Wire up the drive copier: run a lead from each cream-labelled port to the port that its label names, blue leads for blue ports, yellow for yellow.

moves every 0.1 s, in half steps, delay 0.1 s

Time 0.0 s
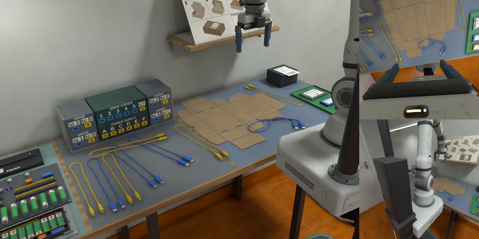C529 R563601555500600499592500540110e620512487

hold
B500500502
B499500507
B497500516
B496500527
B495500538
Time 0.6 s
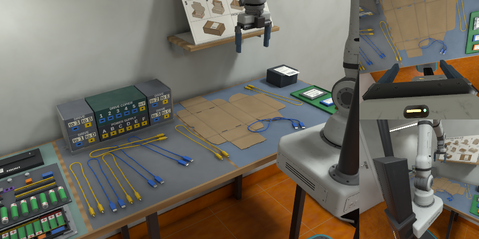C529 R563601554500600499591500541110e620512487

R498500498 B495500548
B493500559
B492500568
B491501578
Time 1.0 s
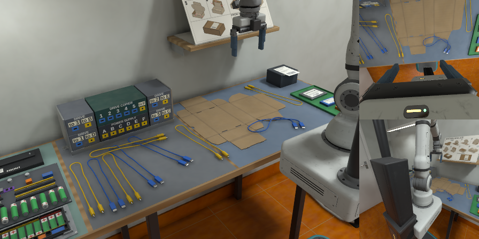C529 R556601544500600499587500549110e620512484

R498500500 B490501586
B489501595
R500500498 B489501603
B488502612
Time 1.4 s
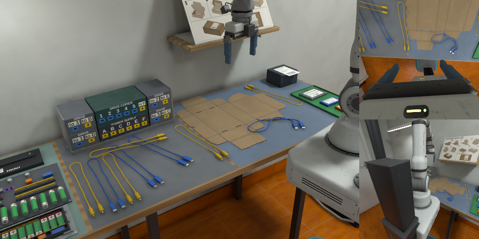C529 R547601528500600499578500562110e620512478

R498500498500498500500 B488502619
B487502624
B488503629
B487502631
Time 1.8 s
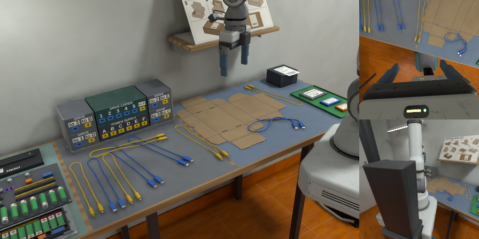C529 R538600502500600499562500578110e620512471

B485501631
B485504633
B487505633
B484502632
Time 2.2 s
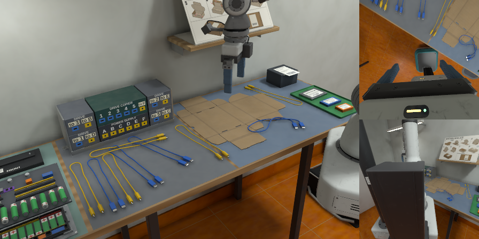C529 R534600473501600500541500591110e622512462

B485503632
B489508623
B488504618
B487502614
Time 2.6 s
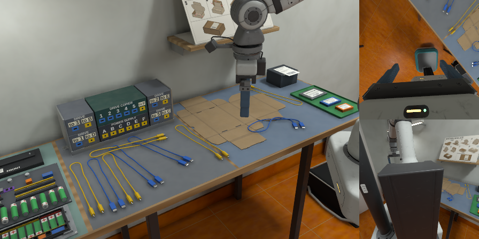C529 R537601441501600500516499599110e626512454

B490506607
B490507600
R496504496 B489503592
B491505586
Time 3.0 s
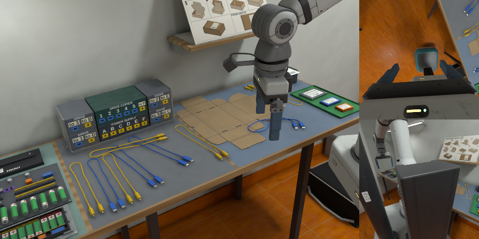C529 R548601417501600501494499600110e631512449

B493507576
B491505565
B492504559
R503496508 B493507549
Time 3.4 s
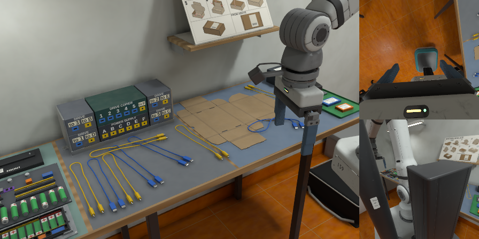C529 R557600404501600500479500598110e634512446

B494506539
R498502502500502500500 B494506529
B497506521
B503507513
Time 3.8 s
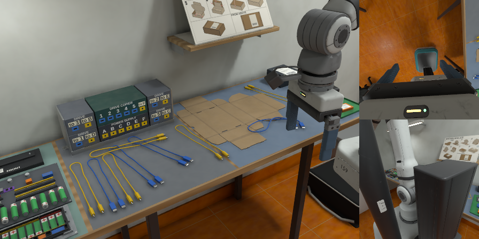C529 R562600397500600500473500596110e636512444

R496502498 B511506508
B522506503
B531505495
B539504488
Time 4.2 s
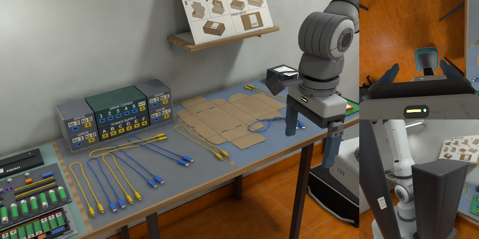C529 R559600391500600500469500595110e633512442

B544503486
B548503486
B549502486
B550502487
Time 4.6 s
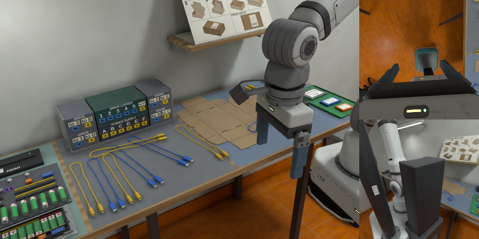C529 R541601385500600500469500595110e616512436

B548501487
B545501487
B539501487
B531500488
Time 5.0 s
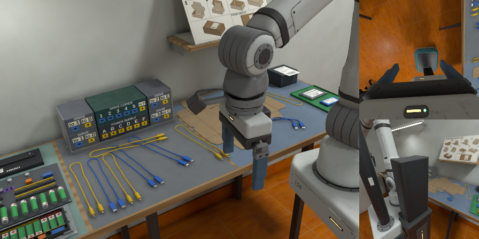C529 R523601379501600500469500595110e598512430

B522500488
B513500488
B506500486
B502500483
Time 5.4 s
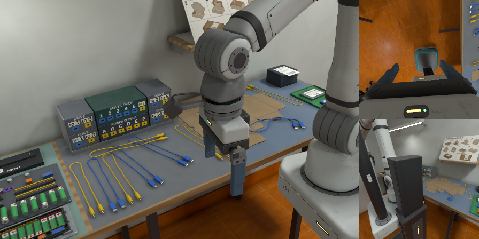C529 R515601377501600500470500595110e588512427

B502499478
B503499470
B505499461
R498500500 B507499450
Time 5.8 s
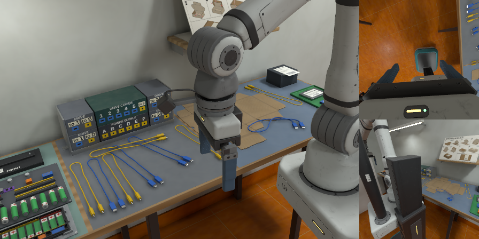C529 R512601380501600500474500596110e587512427

B509498440
R496500502 B511498429
B511498419
B513497411
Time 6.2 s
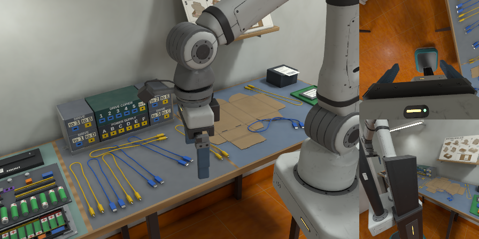C529 R502601391501600500485500599110e583512429

B513496403
R500500502 B515496394
B515495388
R502500500500502500500 B517494384
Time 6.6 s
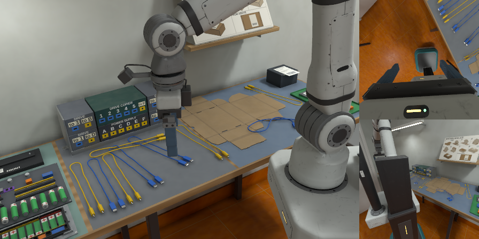C529 R490601411501600500503500600110e577512433

B518493383
B517494383
B516493382
B520488391
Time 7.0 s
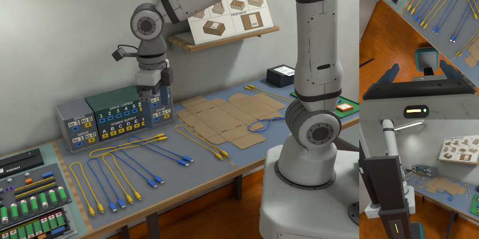C529 R481601441501600500531500595110e570512439

B518490399
B515493400
B518486412
B517485418
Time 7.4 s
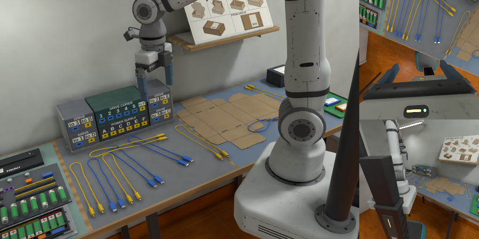C529 R479600475500600500557499582110e564512449

B513490421
B514485424
B514482431
B510485432
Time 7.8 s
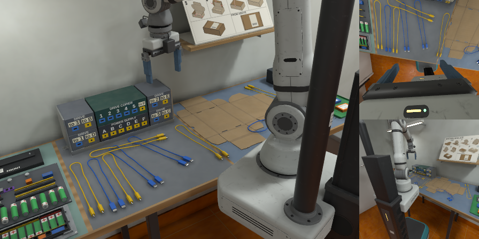C529 R483601504500600500573500568110e561512458

B508483432
B508478446
R503502512 B506479450
R499498494500498500500 B504479450
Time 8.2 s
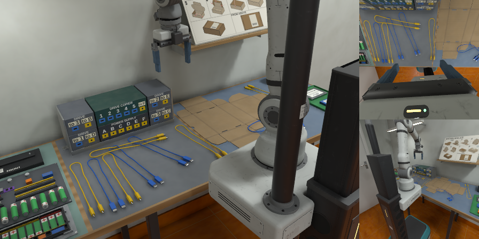C529 R491601524500600499584500555110e559512465

R497498492 B505477461
B503476470
B501477476
B499476484
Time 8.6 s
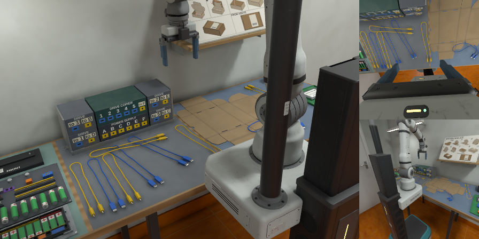C529 R496601533500600499588500547110e558512470

hold
R500500500
hold
hold
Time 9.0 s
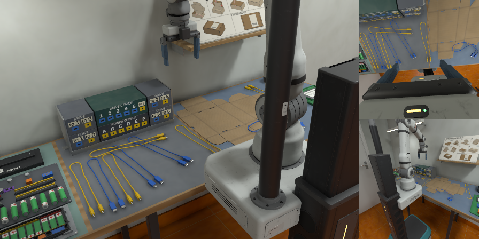C529 R497601533500600499589500546110e559512470

hold
hold
hold
R500502500 B500500500
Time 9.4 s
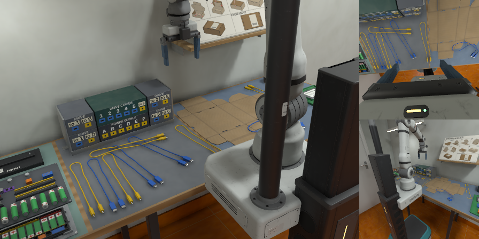C529 R497601533500600499589500546110e559512469

R500510500e500510500
R500522500e500524500
R500538500e500538500
R500550500e500544500
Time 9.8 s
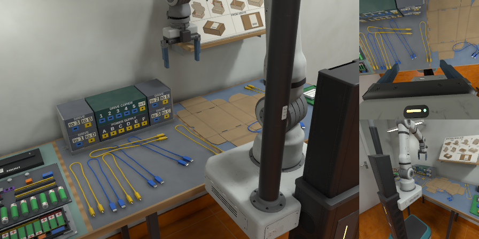C529 R497604533500600499589500546110e559514469

R500556500e498546502
R500552500e498546502
R500546500e500544500
R500542500e502544500
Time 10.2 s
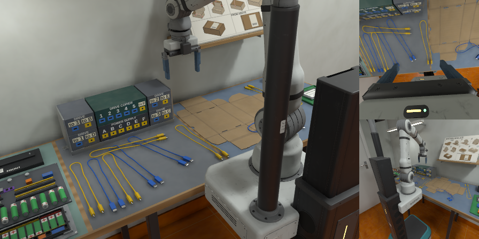C529 R497614533500600499589500546110e558523470

R500542498e500544500
R500544500e500544500
R500542500e500544500
R500544500e500544500
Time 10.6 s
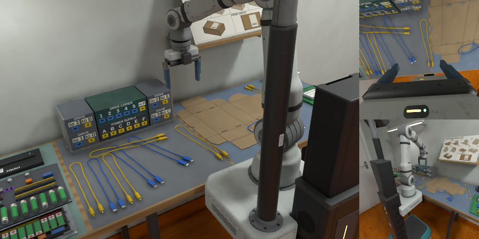C529 R497623533500600499589500546110e558532470

R500542500e500544500
R500542500e500544500
R500540500e502544498
R500536500e502544498
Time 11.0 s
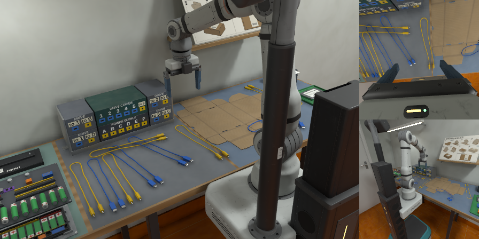C529 R497632533500600499589500546110e558541470

R500524500e504536496
R500510500
hold
hold
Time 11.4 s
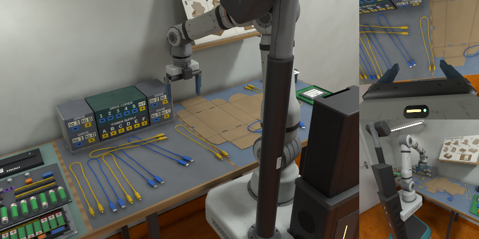C529 R497636533500600499589500546110e559548469

hold
hold
R474508499506500503500
R445516495511498505460
R417522494517498508460
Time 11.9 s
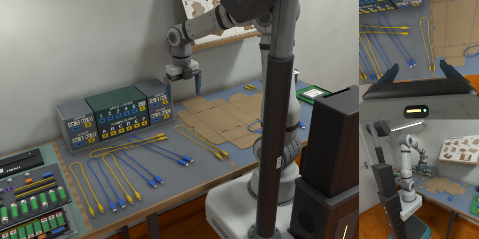C529 R496636533499600500589500546110e558548470

R403524495519498510460
R393526492523498514460
R385530491523498514460
R381532491525498514460
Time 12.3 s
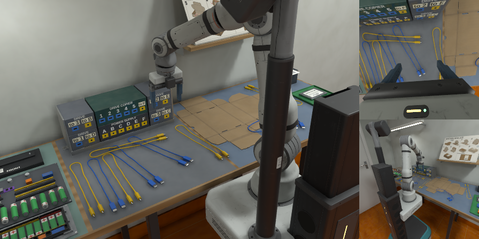C529 R477641531493599513588500547090e552549472

R379532494525498514460
R381530493523498514460
R387528493521498514460
R397526494521498514466
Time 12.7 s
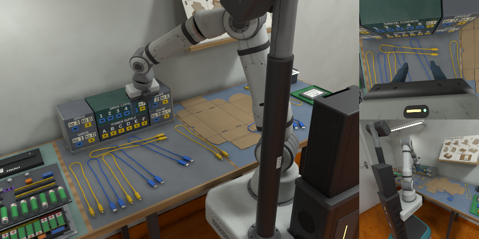C529 R454647530485594529588499548054e539552475

R409524493519498512500
R427518495515500511500
R443514497511500507500
R468508499507500505500
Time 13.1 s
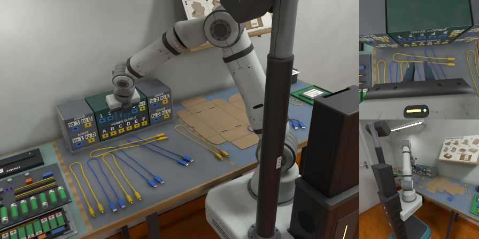C529 R436652528477589541587500549020e527556476

hold
hold
hold
hold
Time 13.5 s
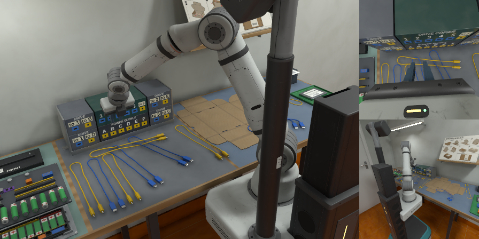C529 R432653528475587543587500549020e524558476

R515504507500516500500
R531508511498534498500
R544514518498552498500
R550516521496562498500
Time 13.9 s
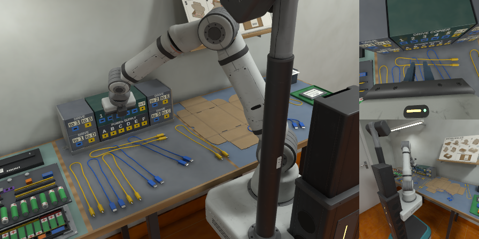C529 R434654529480587545592500540020e524558476

R556522523496568500500
R561524524496572500500
R561528524496574500500
R561530526496576500500
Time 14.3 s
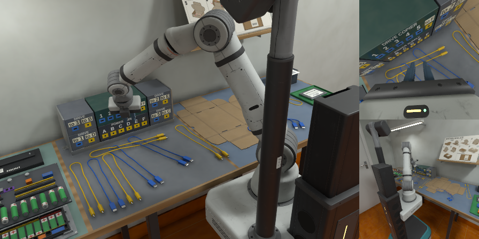C529 R445658533502588547600501495020e520560478

R563534526496576500500
R561534526496576502500
R561536524496574502500
R559538524496572502500
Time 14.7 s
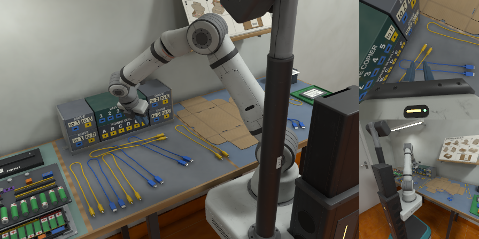C529 R457665539524590538584500446020e516563484

R554538521496564502500
R546534520498556504500
R540528514498546502500
R529522513498538502500
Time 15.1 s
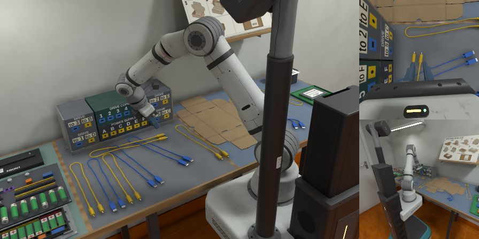C529 R468672543536591522552500414020e515567491

R517512506500522500500
R506504503500508500500
hold
R500500500
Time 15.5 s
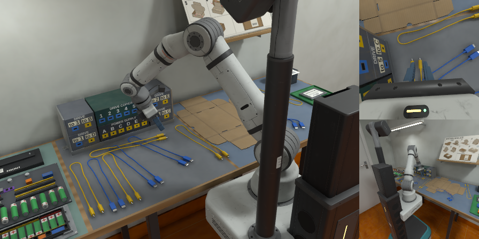C529 R472675545539591515536500407020e514568495

hold
R500512498
R499536494500502500500
R497552494
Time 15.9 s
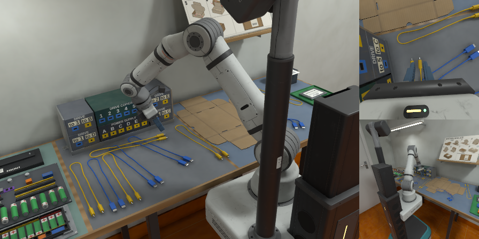C529 R472676545538591515536500407020e514568495

R498550496500502502500
R500534498
R502516498
hold
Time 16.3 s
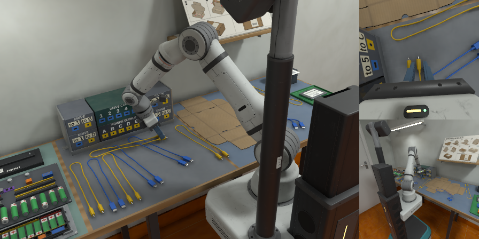C529 R472685544538591514534500406020e511571497

R500500500
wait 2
R500502500
R500506500
R500510500
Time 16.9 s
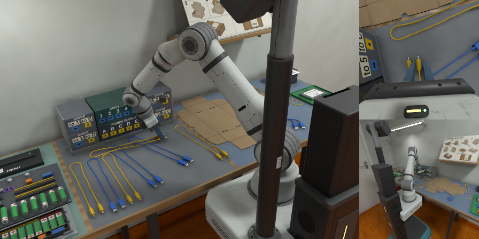C529 R472686544538591514535500406020e510572497

R500510500
R500510500
R500510500
R500510500
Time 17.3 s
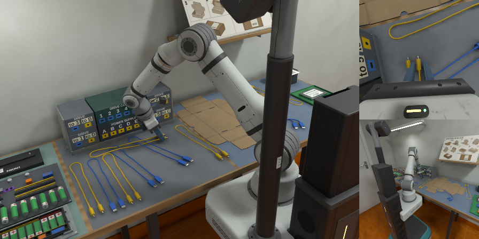C529 R472688544538591514535500406020e510573498

R500510500
R500500500
hold
hold
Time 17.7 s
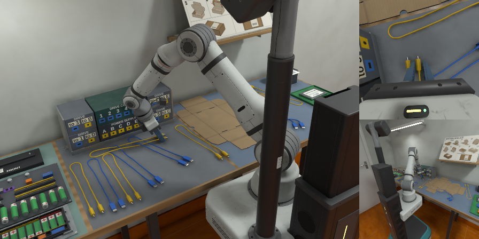C529 R472688544538591514535500406020e509573498

hold
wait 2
R500500500500500500480
hold
hold
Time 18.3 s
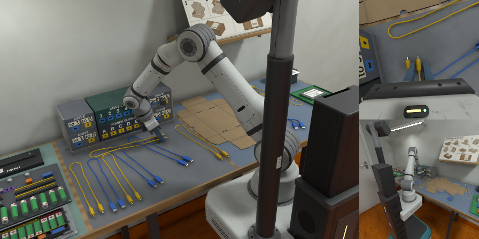C529 R472688544538591514535500406020e509573498

hold
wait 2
R500498500
R500476498500498500500
R498448498500494500500
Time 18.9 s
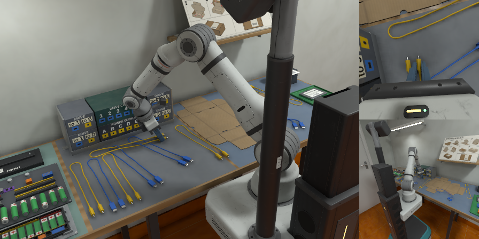C529 R472688544538591514535500406011e509573498

R489428493500476500500
R479428488500456500500
R468442485500438498500
R464460483500430498500
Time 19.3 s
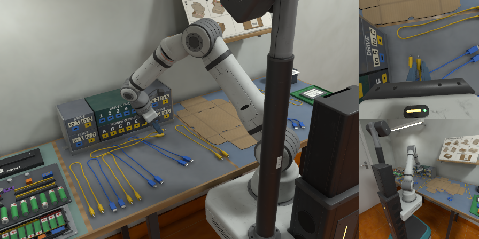C529 R470677543535592520549500413011e514567493

R462474484500424500500
R462480482500422500500
R462484482500422500500
R460490482500424500500
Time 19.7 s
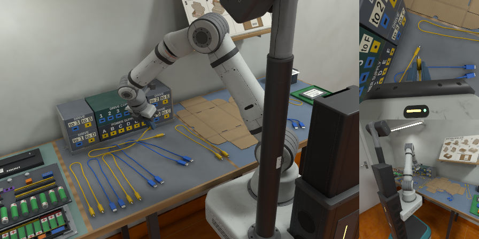C529 R462670539521591534585500448011e518562485

R462498484500424500500
R462500484500424500500
R461510490500426500500
R458518500500428500500
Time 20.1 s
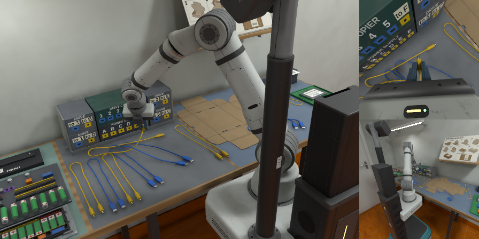C529 R455669536501591540600499498011e522559481

R460530518500438500500
R459538534500452500500
R466538541500468500500
R475534537500480500500
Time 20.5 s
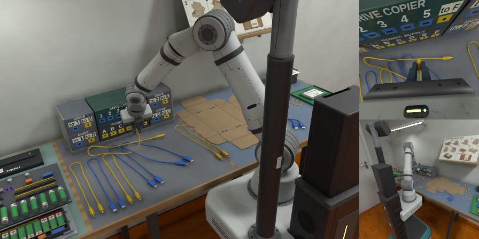C529 R446675538484591537592499540011e520561485

R488520523
hold
hold
hold
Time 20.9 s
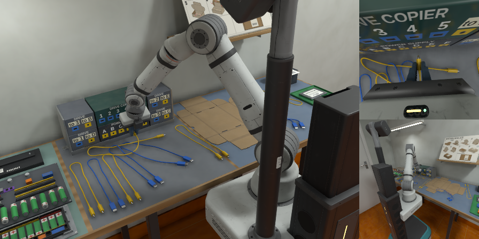C529 R443680544481592536588499548011e517565489

hold
hold
R498498500
R496498504
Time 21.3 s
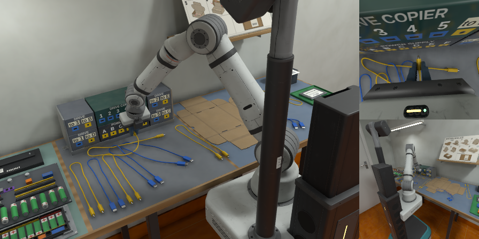C529 R443679544481591536588499548011e517564489

R495500509502498502500
R495500511
R493500511502500502500
R493498511
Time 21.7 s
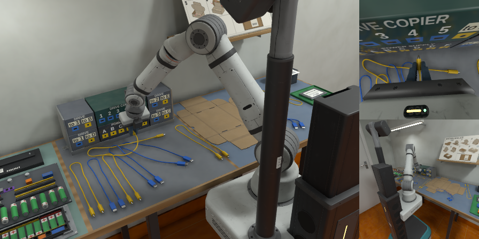C529 R442679545480591536587500548011e516565489

R495500511
R495500511
R495500511
R493500511
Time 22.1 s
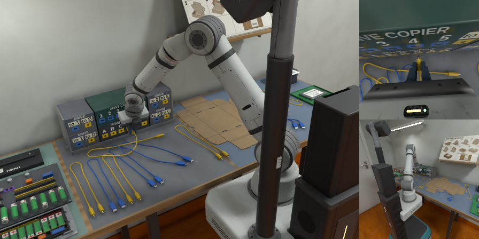C529 R441679547480591537588500548011e515566490

R495498511
R495498511
R493500513
R491500515
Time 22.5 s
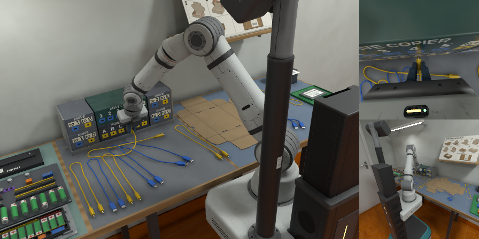C529 R440679549480591537588500548011e515567491

R492500517
R490500521
R488500523
R486500525
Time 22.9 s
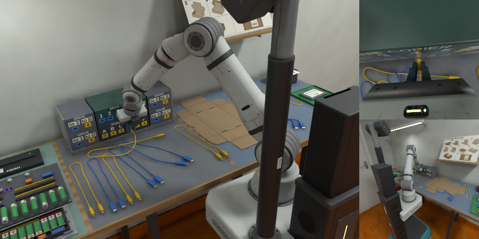C529 R440679549481592535588500548011e514567492

R486500525
R485500530
R481500534
R498504504500500500500
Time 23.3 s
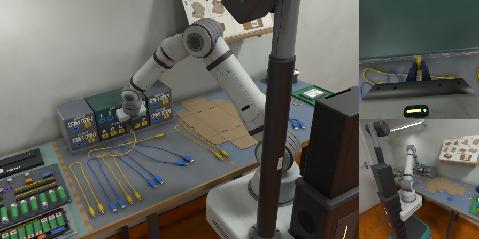C529 R439679550482592535588499548011e513568493

hold
hold
hold
hold
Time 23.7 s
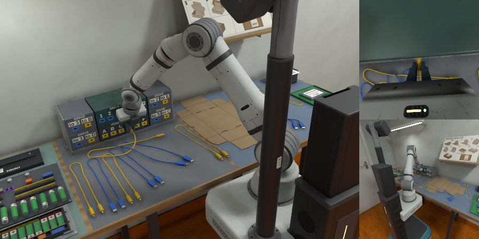C529 R439679550482592534588499548011e513568493

hold
hold
R500502500500500500510
R500502500500500500508
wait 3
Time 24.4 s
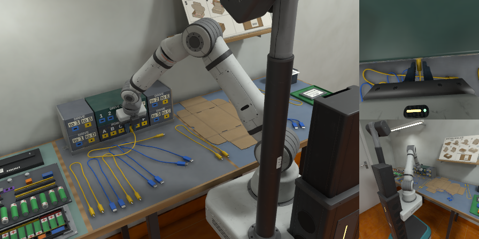C529 R439680550482592534588499548019e513568493

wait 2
R510476483500502500500
R523454468500510500500
R537446464500530502500
R546460477498552504500
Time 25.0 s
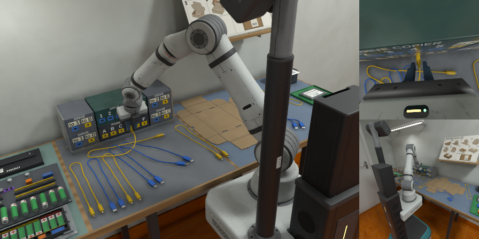C529 R442674546483592535590500544019e516565490

R548482493499568506500
R547498504501576506500
R543508510500580504500
R542510514500580504500
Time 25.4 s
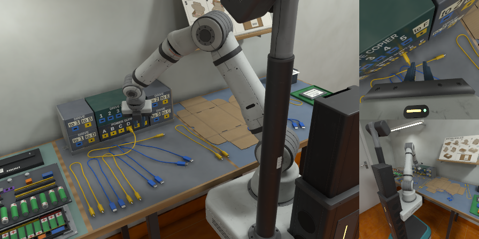C529 R451671545497592540600503499019e520562486

R543510512503580506500
R543510512503580506500
R543508512502580504500
R543508512502578504500
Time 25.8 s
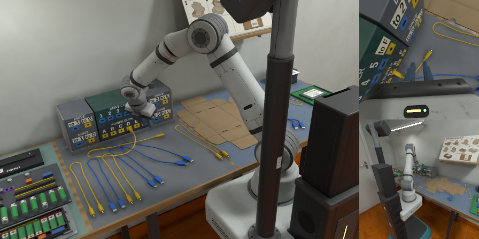C529 R460673548516592537584507447019e517564489

R539506510504570504500
R535508507504562502500
R527506507504550502500
R521504506502538500500
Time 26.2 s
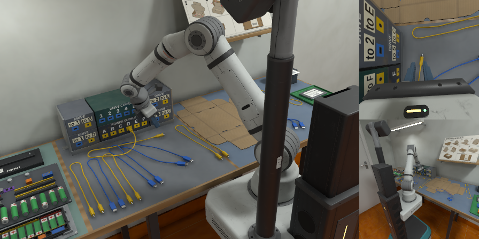C529 R467674550530591528551510414019e515567493

R512502503502522500500
hold
hold
hold
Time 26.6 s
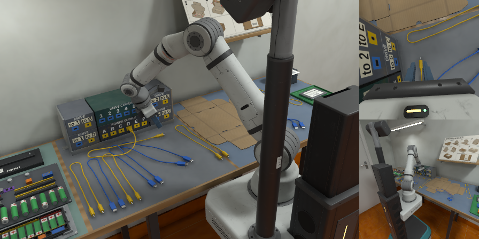C529 R469675550534591525538511408019e514568495

hold
R498520500498504500500
R496542500498508500500
R496556500
R496554500500504500500
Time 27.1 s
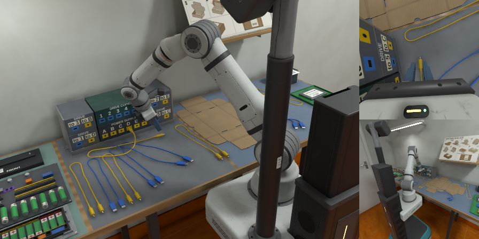C529 R469680551535591523536510407019e512570496

R498542500
R500532500
R502518500
hold
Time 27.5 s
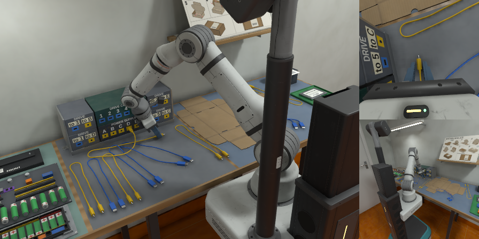C529 R469688550535591523534510407019e509574498

hold
R500502500500500500481
hold
hold
hold
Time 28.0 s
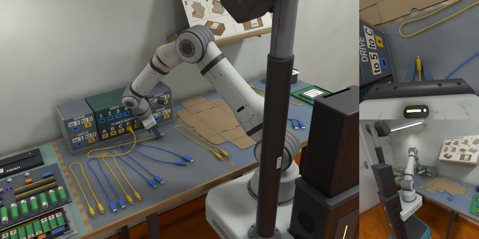C529 R469688550535591523534510407014e508574499

hold
hold
R498486500
R496456498500496500500
R481432488500482500500
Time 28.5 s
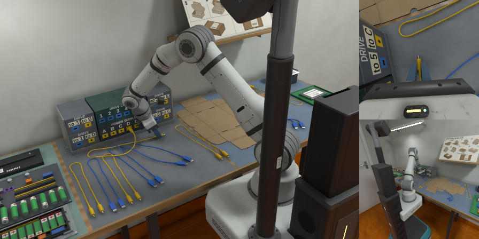C529 R469688550535591523534510407011e508574498

R459426472498464500500
R433438456498446498500
R418454446498432496500
R410470440498424496500
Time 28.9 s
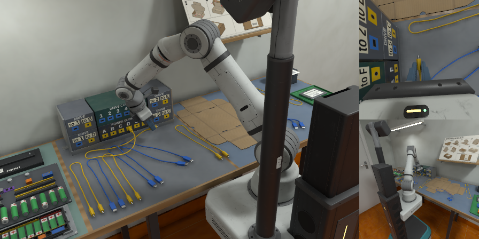C529 R461675546529591529554509416011e512568491

R406478439496422496500
R406484439496424496500
R406488439498424496500
R408494439500422496500
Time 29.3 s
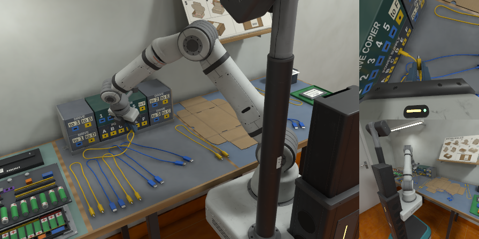C529 R443670533514591539589505455011e510567483

R408498441500422496500
R408506447500424496500
R407514457500426496500
R415526478500434496500
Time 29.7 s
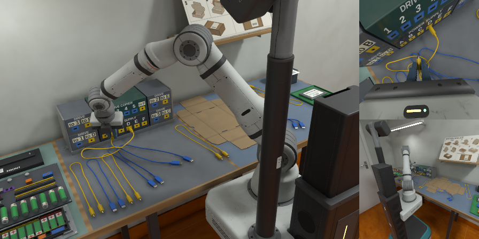C529 R425669522495591541600502506011e506569477

R428536507500446498500
R446540527500462500500
R465534534500478500500
R480522524502488500500
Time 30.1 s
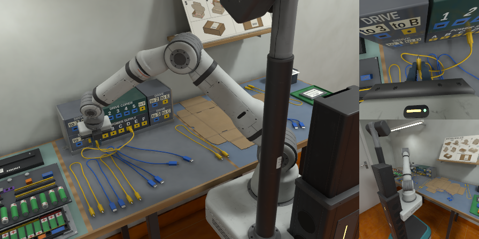C529 R410676521482592536590500543011e499575479

R493510513
R498502504
hold
hold
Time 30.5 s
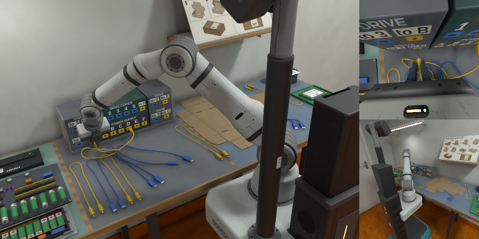C529 R407679524480591536588500548011e497578481

R500500502
R497500506500500502500
R495502511502500502500
R495502511502500502500
R495500511502502502500
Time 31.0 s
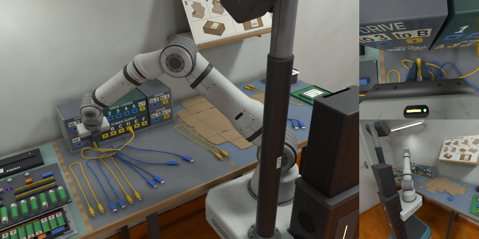C529 R407679525480591536588500548011e496578482

R495498511
R493500511
R493500511
R493500511
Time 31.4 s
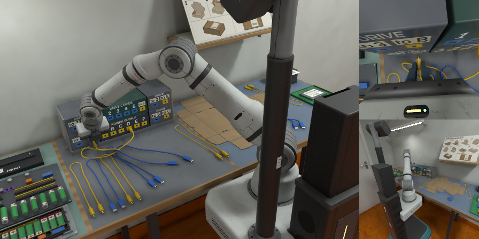C529 R406679527480591537588500547011e496579483

R495500511
R495498513
R495498515
R494498517
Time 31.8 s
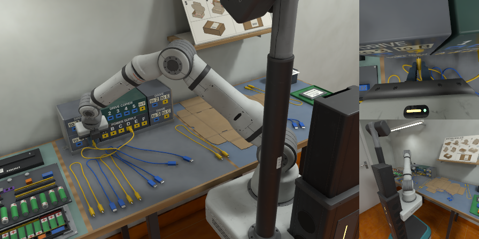C529 R405679529480591537588500548011e495580484

R492498519
R490498523
R488498525
R489500527
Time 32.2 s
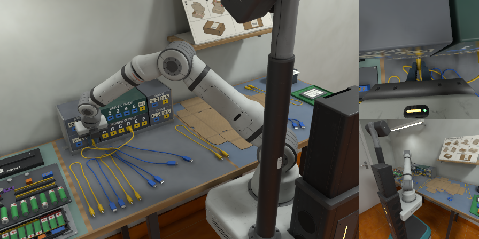C529 R404679530480591536588500548011e494581484

R488500525
R487500531
R483500536
R498504504500500500500
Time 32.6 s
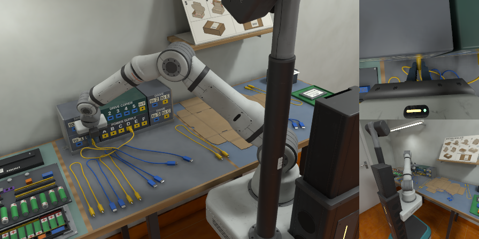C529 R404679530481592535588500548011e493582485

hold
hold
hold
hold
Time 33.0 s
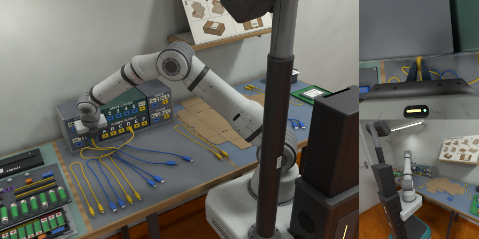C529 R404679531481592535588500548011e494582485

hold
hold
R500504500500500500510
R500504500500500500508
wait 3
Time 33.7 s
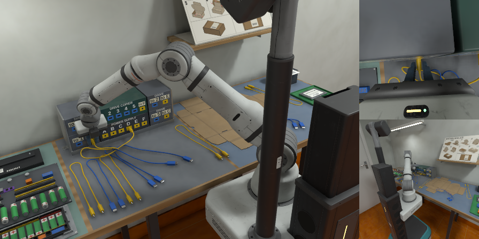C529 R404680531481592535588500548019e494582485

hold
hold
R508476481500498500500
R518454460500492500500
R524442435500472500500
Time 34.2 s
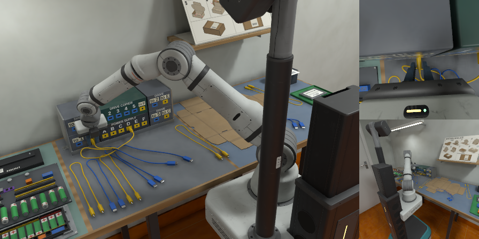C529 R404677529481592534587500549019e494581485

R525454423500450500500
R521476422500430500500
R517492424500422500500
R513502428500418498500
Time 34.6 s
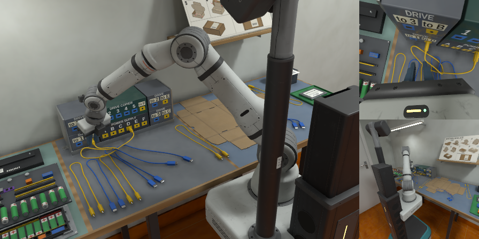C529 R409669514469592525564500577019e504570478

R511502429500418498500
R511502427500416500500
R511502427500416500500
R511504429500416500500
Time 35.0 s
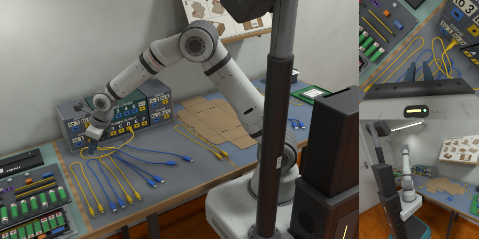C529 R412670500461592505513500599019e510565477

R511504429500416500500
R511504429500416500500
R511504427500416500500
R509506427500416500500
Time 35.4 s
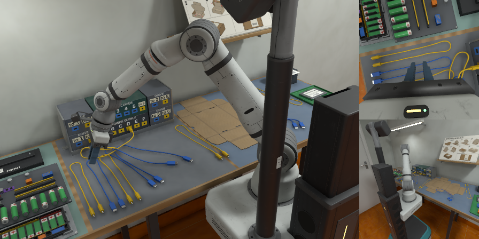C529 R414671485464592483458500591019e511565476

R511506427500418500500
R511506427498418500500
R511506429498418500500
R511508429500416500500
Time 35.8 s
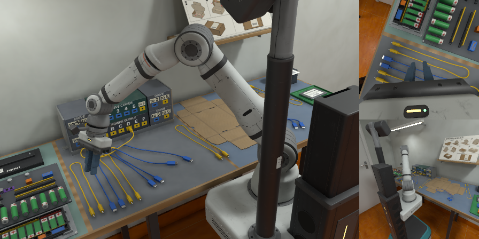C529 R416672471479592466415500553019e507567475

R511508429500416500500
R513506428500418500500
R511506431500420500500
R510506435500426500500
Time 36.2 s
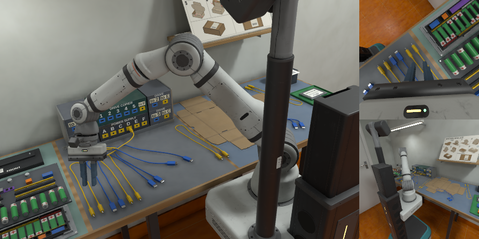C529 R419673457501592460400500499019e500572471

R509506443498436500500
R508504455498448500500
R507504465500460500500
R504502478500476500500
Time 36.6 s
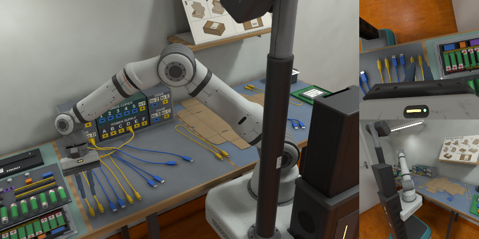C529 R421674446517591463409500458019e494577465

hold
hold
hold
hold
R498522502
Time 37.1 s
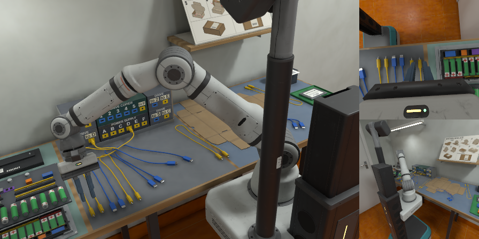C529 R421675444520591464413500452019e493579463

R496544502
R496560500
R498556500
R500544500
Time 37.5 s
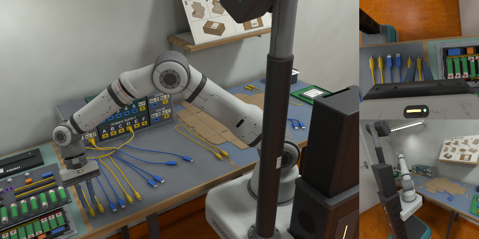C529 R420683444520591464412500452019e490582464

R500534500
R500518500
hold
hold
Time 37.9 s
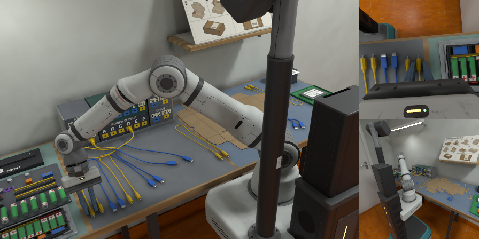C529 R420689444520591464412500452019e488585464

R502502500500502500481
hold
hold
R498502498
R498484500
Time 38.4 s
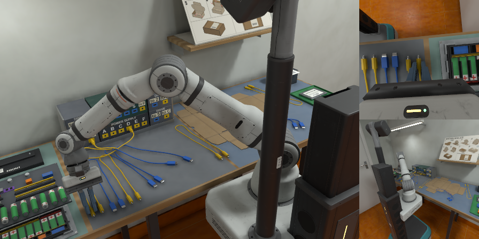C529 R421689445519591464412500453011e488584464

R496454502500504500500
R498428516500520500500
R497422536500544500500
R495434555500564500500
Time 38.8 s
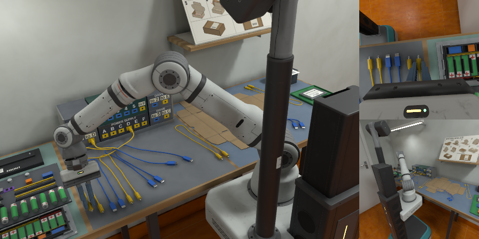C529 R420681445517591463410500457011e491581464

R494450563500578500500
R494464567500582500500
R494468567500584500500
R495468569500582500500
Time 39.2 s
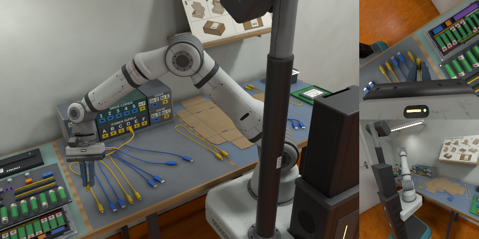C529 R419670457498591459400500505011e501571470

R494470567500584500500
R495472569500584500500
R494474567500584500500
R495476569500582500500
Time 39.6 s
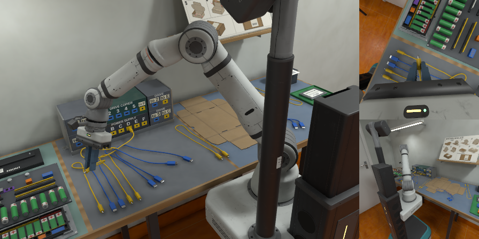C529 R417665471476591467419500559011e511564473

R494478567500584500500
R494480567500584500500
R494482567502584500500
R494484567500584500500
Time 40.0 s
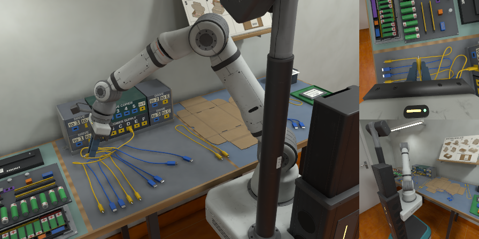C529 R416660484462591485465500594011e518560474

R492486567500584500500
R493486569500584500500
R493488569500586500500
R493492569500586502500
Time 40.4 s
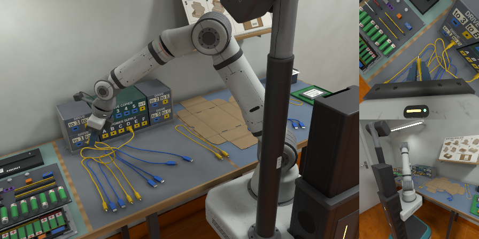C529 R415657498461592508521500598011e518560473

R489496571500584502500
R483504574502576500500
R477516577500566500500
R474524569500554500500
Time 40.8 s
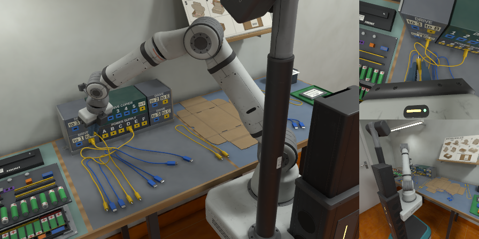C529 R412656512471591529570500572011e512564475

R477524556500538502500
R483518536502522500500
R494508517500510500500
R498502504
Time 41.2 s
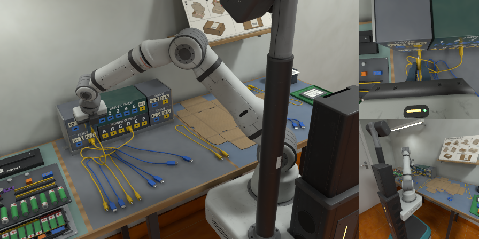C529 R408661523480591536587500549011e503572479

hold
hold
hold
R498500502502500502500
R495500507
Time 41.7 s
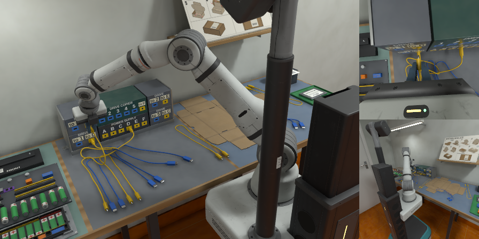C529 R408661524481591536588500548011e502572480

R493500511502500502500
R493500511502500502500
R495500511
R495500511
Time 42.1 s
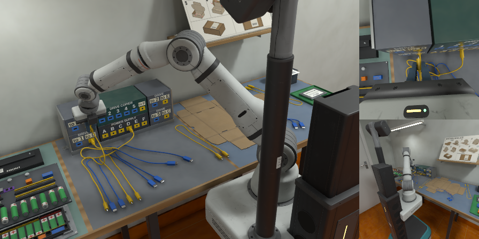C529 R406661526480591537588500548011e502573480

R495500513
R493500511
R493500511
R495500511
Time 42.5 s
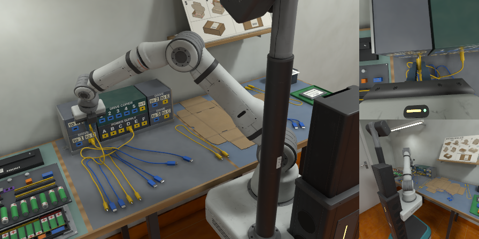C529 R405661528480590537588500548011e501574481

R495498511
R493498513
R491498515
R492500517
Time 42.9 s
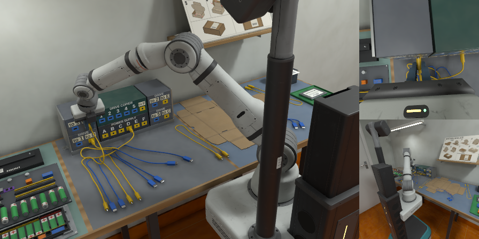C529 R404661529480591537588500548011e500575482

R490500519
R492500519
R490500521
R486500525
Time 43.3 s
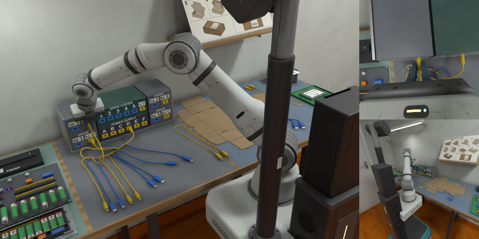C529 R404661530481591536588500548011e499576483

R485500530
R483500534
R496504504500500500500
hold
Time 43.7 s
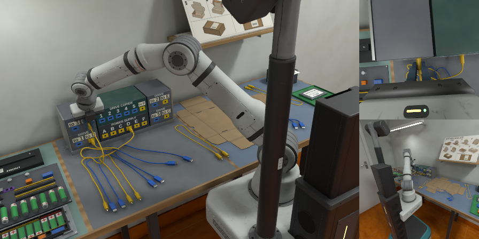C529 R404661530482592535588499548011e498577484

hold
hold
hold
hold
R498504502
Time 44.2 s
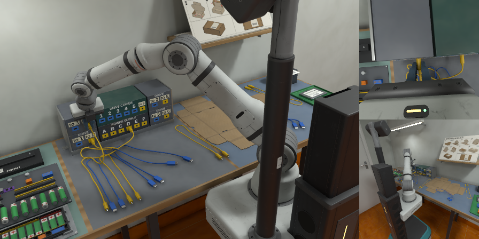C529 R404661530482592535588499548011e498577483

R500504500500500500510
R500504500500500500508
hold
hold
hold
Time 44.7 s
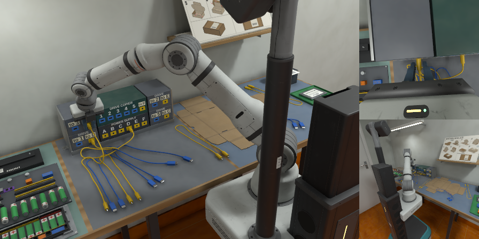C529 R404662531482592535588499548019e498577483

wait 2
R519480484
R540462474
R573458489500498500500
R596476519500496500500
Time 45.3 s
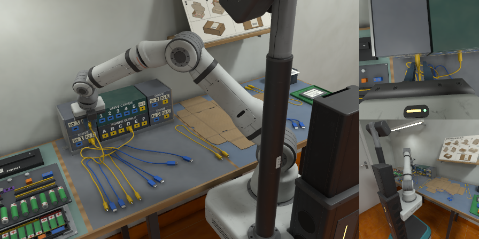C529 R407659528482592535588499548019e502573481

R611494548
R616502559500496500500
R617506567
R617508569500496500500
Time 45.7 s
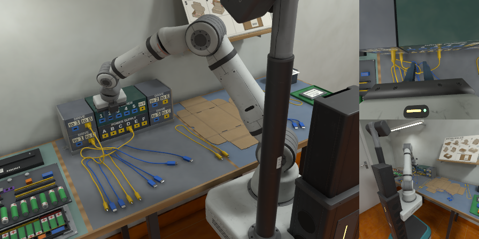C529 R427656535480592535587500550019e517562482

R617506567500496500500
R617506565500496498500
R617506567500496498500
R615508567502496500500
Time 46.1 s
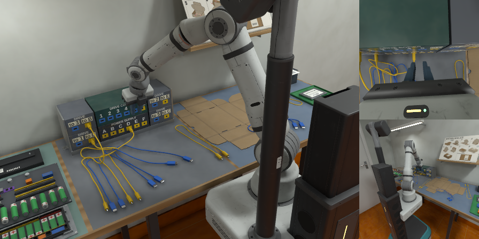C529 R451657549479592534585500553019e531556485

R617508567502496500500
R617508567500496498500
R617508567500496498500
R617510567
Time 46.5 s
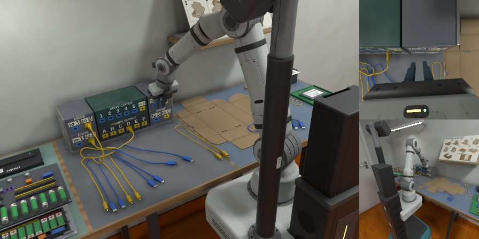C529 R474659562478592533583500555019e541553487

R617510567502496500500
R615510567
R615512567500496500500
R615514567500496498500
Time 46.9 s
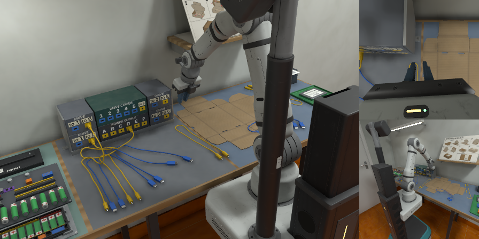C529 R497661576477592533582500557019e549553491

R617516567502494498500
R617516567
R617518565500496500500
R615518567500496500500
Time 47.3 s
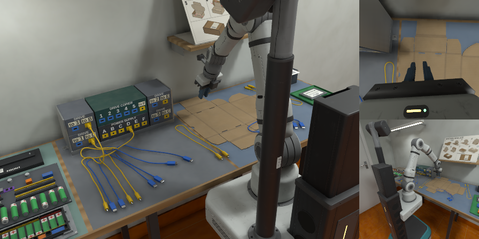C529 R520664590476592532580500560019e555555498

R615520567500496498500
R615522567502496498500
R615522565502496498500
R615522567502496500500
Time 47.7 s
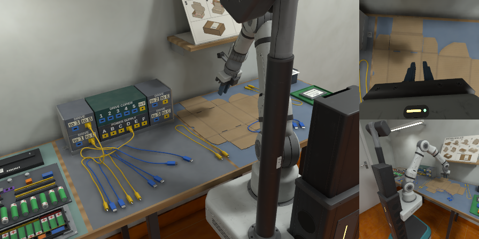C529 R543668603475592531578500562019e563559509

R615520565500496500500
R617520565500496500500
R615520565500496498500
R613520567
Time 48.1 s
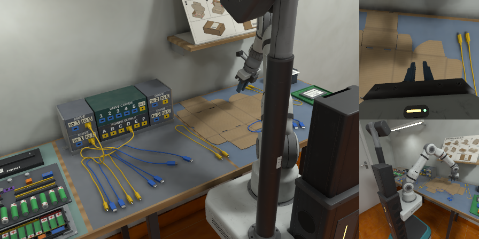C529 R566672617473591531576500565019e573567521

R610522574500496500500
R602522581502496500500
R574524597502496500500
R539522613
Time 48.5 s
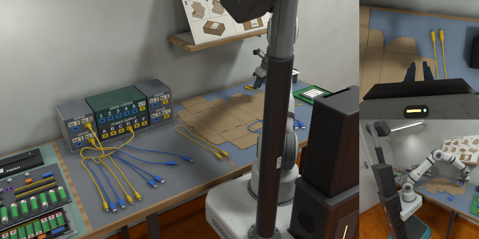C529 R587676632473591530574501567019e584579533

R501520612
R478516601
R463508580
R466506562
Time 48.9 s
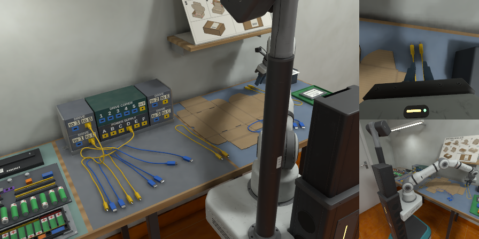C529 R591681652472592529574501568019e586600548

R479504534
R491500513
hold
hold
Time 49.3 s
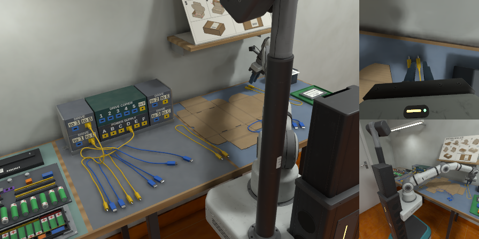C529 R586682661473591530574500568019e584610553

hold
R498518498500498500500
R498534498500496500500
R498542498
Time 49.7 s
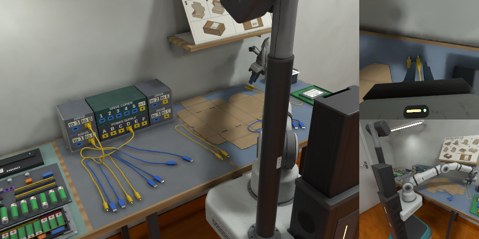C529 R586684660472591530573500568019e584610553

R500530500
R500516498
hold
R500500500
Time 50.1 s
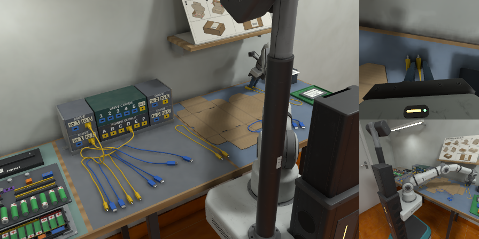C529 R586689660472591530573500569019e584613554

hold
hold
R500502500
R500504500
R500508500
R500510500
R500500500
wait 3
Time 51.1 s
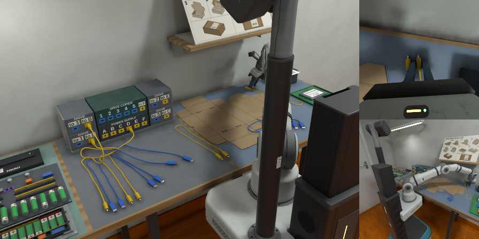C529 R586689660472591529573500569019e585613554

hold
hold
R500500500500500500481
hold
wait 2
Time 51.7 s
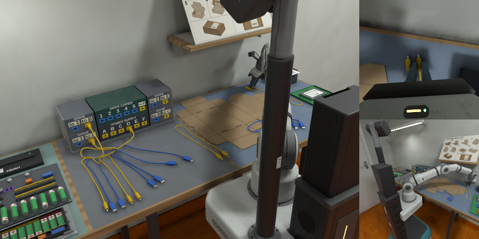C529 R585689660472591529573500569011e584613554

R502494498
R509474485
R513452469
R510448437
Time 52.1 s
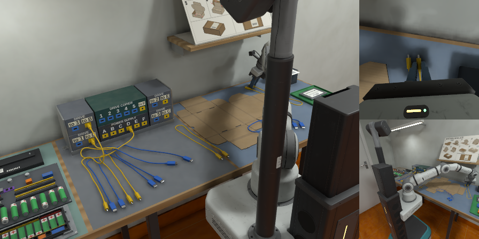C529 R586686659472591530573500569011e585611553

R497456410500502500500
R470456396500504500500
R446448397498504500500
R426448403498504500500
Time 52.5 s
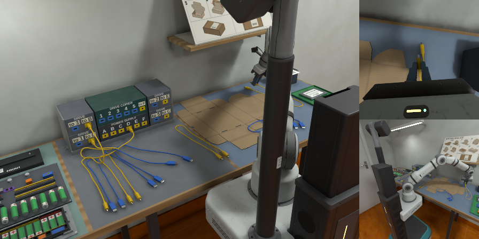C529 R584676642473591531574499567011e584589541

R423448405498504500500
R419446405498506500500
R419446405498506500500
R417452408498506500500
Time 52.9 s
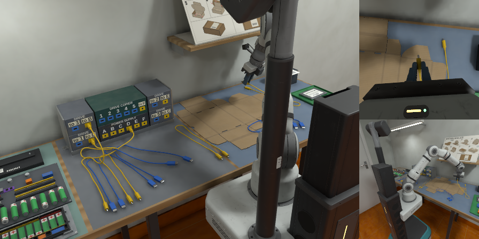C529 R569666623474591532577499564011e575570524

R417456408498504500500
R415462408498504500500
R411468408500506502500
R407478409500506502500
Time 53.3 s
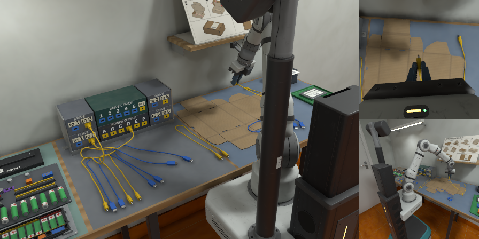C529 R553657604475591532579499561011e567558506

R405488409500506500500
R403496411498506500500
R401504413498506500500
R400514417498506502500
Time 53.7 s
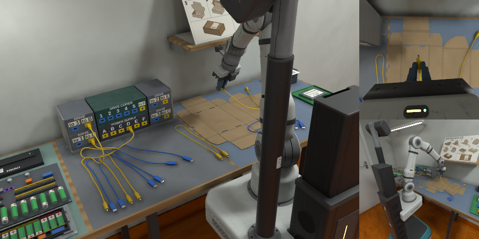C529 R534655586477591534582499558011e562551490

R400522417500506502500
R400530419500506502500
R400534421498506500500
R398534423498506500500
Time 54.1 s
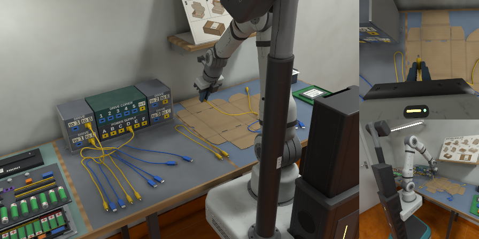C529 R514660569478591535584499554011e558549481

R399538429498506502500
R398546447500506502500
R403554473500506502500
R419558510498506502500
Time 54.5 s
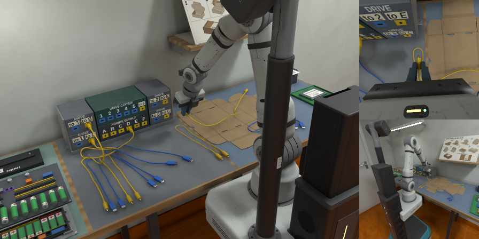C529 R494668557480591536586499550011e551550482

R443552536
R464542546
R478530538500502500500
R490514521
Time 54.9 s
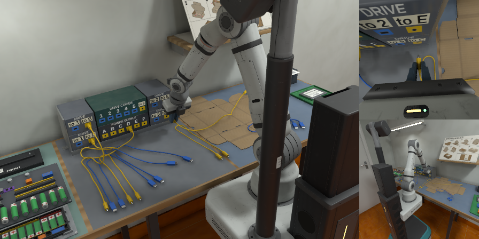C529 R483678562480592535587500549011e539556492

R497504508
hold
hold
hold
R500500502502500500500
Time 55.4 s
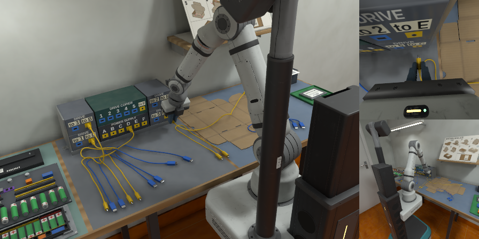C529 R482679564481592535588500548011e537558495

R497500506502500502500
R495500511502500502500
R493498511502500502500
R495498511
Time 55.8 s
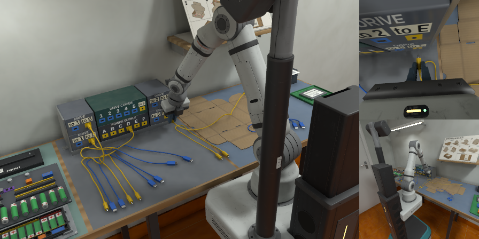C529 R482679566480591536588500548011e536558496

R495498511502500500500
R495500513
R493500511
R493500511
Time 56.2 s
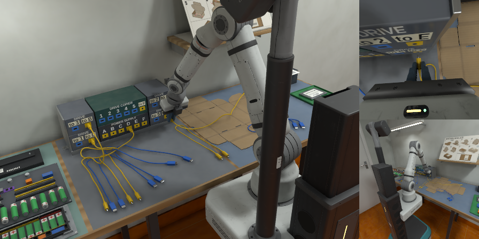C529 R480679568480591537588500548011e535559497

R495500511
R495498511
R495498511
R493500515
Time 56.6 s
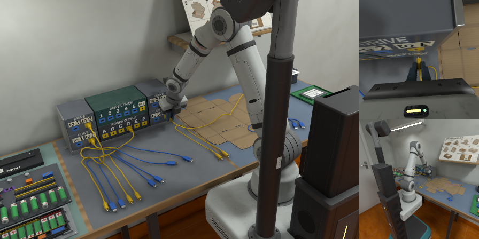C529 R479679569480591537588500548011e535559498

R493500515
R492500519
R490500521
R488500525
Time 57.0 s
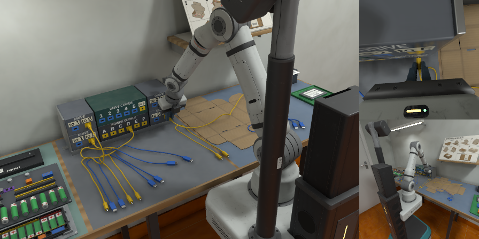C529 R479679570481591536588500548011e534560499

R487500527
R488500525
R487500529
R483500534
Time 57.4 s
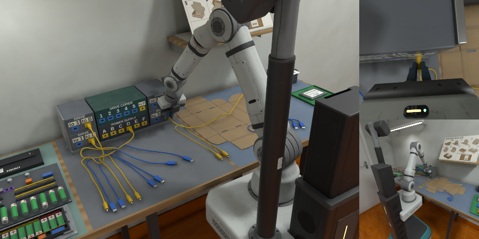C529 R478679571481592535588499548011e533561500

R482500538
R498504504500500500500
hold
hold
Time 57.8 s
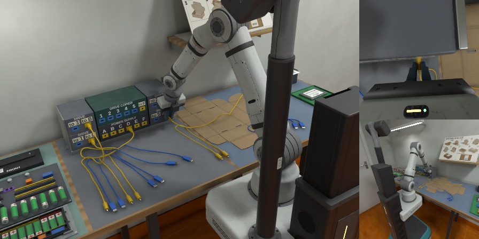C529 R478679571482592534588500548011e533561500

hold
hold
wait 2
R500504502500500500510
R500504500500500500508
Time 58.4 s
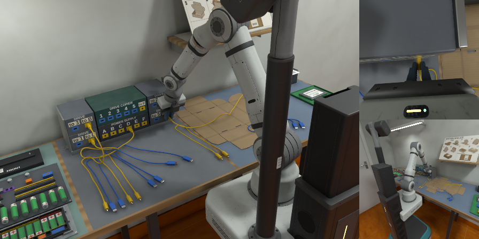C529 R478679571482592534588500548011e533561500

hold
hold
R500498500
hold
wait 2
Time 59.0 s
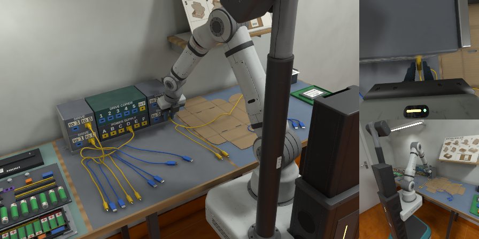C529 R478680571482592534588500548019e533561500

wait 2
R513476487
R528454477502504500500
R557442490504512502500
R580456520504520502500
R598478557504528502500
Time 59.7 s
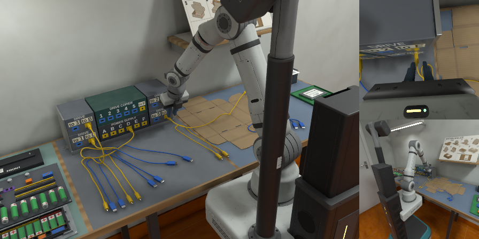C529 R483672569482591536589499545019e539557494

R604494576506532501500
R605502584506534501500
R605504586506536501500
R605504588508536501500
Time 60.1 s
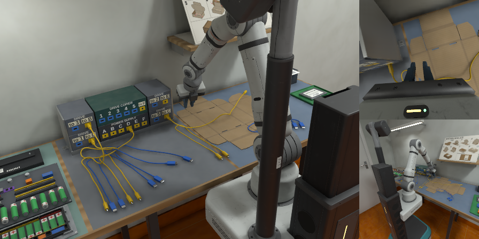C529 R503670582489590542596500526019e546556497

R605506588508534501500
R605506588508534501500
R605508588508534499500
R603510589508536499500
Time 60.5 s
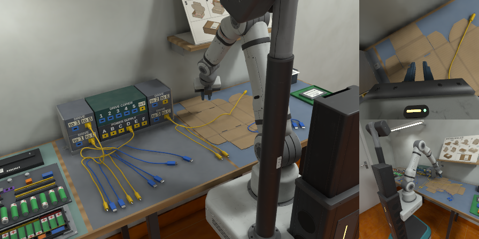C529 R524671600498588548600500503019e550558505

R603512589508536499500
R605512588510534499500
R605514588510534497500
R603516589508534497500
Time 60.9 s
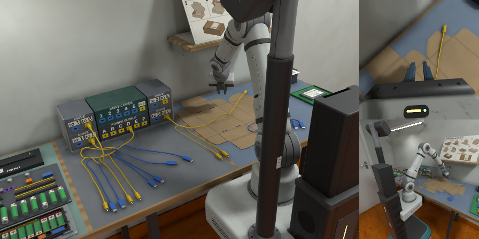C529 R544673617510585551598501479019e554564516

R599516587508534497500
R592514578506530497500
R581512569506526495500
R566510556506522497500
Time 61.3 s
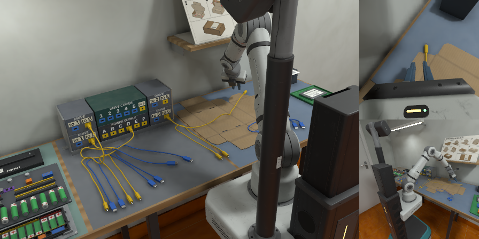C529 R564676634523583551591501458019e559573528

R550508543504518498500
R528504523
R509500509
hold
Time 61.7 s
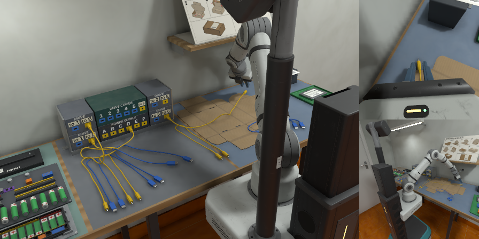C529 R574678643531581550585500447019e561579535

hold
hold
R500516502502498500500
R500534504502496500500
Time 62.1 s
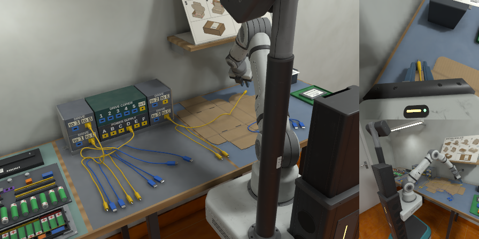C529 R574678643531581550585500447019e561579535

R501544506500496500500
R500540504
R500530502500498500500
R500524500
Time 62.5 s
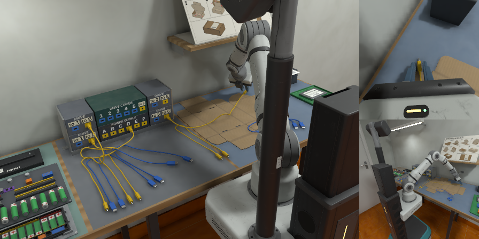C529 R574685644530581551586500449019e562583538

R500512500
hold
hold
hold
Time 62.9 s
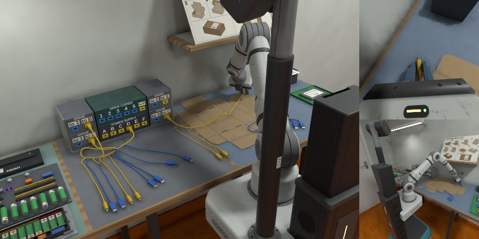C529 R574688644529581551586500450019e562584540

R500504500
R500506500
R500510500
R500500500
hold
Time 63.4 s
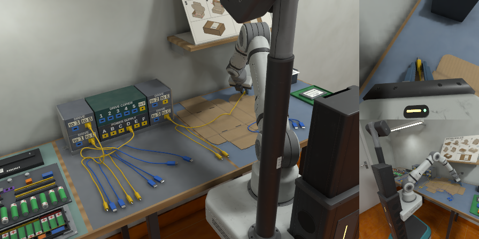C529 R574688644530580551586500450019e562584540

hold
hold
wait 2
R500500498500500500481
hold
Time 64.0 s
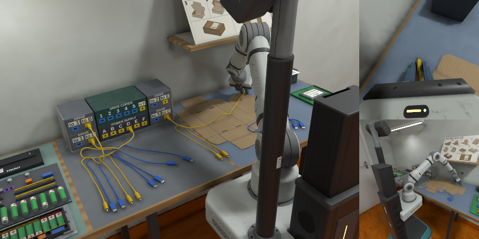C529 R574688644529581551586500450019e562584540

hold
hold
hold
hold
R502482498
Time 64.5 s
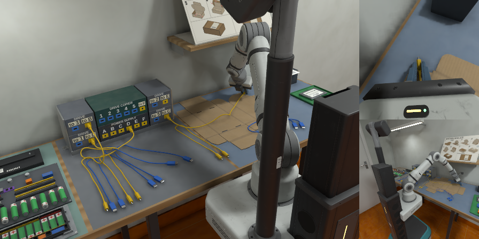C529 R574688644530581551586500450011e562584539

R503452494
R507434469
R510442433500496500500
R489456407500490500500
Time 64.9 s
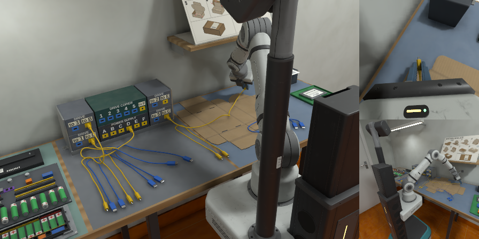C529 R575680640529581551587500450011e562579535

R450458400500486500500
R413458406500482500500
R393460414500480498500
R390460418498478500500
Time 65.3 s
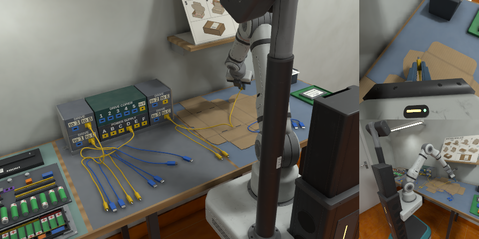C529 R565671621524580555591501459011e560566519

R388460420498478500500
R388460420500478500500
R388460420500478500500
R386464421500478500500
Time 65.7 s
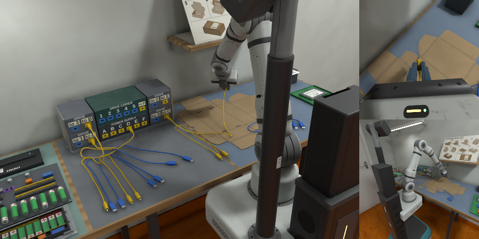C529 R543663605516580558596500473011e555557504

R386468419498478500500
R383474417498476500500
R381480417498476502500
R381488417500476502500
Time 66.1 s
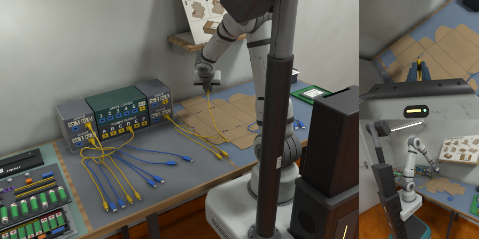C529 R521657589507580559599499488011e552552490

R381496417500478500500
R381502417500476500500
R381508417500476500500
R381516417500476502500
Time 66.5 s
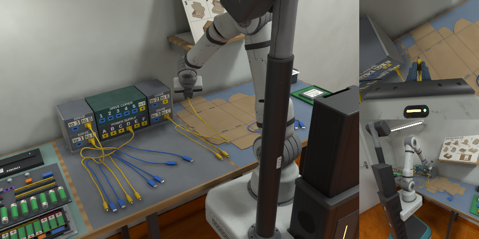C529 R498656572498580560600499504011e549551482

R381524417498476502500
R381528417498476500500
R381530417500478500500
R381530417500478500500
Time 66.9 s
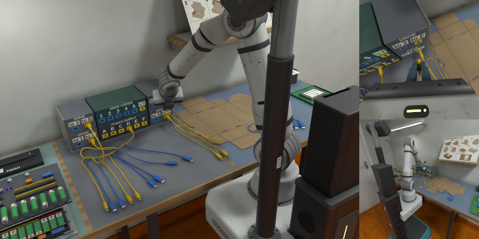C529 R476660555489580559598499519011e542552480

R384532419500476502500
R384532423500476502500
R385536429500476502500
R393544452498478500500
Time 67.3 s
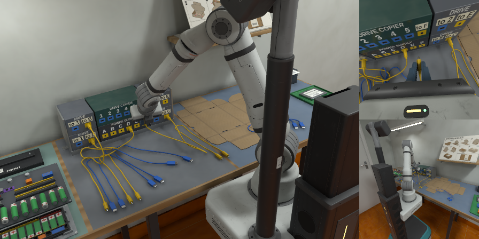C529 R453667539480579557594499534011e530555479

R410552489498480500500
R433550518500484500500
R457542532500488502500
R479526528500492502500
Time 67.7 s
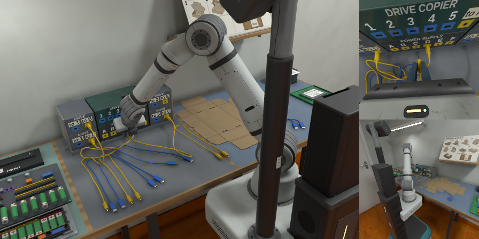C529 R437676537473580554589499545011e516563481

R491512515
R498502504
hold
hold
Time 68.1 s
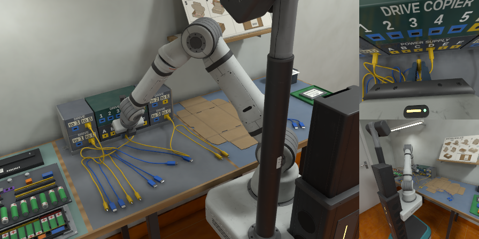C529 R435679540471580553588500548011e513565484

R500500502
R499500506
R497500508502500500500
R495500511504500502500
R495500511
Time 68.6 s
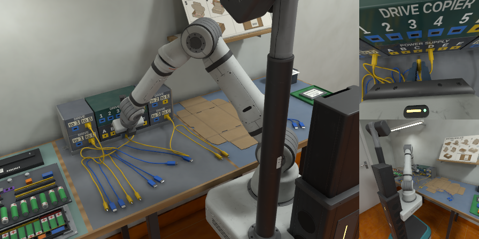C529 R435679541471580553588500548011e512566484

R495500513
R495500513
R495500511
R493500511
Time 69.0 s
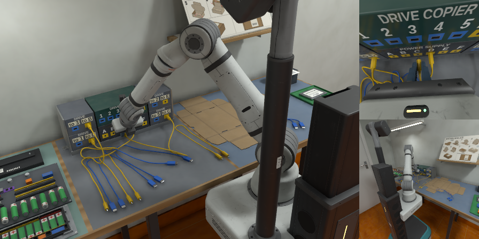C529 R434679543471579554588500548011e512567485

R493498511
R493500511
R495500513
R495500515
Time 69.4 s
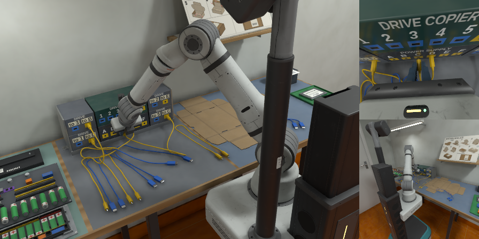C529 R432679545470579554588500548011e511567486

R494500517
R492500521
R490500523
R488500525
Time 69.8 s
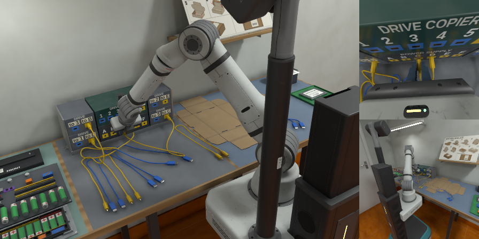C529 R432679546471579554588500548011e510568487

R488500525
R487502529
R485502534
R482502538
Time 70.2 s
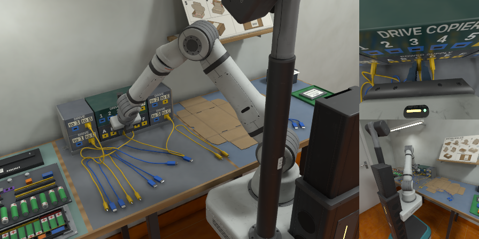C529 R431679546471580553588500548011e510568488

R498504504500500500500
hold
hold
R498504502
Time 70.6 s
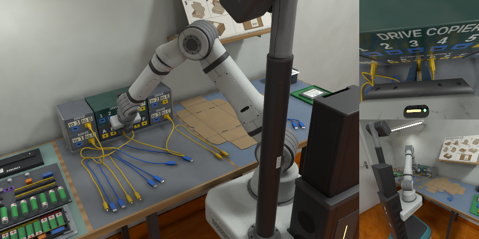C529 R431679547471580552588500548011e511568487

hold
hold
R500504500
R500504500500500500510
R500504500500500500508
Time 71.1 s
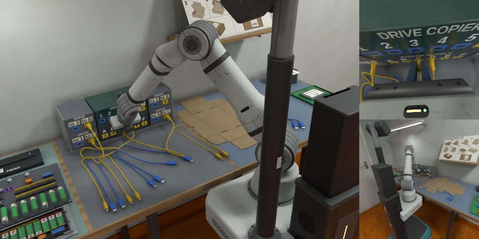C529 R431679547471580553588500548011e510568487

hold
hold
hold
hold
R512476483491498495500
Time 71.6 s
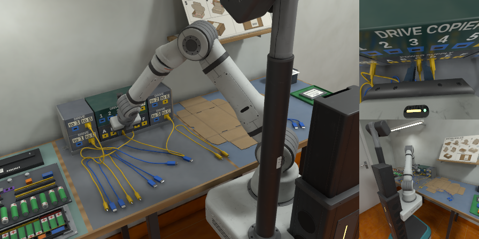C529 R431680547471580553588500548019e510568488

R527454467485492491500
R542446458481478490500
R554462461483464490500
R557474466485456489500
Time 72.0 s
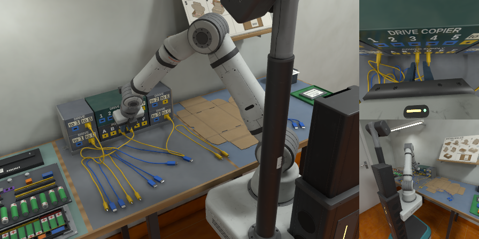C529 R437672541471586542583500556019e517563485

R558486474489452491500
R556496479493450493500
R555502483493448493500
R559502482493446493500
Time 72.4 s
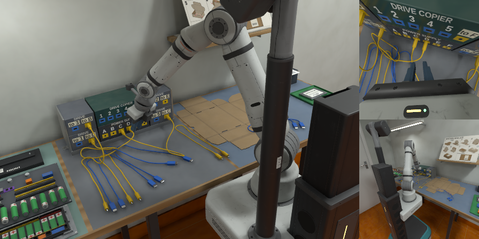C529 R449669536465590526560501580019e529557484

R559502482495444492500
R565502482495440492500
R574502477497432490500
R582504476497424490500
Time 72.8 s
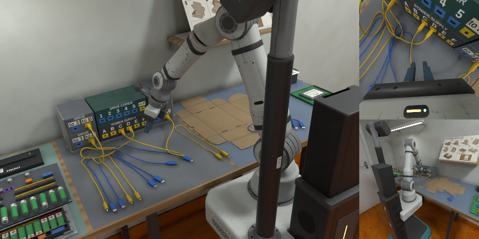C529 R461669532463593508525502597019e537554484

R588504473499418490500
R588504473499416490500
R590504473499416492500
R590506473499416494500
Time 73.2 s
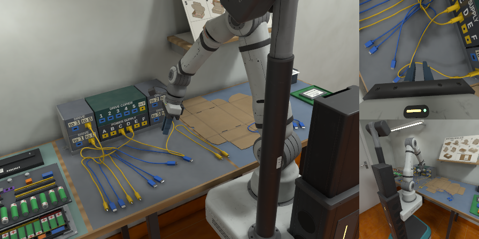C529 R478670527470595488471503596019e544552484

R590506473500418496500
R590506473498418498500
R590508473498418498500
R590508473496416498500
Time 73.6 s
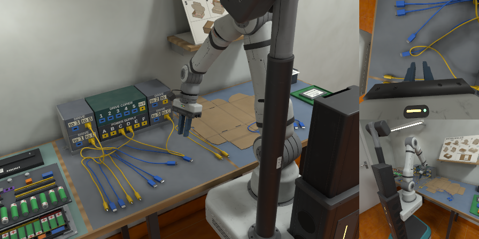C529 R496671522482595473424504565019e548551484

R590508473494416499500
R590508473494418499500
R590508475494418499500
R586508474494420497500
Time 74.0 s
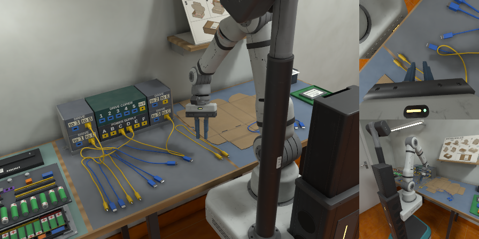C529 R514673517500593464401506514019e551551484

R578506476494428497500
R569506481494438497500
R555504485496450496500
R541504488498462496500
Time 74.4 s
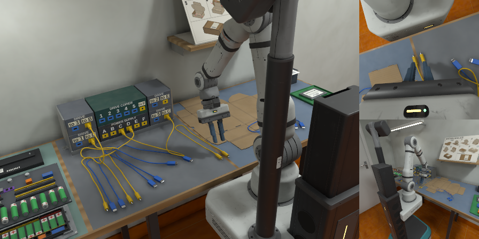C529 R529674513519592465406506467019e553550482

R522502494498480498500
hold
hold
hold
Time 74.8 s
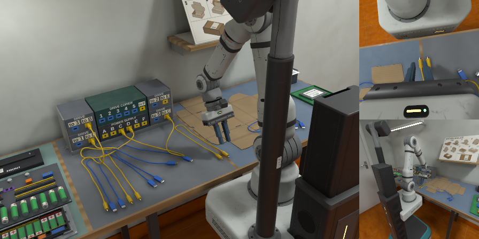C529 R533674512524591466411507455019e553550481

R500522498502498498500
R500544498502494498500
R498556498
R498554500500496500500
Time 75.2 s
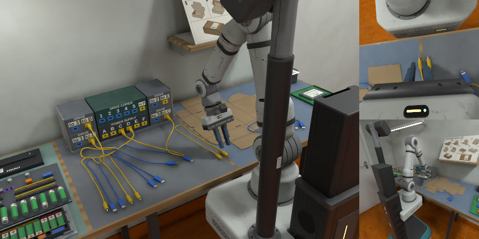C529 R533680511526591467412508453019e551551484

R500544500
R500534502
R500518500
hold
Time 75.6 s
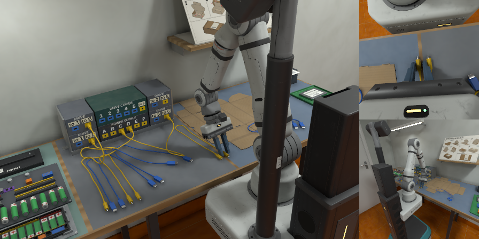C529 R533688511526591467412508452019e545554491

hold
R500504500502500500481
hold
hold
hold
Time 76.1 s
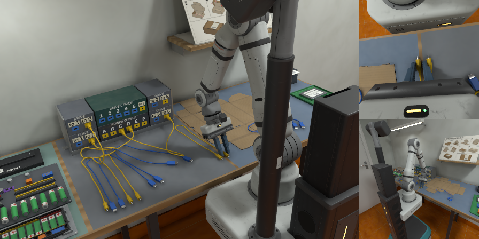C529 R533688511526591468412508452018e545554491

hold
hold
R502498502500502498500
R502470502500504498500
R496436504500510500500
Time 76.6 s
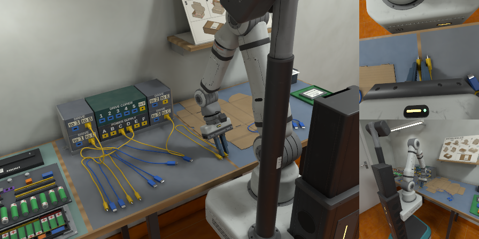C529 R533688511526591468412508453011e545554491

R483418514500532502500
R470426527498556502500
R460446540498572502500
R456460544498580502500
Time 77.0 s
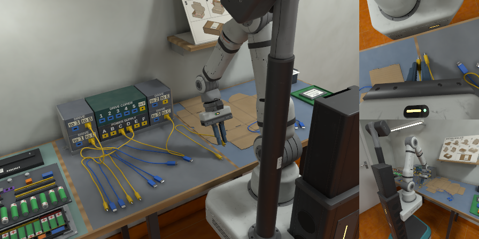C529 R530675514518591463404507471011e552551484

R456466544500584502500
R456468544500584502500
R456470542500584504500
R454472543502584504500
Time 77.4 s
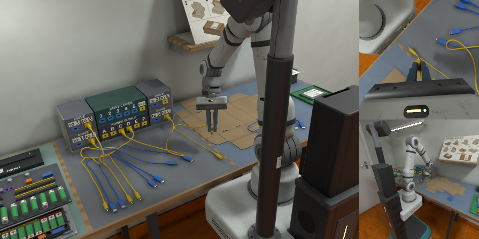C529 R521667523495591459404507527011e555550485

R456474542502584504500
R456474542502582502500
R456476544502582502500
R454478545502584502500
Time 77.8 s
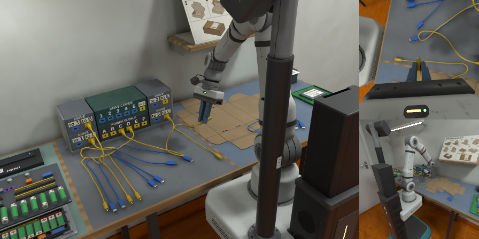C529 R512662531472591470434505575011e557550482

R456482542502584502500
R458484540502584502500
R456486542504584502500
R456486540504584502500
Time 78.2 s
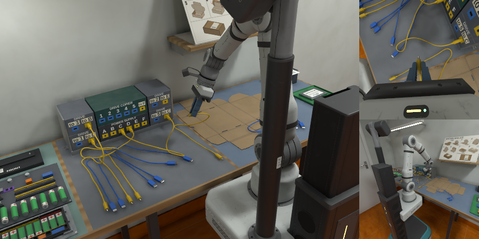C529 R503658540460591491486503599011e559549477

R458488540502582500500
R460488540502580500500
R460492540502574500500
R460496540502568502500
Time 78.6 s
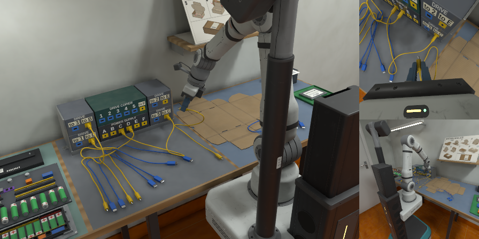C529 R494656548463592516541501591011e558548475

R460504546502564502500
R459516554502562500500
R461522558500552500500
R469526553500540500500
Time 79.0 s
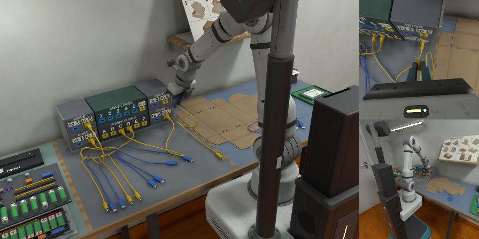C529 R486657557474591532577499564011e551550480

R482520538500526502500
R492510517
hold
hold
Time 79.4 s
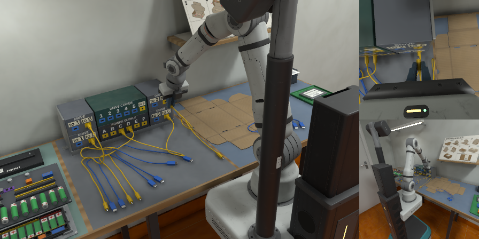C529 R482661565481591536588500548011e544553487

hold
R500500500
R498500504
R497500508502500500500
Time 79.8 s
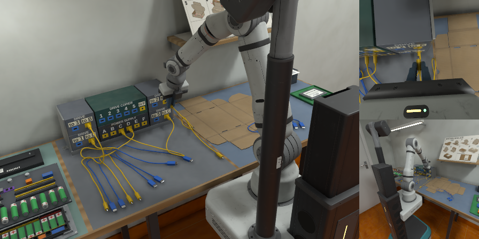C529 R482661565480591536588500548011e544553487

R495500511502500502500
R495498511502500502500
R495498511502500502500
R495500513
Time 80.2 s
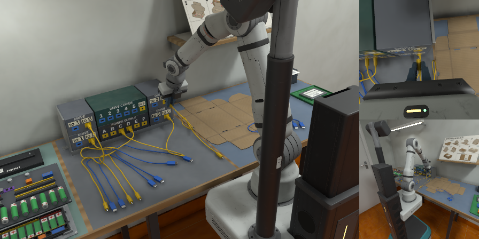C529 R481661567480591537588500548011e543553488

R495500511
R495500511
R495500511
R495500511
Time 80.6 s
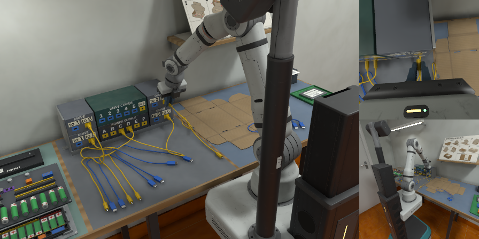C529 R480661569480590538588500548011e542554489

R493498511
R493498511
R493498513
R493498515
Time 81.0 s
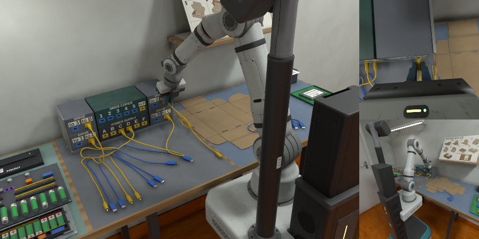C529 R479661571480591537588500548011e541555491

R492498517
R492498519
R492498519
R490498521
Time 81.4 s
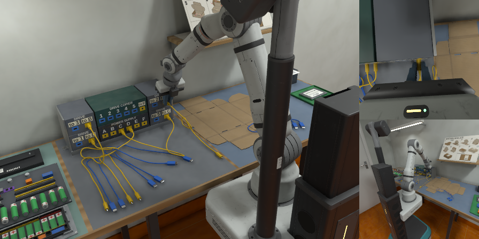C529 R478661572480591536588500548011e540555492

R487498527
R485498532
R483498536
R498504504500500500500
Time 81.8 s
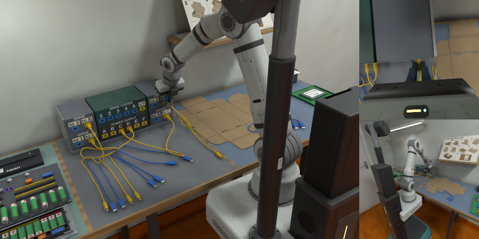C529 R478661572481592534588500548011e539556493

R498504504
hold
hold
hold
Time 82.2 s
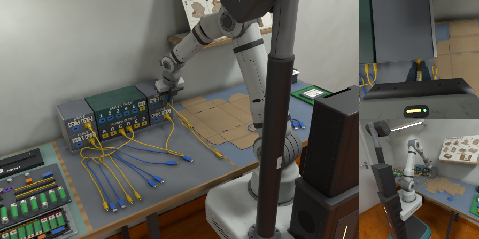C529 R478661572481592534588500548011e540556493

hold
R498504502
R500504500500500500510
R500504500500500500508
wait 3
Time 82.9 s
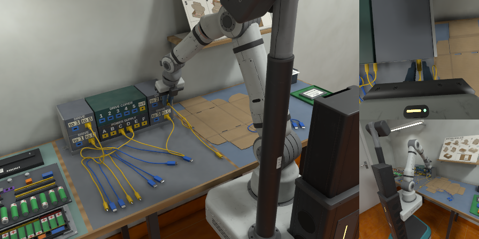C529 R478661572481592535588500548019e540556493

hold
hold
R512480479500496500500
R526464457500486500500
R538460438500466500500
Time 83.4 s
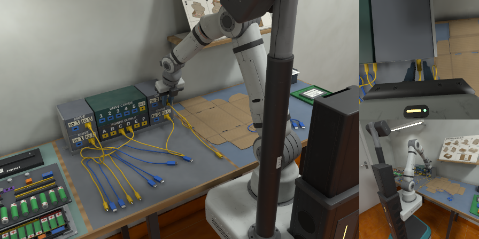C529 R478661571481592534587500549019e541555491

R544476437500446500500
R543494444498432500500
R540502452498428500500
R536508454498426500500
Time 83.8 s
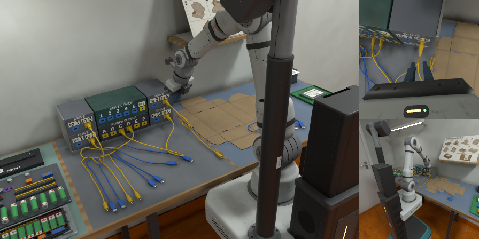C529 R487655559471592526568500574019e551550481

R538510454500422500500
R539510450500418500500
R539512450498416500500
R539514450498418500500
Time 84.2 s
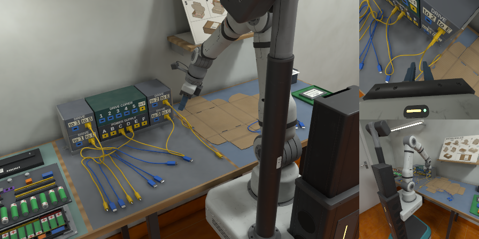C529 R494657550461592507522501598019e556549479

R540516452498418498500
R541516450498418498500
R540518452498418498500
R541518450498418498500
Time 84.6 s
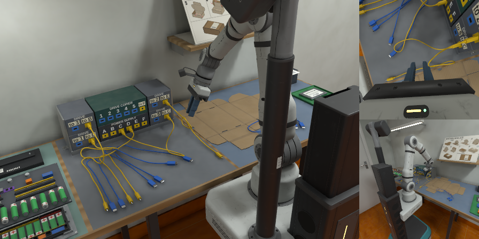C529 R502660540464592484466503594019e556550482

R541520450500418498500
R539522450500418498500
R540524452498418498500
R540524452498420498500
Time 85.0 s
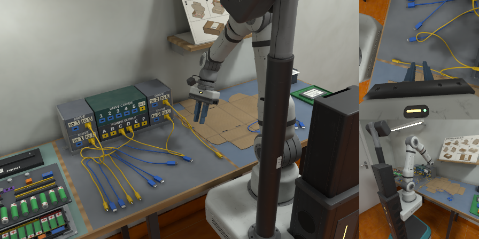C529 R511664530478592467421503561019e555550485

R542526452498420498500
R541526450500420498500
R540526452500420498500
R536524454500426498500
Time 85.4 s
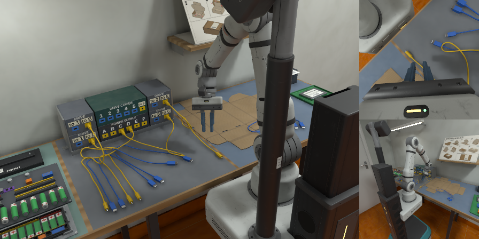C529 R519669521500591460401505510019e553551485

R532522461500434498500
R527518467500444498500
R522514474500456498500
R512508483500472498500
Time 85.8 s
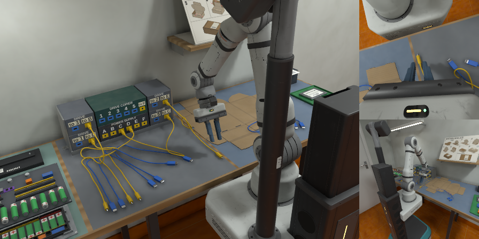C529 R525673513520591464407506464019e551550483

R505504493
hold
hold
hold
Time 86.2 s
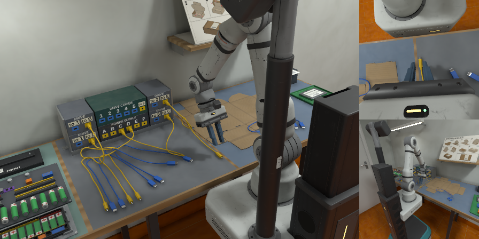C529 R527674510525591467412506452019e551550482

R500522500
R500544500500502502500
R500556500
R500552500
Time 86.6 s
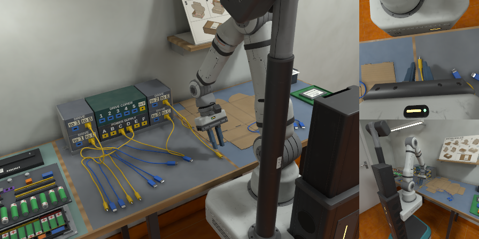C529 R527680510524591467412506453019e548551484

R500544498
R500534500
R500518500
hold
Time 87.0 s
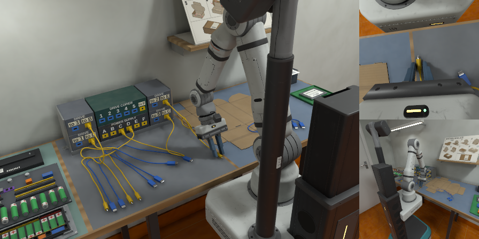C529 R527688510524591466412506453019e543554491

hold
R500504500500500500481
hold
hold
hold
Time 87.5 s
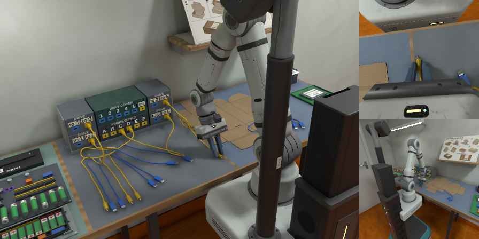C529 R527688510523591466412505453012e543554492

R502498502
R500470502502504500500
R492438503502512500500
R473426509500534500500
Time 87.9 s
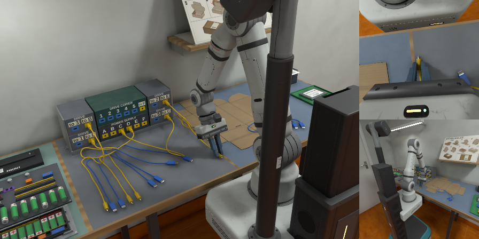C529 R527686510523591466411505454011e544554490

R454438519498556500500
R438460528498574502500
R432474529498582502500
R430484527500584502500
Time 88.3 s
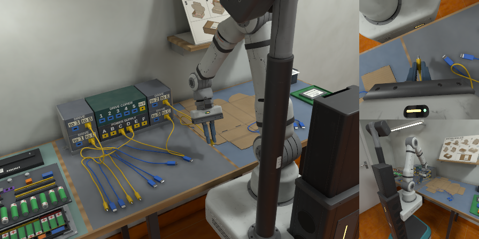C529 R519674514511591461401505485011e549551485

R428486529500584502500
R430486527500584504500
R430486527500584504500
R430488527502584504500
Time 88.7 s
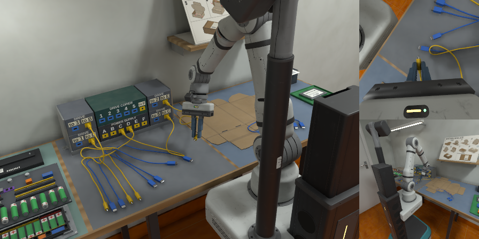C529 R505671519487591462410504542011e550552486

R430490527502584502500
R430492527502584502500
R430494529500582502500
R430496527502582502500
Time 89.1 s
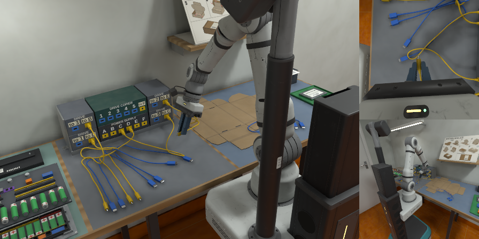C529 R491669524467592477448503585011e550551483

R430498527502584502500
R432500527502584502500
R434500526502580502500
R442500522502570502500
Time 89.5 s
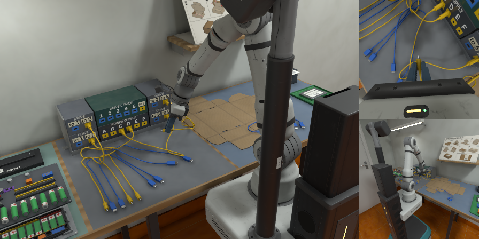C529 R477669530460592500502501600011e548551481

R449500517500560502500
R457502516500554502500
R460504520500552500500
R458508522500552500500
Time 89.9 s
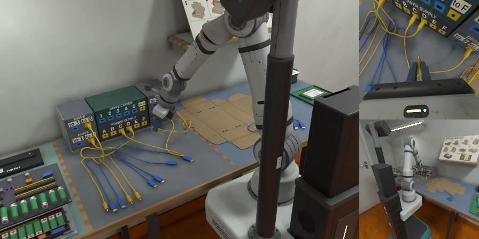C529 R467669534463591517544501590011e542552481

R456510526500552500500
R455518534500552500500
R454530547500554502500
R459538552500548502500
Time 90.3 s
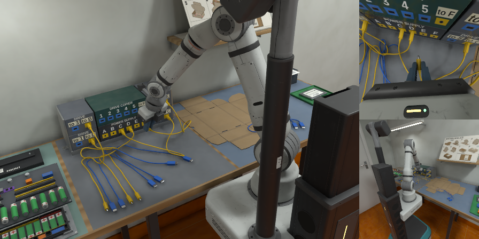C529 R458672539472592529572500569011e533555484

R468536547500536500500
R481524532502520500500
hold
R498502502500502502500
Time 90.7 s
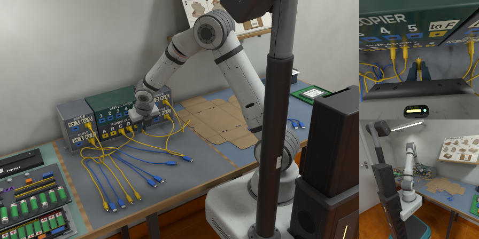C529 R451679548481591535587500549011e521562490

hold
hold
hold
R498500504502500500500
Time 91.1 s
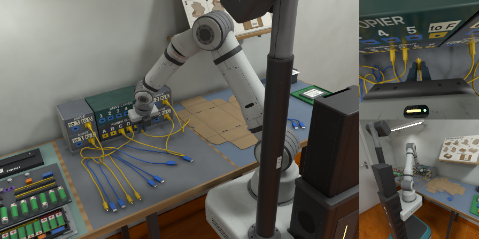C529 R451679548480591536588500548011e521562490

R495500509
R493500511
R493498511502502502500
R495500511
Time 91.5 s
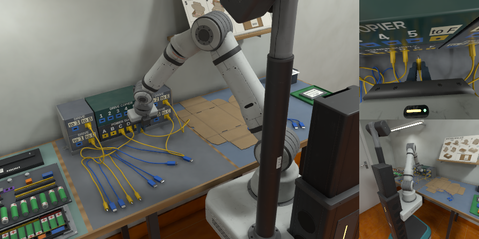C529 R450679549480591537588500548011e520563491

R495500511
R495500511
R495500511
R495500511
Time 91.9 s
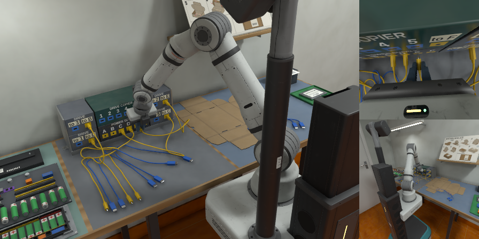C529 R449679551480591537588500547011e520564492

R495500513
R495498513
R493498513
R494498517502500500500
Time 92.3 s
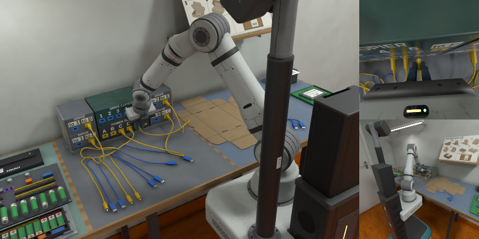C529 R448679553480591537588500547011e519565493

R492498519
R490498521
R490498521
R490498523
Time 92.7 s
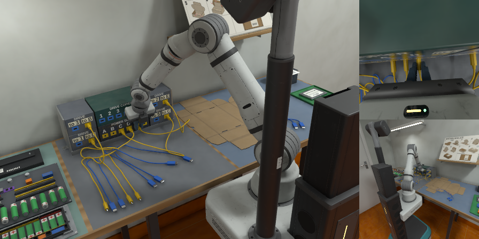C529 R447679554481591536588500548011e518565494

R489498527
R485498532
R483498536
R498504504500500500500
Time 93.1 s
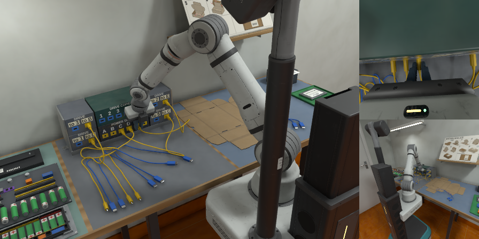C529 R447679554482592535588499548011e517566494

hold
hold
hold
hold
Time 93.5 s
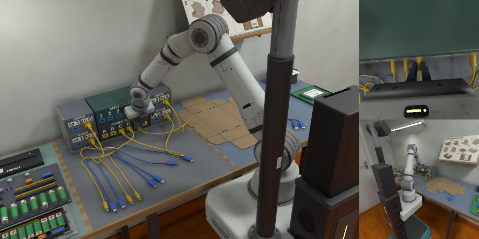C529 R447679555482592535588499548011e518566494

hold
R500504502
R500504500500500500511
hold
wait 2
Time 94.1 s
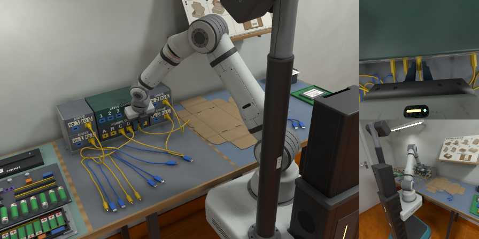C529 R447680555482592535588499548020e518566494

hold
hold
R510476481500498500500
R518454462500492500500
R524442441500472500500
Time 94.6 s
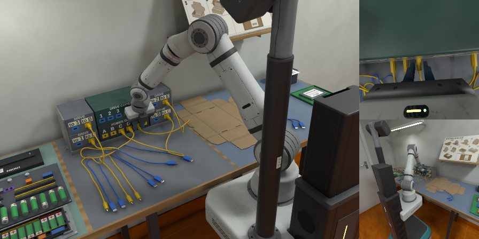C529 R447679554482592534587499548022e519565493

R526456431500452500500
R520476434500436500500
R514490440500430500500
R511500447500428500500
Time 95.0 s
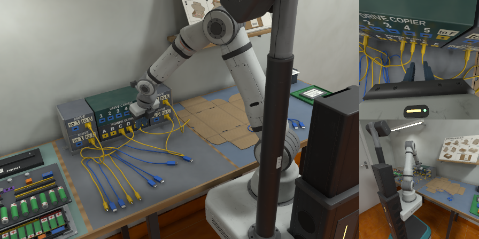C529 R452669541472592528570500571022e530557485

R509502449500428500500
R511502445500426500500
R511502443500422500500
R512504441500420500500
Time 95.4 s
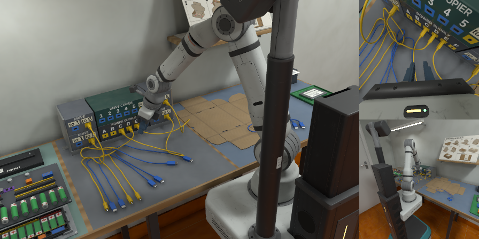C529 R454670531462592512529500596022e535555483

R510502441500418500500
R510504439500418500500
R510504439500418500500
R512504439500418500500
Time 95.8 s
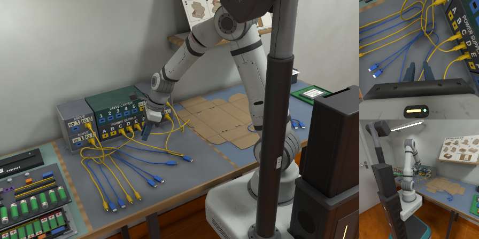C529 R457670519461592490474500597022e536554484

R512504439500420500500
R512506441500420500500
R510506441500420500500
R510506441500418500500
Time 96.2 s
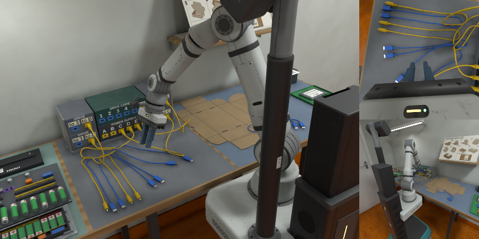C529 R459671507472592471427500568022e533555484

R512506439500420498500
R512506441500420498500
R512506441500420500500
R510506441498420500500
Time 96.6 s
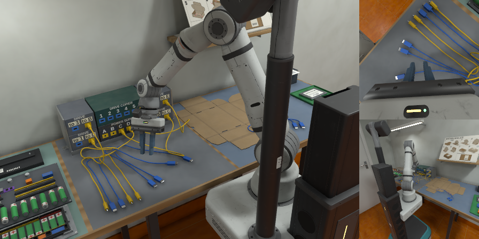C529 R462672495492592461402500519022e528557483

R512506441498422500500
R511506445500426500500
R511506449500432500500
R508504457500444498500
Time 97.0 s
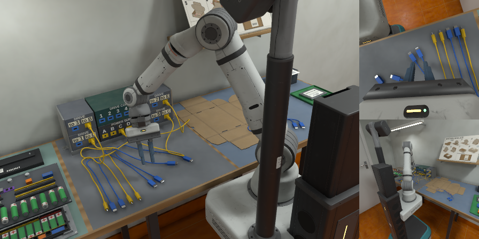C529 R464674483514591462406500466022e522559479

R505502467500456498500
R504502478500470500500
hold
R502500498500496500500
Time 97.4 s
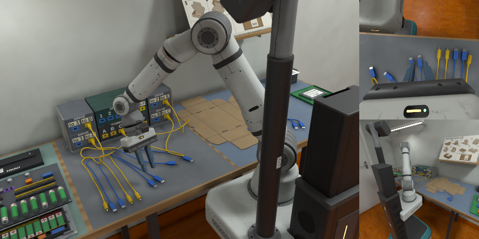C529 R465674476526591468422500437022e519560475

hold
hold
R498524498
R496548498500502500500
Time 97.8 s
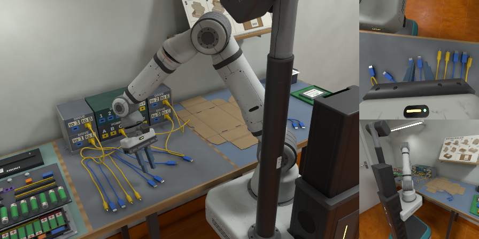C529 R465674476526591469423500436022e519560475

R496558498
R496544500
R500524500
hold
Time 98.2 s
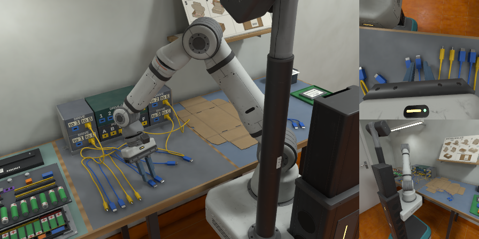C529 R465684475526591469423500436022e513564476

hold
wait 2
R500500500
R500504500
R498508500
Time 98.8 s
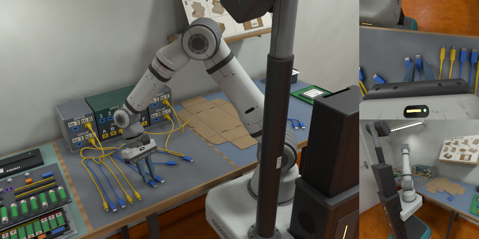C529 R465685475526591469423500436022e512564476

R500510500
R500510500
R500512500
R500512500
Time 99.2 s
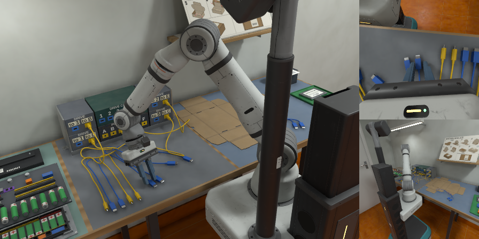C529 R465687475526591469423500436022e511565477

R500512500
hold
R500504500
hold
hold
R500500500
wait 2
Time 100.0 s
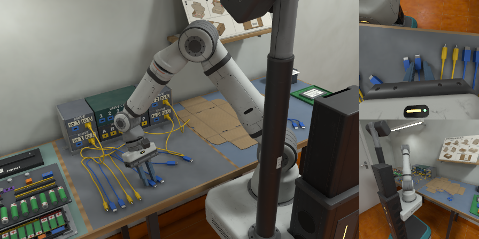C529 R465688475526591469423500436022e510566477

hold
hold
hold
hold
R500504500
R500506500
R500500500
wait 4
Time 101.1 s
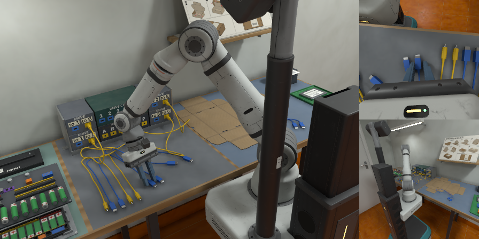C529 R465688475526591469423500436022e510566477

hold
R500500500500500500478
hold
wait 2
R500496500498502500500
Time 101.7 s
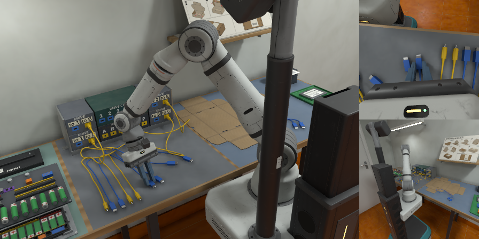C529 R465688475526591469423500436015e510566477

R500472500498504500500
R496444502500508500500
R481430510500528500500
R464438520500552500500
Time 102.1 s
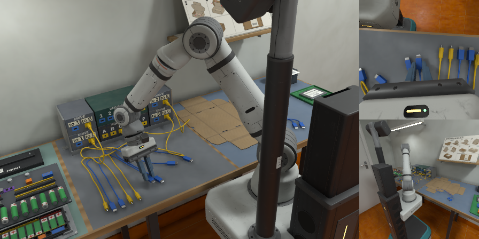C529 R464681476525591467420500440015e513563477

R451458529500572500500
R447474529500578500500
R445484529500582500500
R445486529498582500500
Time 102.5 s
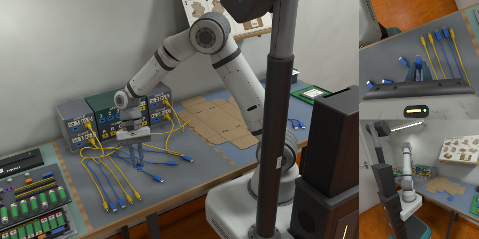C529 R454673481507591460401500484015e518561479

R445486529500582500500
R445486529500582500500
R445488529500582500500
R445490531500582502500
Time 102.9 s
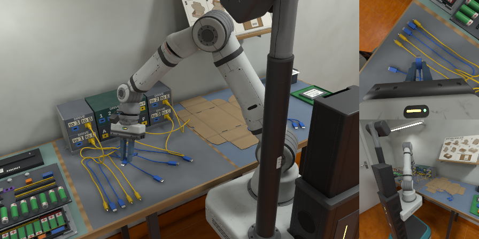C529 R443671487484591462408501540015e520560481

R445490529500580502500
R445492529500582500500
R443494530500582500500
R443496530500582500500
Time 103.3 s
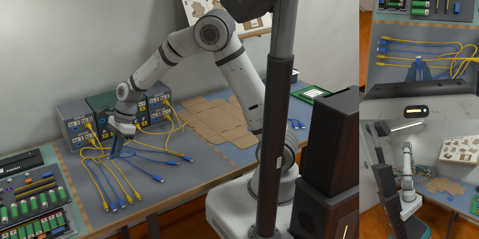C529 R432669493467591476444501583015e521559480

R445496529500580500500
R447498529500580500500
R448500527500578500500
R448502525500576500500
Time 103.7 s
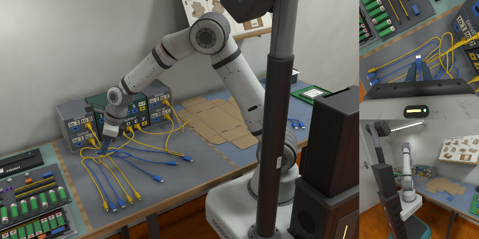C529 R421669499460592498495501600015e518561477

R448502527498576502500
R448504527498576502500
R449506533500576500500
R447512537500578500500
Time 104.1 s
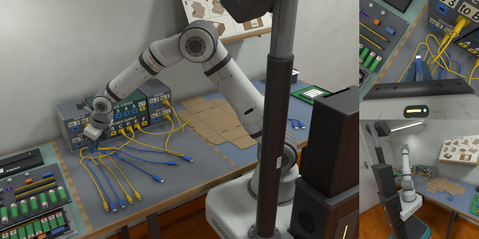C529 R410670504464592517545501589015e510565476

R446522547500574500500
R451534553500564500500
R459538554500550500500
R470536547500536502500
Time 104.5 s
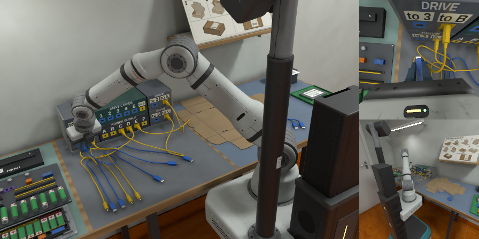C529 R400675513477592532581500559015e497576476

R483524532500522502500
R494512517
R498502504
hold
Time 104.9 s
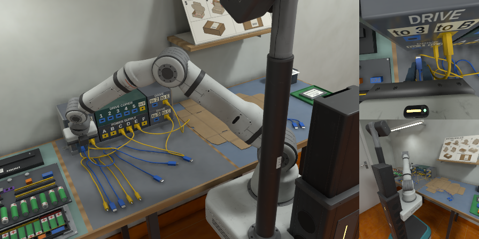C529 R397679519480592535588501547015e490584479

hold
R500500500
R498500504502500500500
R495500507504500500500
R491500509504500502500
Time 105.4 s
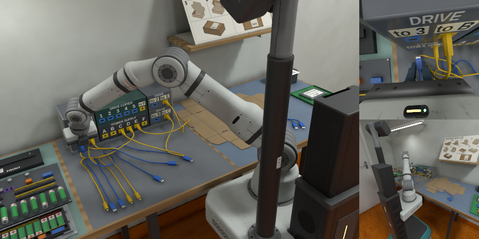C529 R397679519480591536588500548015e490584479

R491500509504500502500
R493500511
R495500511
R495498513
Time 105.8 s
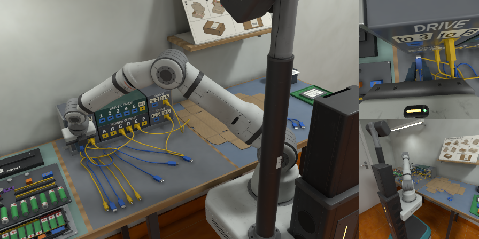C529 R395679521480590538588500548015e489586480

R495498513
R493498511
R493500511
R493500513
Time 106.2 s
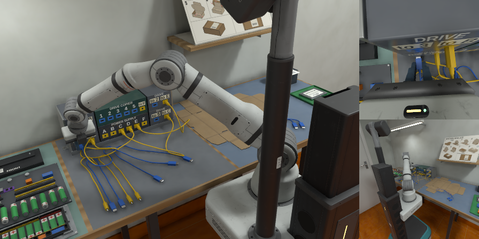C529 R394679523480591537588500547015e488587481

R491500515
R490500519
R488500521
R488500525
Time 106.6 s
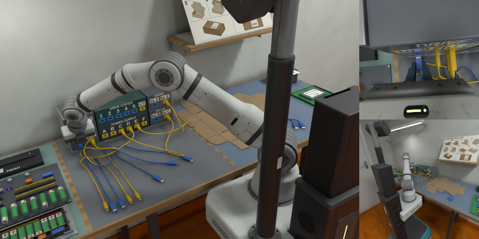C529 R393679523481591536588500547015e488588481

R488500525
R489500527
R485500532
R483500536
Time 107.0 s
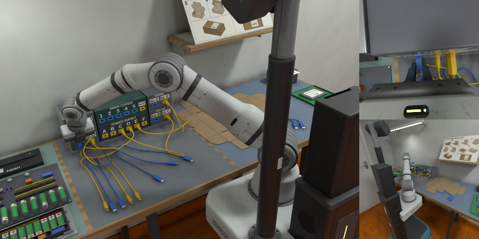C529 R393679524482592535588499548015e487589482

R498504504500500500500
hold
hold
hold
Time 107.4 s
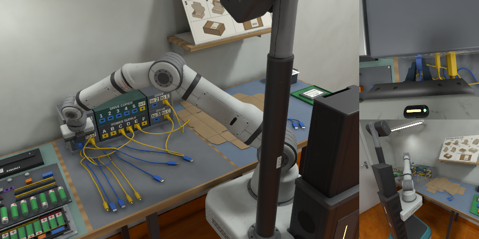C529 R393679524482592535588499548015e487589482

hold
hold
R498504502
R500504500500500500510
R500504500500500500507
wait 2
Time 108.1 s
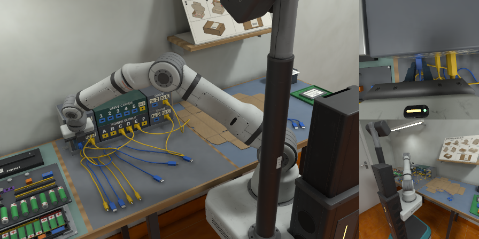C529 R393680524482592535588499548022e487589482

hold
hold
R512482477
R527464449500498500500
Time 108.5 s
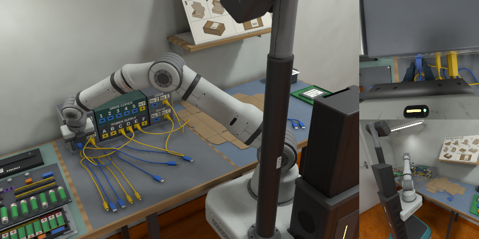C529 R393680524482592535588499548022e487589482

R543446422500484500500
R550450413500466500500
R551468421500444500500
R548486431500428500500
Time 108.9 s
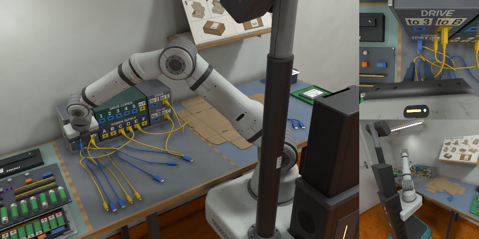C529 R401670509476592532580499561022e496577476

R543498442500418498500
R539502444500416498500
R537504446500416500500
R537504448500418500500
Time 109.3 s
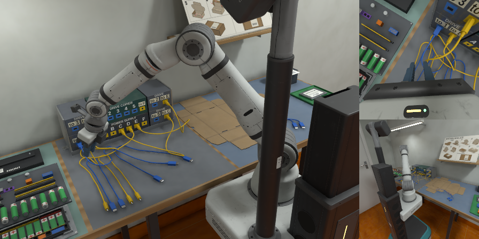C529 R410670497464592515536499593022e508566473

R537502450500418500500
R537502448500418500500
R537504446500416500500
R537504446500414500500
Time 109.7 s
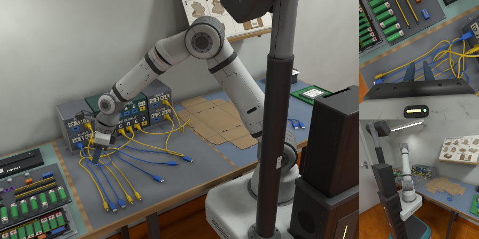C529 R418670487461592493481499598022e514562474

R539506446500414500500
R537506446500414500500
R539506444500414500500
R539506444500414500500
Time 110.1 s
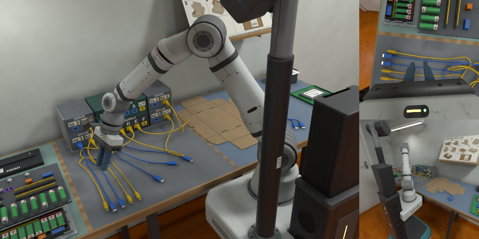C529 R425671476471592472430499571022e515562475

R539508444500414498500
R539508446500414498500
R539508446500416500500
R539506446498416500500
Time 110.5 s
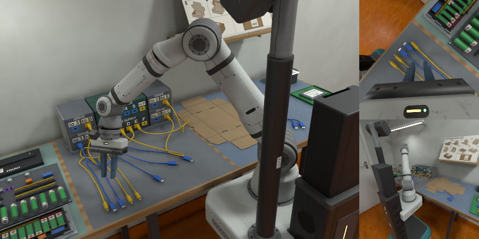C529 R433673466492592461402500520022e512564473

R535506450500422500500
R530506455500430498500
R527506463500442500500
R521504472500454500500
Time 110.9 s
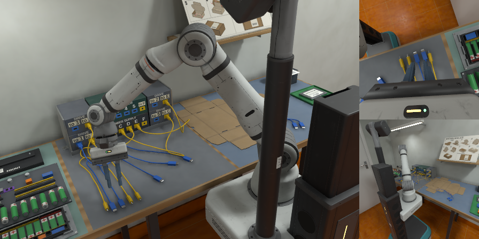C529 R440674456513591462405500469022e509566470

R512502483500472500500
hold
hold
hold
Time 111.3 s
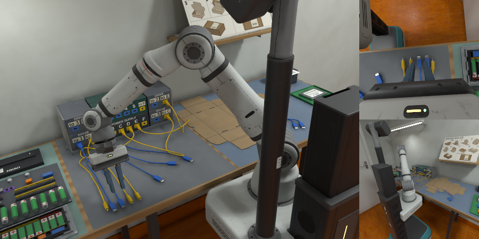C529 R442675453519591464412500453022e507567467

hold
R502524502
R502548502500498500500
R502556502
R500544502
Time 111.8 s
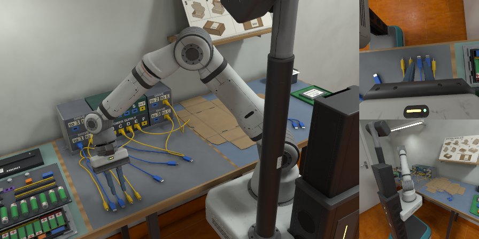C529 R442679453519591464412500453022e505568467

R502524502
R500510500
hold
hold
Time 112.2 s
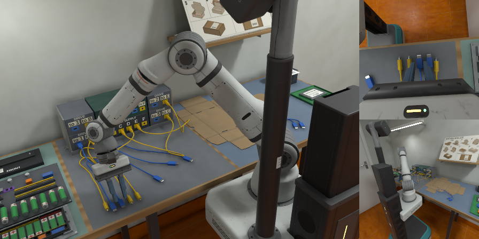C529 R443685453519591464412500452022e502570468

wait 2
R500504500
R500508500
R500512500
R502512500
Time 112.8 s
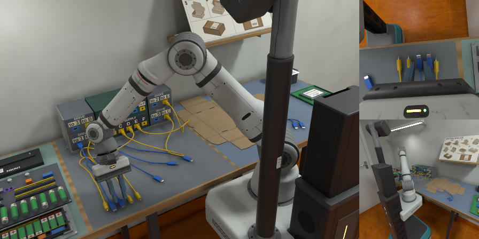C529 R442686453519591465412500452022e502571468

R502512500
R500510500
R498508500
hold
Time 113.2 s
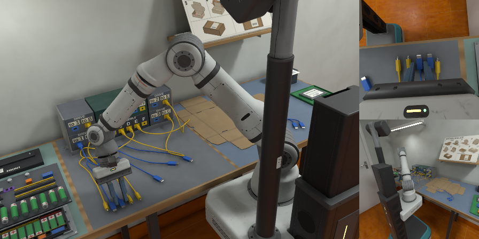C529 R443688453519591464412500452022e501572468

R500502500
hold
hold
R500502500500500500478
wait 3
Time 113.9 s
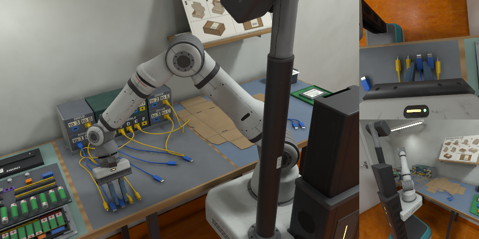C529 R443688453520591464412500452016e500572468

hold
hold
R498492500500502500500
R498464502500504500500
R495434509500514500500
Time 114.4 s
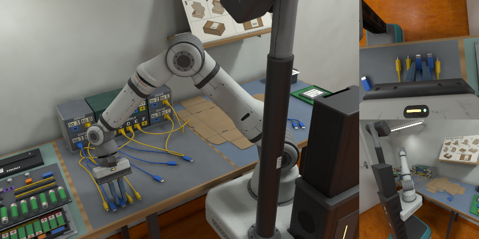C529 R443688453520591464412501453015e500572468

R484420524500536500500
R472430539500560500500
R465448550498576500500
R463462552498582500500
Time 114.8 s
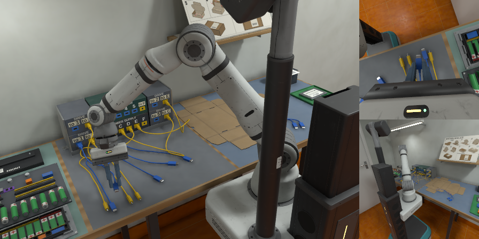C529 R438673459509591460402501480015e508566470

R461468554500582500500
R461468554502582500500
R461468554500584500500
R461470554500584502500
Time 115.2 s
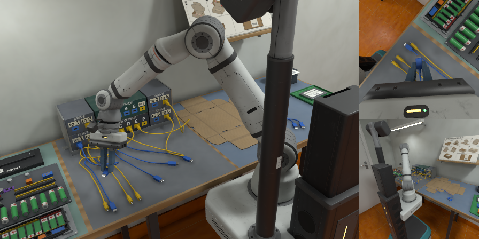C529 R431667469486591462407501536015e514562474

R461474554500584500500
R461476552500584500500
R461478552500584500500
R461480554500584500500
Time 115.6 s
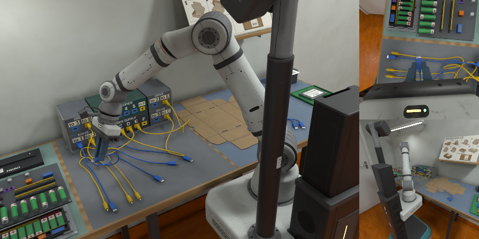C529 R423662480467591476442501582015e519560474

R461480554500584500500
R461484554500584500500
R461486554500584500500
R461488554500584500500
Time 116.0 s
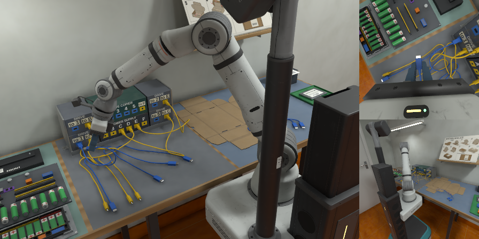C529 R415658491460592498496501600015e519560473

R461488554500584500500
R461490554500584500500
R459494558502584502500
R458500562502580502500
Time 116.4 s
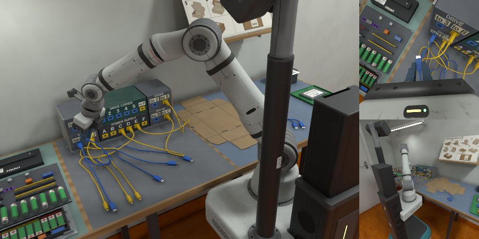C529 R407656501466592520550500586015e512563473

R458512566500570500500
R462522566500558500500
R467526557500542500500
R478522542500528502500
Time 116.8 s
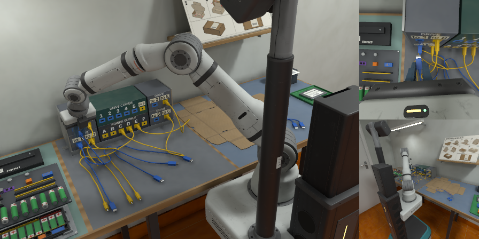C529 R399659514478592534583499555015e500574476

R488512521500514502500
hold
hold
hold
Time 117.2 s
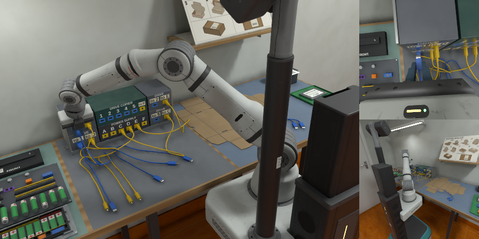C529 R396662518481592536588500548015e495579478

hold
R498498502
R497498506502500502500
R495498511
R493498511502500502500
R493498511
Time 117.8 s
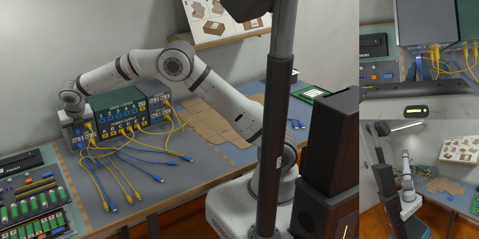C529 R396661519480591536588500548015e494579478

R495500511502500500500
R495500511
R495500511
R493500513
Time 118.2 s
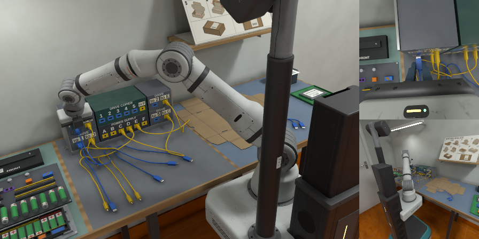C529 R395661521480591537588500548015e493580479

R495500513
R493498513
R493498515
R492498519
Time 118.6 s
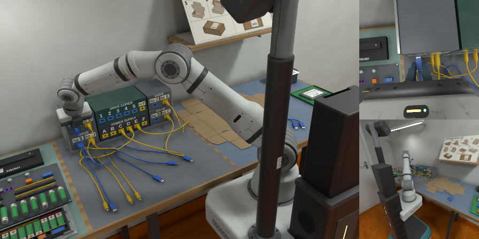C529 R394661523480591537588500548015e492582480

R490500521
R488500523
R488500525
R488500525
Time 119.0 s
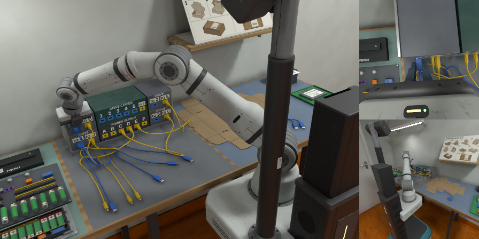C529 R393661524481591536588500548015e491583481

R487500529
R483500534
R482500538
R496504504500500500500
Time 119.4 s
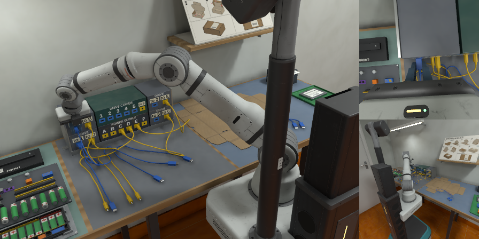C529 R393661524482592535588499548015e491584482

hold
hold
R498504502
hold
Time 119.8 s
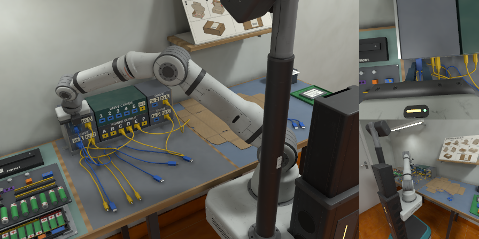C529 R393661524482592535588499548015e491584481

hold
R500504500
R500504500500500500510
R500504500500500500505
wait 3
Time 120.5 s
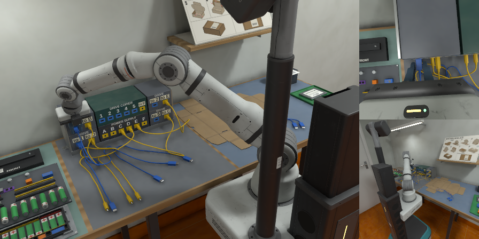C529 R393662525482592535588499548020e491584481

hold
hold
R512482477500496500500
R526466455500486500500
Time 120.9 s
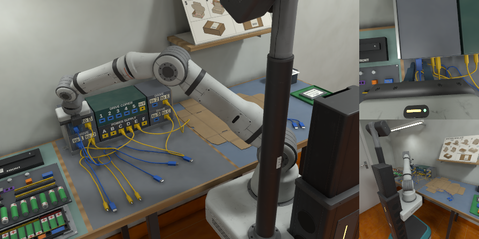C529 R393662524482592535588499548020e491584481

R542460436500466500500
R550474433500446500500
R550492437500430500500
R549502441500422500500
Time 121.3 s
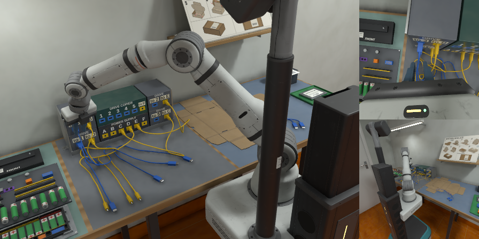C529 R401656512473592529572499570020e501572477

R547510443500418500500
R547510445500418500500
R547510445500418500500
R545510445500418498500
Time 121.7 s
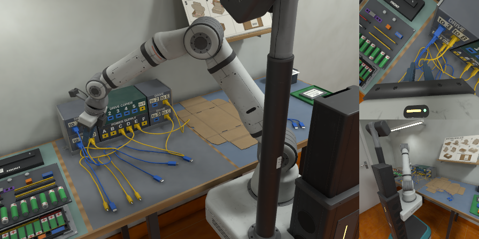C529 R411657501461592510524499597020e514563475

R545514443500418498500
R545514443500418500500
R547518445500418500500
R547518445500416500500
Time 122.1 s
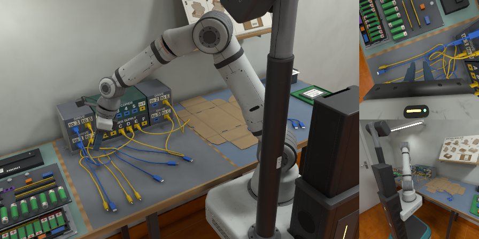C529 R420660490462592488469500595020e520559475

R547520443500416500500
R547520443500418500500
R547522443500418500500
R545524445500418500500
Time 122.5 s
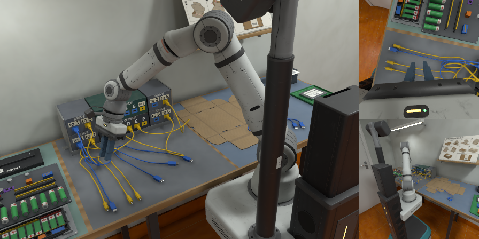C529 R429664479474592470423499564020e520559475

R545526445500418500500
R547526445500418498500
R547528445500418498500
R545526445500420500500
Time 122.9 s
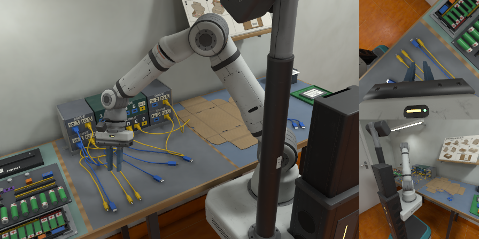C529 R439669468495592460401500513020e517561474

R542524452500428500500
R536522456500436498500
R529518465500448498500
R522514474500460500500
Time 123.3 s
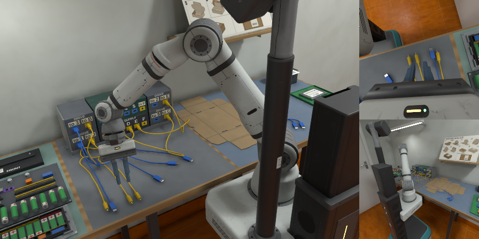C529 R446674459514591462406500465020e513563470

R515506485500478500500
hold
hold
R500500500500500500500
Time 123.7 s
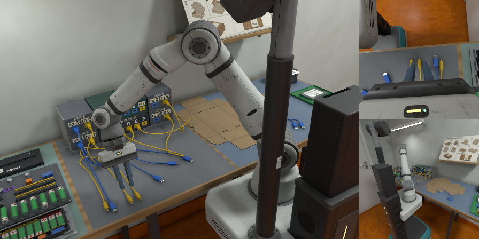C529 R449675456520591465412500452020e511564468

hold
R500512500
R500532500
R500550502
R498556502
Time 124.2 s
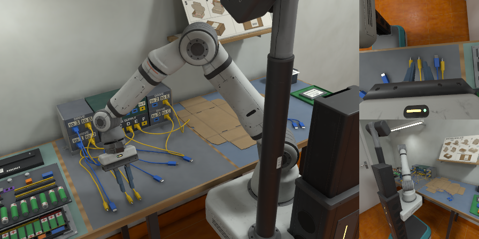C529 R449679456520591465412500452020e510565468

R498550502
R500540500
R500526500
hold
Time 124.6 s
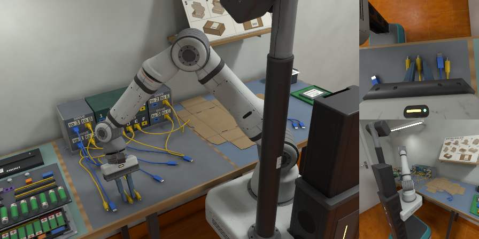C529 R449688456520591465412500452020e504569469

hold
R500504500500500500480
hold
hold
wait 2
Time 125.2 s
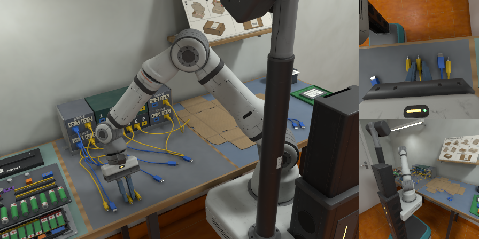C529 R449688456520591465412500452012e504569469

hold
R500498498
R500470502500504500500
R501440510500512500500
R507426533500534500500
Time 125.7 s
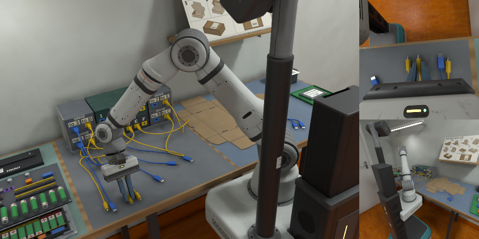C529 R449687456520591464412501453011e505568469

R512438557500556500500
R515458575498574500500
R516474583500580500500
R518484583500582500500
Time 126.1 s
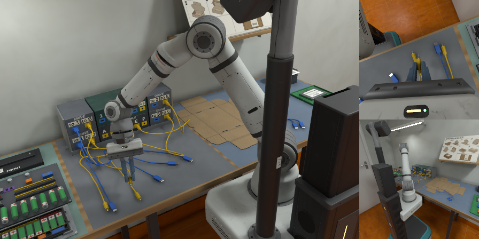C529 R450675466506591460401500485011e517561473

R516484585500584500500
R516484583500584500500
R516486585500584500500
R516490583502582500500
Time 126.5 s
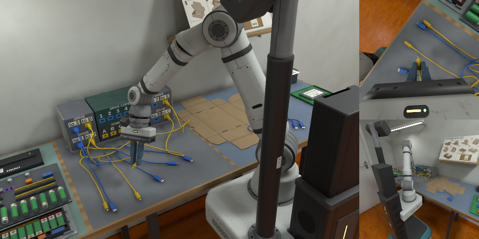C529 R454671483483591462409500542011e528556478

R516492585502584500500
R516492583500584500500
R516494583500584500500
R516496583500584500500
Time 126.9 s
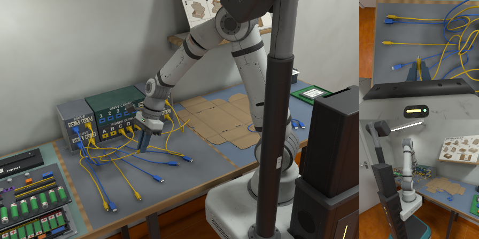C529 R457670500466591478447500585011e537553478

R516500583500584500500
R516500585500584500500
R516502583500582500500
R516502579500578500500
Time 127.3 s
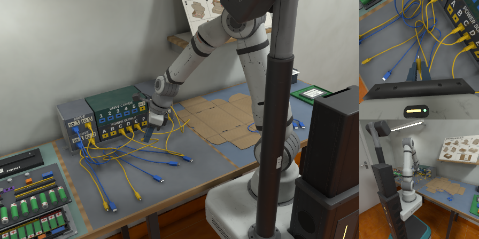C529 R460669517459591500502501600011e541552479

R513502573500574500500
R511506571500572500500
R507510574500570500500
R501520576500568500500
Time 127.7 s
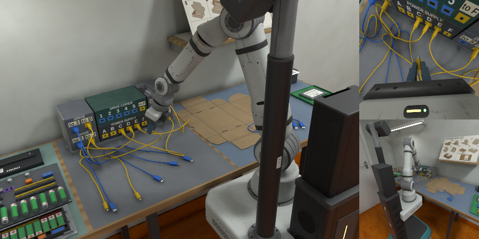C529 R462670532465591520551501586011e539553480

R491528577500562500500
R483538572502554500500
R480536560502540500500
R482530542500526500500
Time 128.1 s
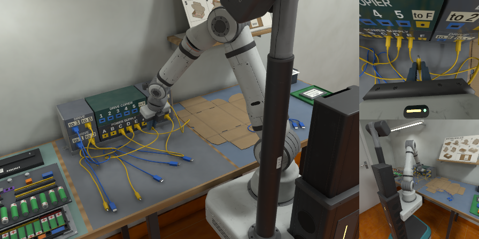C529 R461675547476591533582500558011e530557487

R490514521
hold
hold
hold
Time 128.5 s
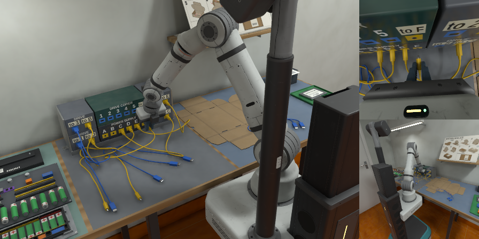C529 R458679552481591535588500548011e525561492

hold
R498500502502500500500
R497500506
R495500511502500502500
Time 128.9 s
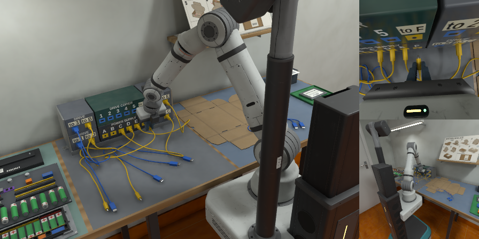C529 R458679552480591536588500548011e525561492

R495500513502500502500
R495498511
R493500511502500500500
R493500511
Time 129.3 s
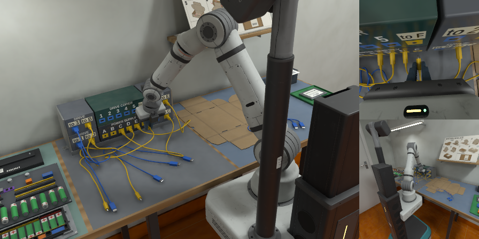C529 R457679554480591537588500548011e524562492

R495500513
R495498511
R495500511
R495500511
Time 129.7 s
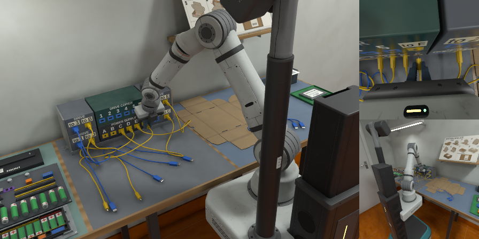C529 R456679556480591537588500548011e523563494

R493498513
R493498515
R492498517
R490498521
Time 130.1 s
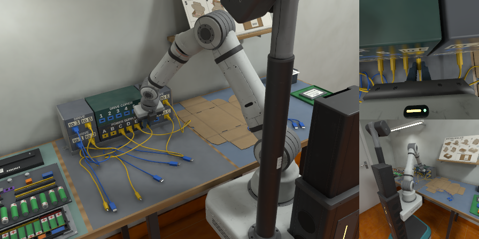C529 R455679557481591537588500548011e522563494

R488500523
R490500521
R488500525
R485500530
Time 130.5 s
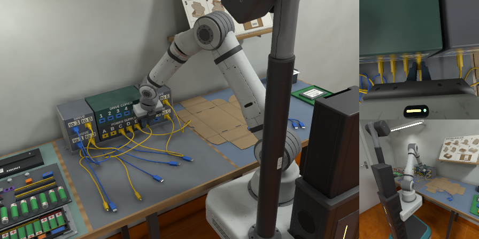C529 R455679558481591536588500548011e522564495

R483500534
R498504504500500500500
hold
R498504504
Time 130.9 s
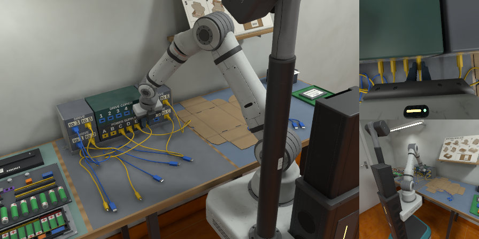C529 R455679558482592534588500548011e522564496

hold
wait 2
R498504502
R500504500500500500510
R500504500500500500508
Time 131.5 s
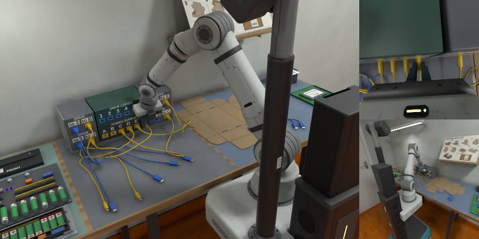C529 R455679558482592535588500548011e522564495

hold
hold
hold
hold
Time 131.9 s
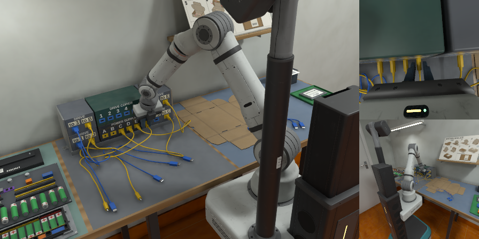C529 R455680559482592535588500548019e522564496

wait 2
R508476481500498500500
R516454460500492500500
R520444432500472500500
R516456418500450500500
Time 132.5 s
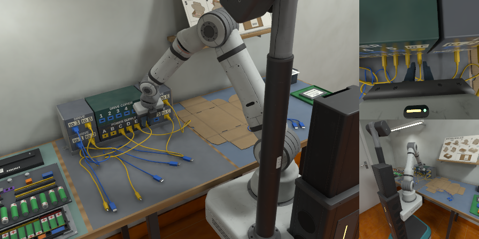C529 R457674553480592534586500551019e525561492

R508476415500434500500
R502490419500428500500
R497502424500426500500
R495504426500424500500
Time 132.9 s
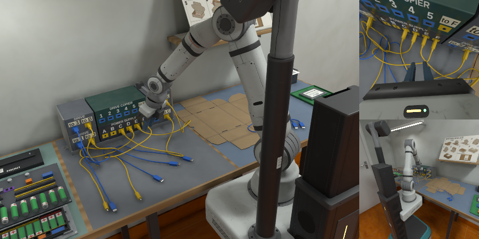C529 R458670537467592522555500583019e535555484

R496502422500422500500
R496502418500420500500
R496504416500418500500
R496504418500416500500
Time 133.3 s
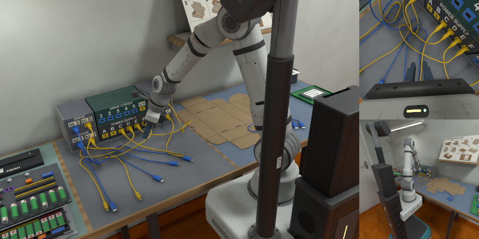C529 R458670521460592503506500600019e538553481

R496504418500416500500
R496504416500416500500
R496504416500416500500
R496504416500416500500
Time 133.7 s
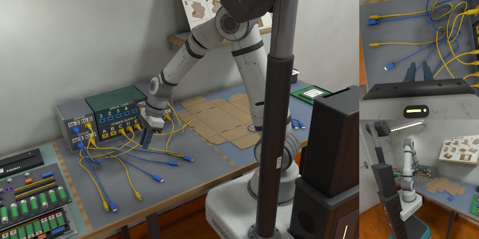C529 R457671505465592481450499587019e537553480

R496506418498416500500
R496506416498418500500
R496508418500418500500
R498506416500418500500
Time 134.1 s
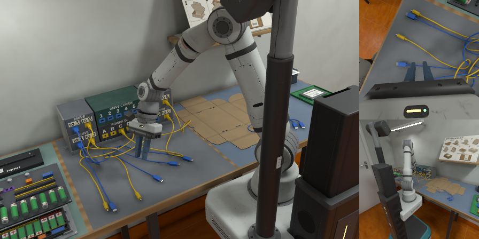C529 R456672488481592464411500546019e531555479

R498506418500418498500
R496506418500420498500
R497508424498424500500
R497506430498432500500
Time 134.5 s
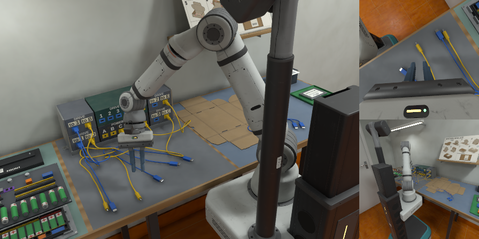C529 R456674472504592460400500491019e523558476

R498504442498444500500
R497502452500454500500
R499504470500470500500
R499502488500486500500
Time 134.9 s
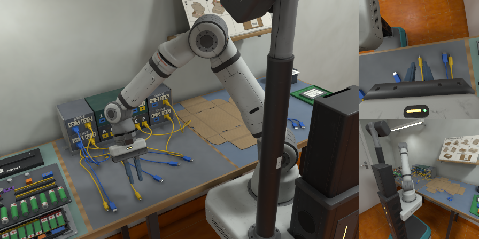C529 R456674461518591464411500455019e516561471

R500500498
hold
hold
R500522500
R500544500
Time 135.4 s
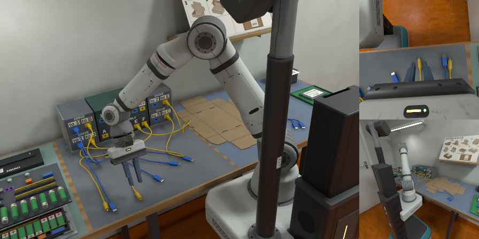C529 R456675460520591464412500452019e515561470

R500558498
R500554500
R500544500
R500532500
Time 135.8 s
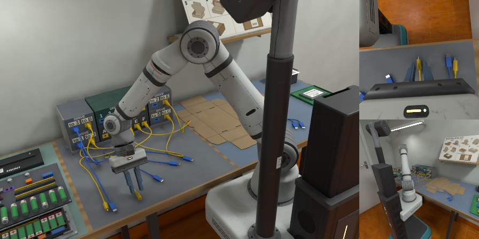C529 R456684460520591464412500452019e510565470

R500518500
hold
hold
R500504500500500500481
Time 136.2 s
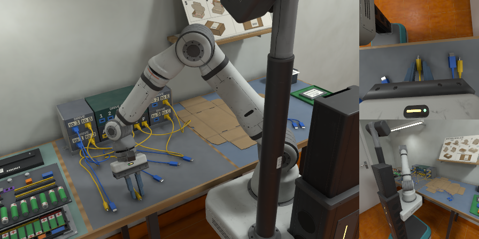C529 R456688460520591464412500452019e507566471

hold
hold
hold
hold
hold
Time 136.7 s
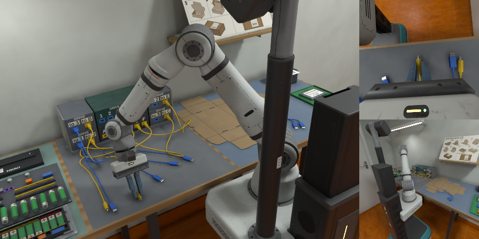C529 R456688460520591464412500452011e507566471

R498486500500502500500
R498454502500506500500
R502426518500520500500
R508420543500544500500
R510436565500564500500
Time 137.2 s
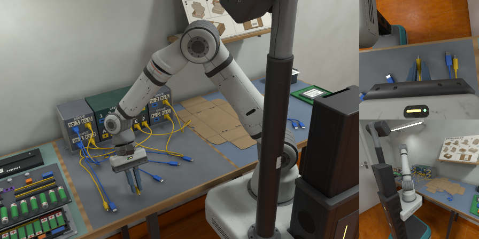C529 R456681461518591464410500457011e513563471

R509454575500576500500
R509464577500582500500
R510468579500584500500
R510468581500584500500
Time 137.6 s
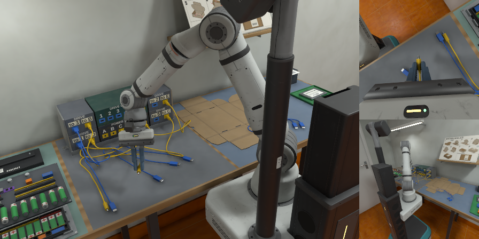C529 R457670475498591459400500505011e526556475

R510470579500582500500
R510472579500582500500
R510474579500584500500
R510476579502584500500
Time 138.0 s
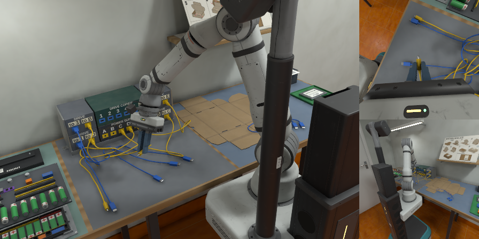C529 R459664491476591467419500559011e538552477

R508478580502584500500
R510480579500582500500
R510482581500584500500
R510484581500584500500
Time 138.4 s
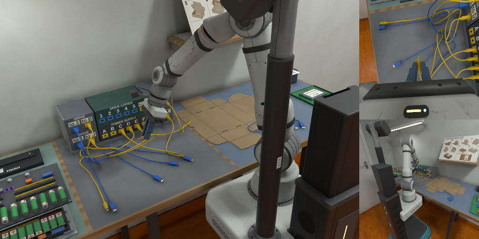C529 R461660507462591485465500594011e546550475

R510486579500584500500
R508488580500584500500
R510488579500584500500
R508490582500584500500
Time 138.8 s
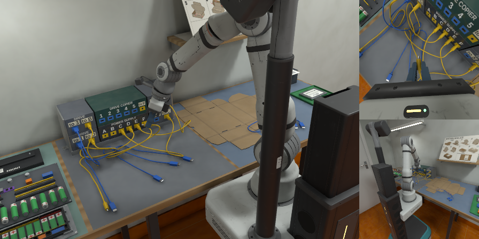C529 R462657523460591508522501598011e548549474

R504496584500584500500
R494506585500578500500
R486516582502568500500
R481522572502552500500
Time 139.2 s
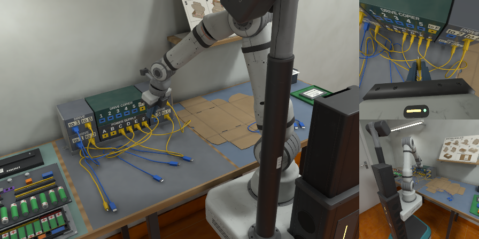C529 R463656540471592528570501571011e543551478

R479524556500538500500
R484518538500524500500
R492510517
hold
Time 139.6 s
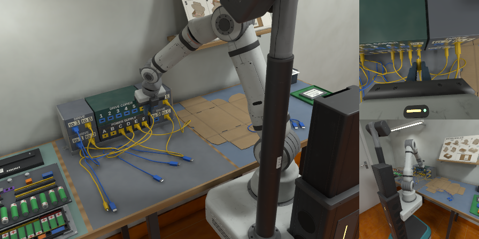C529 R459661552481592535587500549011e534555485

hold
hold
R500500500
R498500504502500502500
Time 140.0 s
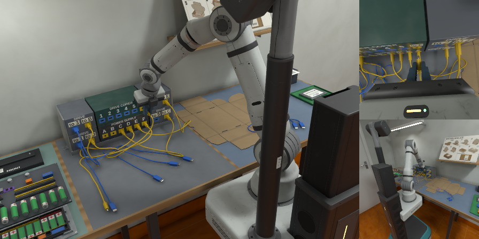C529 R459661552481591536588500548011e533556485

R495500509
R493500511502500502500
R493500511502500502500
R493500511
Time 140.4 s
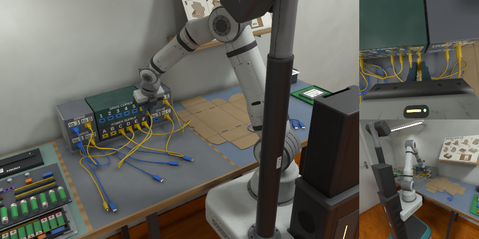C529 R457661554480591537588500548011e533556486

R495500511
R495500511
R495498511
R493498511
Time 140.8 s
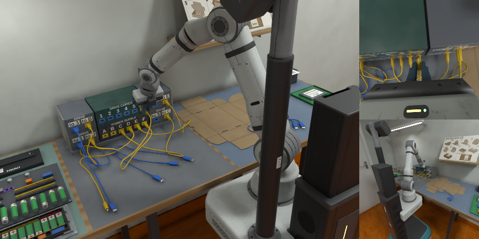C529 R456661556480590537588500548011e532557487

R493498511
R495500511
R495498513
R493498515
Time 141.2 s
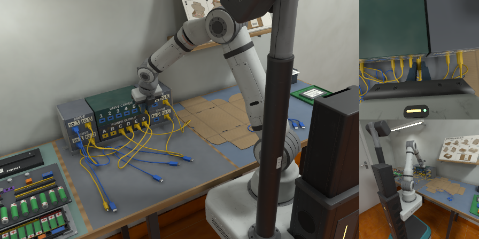C529 R455661557480591537588500548011e530558488

R492498517
R492498519
R490498521
R492498519
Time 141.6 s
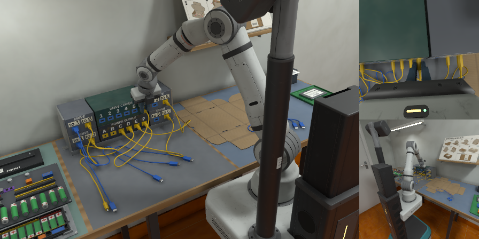C529 R454661559480591536588500548011e529558490

R488498523
R487500527
R483500532
R481500536
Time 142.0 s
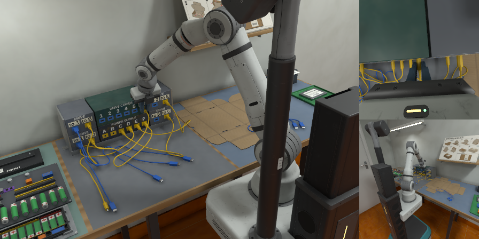C529 R454661559481592535588500548011e529559490

R497504506500500500500
R498504504
hold
hold
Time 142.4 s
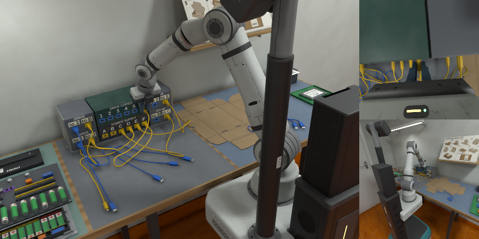C529 R454661559481592534588500548011e529559490

hold
hold
R500504502
R500504500500500500511
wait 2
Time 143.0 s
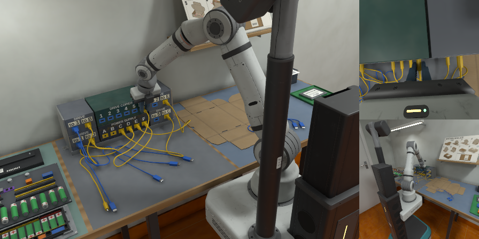C529 R454661559481592534588500548016e529559490

hold
hold
hold
R518480480500506500500
R543464464500514500500
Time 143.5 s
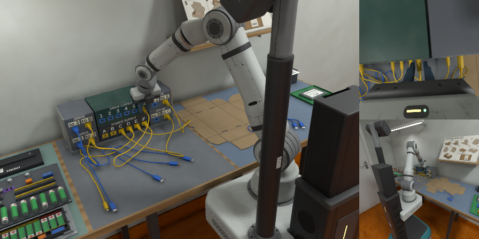C529 R454662559482592535588500548022e529559490

R579460460500536502500
R606476474500556500500
R624494490500574500500
R633504499500582500500
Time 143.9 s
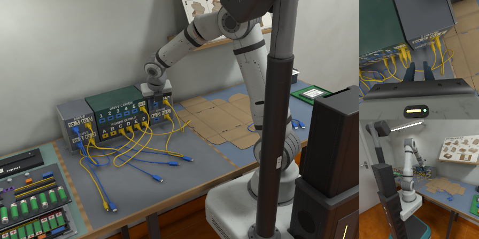C529 R471656552491592538598500522022e538553482

R635508503500586500500
R635510505500588498500
R635510505500588498500
R635510505500586500500
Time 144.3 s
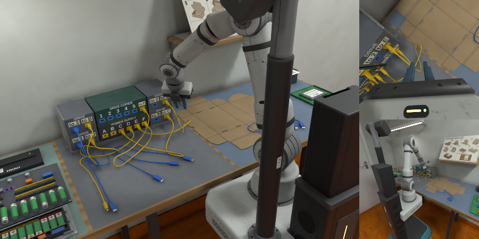C529 R497657553514592537593500464022e546551479

R635510505500586500500
R635512503500586500500
R635514503498588498500
R635516503498588498500
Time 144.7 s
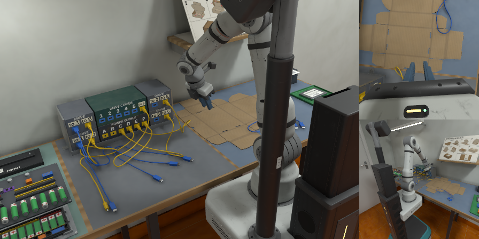C529 R524659554532592523558501419022e551550480

R635516505500588498500
R635518505500586500500
R635520505500586500500
R635520503500586498500
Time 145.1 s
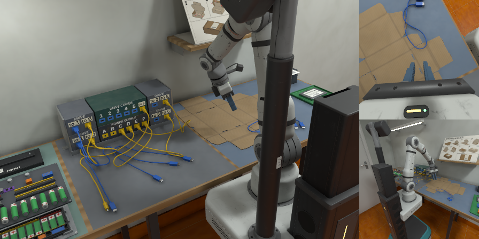C529 R550662555539592501502500400022e555551486

R635522503500586498500
R635524503500586498500
R635526505500586500500
R635526505500586500500
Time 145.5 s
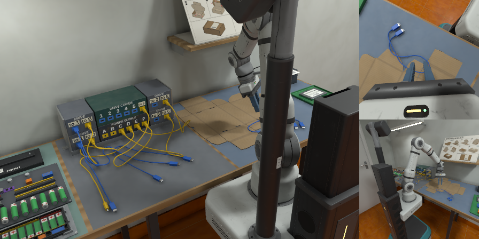C529 R577667556534592479446500416022e562553495

R635524505500584500500
R631524505498582498500
R619524505498576498500
R607522504500568498500
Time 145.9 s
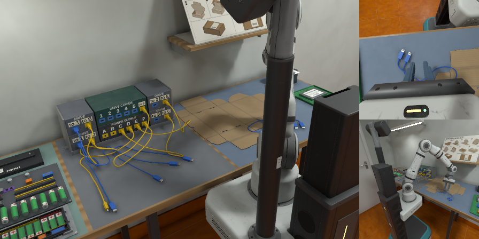C529 R602672557516591463409499458022e575558506

R589516502502554500500
R568512501500542500500
R536506503500524500500
R514502501
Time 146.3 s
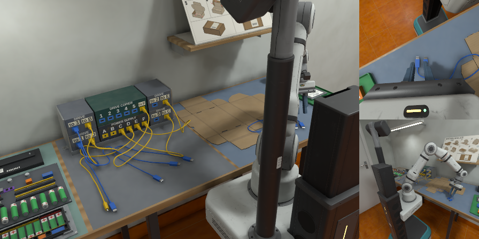C529 R618675557502591459400499493022e587564513

hold
R500500500
hold
hold
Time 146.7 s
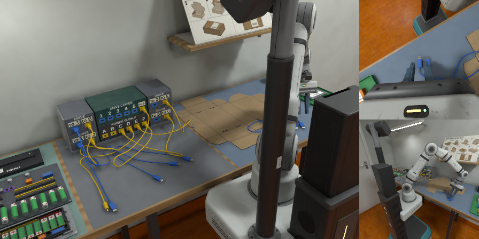C529 R619675558502591460400499494022e588564513

R500522502500504498500
R502546504500508498500
R502554504500508500500
R502542502
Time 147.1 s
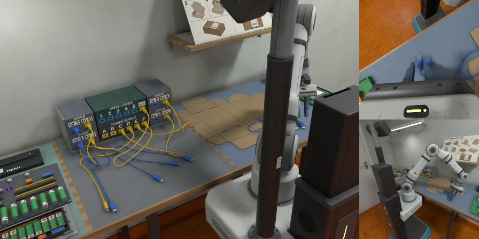C529 R619681558501591459400500498022e589566515

R500522498500502500500
hold
R500500500
hold
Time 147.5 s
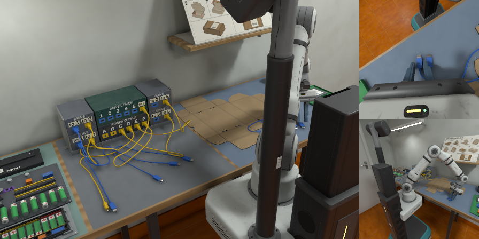C529 R619685558501591459400500499022e591568518

hold
R500502500
R500506500
R502510500
R502512500
R500512500
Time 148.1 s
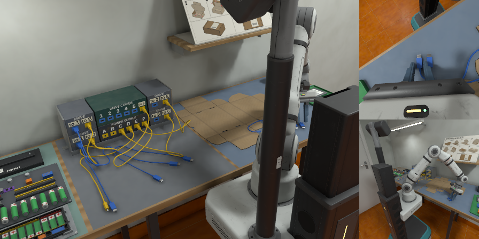C529 R619686558501591459400500499022e591569519

R500512500
R500510500
R500508500
hold
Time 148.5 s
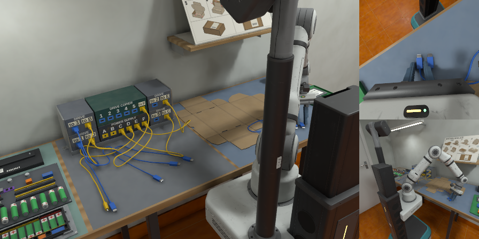C529 R620688558501591459400500499022e592570520

hold
R500502500500500500478
hold
hold
hold
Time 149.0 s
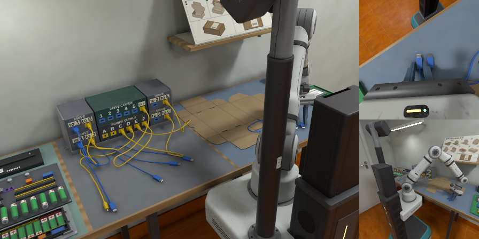C529 R619688558500591459400500499016e592570520

hold
hold
R500492500
R498462500500498500500
R488430497500490500500
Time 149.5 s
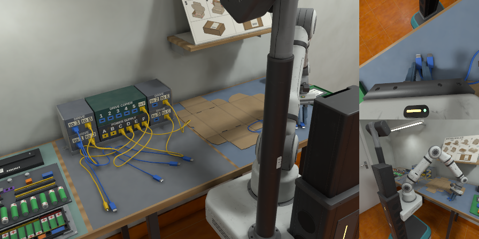C529 R619687558501591459400500499015e592570520

R459414496500472500500
R429418493500452500500
R401432491500432500500
R386446489500422500500
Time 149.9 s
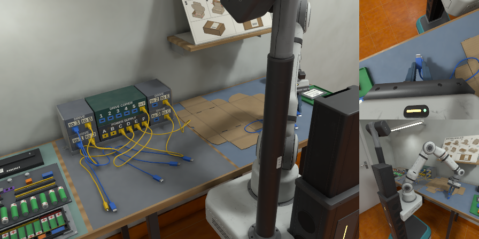C529 R610672557510592461403500476015e583562511

R378454490498416500500
R378456490498416500500
R378458490498416500500
R380462489500416500500
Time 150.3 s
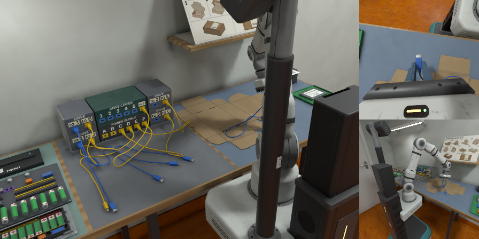C529 R586662555531591472432501426015e568554498

R378468490500416502500
R378472490498416502500
R378478490498416502500
R378486490500416500500
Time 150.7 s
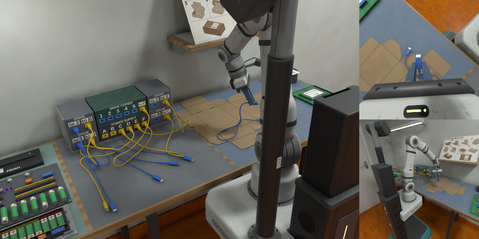C529 R562656553541591494484500401015e561550484

R376494490500416502500
R377500492500416502500
R377506492498416502500
R377514492498414500500
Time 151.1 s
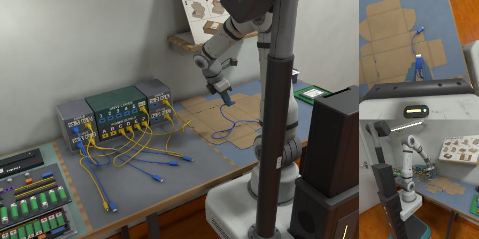C529 R538655550538591517541500409015e558548475

R375520492500414500500
R375526492500416502500
R375530492498416502500
R377534492498414502500
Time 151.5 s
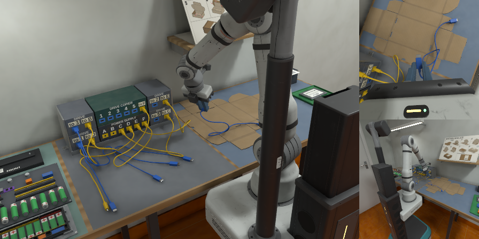C529 R513658548522591535585500447015e554549474

R375536492500414502500
R377538496500416502500
R379544512500418500500
R390550531498422500500
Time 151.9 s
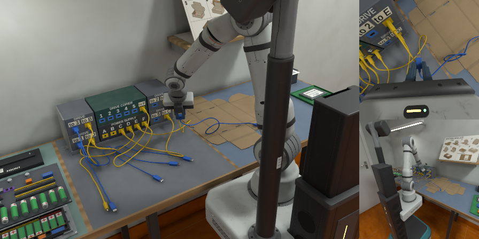C529 R489666546499591541600499503015e546550477

R414556548498436502500
R439552556500454502500
R461544554500470502500
R476530543500480502500
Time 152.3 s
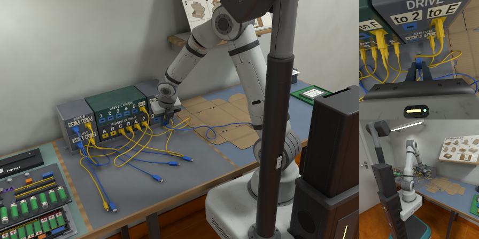C529 R473676554483592537591499542015e535556488

R490516525
hold
hold
hold
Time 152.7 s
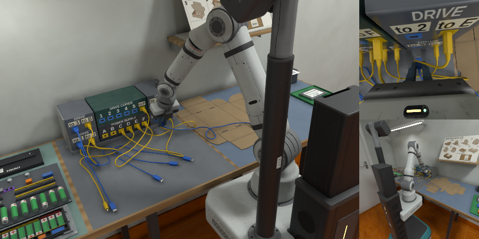C529 R471679559480591536588500548015e532559493

R496500502502500500500
R495502507
R493502511502500500500
R493502513502500502500
R493500511
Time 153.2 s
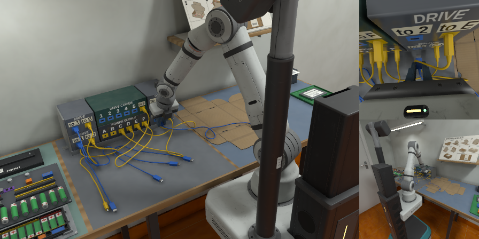C529 R470679560480591537588500548015e531559494

R495500511
R493500511
R493500511
R493500511
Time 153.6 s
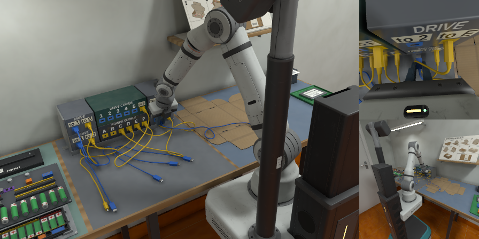C529 R469679562480591537588500548015e530560495

R493502511
R493500513
R491500515502500500500
R492500517
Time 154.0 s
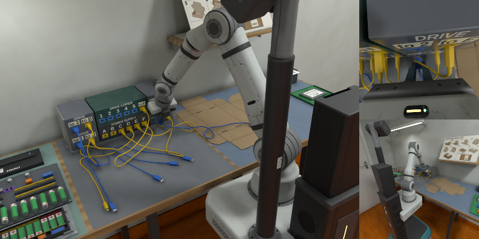C529 R468679563480591537588500548015e529561496

R490502521
R488502523
R487502527
R485502530
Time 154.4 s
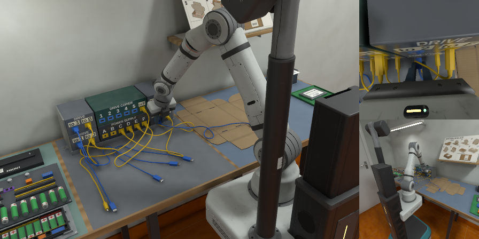C529 R468679564481591536588500548015e529561497

R487502527
R483502532
R481502536
R498504504500500500500
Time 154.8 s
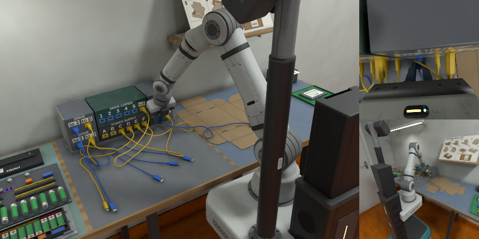C529 R468679565481592535588499548015e528562498

hold
hold
hold
hold
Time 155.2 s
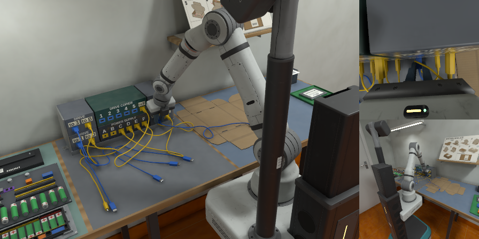C529 R468679565481592535588500548015e528562497

hold
R498504502
R500504500500500500510
R500504500500500500507
hold
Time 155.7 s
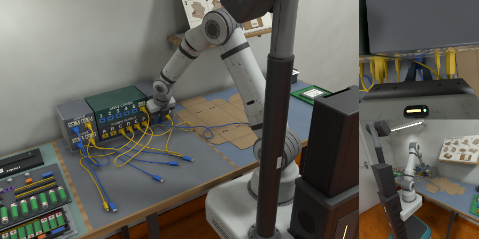C529 R468679565481592535588500548019e529561497

hold
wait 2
R512484477
R523464450500498500500
R526450417500486500500
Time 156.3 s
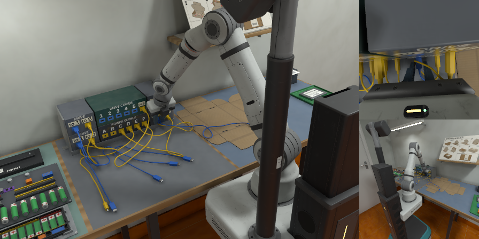C529 R468679564481592535588499548022e529561496

R519452402500470500500
R498468396500448498500
R478484398500432498500
R465498405498424500500
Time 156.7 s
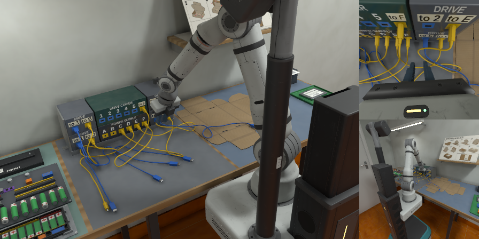C529 R472670546475591532577499563022e540553483

R459504411498422500500
R457504410498420500500
R457504406500416500500
R457504404500416500500
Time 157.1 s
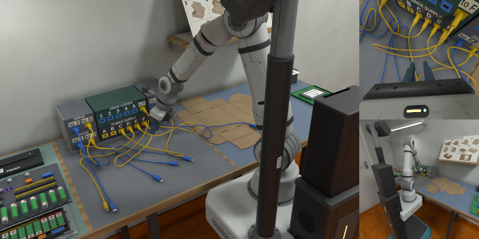C529 R465670528463592515535499594022e542552479

R457504404498416500500
R455504404498414500500
R455506404498414500500
R455506404498414500500
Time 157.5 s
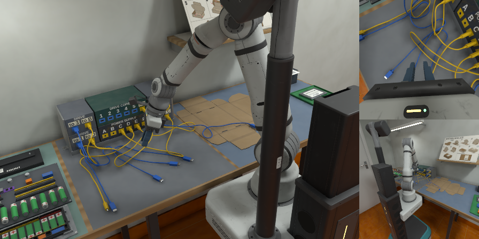C529 R456670508461592492478500598022e538553478

R455506404498416500500
R457506406498416500500
R457506406498416500500
R457508404498416500500
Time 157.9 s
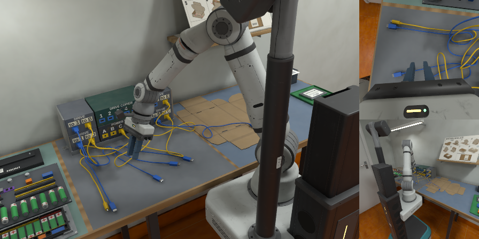C529 R448671489473592471428500569022e528556478

R457508404500416500500
R457508406500418500500
R457508408498418500500
R460508413498424500500
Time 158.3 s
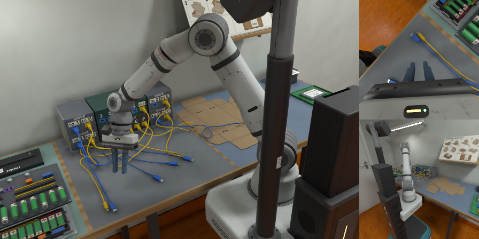C529 R439673470493592461402501518022e515562475

R464506421498430500500
R471504432500442500500
R477504448500454500500
R485504467500472502500
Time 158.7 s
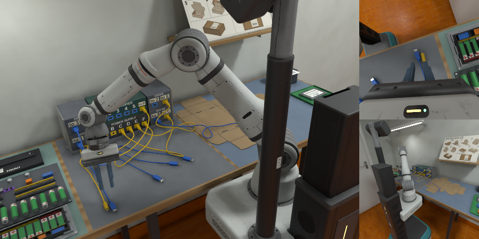C529 R432674454513591462405501469022e503570469

hold
R500498498498498500500
hold
hold
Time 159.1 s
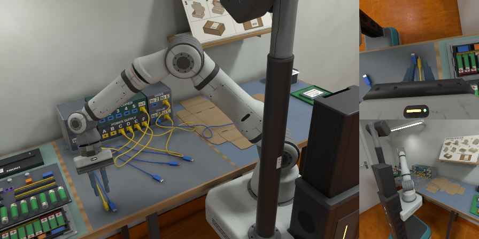C529 R430675450518591463410500457022e500572466

R508512479
R518524458
R525532443
R523532446
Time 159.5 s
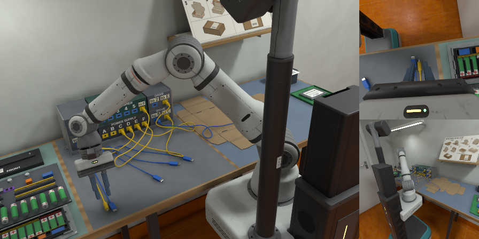C529 R432677446518591463410500457022e500572465

R516534462500500502500
R508534481
R502524496
hold
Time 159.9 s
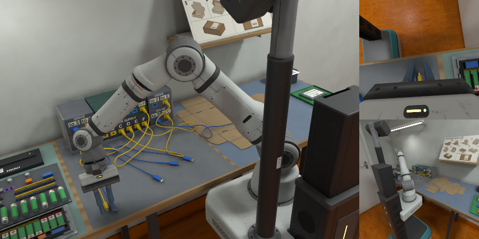C529 R436684438517591463410500457022e499572461

hold
hold
R502508500
R502514500500498500500
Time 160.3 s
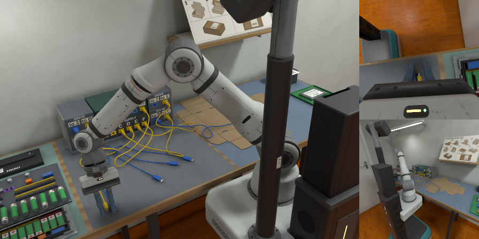C529 R435685438517591463409500458022e499573461

R499516508
R492512519
R489506527
R487502529
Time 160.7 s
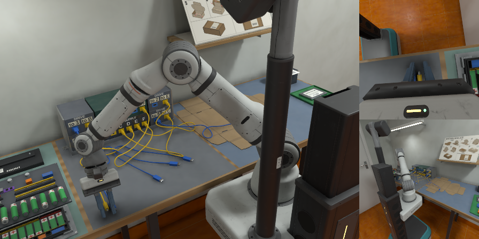C529 R435688441517591463410500457022e497575462

R485500530
R485500532
R487500527
R488500525
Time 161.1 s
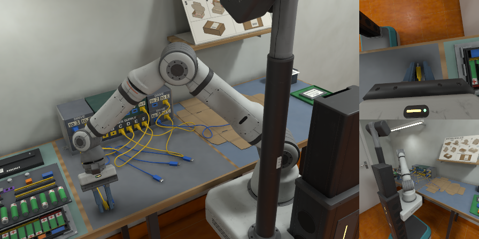C529 R432688446517591463410500457022e495576465

R492502519
R495504513
hold
R498502502
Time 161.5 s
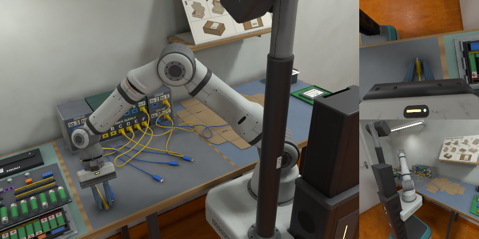C529 R430688450517591463410500457022e494578466

hold
hold
R500502502502500500500
hold
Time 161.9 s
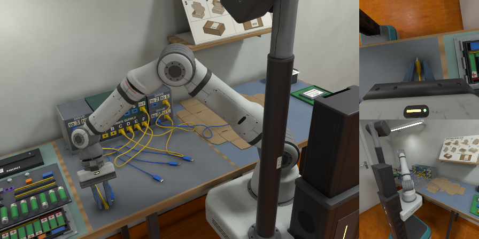C529 R430688450517591463410500457022e494578467

R498502504
R497502506
R497502508500500500500
R497502508
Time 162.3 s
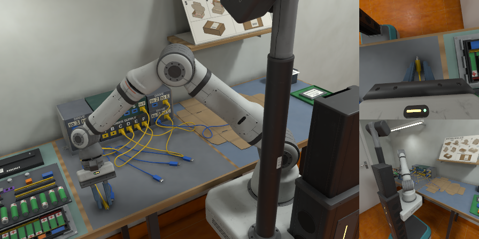C529 R430688450518591464410500457022e494578467

hold
hold
hold
R498502502500500500478
hold
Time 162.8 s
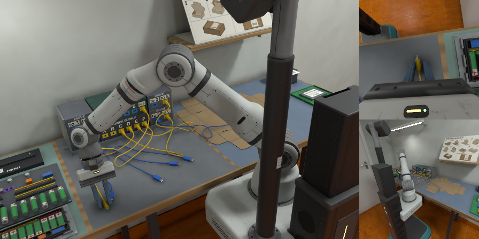C529 R430688451518591463410500457022e493578467

hold
hold
hold
hold
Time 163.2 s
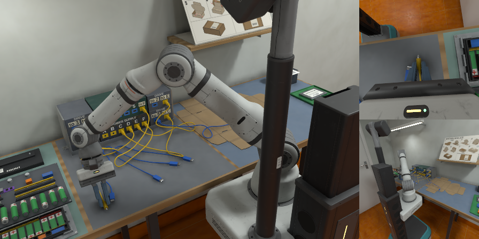C529 R430688451518591463410500457011e493579467

R500498500
R500472502500502500500
R503442506500508500500
R504426524500530500500
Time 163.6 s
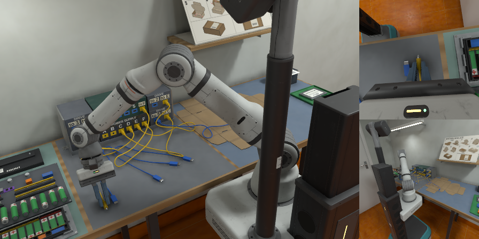C529 R430687451518591463410501457011e494578467

R504436546500554500500
R504456564500572500500
R505472570500580500500
R505482572500582500500
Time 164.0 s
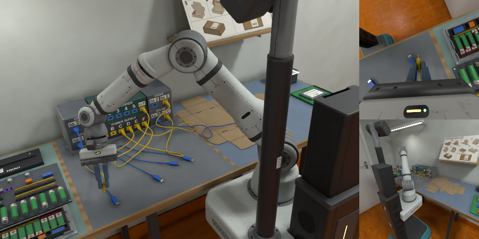C529 R430675459506591459401500488011e504569471

R505484574500582500500
R505484574500582500500
R505486572502582500500
R503488572502582500500
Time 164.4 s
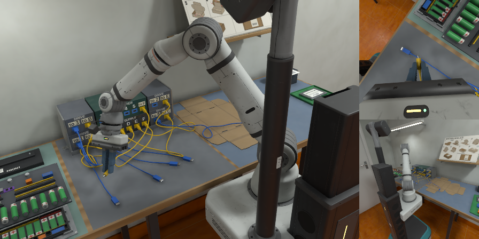C529 R431671474483591463410501543011e514563476

R505490572500582500500
R505492574500582502500
R505494572500582502500
R503496572502584500500
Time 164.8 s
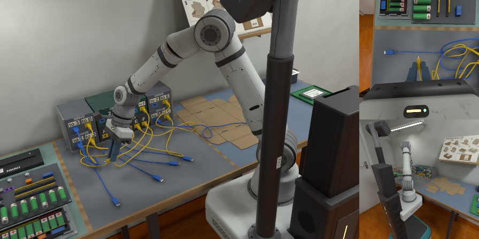C529 R432669488465591478448501585011e522559477

R503498572500584500500
R503500570500580500500
R505502568500578500500
R504502566500576500500
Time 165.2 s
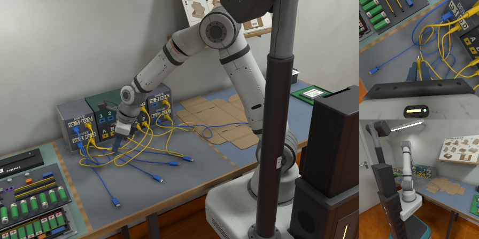C529 R432669503459591500501500600011e525557477

R504502566500576500500
R501506570500578500500
R497514577500580500500
R490524579502574500500
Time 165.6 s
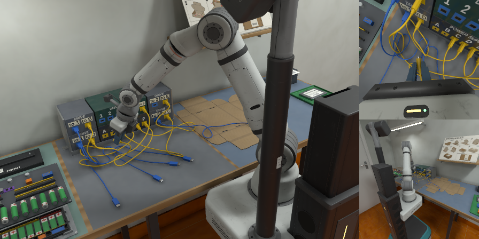C529 R433670516465591521551500586011e523559478

R483534578502564500500
R478538566500550500500
R479534552500534502500
R485524534500520502500
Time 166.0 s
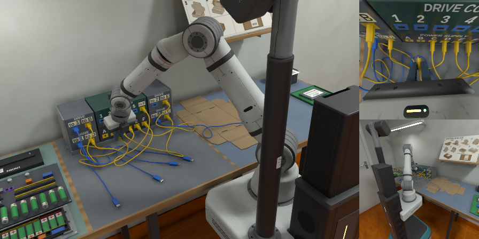C529 R430676531478591534583499556011e512566483

hold
hold
R500498498
hold
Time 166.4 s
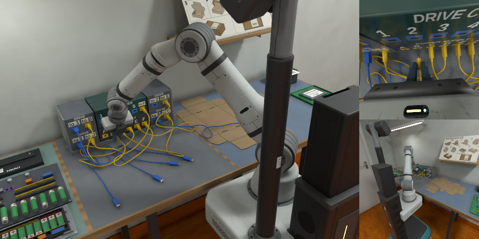C529 R428679535480591536588500548011e508569486

R498500500
R498502504502500500500
R497502508
R495502511502500502500
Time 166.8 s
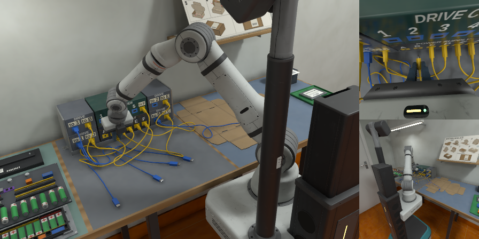C529 R427679535480591536588500548011e508569486

R493500511502500502500
R493500511
R493500511
R495500513
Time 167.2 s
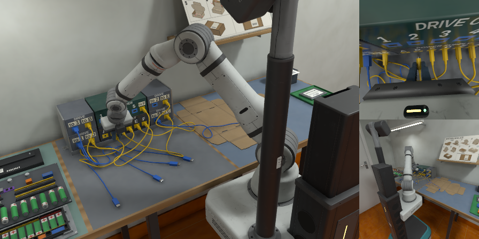C529 R426679537480590537588500548011e507570486

R495498511
R495500511
R495500511
R493500513
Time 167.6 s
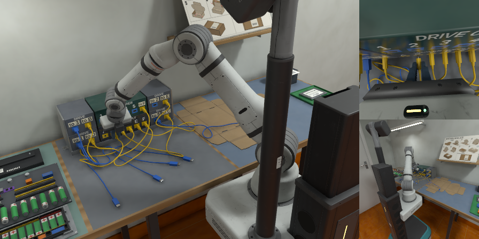C529 R425679540480591537588500548011e506571488

R491500515502500502500
R490500517
R490500519
R488500523502500502500
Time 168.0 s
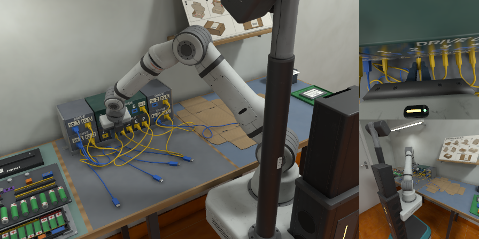C529 R425679540480591537588499548011e506572488

R488500523
R486500523
R485500528
R483500532
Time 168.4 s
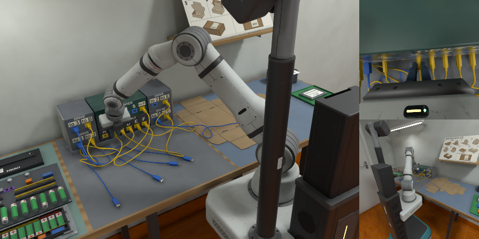C529 R424679541481591536588499548011e505573489

R498504504500500500500
hold
hold
hold
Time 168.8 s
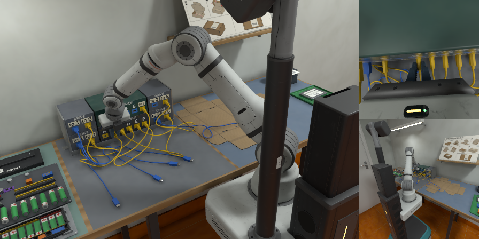C529 R424679541482592535588499548011e505572489

hold
hold
hold
R498504502
R500504500500500500511
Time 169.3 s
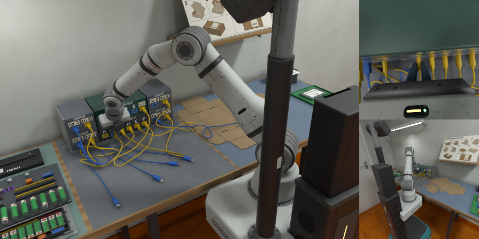C529 R424679541482592536588499548011e505572489

hold
hold
hold
hold
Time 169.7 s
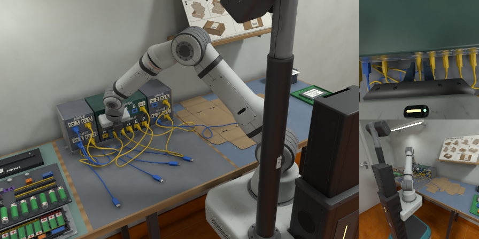C529 R424680541482592536588499548022e505573489

hold
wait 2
R510476481500498500500
R520452462500490500500
R533442445500470500500
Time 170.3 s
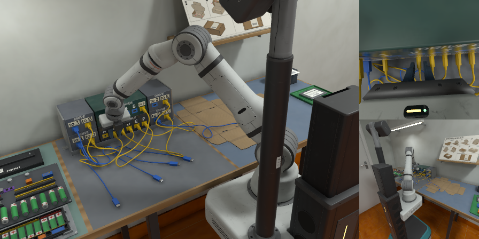C529 R425677539481592535587499549022e506572488

R539456442500448500500
R537476446500432500500
R534490455500426500500
R530500461500426498500
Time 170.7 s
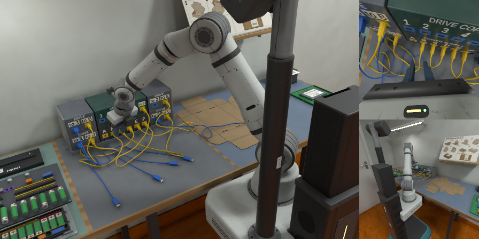C529 R432669528469591526564499577022e518562483

R529504465500426498500
R529502463500428500500
R530502461500428500500
R530502459500426500500
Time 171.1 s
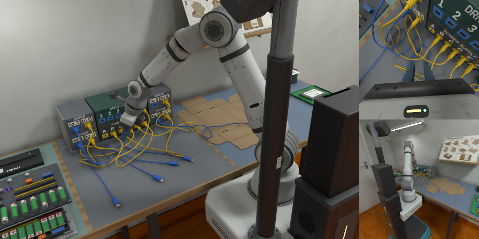C529 R438670521461592509520499598022e526558482

R530502459500420500500
R532504457500416500500
R534504457500416500500
R534504455500416498500
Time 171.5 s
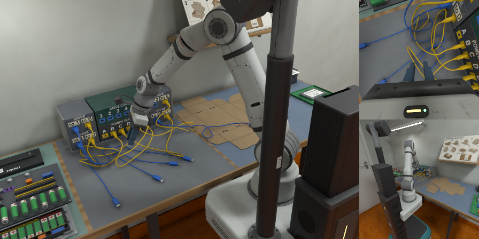C529 R445670513462592487466499594022e529557484

R534504457500414498500
R534504457500414500500
R534504457498416500500
R536506456500416498500
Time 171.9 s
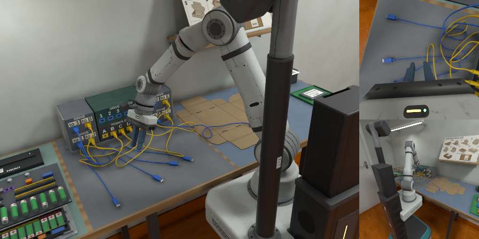C529 R452671504475591468420500560022e528558485

R534506457500416498500
R534506457500416500500
R534506455500416500500
R534506457500416500500
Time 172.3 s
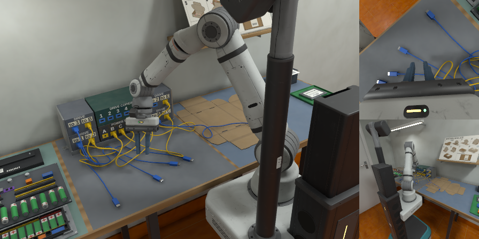C529 R459672496498591460400500506022e524559485

R534506455500418498500
R532506457500420498500
R530506461500426500500
R527504467498434500500
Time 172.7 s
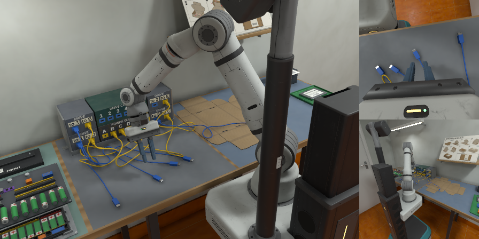C529 R465674487520591465413500451022e521560481

R524502474500448500500
R516502478500460500500
R509502487500478500500
hold
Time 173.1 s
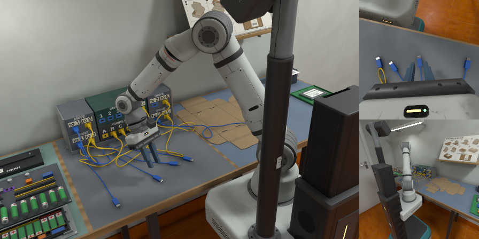C529 R470674482531591473434500425022e520560477

hold
hold
R500502500
R500522500
R500544500
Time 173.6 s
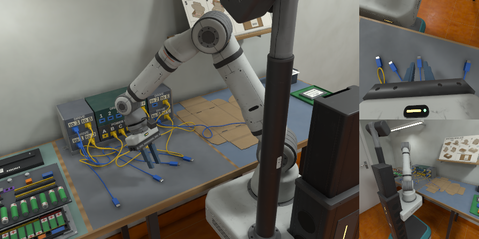C529 R470674482531591473435500424022e519560476

R498556500
R498554502
R500546500
R500534500
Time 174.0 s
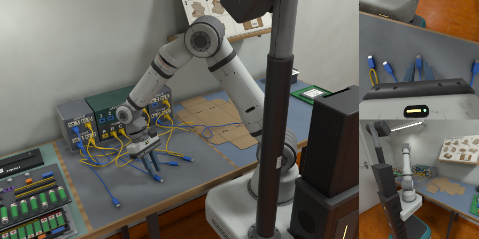C529 R469684482531591473435500424022e514563478

R500518500
hold
R502502500
hold
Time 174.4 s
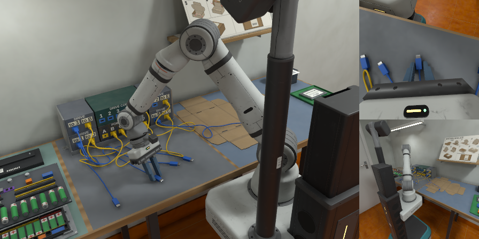C529 R469688482531591473435500424022e511565479

hold
R502502500500500500478
hold
hold
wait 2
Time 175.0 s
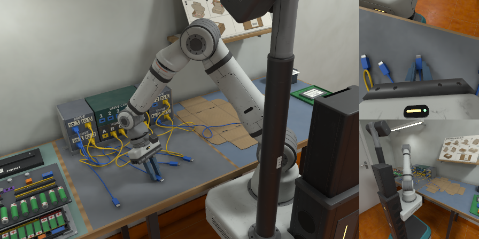C529 R470688482531591474435500424015e511565479

hold
R498484498500502500500
R496452500500506500500
R489426507500522500500
R480422518498546500500
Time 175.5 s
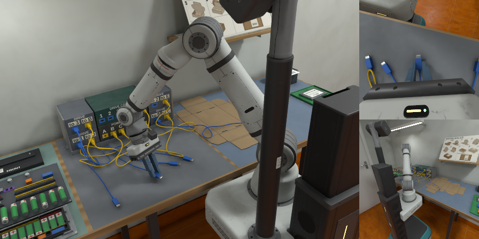C529 R469683482530591473433500426015e514564478

R469438529498568500500
R465456534500580500500
R463466534500584500500
R461470534500584500500
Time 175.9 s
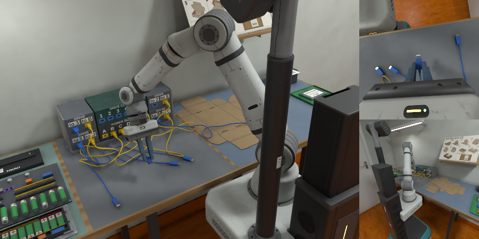C529 R463671487515591462406500465015e521560480

R461472536500584500500
R461474536500584500500
R461474536500584500500
R461474534500584500500
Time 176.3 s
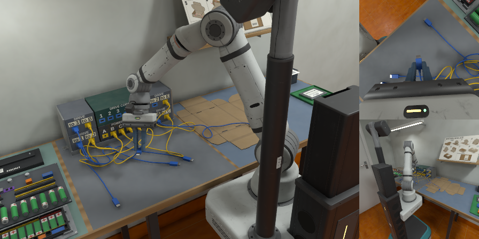C529 R455666495491591460402500522015e526558482

R463476534500584500500
R463478534500584502500
R461480536500586502500
R461482534500586500500
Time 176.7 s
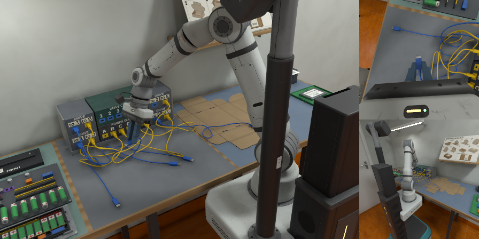C529 R447661501471591471431500572015e532555481

R461484534500584500500
R461484534500584500500
R461486536500584500500
R463488534500584500500
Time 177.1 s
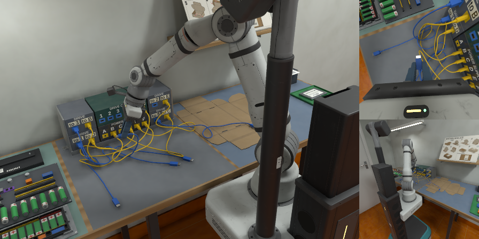C529 R439658508460591492482500598015e534554478

R465490532500582500500
R465490532500580502500
R463492534500580502500
R462496540500580500500
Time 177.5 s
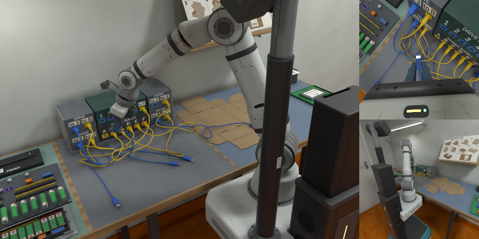C529 R432656515462591515536500593015e530555476

R460502546500580500500
R459512554500572500500
R461522556500560502500
R469526553500546502500
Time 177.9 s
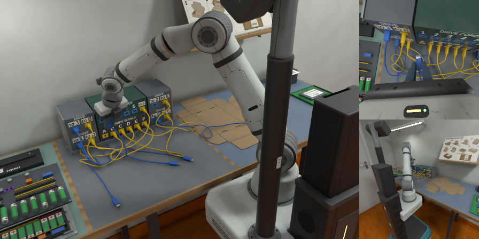C529 R424657524475592531577500563015e519560478

R478522542500532500500
R488512523
hold
R502498500502500502500
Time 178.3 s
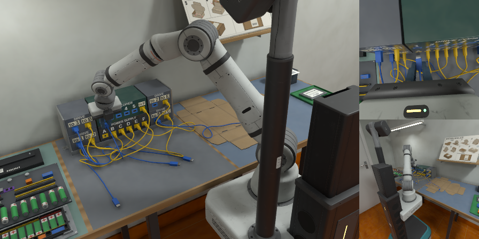C529 R420661531481592536588499548015e510566482

R502498498
R500500498500500500500
hold
hold
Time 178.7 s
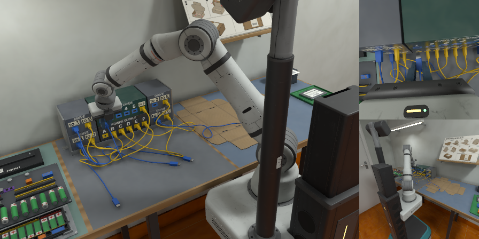C529 R420661531481591536588500548015e511566481

hold
R498498504
R497498508502500502500
R495500511
R495502511502500502500
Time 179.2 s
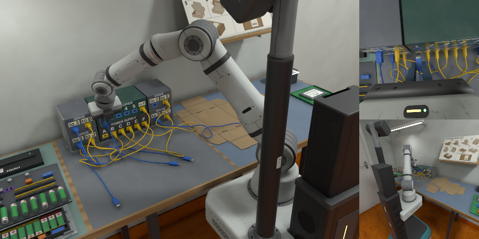C529 R420661532480591536588500548015e510566482

R493500511
R495500511
R495500511
R495500511
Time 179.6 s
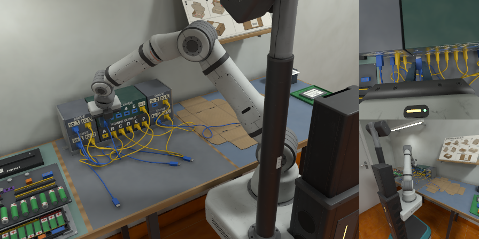C529 R418661534480591537588500548015e510567483

R493498511
R495498511
R495500511
R493500513
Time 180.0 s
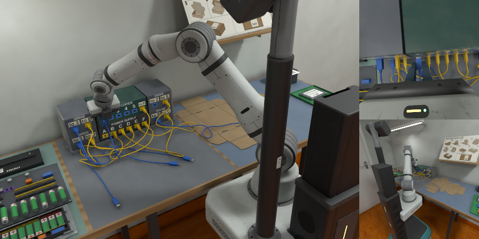C529 R417661536480591537588500548015e508568484

R493500515502500500500
R492500517
R492500517
R492500517
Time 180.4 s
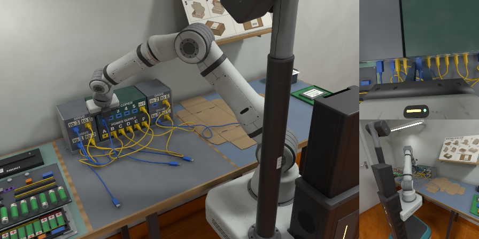C529 R416661537480591537588500548015e507569485

R488500521
R486500525
R485500530
R483500536
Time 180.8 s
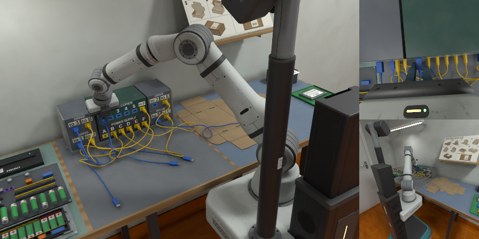C529 R416661537482592535588499548015e506570485

R496504504500500500500
hold
hold
hold
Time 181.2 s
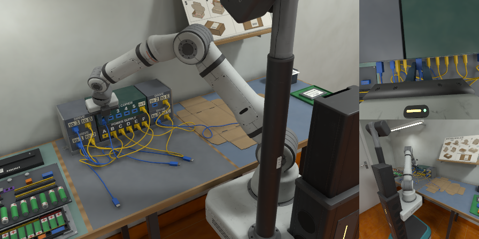C529 R416661537482592535588499548015e507570485

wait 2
R498504502
R500504500500500500510
R500504500500500500507
hold
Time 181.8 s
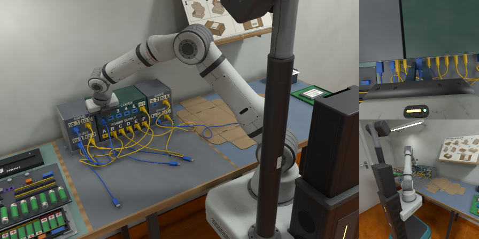C529 R416661537482592535588499548018e507570485

hold
hold
hold
R514482479500506500500
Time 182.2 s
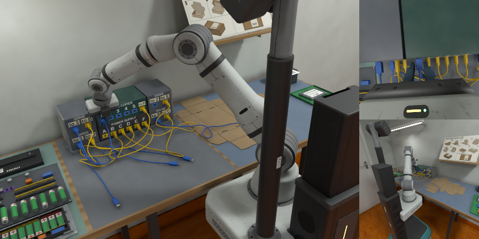C529 R416662537482592535588499548022e507570485

R532466459500514500500
R555462444500534500500
R569476447500554500500
R576496453500570500500
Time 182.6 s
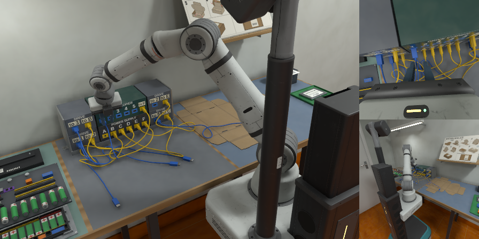C529 R424656530488592537594499534022e511566481

R578506458500578498500
R579514462500582498500
R577518464500582498500
R579520462500582500500
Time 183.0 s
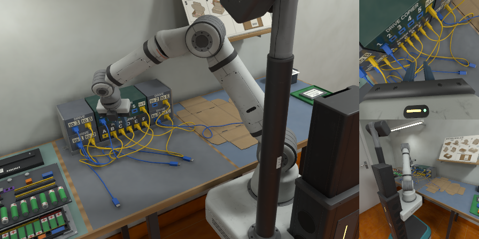C529 R439657522509592539598499481022e515562476

R579522462500582500500
R577524464500582498500
R577528464498580498500
R577530464498580500500
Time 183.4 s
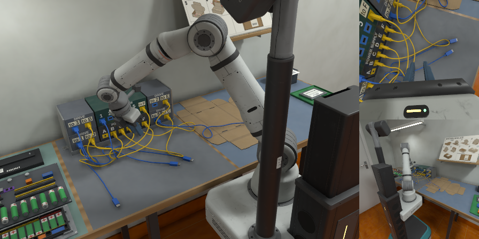C529 R455662514529591528573498432022e516561476

R579532462498582500500
R577532462500582498500
R575534465500578498500
R569532467500572500500
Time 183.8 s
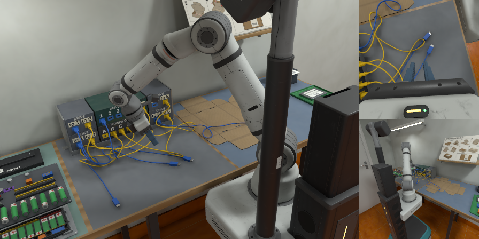C529 R470668507540591509526498403022e519560477

R562528472498564500500
R548522477498552500500
R536518482498540498500
R521510488500522500500
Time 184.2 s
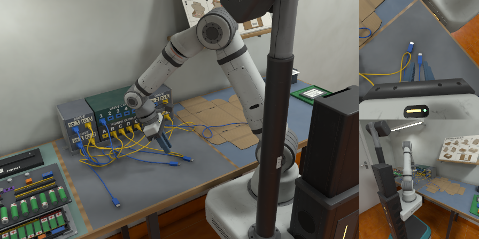C529 R482674502540591491485497401022e523558479

R508504495500508500500
hold
hold
R500522502500498500500
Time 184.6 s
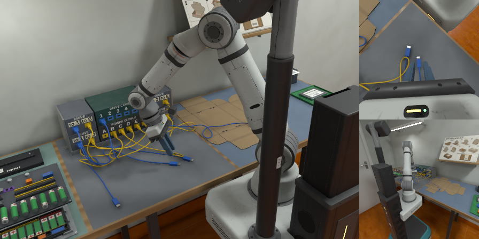C529 R484675501539591489478497402022e524558480

R500544500
R500558500500498500500
R500554500500498500500
R502544500
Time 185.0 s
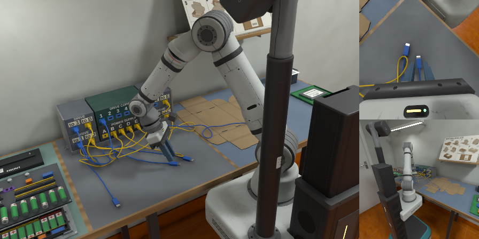C529 R484683501539591489479497402022e520560482

R500532500
R500518500
hold
hold
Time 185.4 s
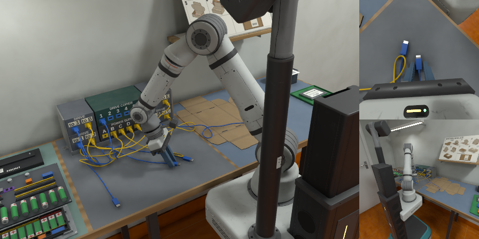C529 R484688501540591489479497402022e516563483

R500502500500500500478
hold
hold
hold
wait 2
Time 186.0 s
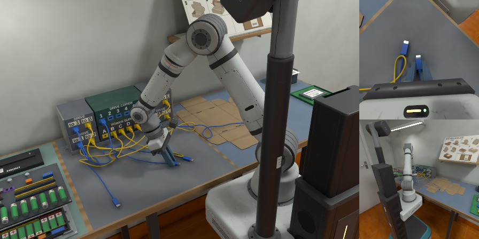C529 R484688501540591490479498402015e516563483

R500498500
R498468500500496500500
R492436503500488500500
R475416510500468500500
R456420520500446500500
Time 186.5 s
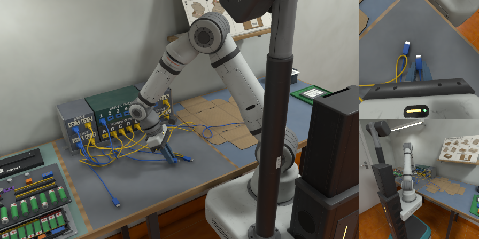C529 R483682501540591491483498402015e519561482

R439434530502428498500
R433446533502418500500
R431456533502414500500
R431458533502414500500
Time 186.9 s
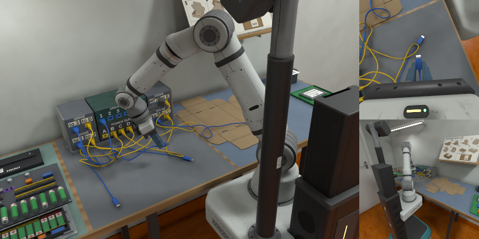C529 R472669506540591509527498404015e520559477

R431462533502416500500
R431466533502416502500
R431472533500416502500
R431474533500414502500
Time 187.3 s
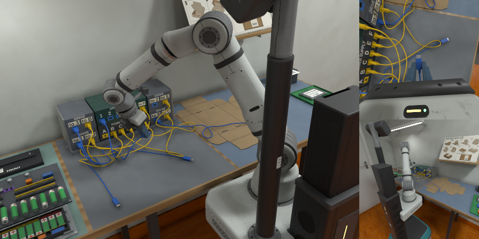C529 R458661513528591530576498435015e520559474

R433480533500414500500
R433482535502416500500
R431488539502416502500
R432494543500420502500
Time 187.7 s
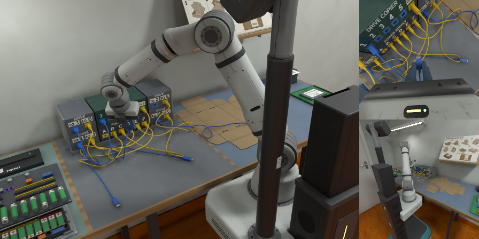C529 R445657519506591540599499488015e521559474

R437506552500428502500
R443518560500442500500
R455524557500458500500
R468524543500474500500
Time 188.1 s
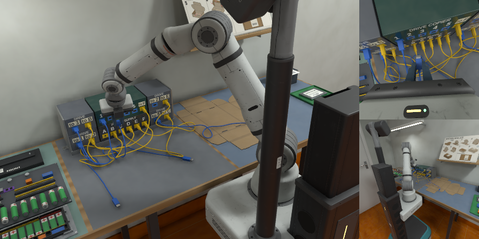C529 R432658529485591538593500537015e519561479

R484514524500486502500
R495504509
hold
hold
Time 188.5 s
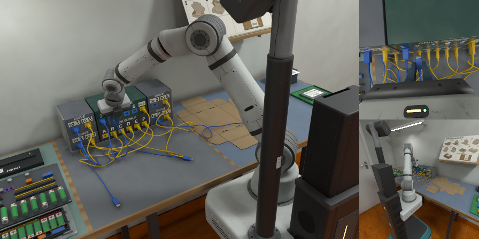C529 R427661535480591535587500548015e516563483

hold
R500500502
R499500506502502500500
R497500510504502500500
R495500511
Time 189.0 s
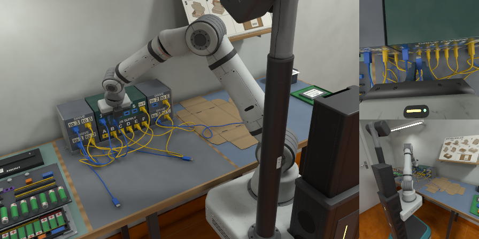C529 R427661536480591536588500548015e515563483

R495500511502500502500
R495500513
R495500513
R493498511
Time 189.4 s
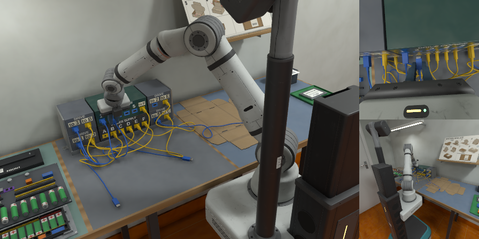C529 R426661538480590538588500548015e515564484

R493498511
R495498511
R495500511
R493500513502500500500
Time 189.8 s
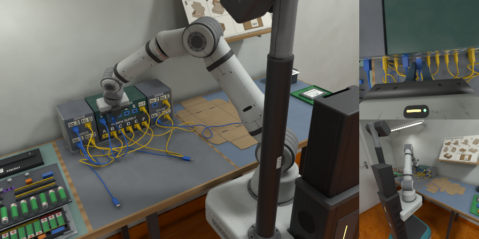C529 R425661540480591537588500548015e514565485

R492500517
R494500517
R492500521
R490500523
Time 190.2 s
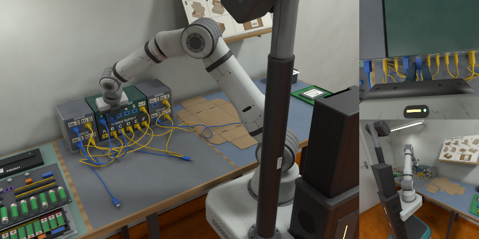C529 R424661541481591537588500548015e512566486

R490500523
R488500525
R487500529
R483500534
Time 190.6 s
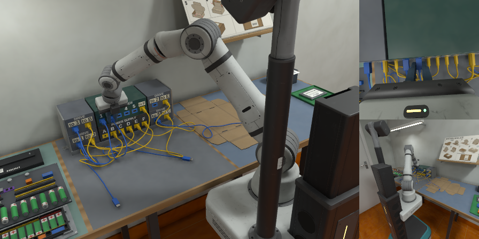C529 R424661541481592535588499548015e512567486

R482500538
R496504504500500500500
R498504502
hold
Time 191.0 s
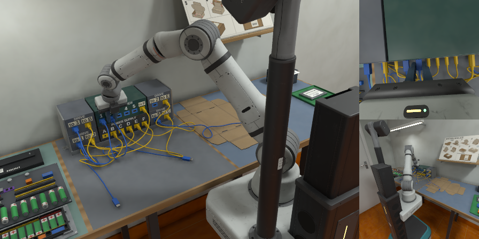C529 R424661542482592534588499548015e511567487

hold
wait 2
R500504500
R500504500500500500510
R500504500500500500507
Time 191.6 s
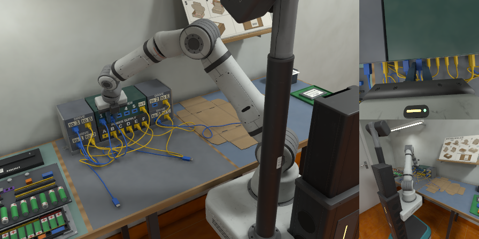C529 R424661542482592535588499548015e511567487

hold
hold
hold
hold
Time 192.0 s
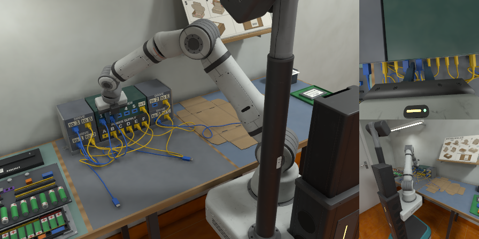C529 R424662542482592535588499548022e511567487

R512480477500494500500
R521464452500486500500
R525460429500464500500
R521476422500444500500
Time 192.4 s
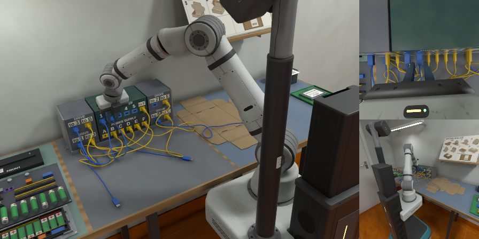C529 R426657536479592534585499553022e515564484

R515494422500428500500
R513502422500422500500
R509508427500418500500
R507510429500416500500
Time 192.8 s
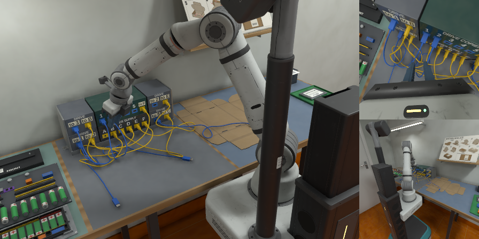C529 R430656521466592520549499587022e525557478

R509510429500416500500
R509510429500416500500
R507512427500416500500
R507514427500416500500
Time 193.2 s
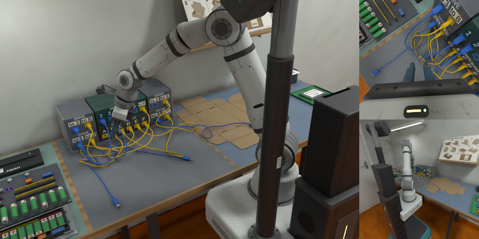C529 R431658506460592498494499600022e529555477

R507516427500416500500
R509518429500416500500
R509520429498416500500
R509520427500418498500
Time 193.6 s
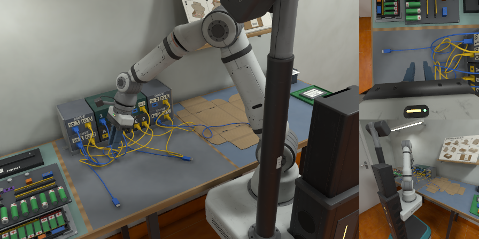C529 R433661492467591477441499581022e527556477

R507522427500418500500
R507522427500418500500
R509526429498416500500
R509526429500416500500
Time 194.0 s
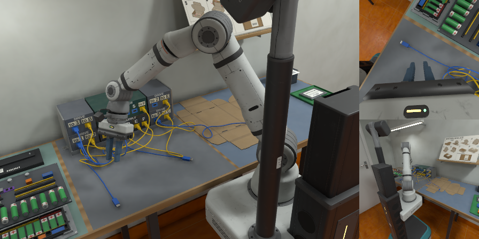C529 R435665477485591462407500536022e519560477

R509528429500418500500
R507526429500420500500
R506524435500428500500
R507520443500436500500
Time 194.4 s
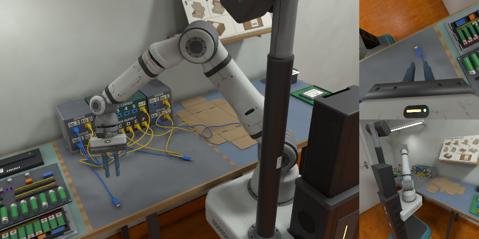C529 R437671463508591460402500480022e510565473

R506516455500448500500
R505512465500460500500
R502508480500476500500
hold
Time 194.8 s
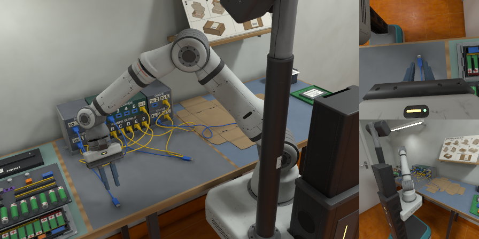C529 R438674455521591465414500449022e504569468

hold
hold
R498520502
R498544502
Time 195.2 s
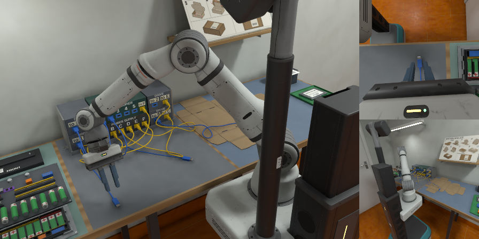C529 R438674454521591465415500447022e503569468

R498558502
R498556502
R500546502
R500534500
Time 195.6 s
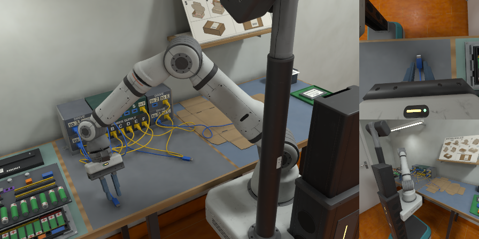C529 R437685455521591465415500447022e499573468

R500518500
hold
hold
R500502500500500500478
hold
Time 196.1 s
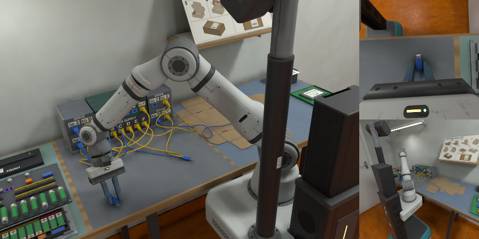C529 R438688455521591465415500448022e497575468

hold
hold
R498496498
R498468502500504500500
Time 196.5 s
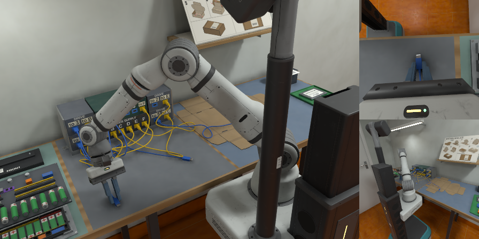C529 R438688455522591465415500447015e497575469

R501436508498512500500
R503420528498534500500
R505428550500556500500
R504446566500574500500
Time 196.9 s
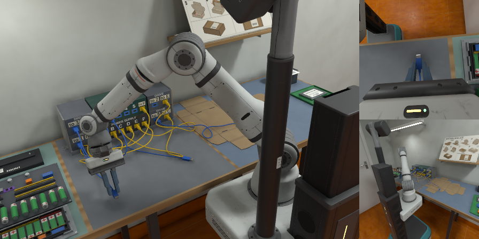C529 R438679457518591463410500456015e503570470

R507458570500582500500
R505466572500584500500
R505468572500584498500
R505470572500584500500
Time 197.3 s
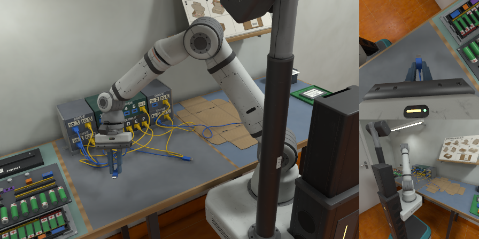C529 R438669471496591459400500509015e515562475

R505472572500584500500
R505472572500584500500
R505474572500584498500
R505478572500584498500
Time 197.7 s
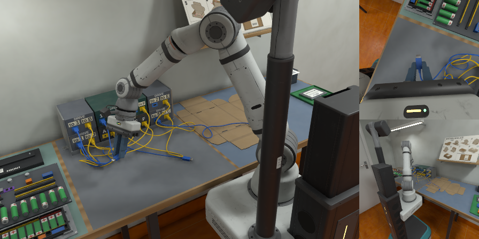C529 R439664485474591467422500562015e526557477

R505480572502584500500
R503482574502586500500
R505482572500586500500
R505486572500586500500
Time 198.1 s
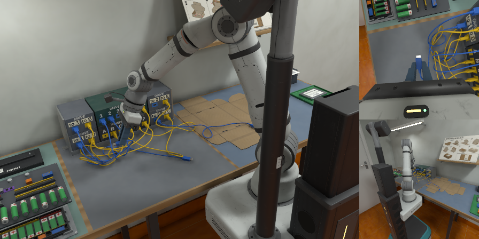C529 R440659500461591487469500595015e534554476

R505486572500586500500
R503488572500586500500
R503488574500586500500
R501494576500584500500
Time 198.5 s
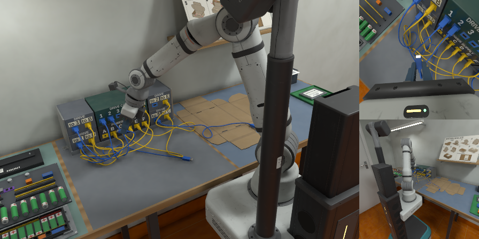C529 R441657514461591511527500596015e536553475

R497498577500582500500
R487512578500574500500
R479520576500564500500
R478526564500546500500
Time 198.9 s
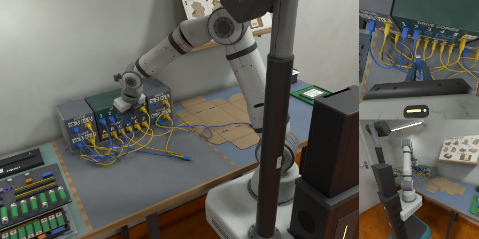C529 R440657529472592529573500568015e529556478

R481522548502532500500
R489514527502516500500
hold
hold
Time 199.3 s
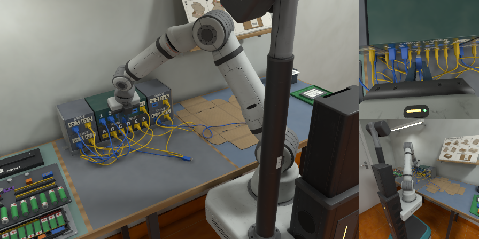C529 R436661539481591536588500548015e520561483

hold
hold
R498500500
R494498505500500502500
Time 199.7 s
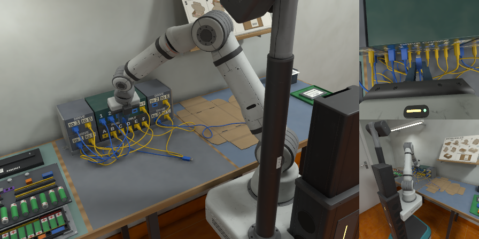C529 R436661540481591536588500548015e520561484

R493498509502500502500
R493498511502500502500
R493500511502500502500
R493500511
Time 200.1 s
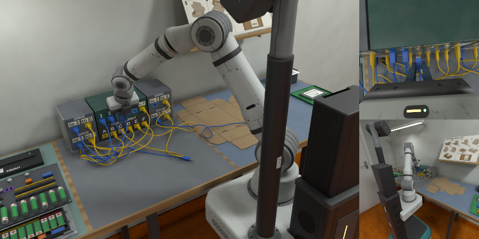C529 R434661541480591537588500548015e520561484

R495500511
R495500511
R495500513
R493500513
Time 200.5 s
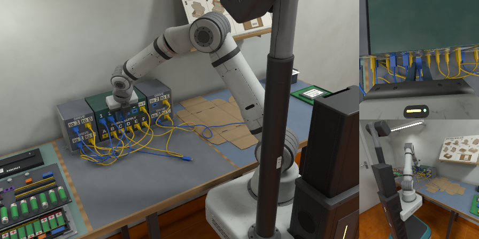C529 R433661543480591537588500548015e519562485

R495498511
R493498513
R491500515
R490500517
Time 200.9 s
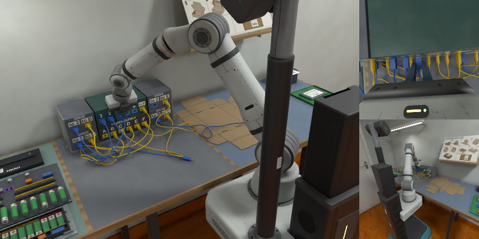C529 R432661544480591536588500548015e518563486

R490500521
R488500521
R488500523
R487500527
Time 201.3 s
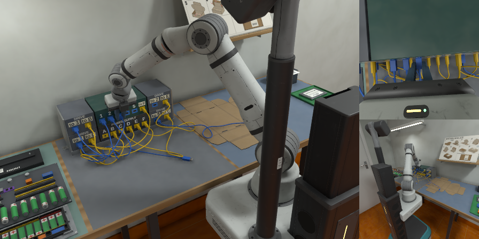C529 R432661545481592535588500548015e517564487

R485500532
R481500536
R496504504500500500500
R498504504
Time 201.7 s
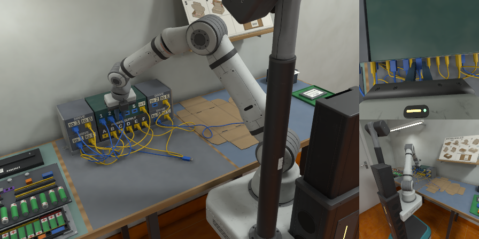C529 R432661546482592534588500548015e516565488

hold
hold
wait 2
R500504502
R500504500500500500510
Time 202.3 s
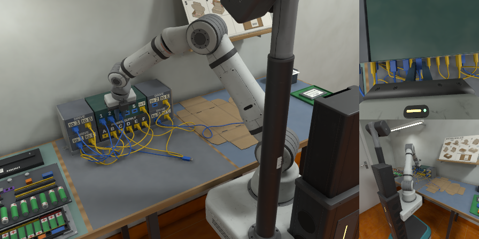C529 R432661546481592534588500548015e516564488

R500504500500500500507
hold
hold
R502498498
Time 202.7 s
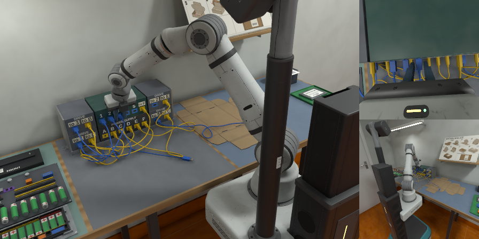C529 R432662546481592534588500548022e516564488

hold
hold
hold
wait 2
R518480482500506500500
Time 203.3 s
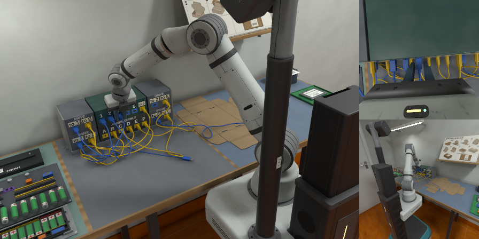C529 R432662546481592534588500548022e517564487

R541464468500514500500
R577462466500534500500
R605478484500556500500
R623496502500574500500
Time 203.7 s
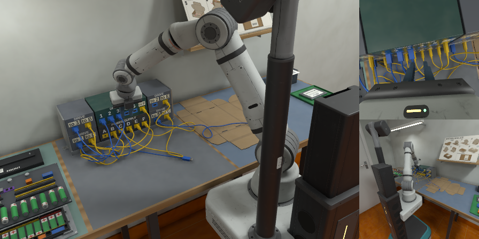C529 R442656541487592537594500534022e523559483

R632504513500582500500
R634510517500584500500
R636512519500584498500
R636512519500584498500
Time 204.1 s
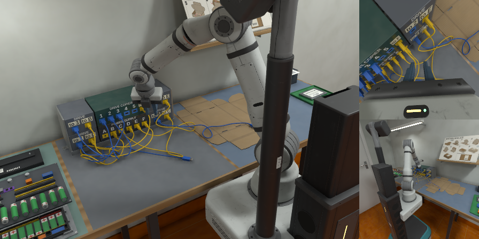C529 R468657543507592539598501480022e532555481

R634514519500586498500
R635516521500586500500
R634518519500586500500
R636520519500586498500
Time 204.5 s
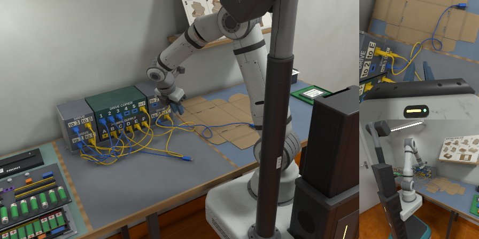C529 R494659547528592528571500429022e539553482

R634522519500584498500
R634524519500584498500
R634526519500584498500
R634528517500584500500
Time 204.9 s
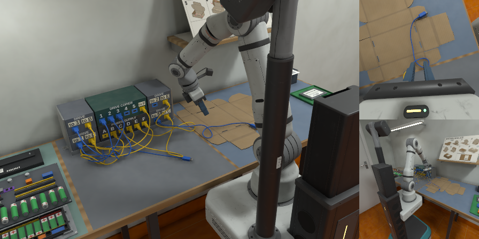C529 R521664551539592508520500402022e544553487

R632528519500584500500
R632528517500582498500
R626528518500580498500
R616528517500572498500
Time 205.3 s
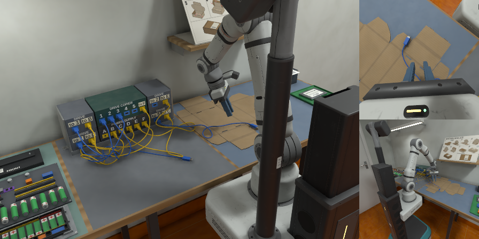C529 R547669555538592485464500407022e551554496

R604524516500564500500
R584518512500552500500
R563514510500540498500
R537508505500522498500
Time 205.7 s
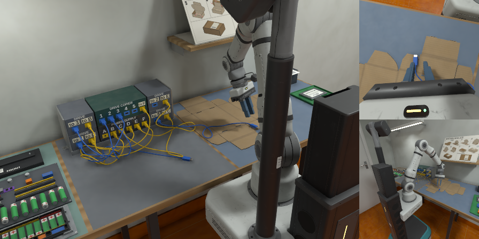C529 R566674558528591471429499430022e559557505

hold
hold
hold
hold
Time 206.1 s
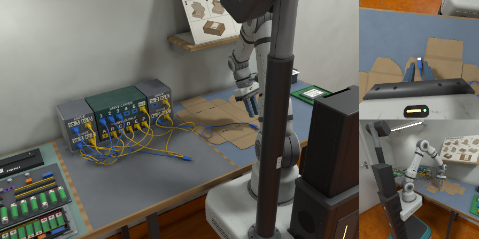C529 R569674558527591469424500435022e561558507

R500522498
R500542498500498500500
R500556498500498500500
R500552498
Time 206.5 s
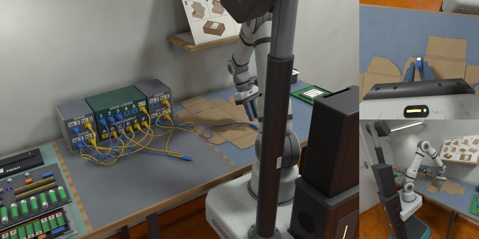C529 R569680558527591469425500434022e561559509

R500544498
R500534500
R500518500
R500506500
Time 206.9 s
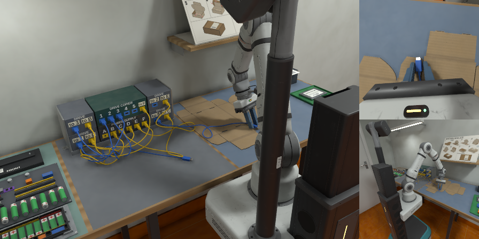C529 R569688558527591469425500434022e560563515

hold
hold
R500504500500500500478
hold
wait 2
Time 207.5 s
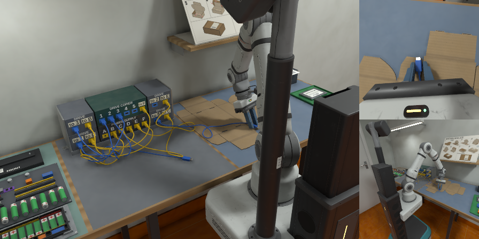C529 R569688558527591469425500434017e560563515

hold
hold
R500488500502498500500
R496458500502496500500
R478430496502484500500
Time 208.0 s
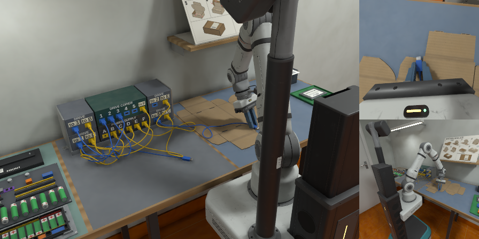C529 R569687558527591469425500434015e560563515

R449422491500466500500
R420434486498446498500
R400450484498432498500
R390460481498424500500
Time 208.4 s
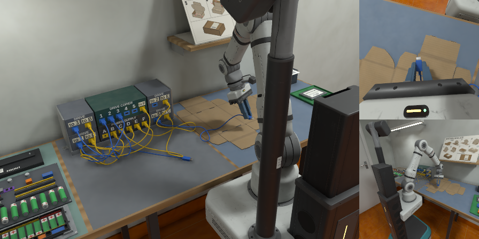C529 R560674556534591476441501419015e556557503

R385466479500420500500
R387468479500420500500
R388468481500422500500
R388470481498422500500
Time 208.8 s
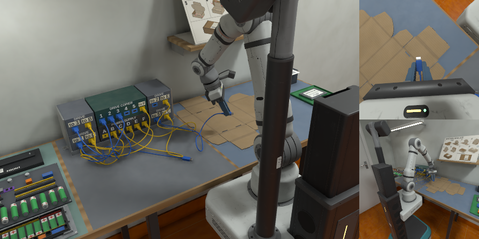C529 R538666552542591497491501400015e549553491

R386474481498422500500
R386476481500420498500
R386478481500420500500
R386480481500420500500
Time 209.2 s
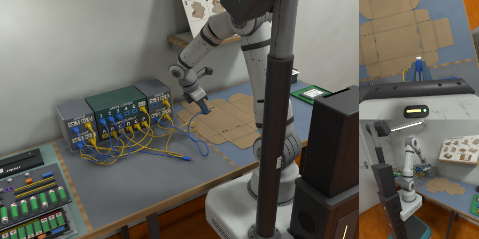C529 R515661548538590519544500410015e545552483

R386484481500422500500
R386486483500422500500
R388488481500422500500
R388490481500420500500
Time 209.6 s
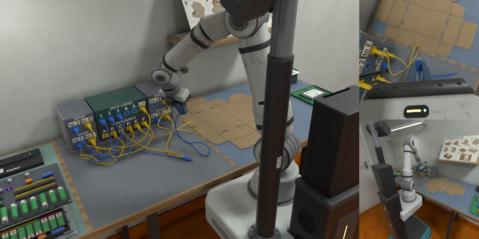C529 R493657544524590536585500447015e542551478

R388492481502420500500
R390496486502422502500
R393500496500424502500
R405508511500430500500
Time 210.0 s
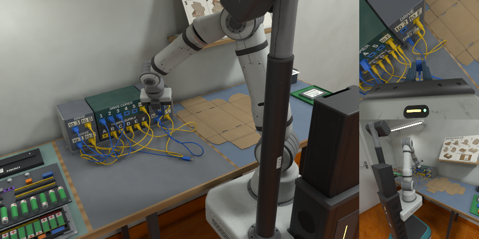C529 R470656540501590544600499499015e539552477

R418518528500440500500
R440524540500454502500
R460524542500468502500
R479516532500480500500
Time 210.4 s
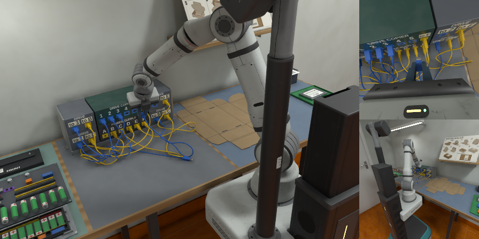C529 R453659544483590540592500540015e532555481

R491508515
hold
hold
hold
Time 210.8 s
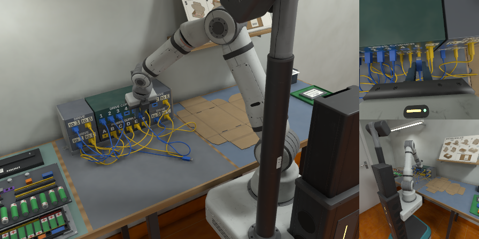C529 R450661548479590539588500548015e529557484

hold
R500500502
R497500506502500502500
R495500511
R495498511502500502500
R495498511
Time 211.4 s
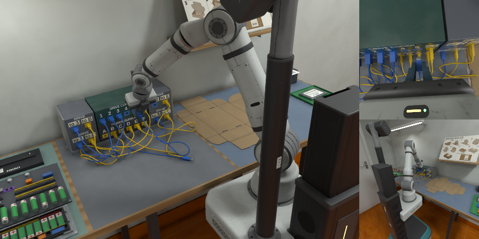C529 R450661549479589539588500548015e529557485

R495500511
R493500511
R493500511
R493498511
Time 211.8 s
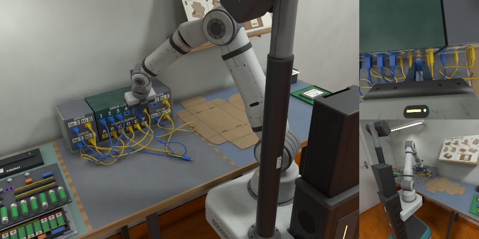C529 R449661551478589540588500548015e528558486

R495500511
R495500511
R495500511
R493498513
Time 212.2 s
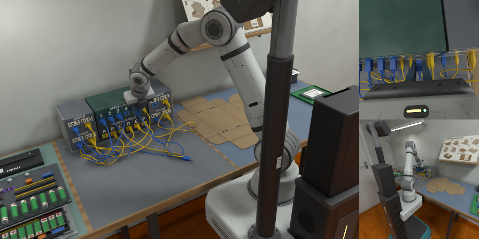C529 R448661553479589540588500548015e527559487

R493496513
R494498517502500502500
R492498519
R490498521
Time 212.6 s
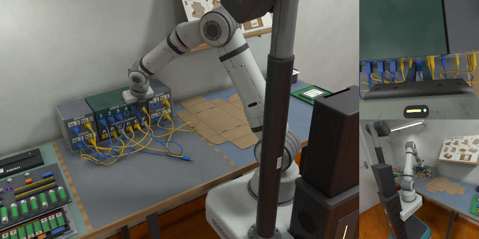C529 R447661554479590539588500548015e526559488

R488498523
R490498523
R487498527
R485498532
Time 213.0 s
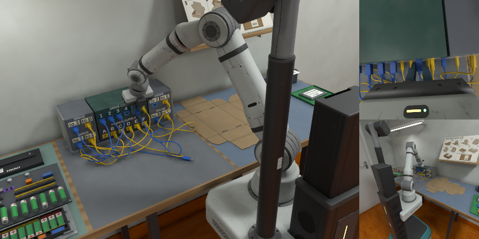C529 R446661555479590538588500548015e525560489

R483498536
R498504504500500500500
R498504504
hold
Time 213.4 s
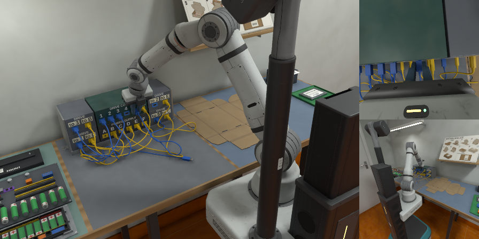C529 R446661555480591536588500548015e525560490

hold
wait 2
R498504502
R500504500500500500510
R500504500500500500507
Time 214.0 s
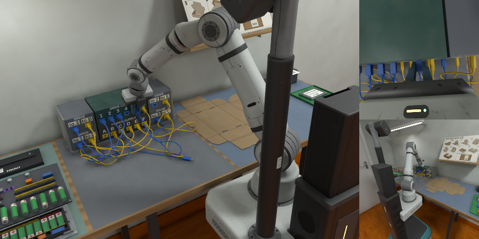C529 R446661555480591537588500548015e525560489

hold
hold
hold
hold
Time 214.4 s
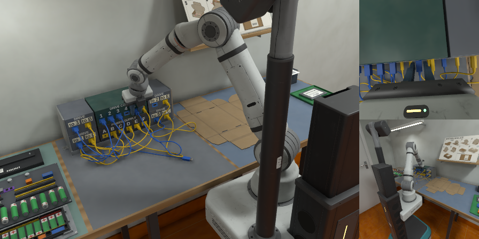C529 R446661555480591537588500548022e525560489

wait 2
R514480477500506500500
R530464455500516500500
R546462437500538500500
R554480437500560498500
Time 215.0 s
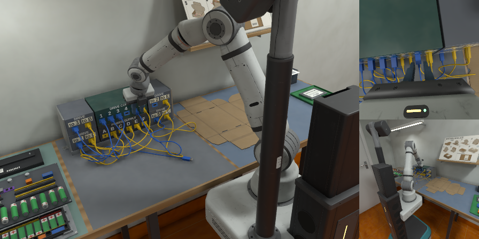C529 R450657550483591538591500542022e528558486

R557498442500576498500
R557508446500584498500
R557514450498586498500
R556518450498586498500
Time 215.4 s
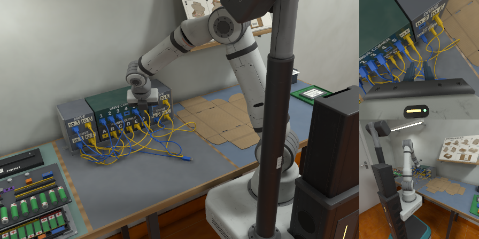C529 R461656538505591541600499491022e531555479

R556518450498586498500
R555520448498586498500
R554526451498586498500
R554528451498586500500
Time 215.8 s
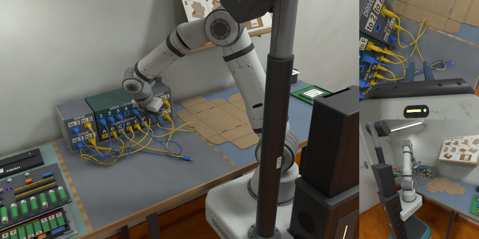C529 R473660529528591531578498437022e529556478

R556530450498586500500
R556530450498586500500
R556534450498586500500
R554534453498584500500
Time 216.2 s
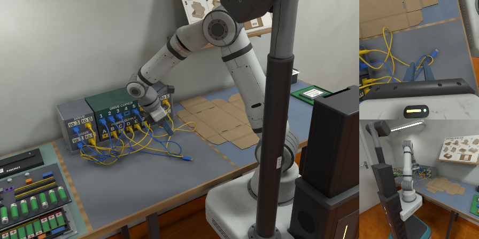C529 R484666519540591509529497404022e528557480

R550532455498578500500
R544528460498568500500
R535524466498556500500
R528518475498542500500
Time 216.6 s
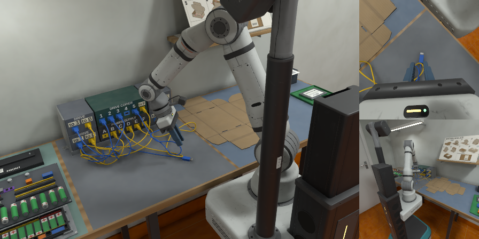C529 R493673510539591487478496403022e530556482

R515510487500524500500
R506504495500510500500
hold
R500500500
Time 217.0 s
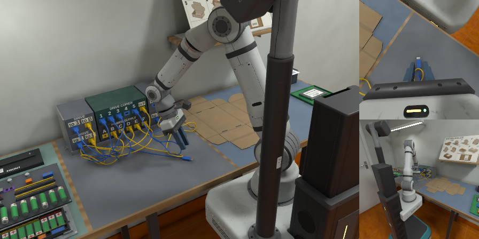C529 R496674508537591481463496407022e532556483

hold
R502510500500498500500
R502532500502496500500
R502550500
R500556500
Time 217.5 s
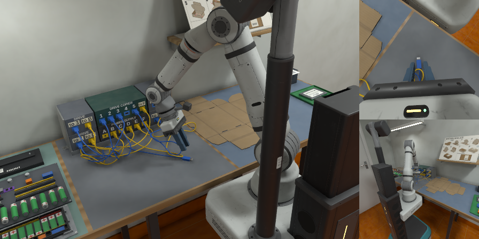C529 R496677508537591482464496407022e530556484

R500550500500498500500
R500540500
R500524500
R502510500
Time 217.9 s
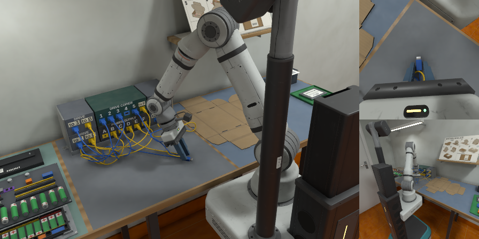C529 R496687508538591483466496406022e524560487

hold
hold
R500502500500500500478
hold
hold
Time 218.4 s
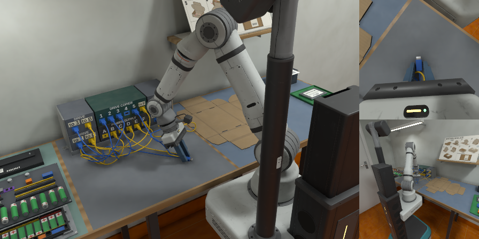C529 R496688508537591483466497406022e523560488

hold
hold
hold
R500484498500498500500
R500454500500496500500
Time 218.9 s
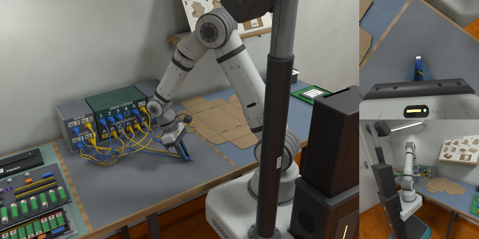C529 R496688508537591483466497406015e523560488

R495428511500482500500
R488418525500460500500
R482428540500438498500
R478442546502426498500
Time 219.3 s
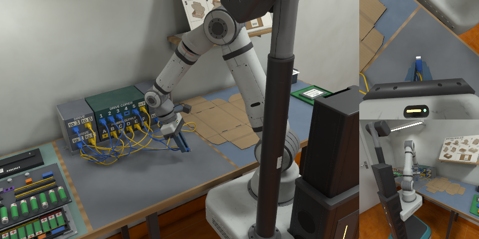C529 R495677510539591488478497402015e529557483

R477456550502420498500
R475460551502420500500
R475462553502420500500
R477466552502420502500
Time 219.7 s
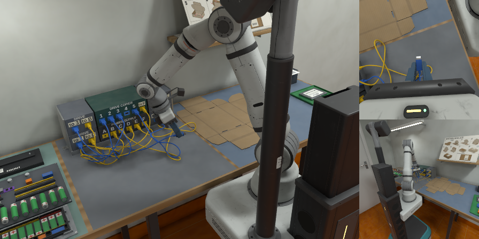C529 R491667520540591510530497405015e532555480

R477470550502420502500
R477472550502420500500
R477474550502418500500
R475478553502418500500
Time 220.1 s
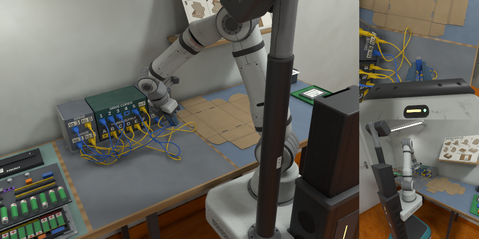C529 R486660530528591530576498435015e537553477

R477482550500420502500
R475484551500420502500
R475488553500420500500
R473492557502422500500
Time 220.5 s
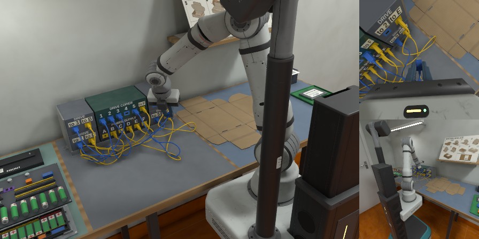C529 R480657540507591540599499485015e543551476

R470504563502428500500
R466514568500440500500
R468522563500454500500
R473524551500468500500
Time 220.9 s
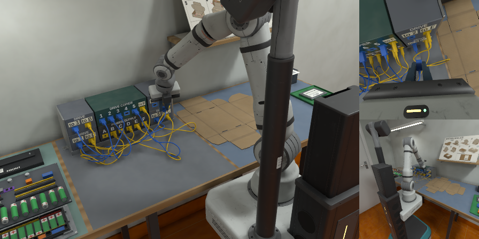C529 R475657552487591538594500534015e543552480

R483518534502480500500
hold
hold
hold
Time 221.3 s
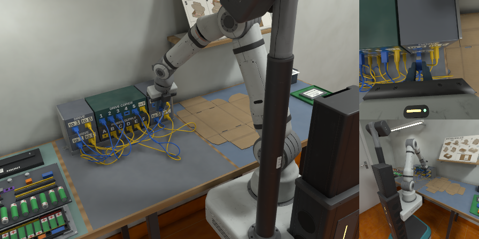C529 R470661560481591536588499548015e539554487

hold
R498500500
R496500504500500502500
R495500509
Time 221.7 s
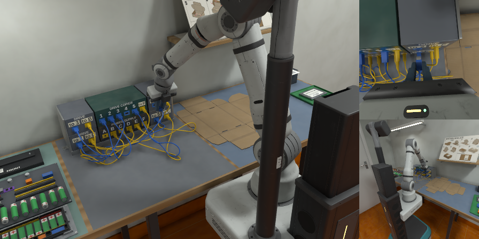C529 R470661560481591536588499548015e539554486

R495500511502500502500
R495500511502500502500
R495500511
R495500511
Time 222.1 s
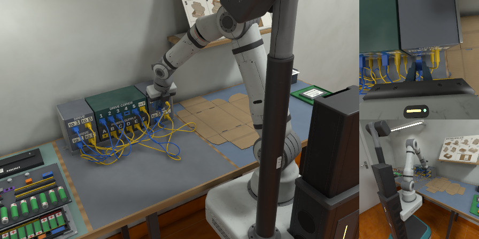C529 R469661562479590537588500548015e538555487

R495500511
R493498511
R495498511
R495498511
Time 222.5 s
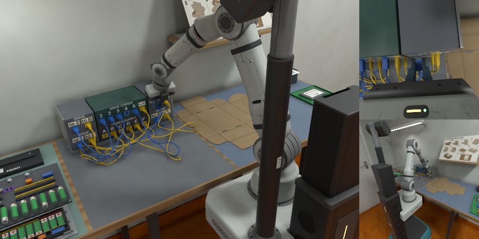C529 R468661564479591537588500548015e537555489

R495498513
R493498513
R491498515
R492498517
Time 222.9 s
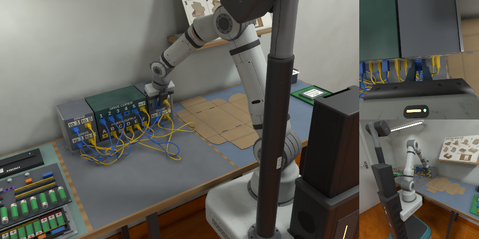C529 R467661565480591536588500548015e536556490

R490498519
R490498519
R488498523
R487498527
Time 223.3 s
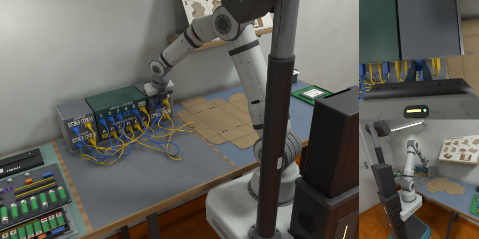C529 R467661566481592535588500548015e535557491

R485498532
R481498536
R498504504500500500500
R498504504
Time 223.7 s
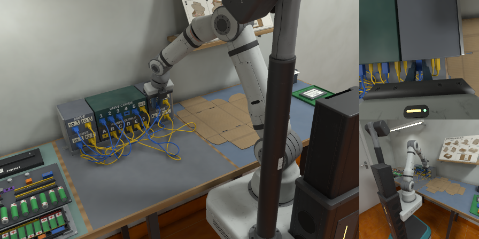C529 R467661566482592534588500548015e534557492

hold
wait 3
R498504502
R500504500500500500510
R500504500500500500509
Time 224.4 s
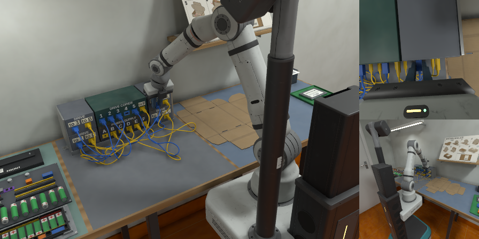C529 R467661566481592534588500548015e535557492

hold
hold
hold
hold
hold
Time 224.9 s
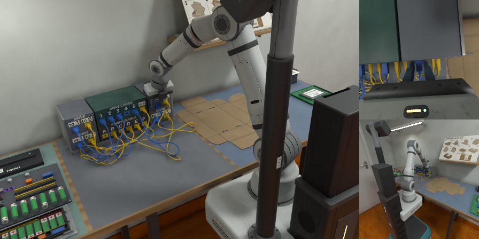C529 R467661566481592534588500548024e535557492

hold
R509486485
R517470470
R524454454
R527450447
R530450441
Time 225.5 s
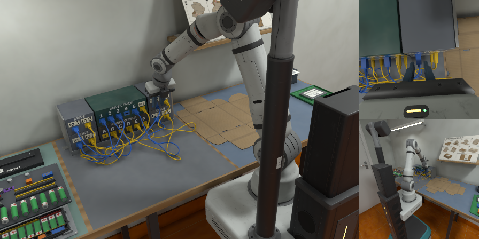C529 R470656561481592534588500548024e539554487

R534450438500500500536
R533454443
R527460449
R522468458
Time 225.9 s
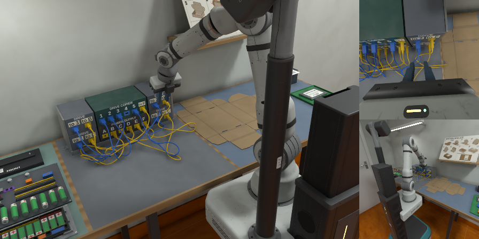C529 R476647550481592535588500548027e550549475

R517476466
R510486481
hold
R500500500
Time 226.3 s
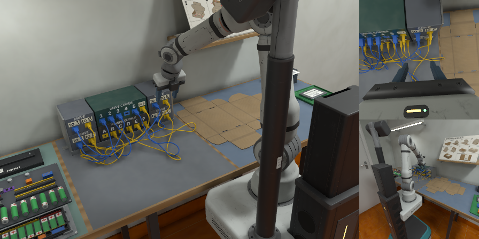C529 R480641543481592535588500548060e557548469

hold
hold
hold
hold
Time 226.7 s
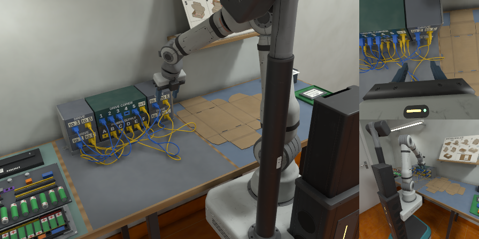C529 R480641543481592534588500548060e557548469

hold
hold
hold
hold
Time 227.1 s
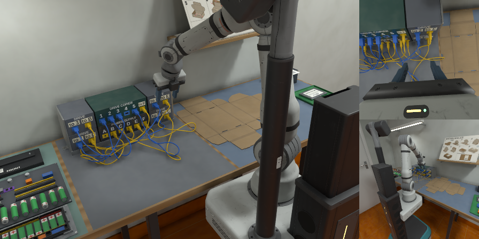C529 R480641543481592534588500548060e557548469

done
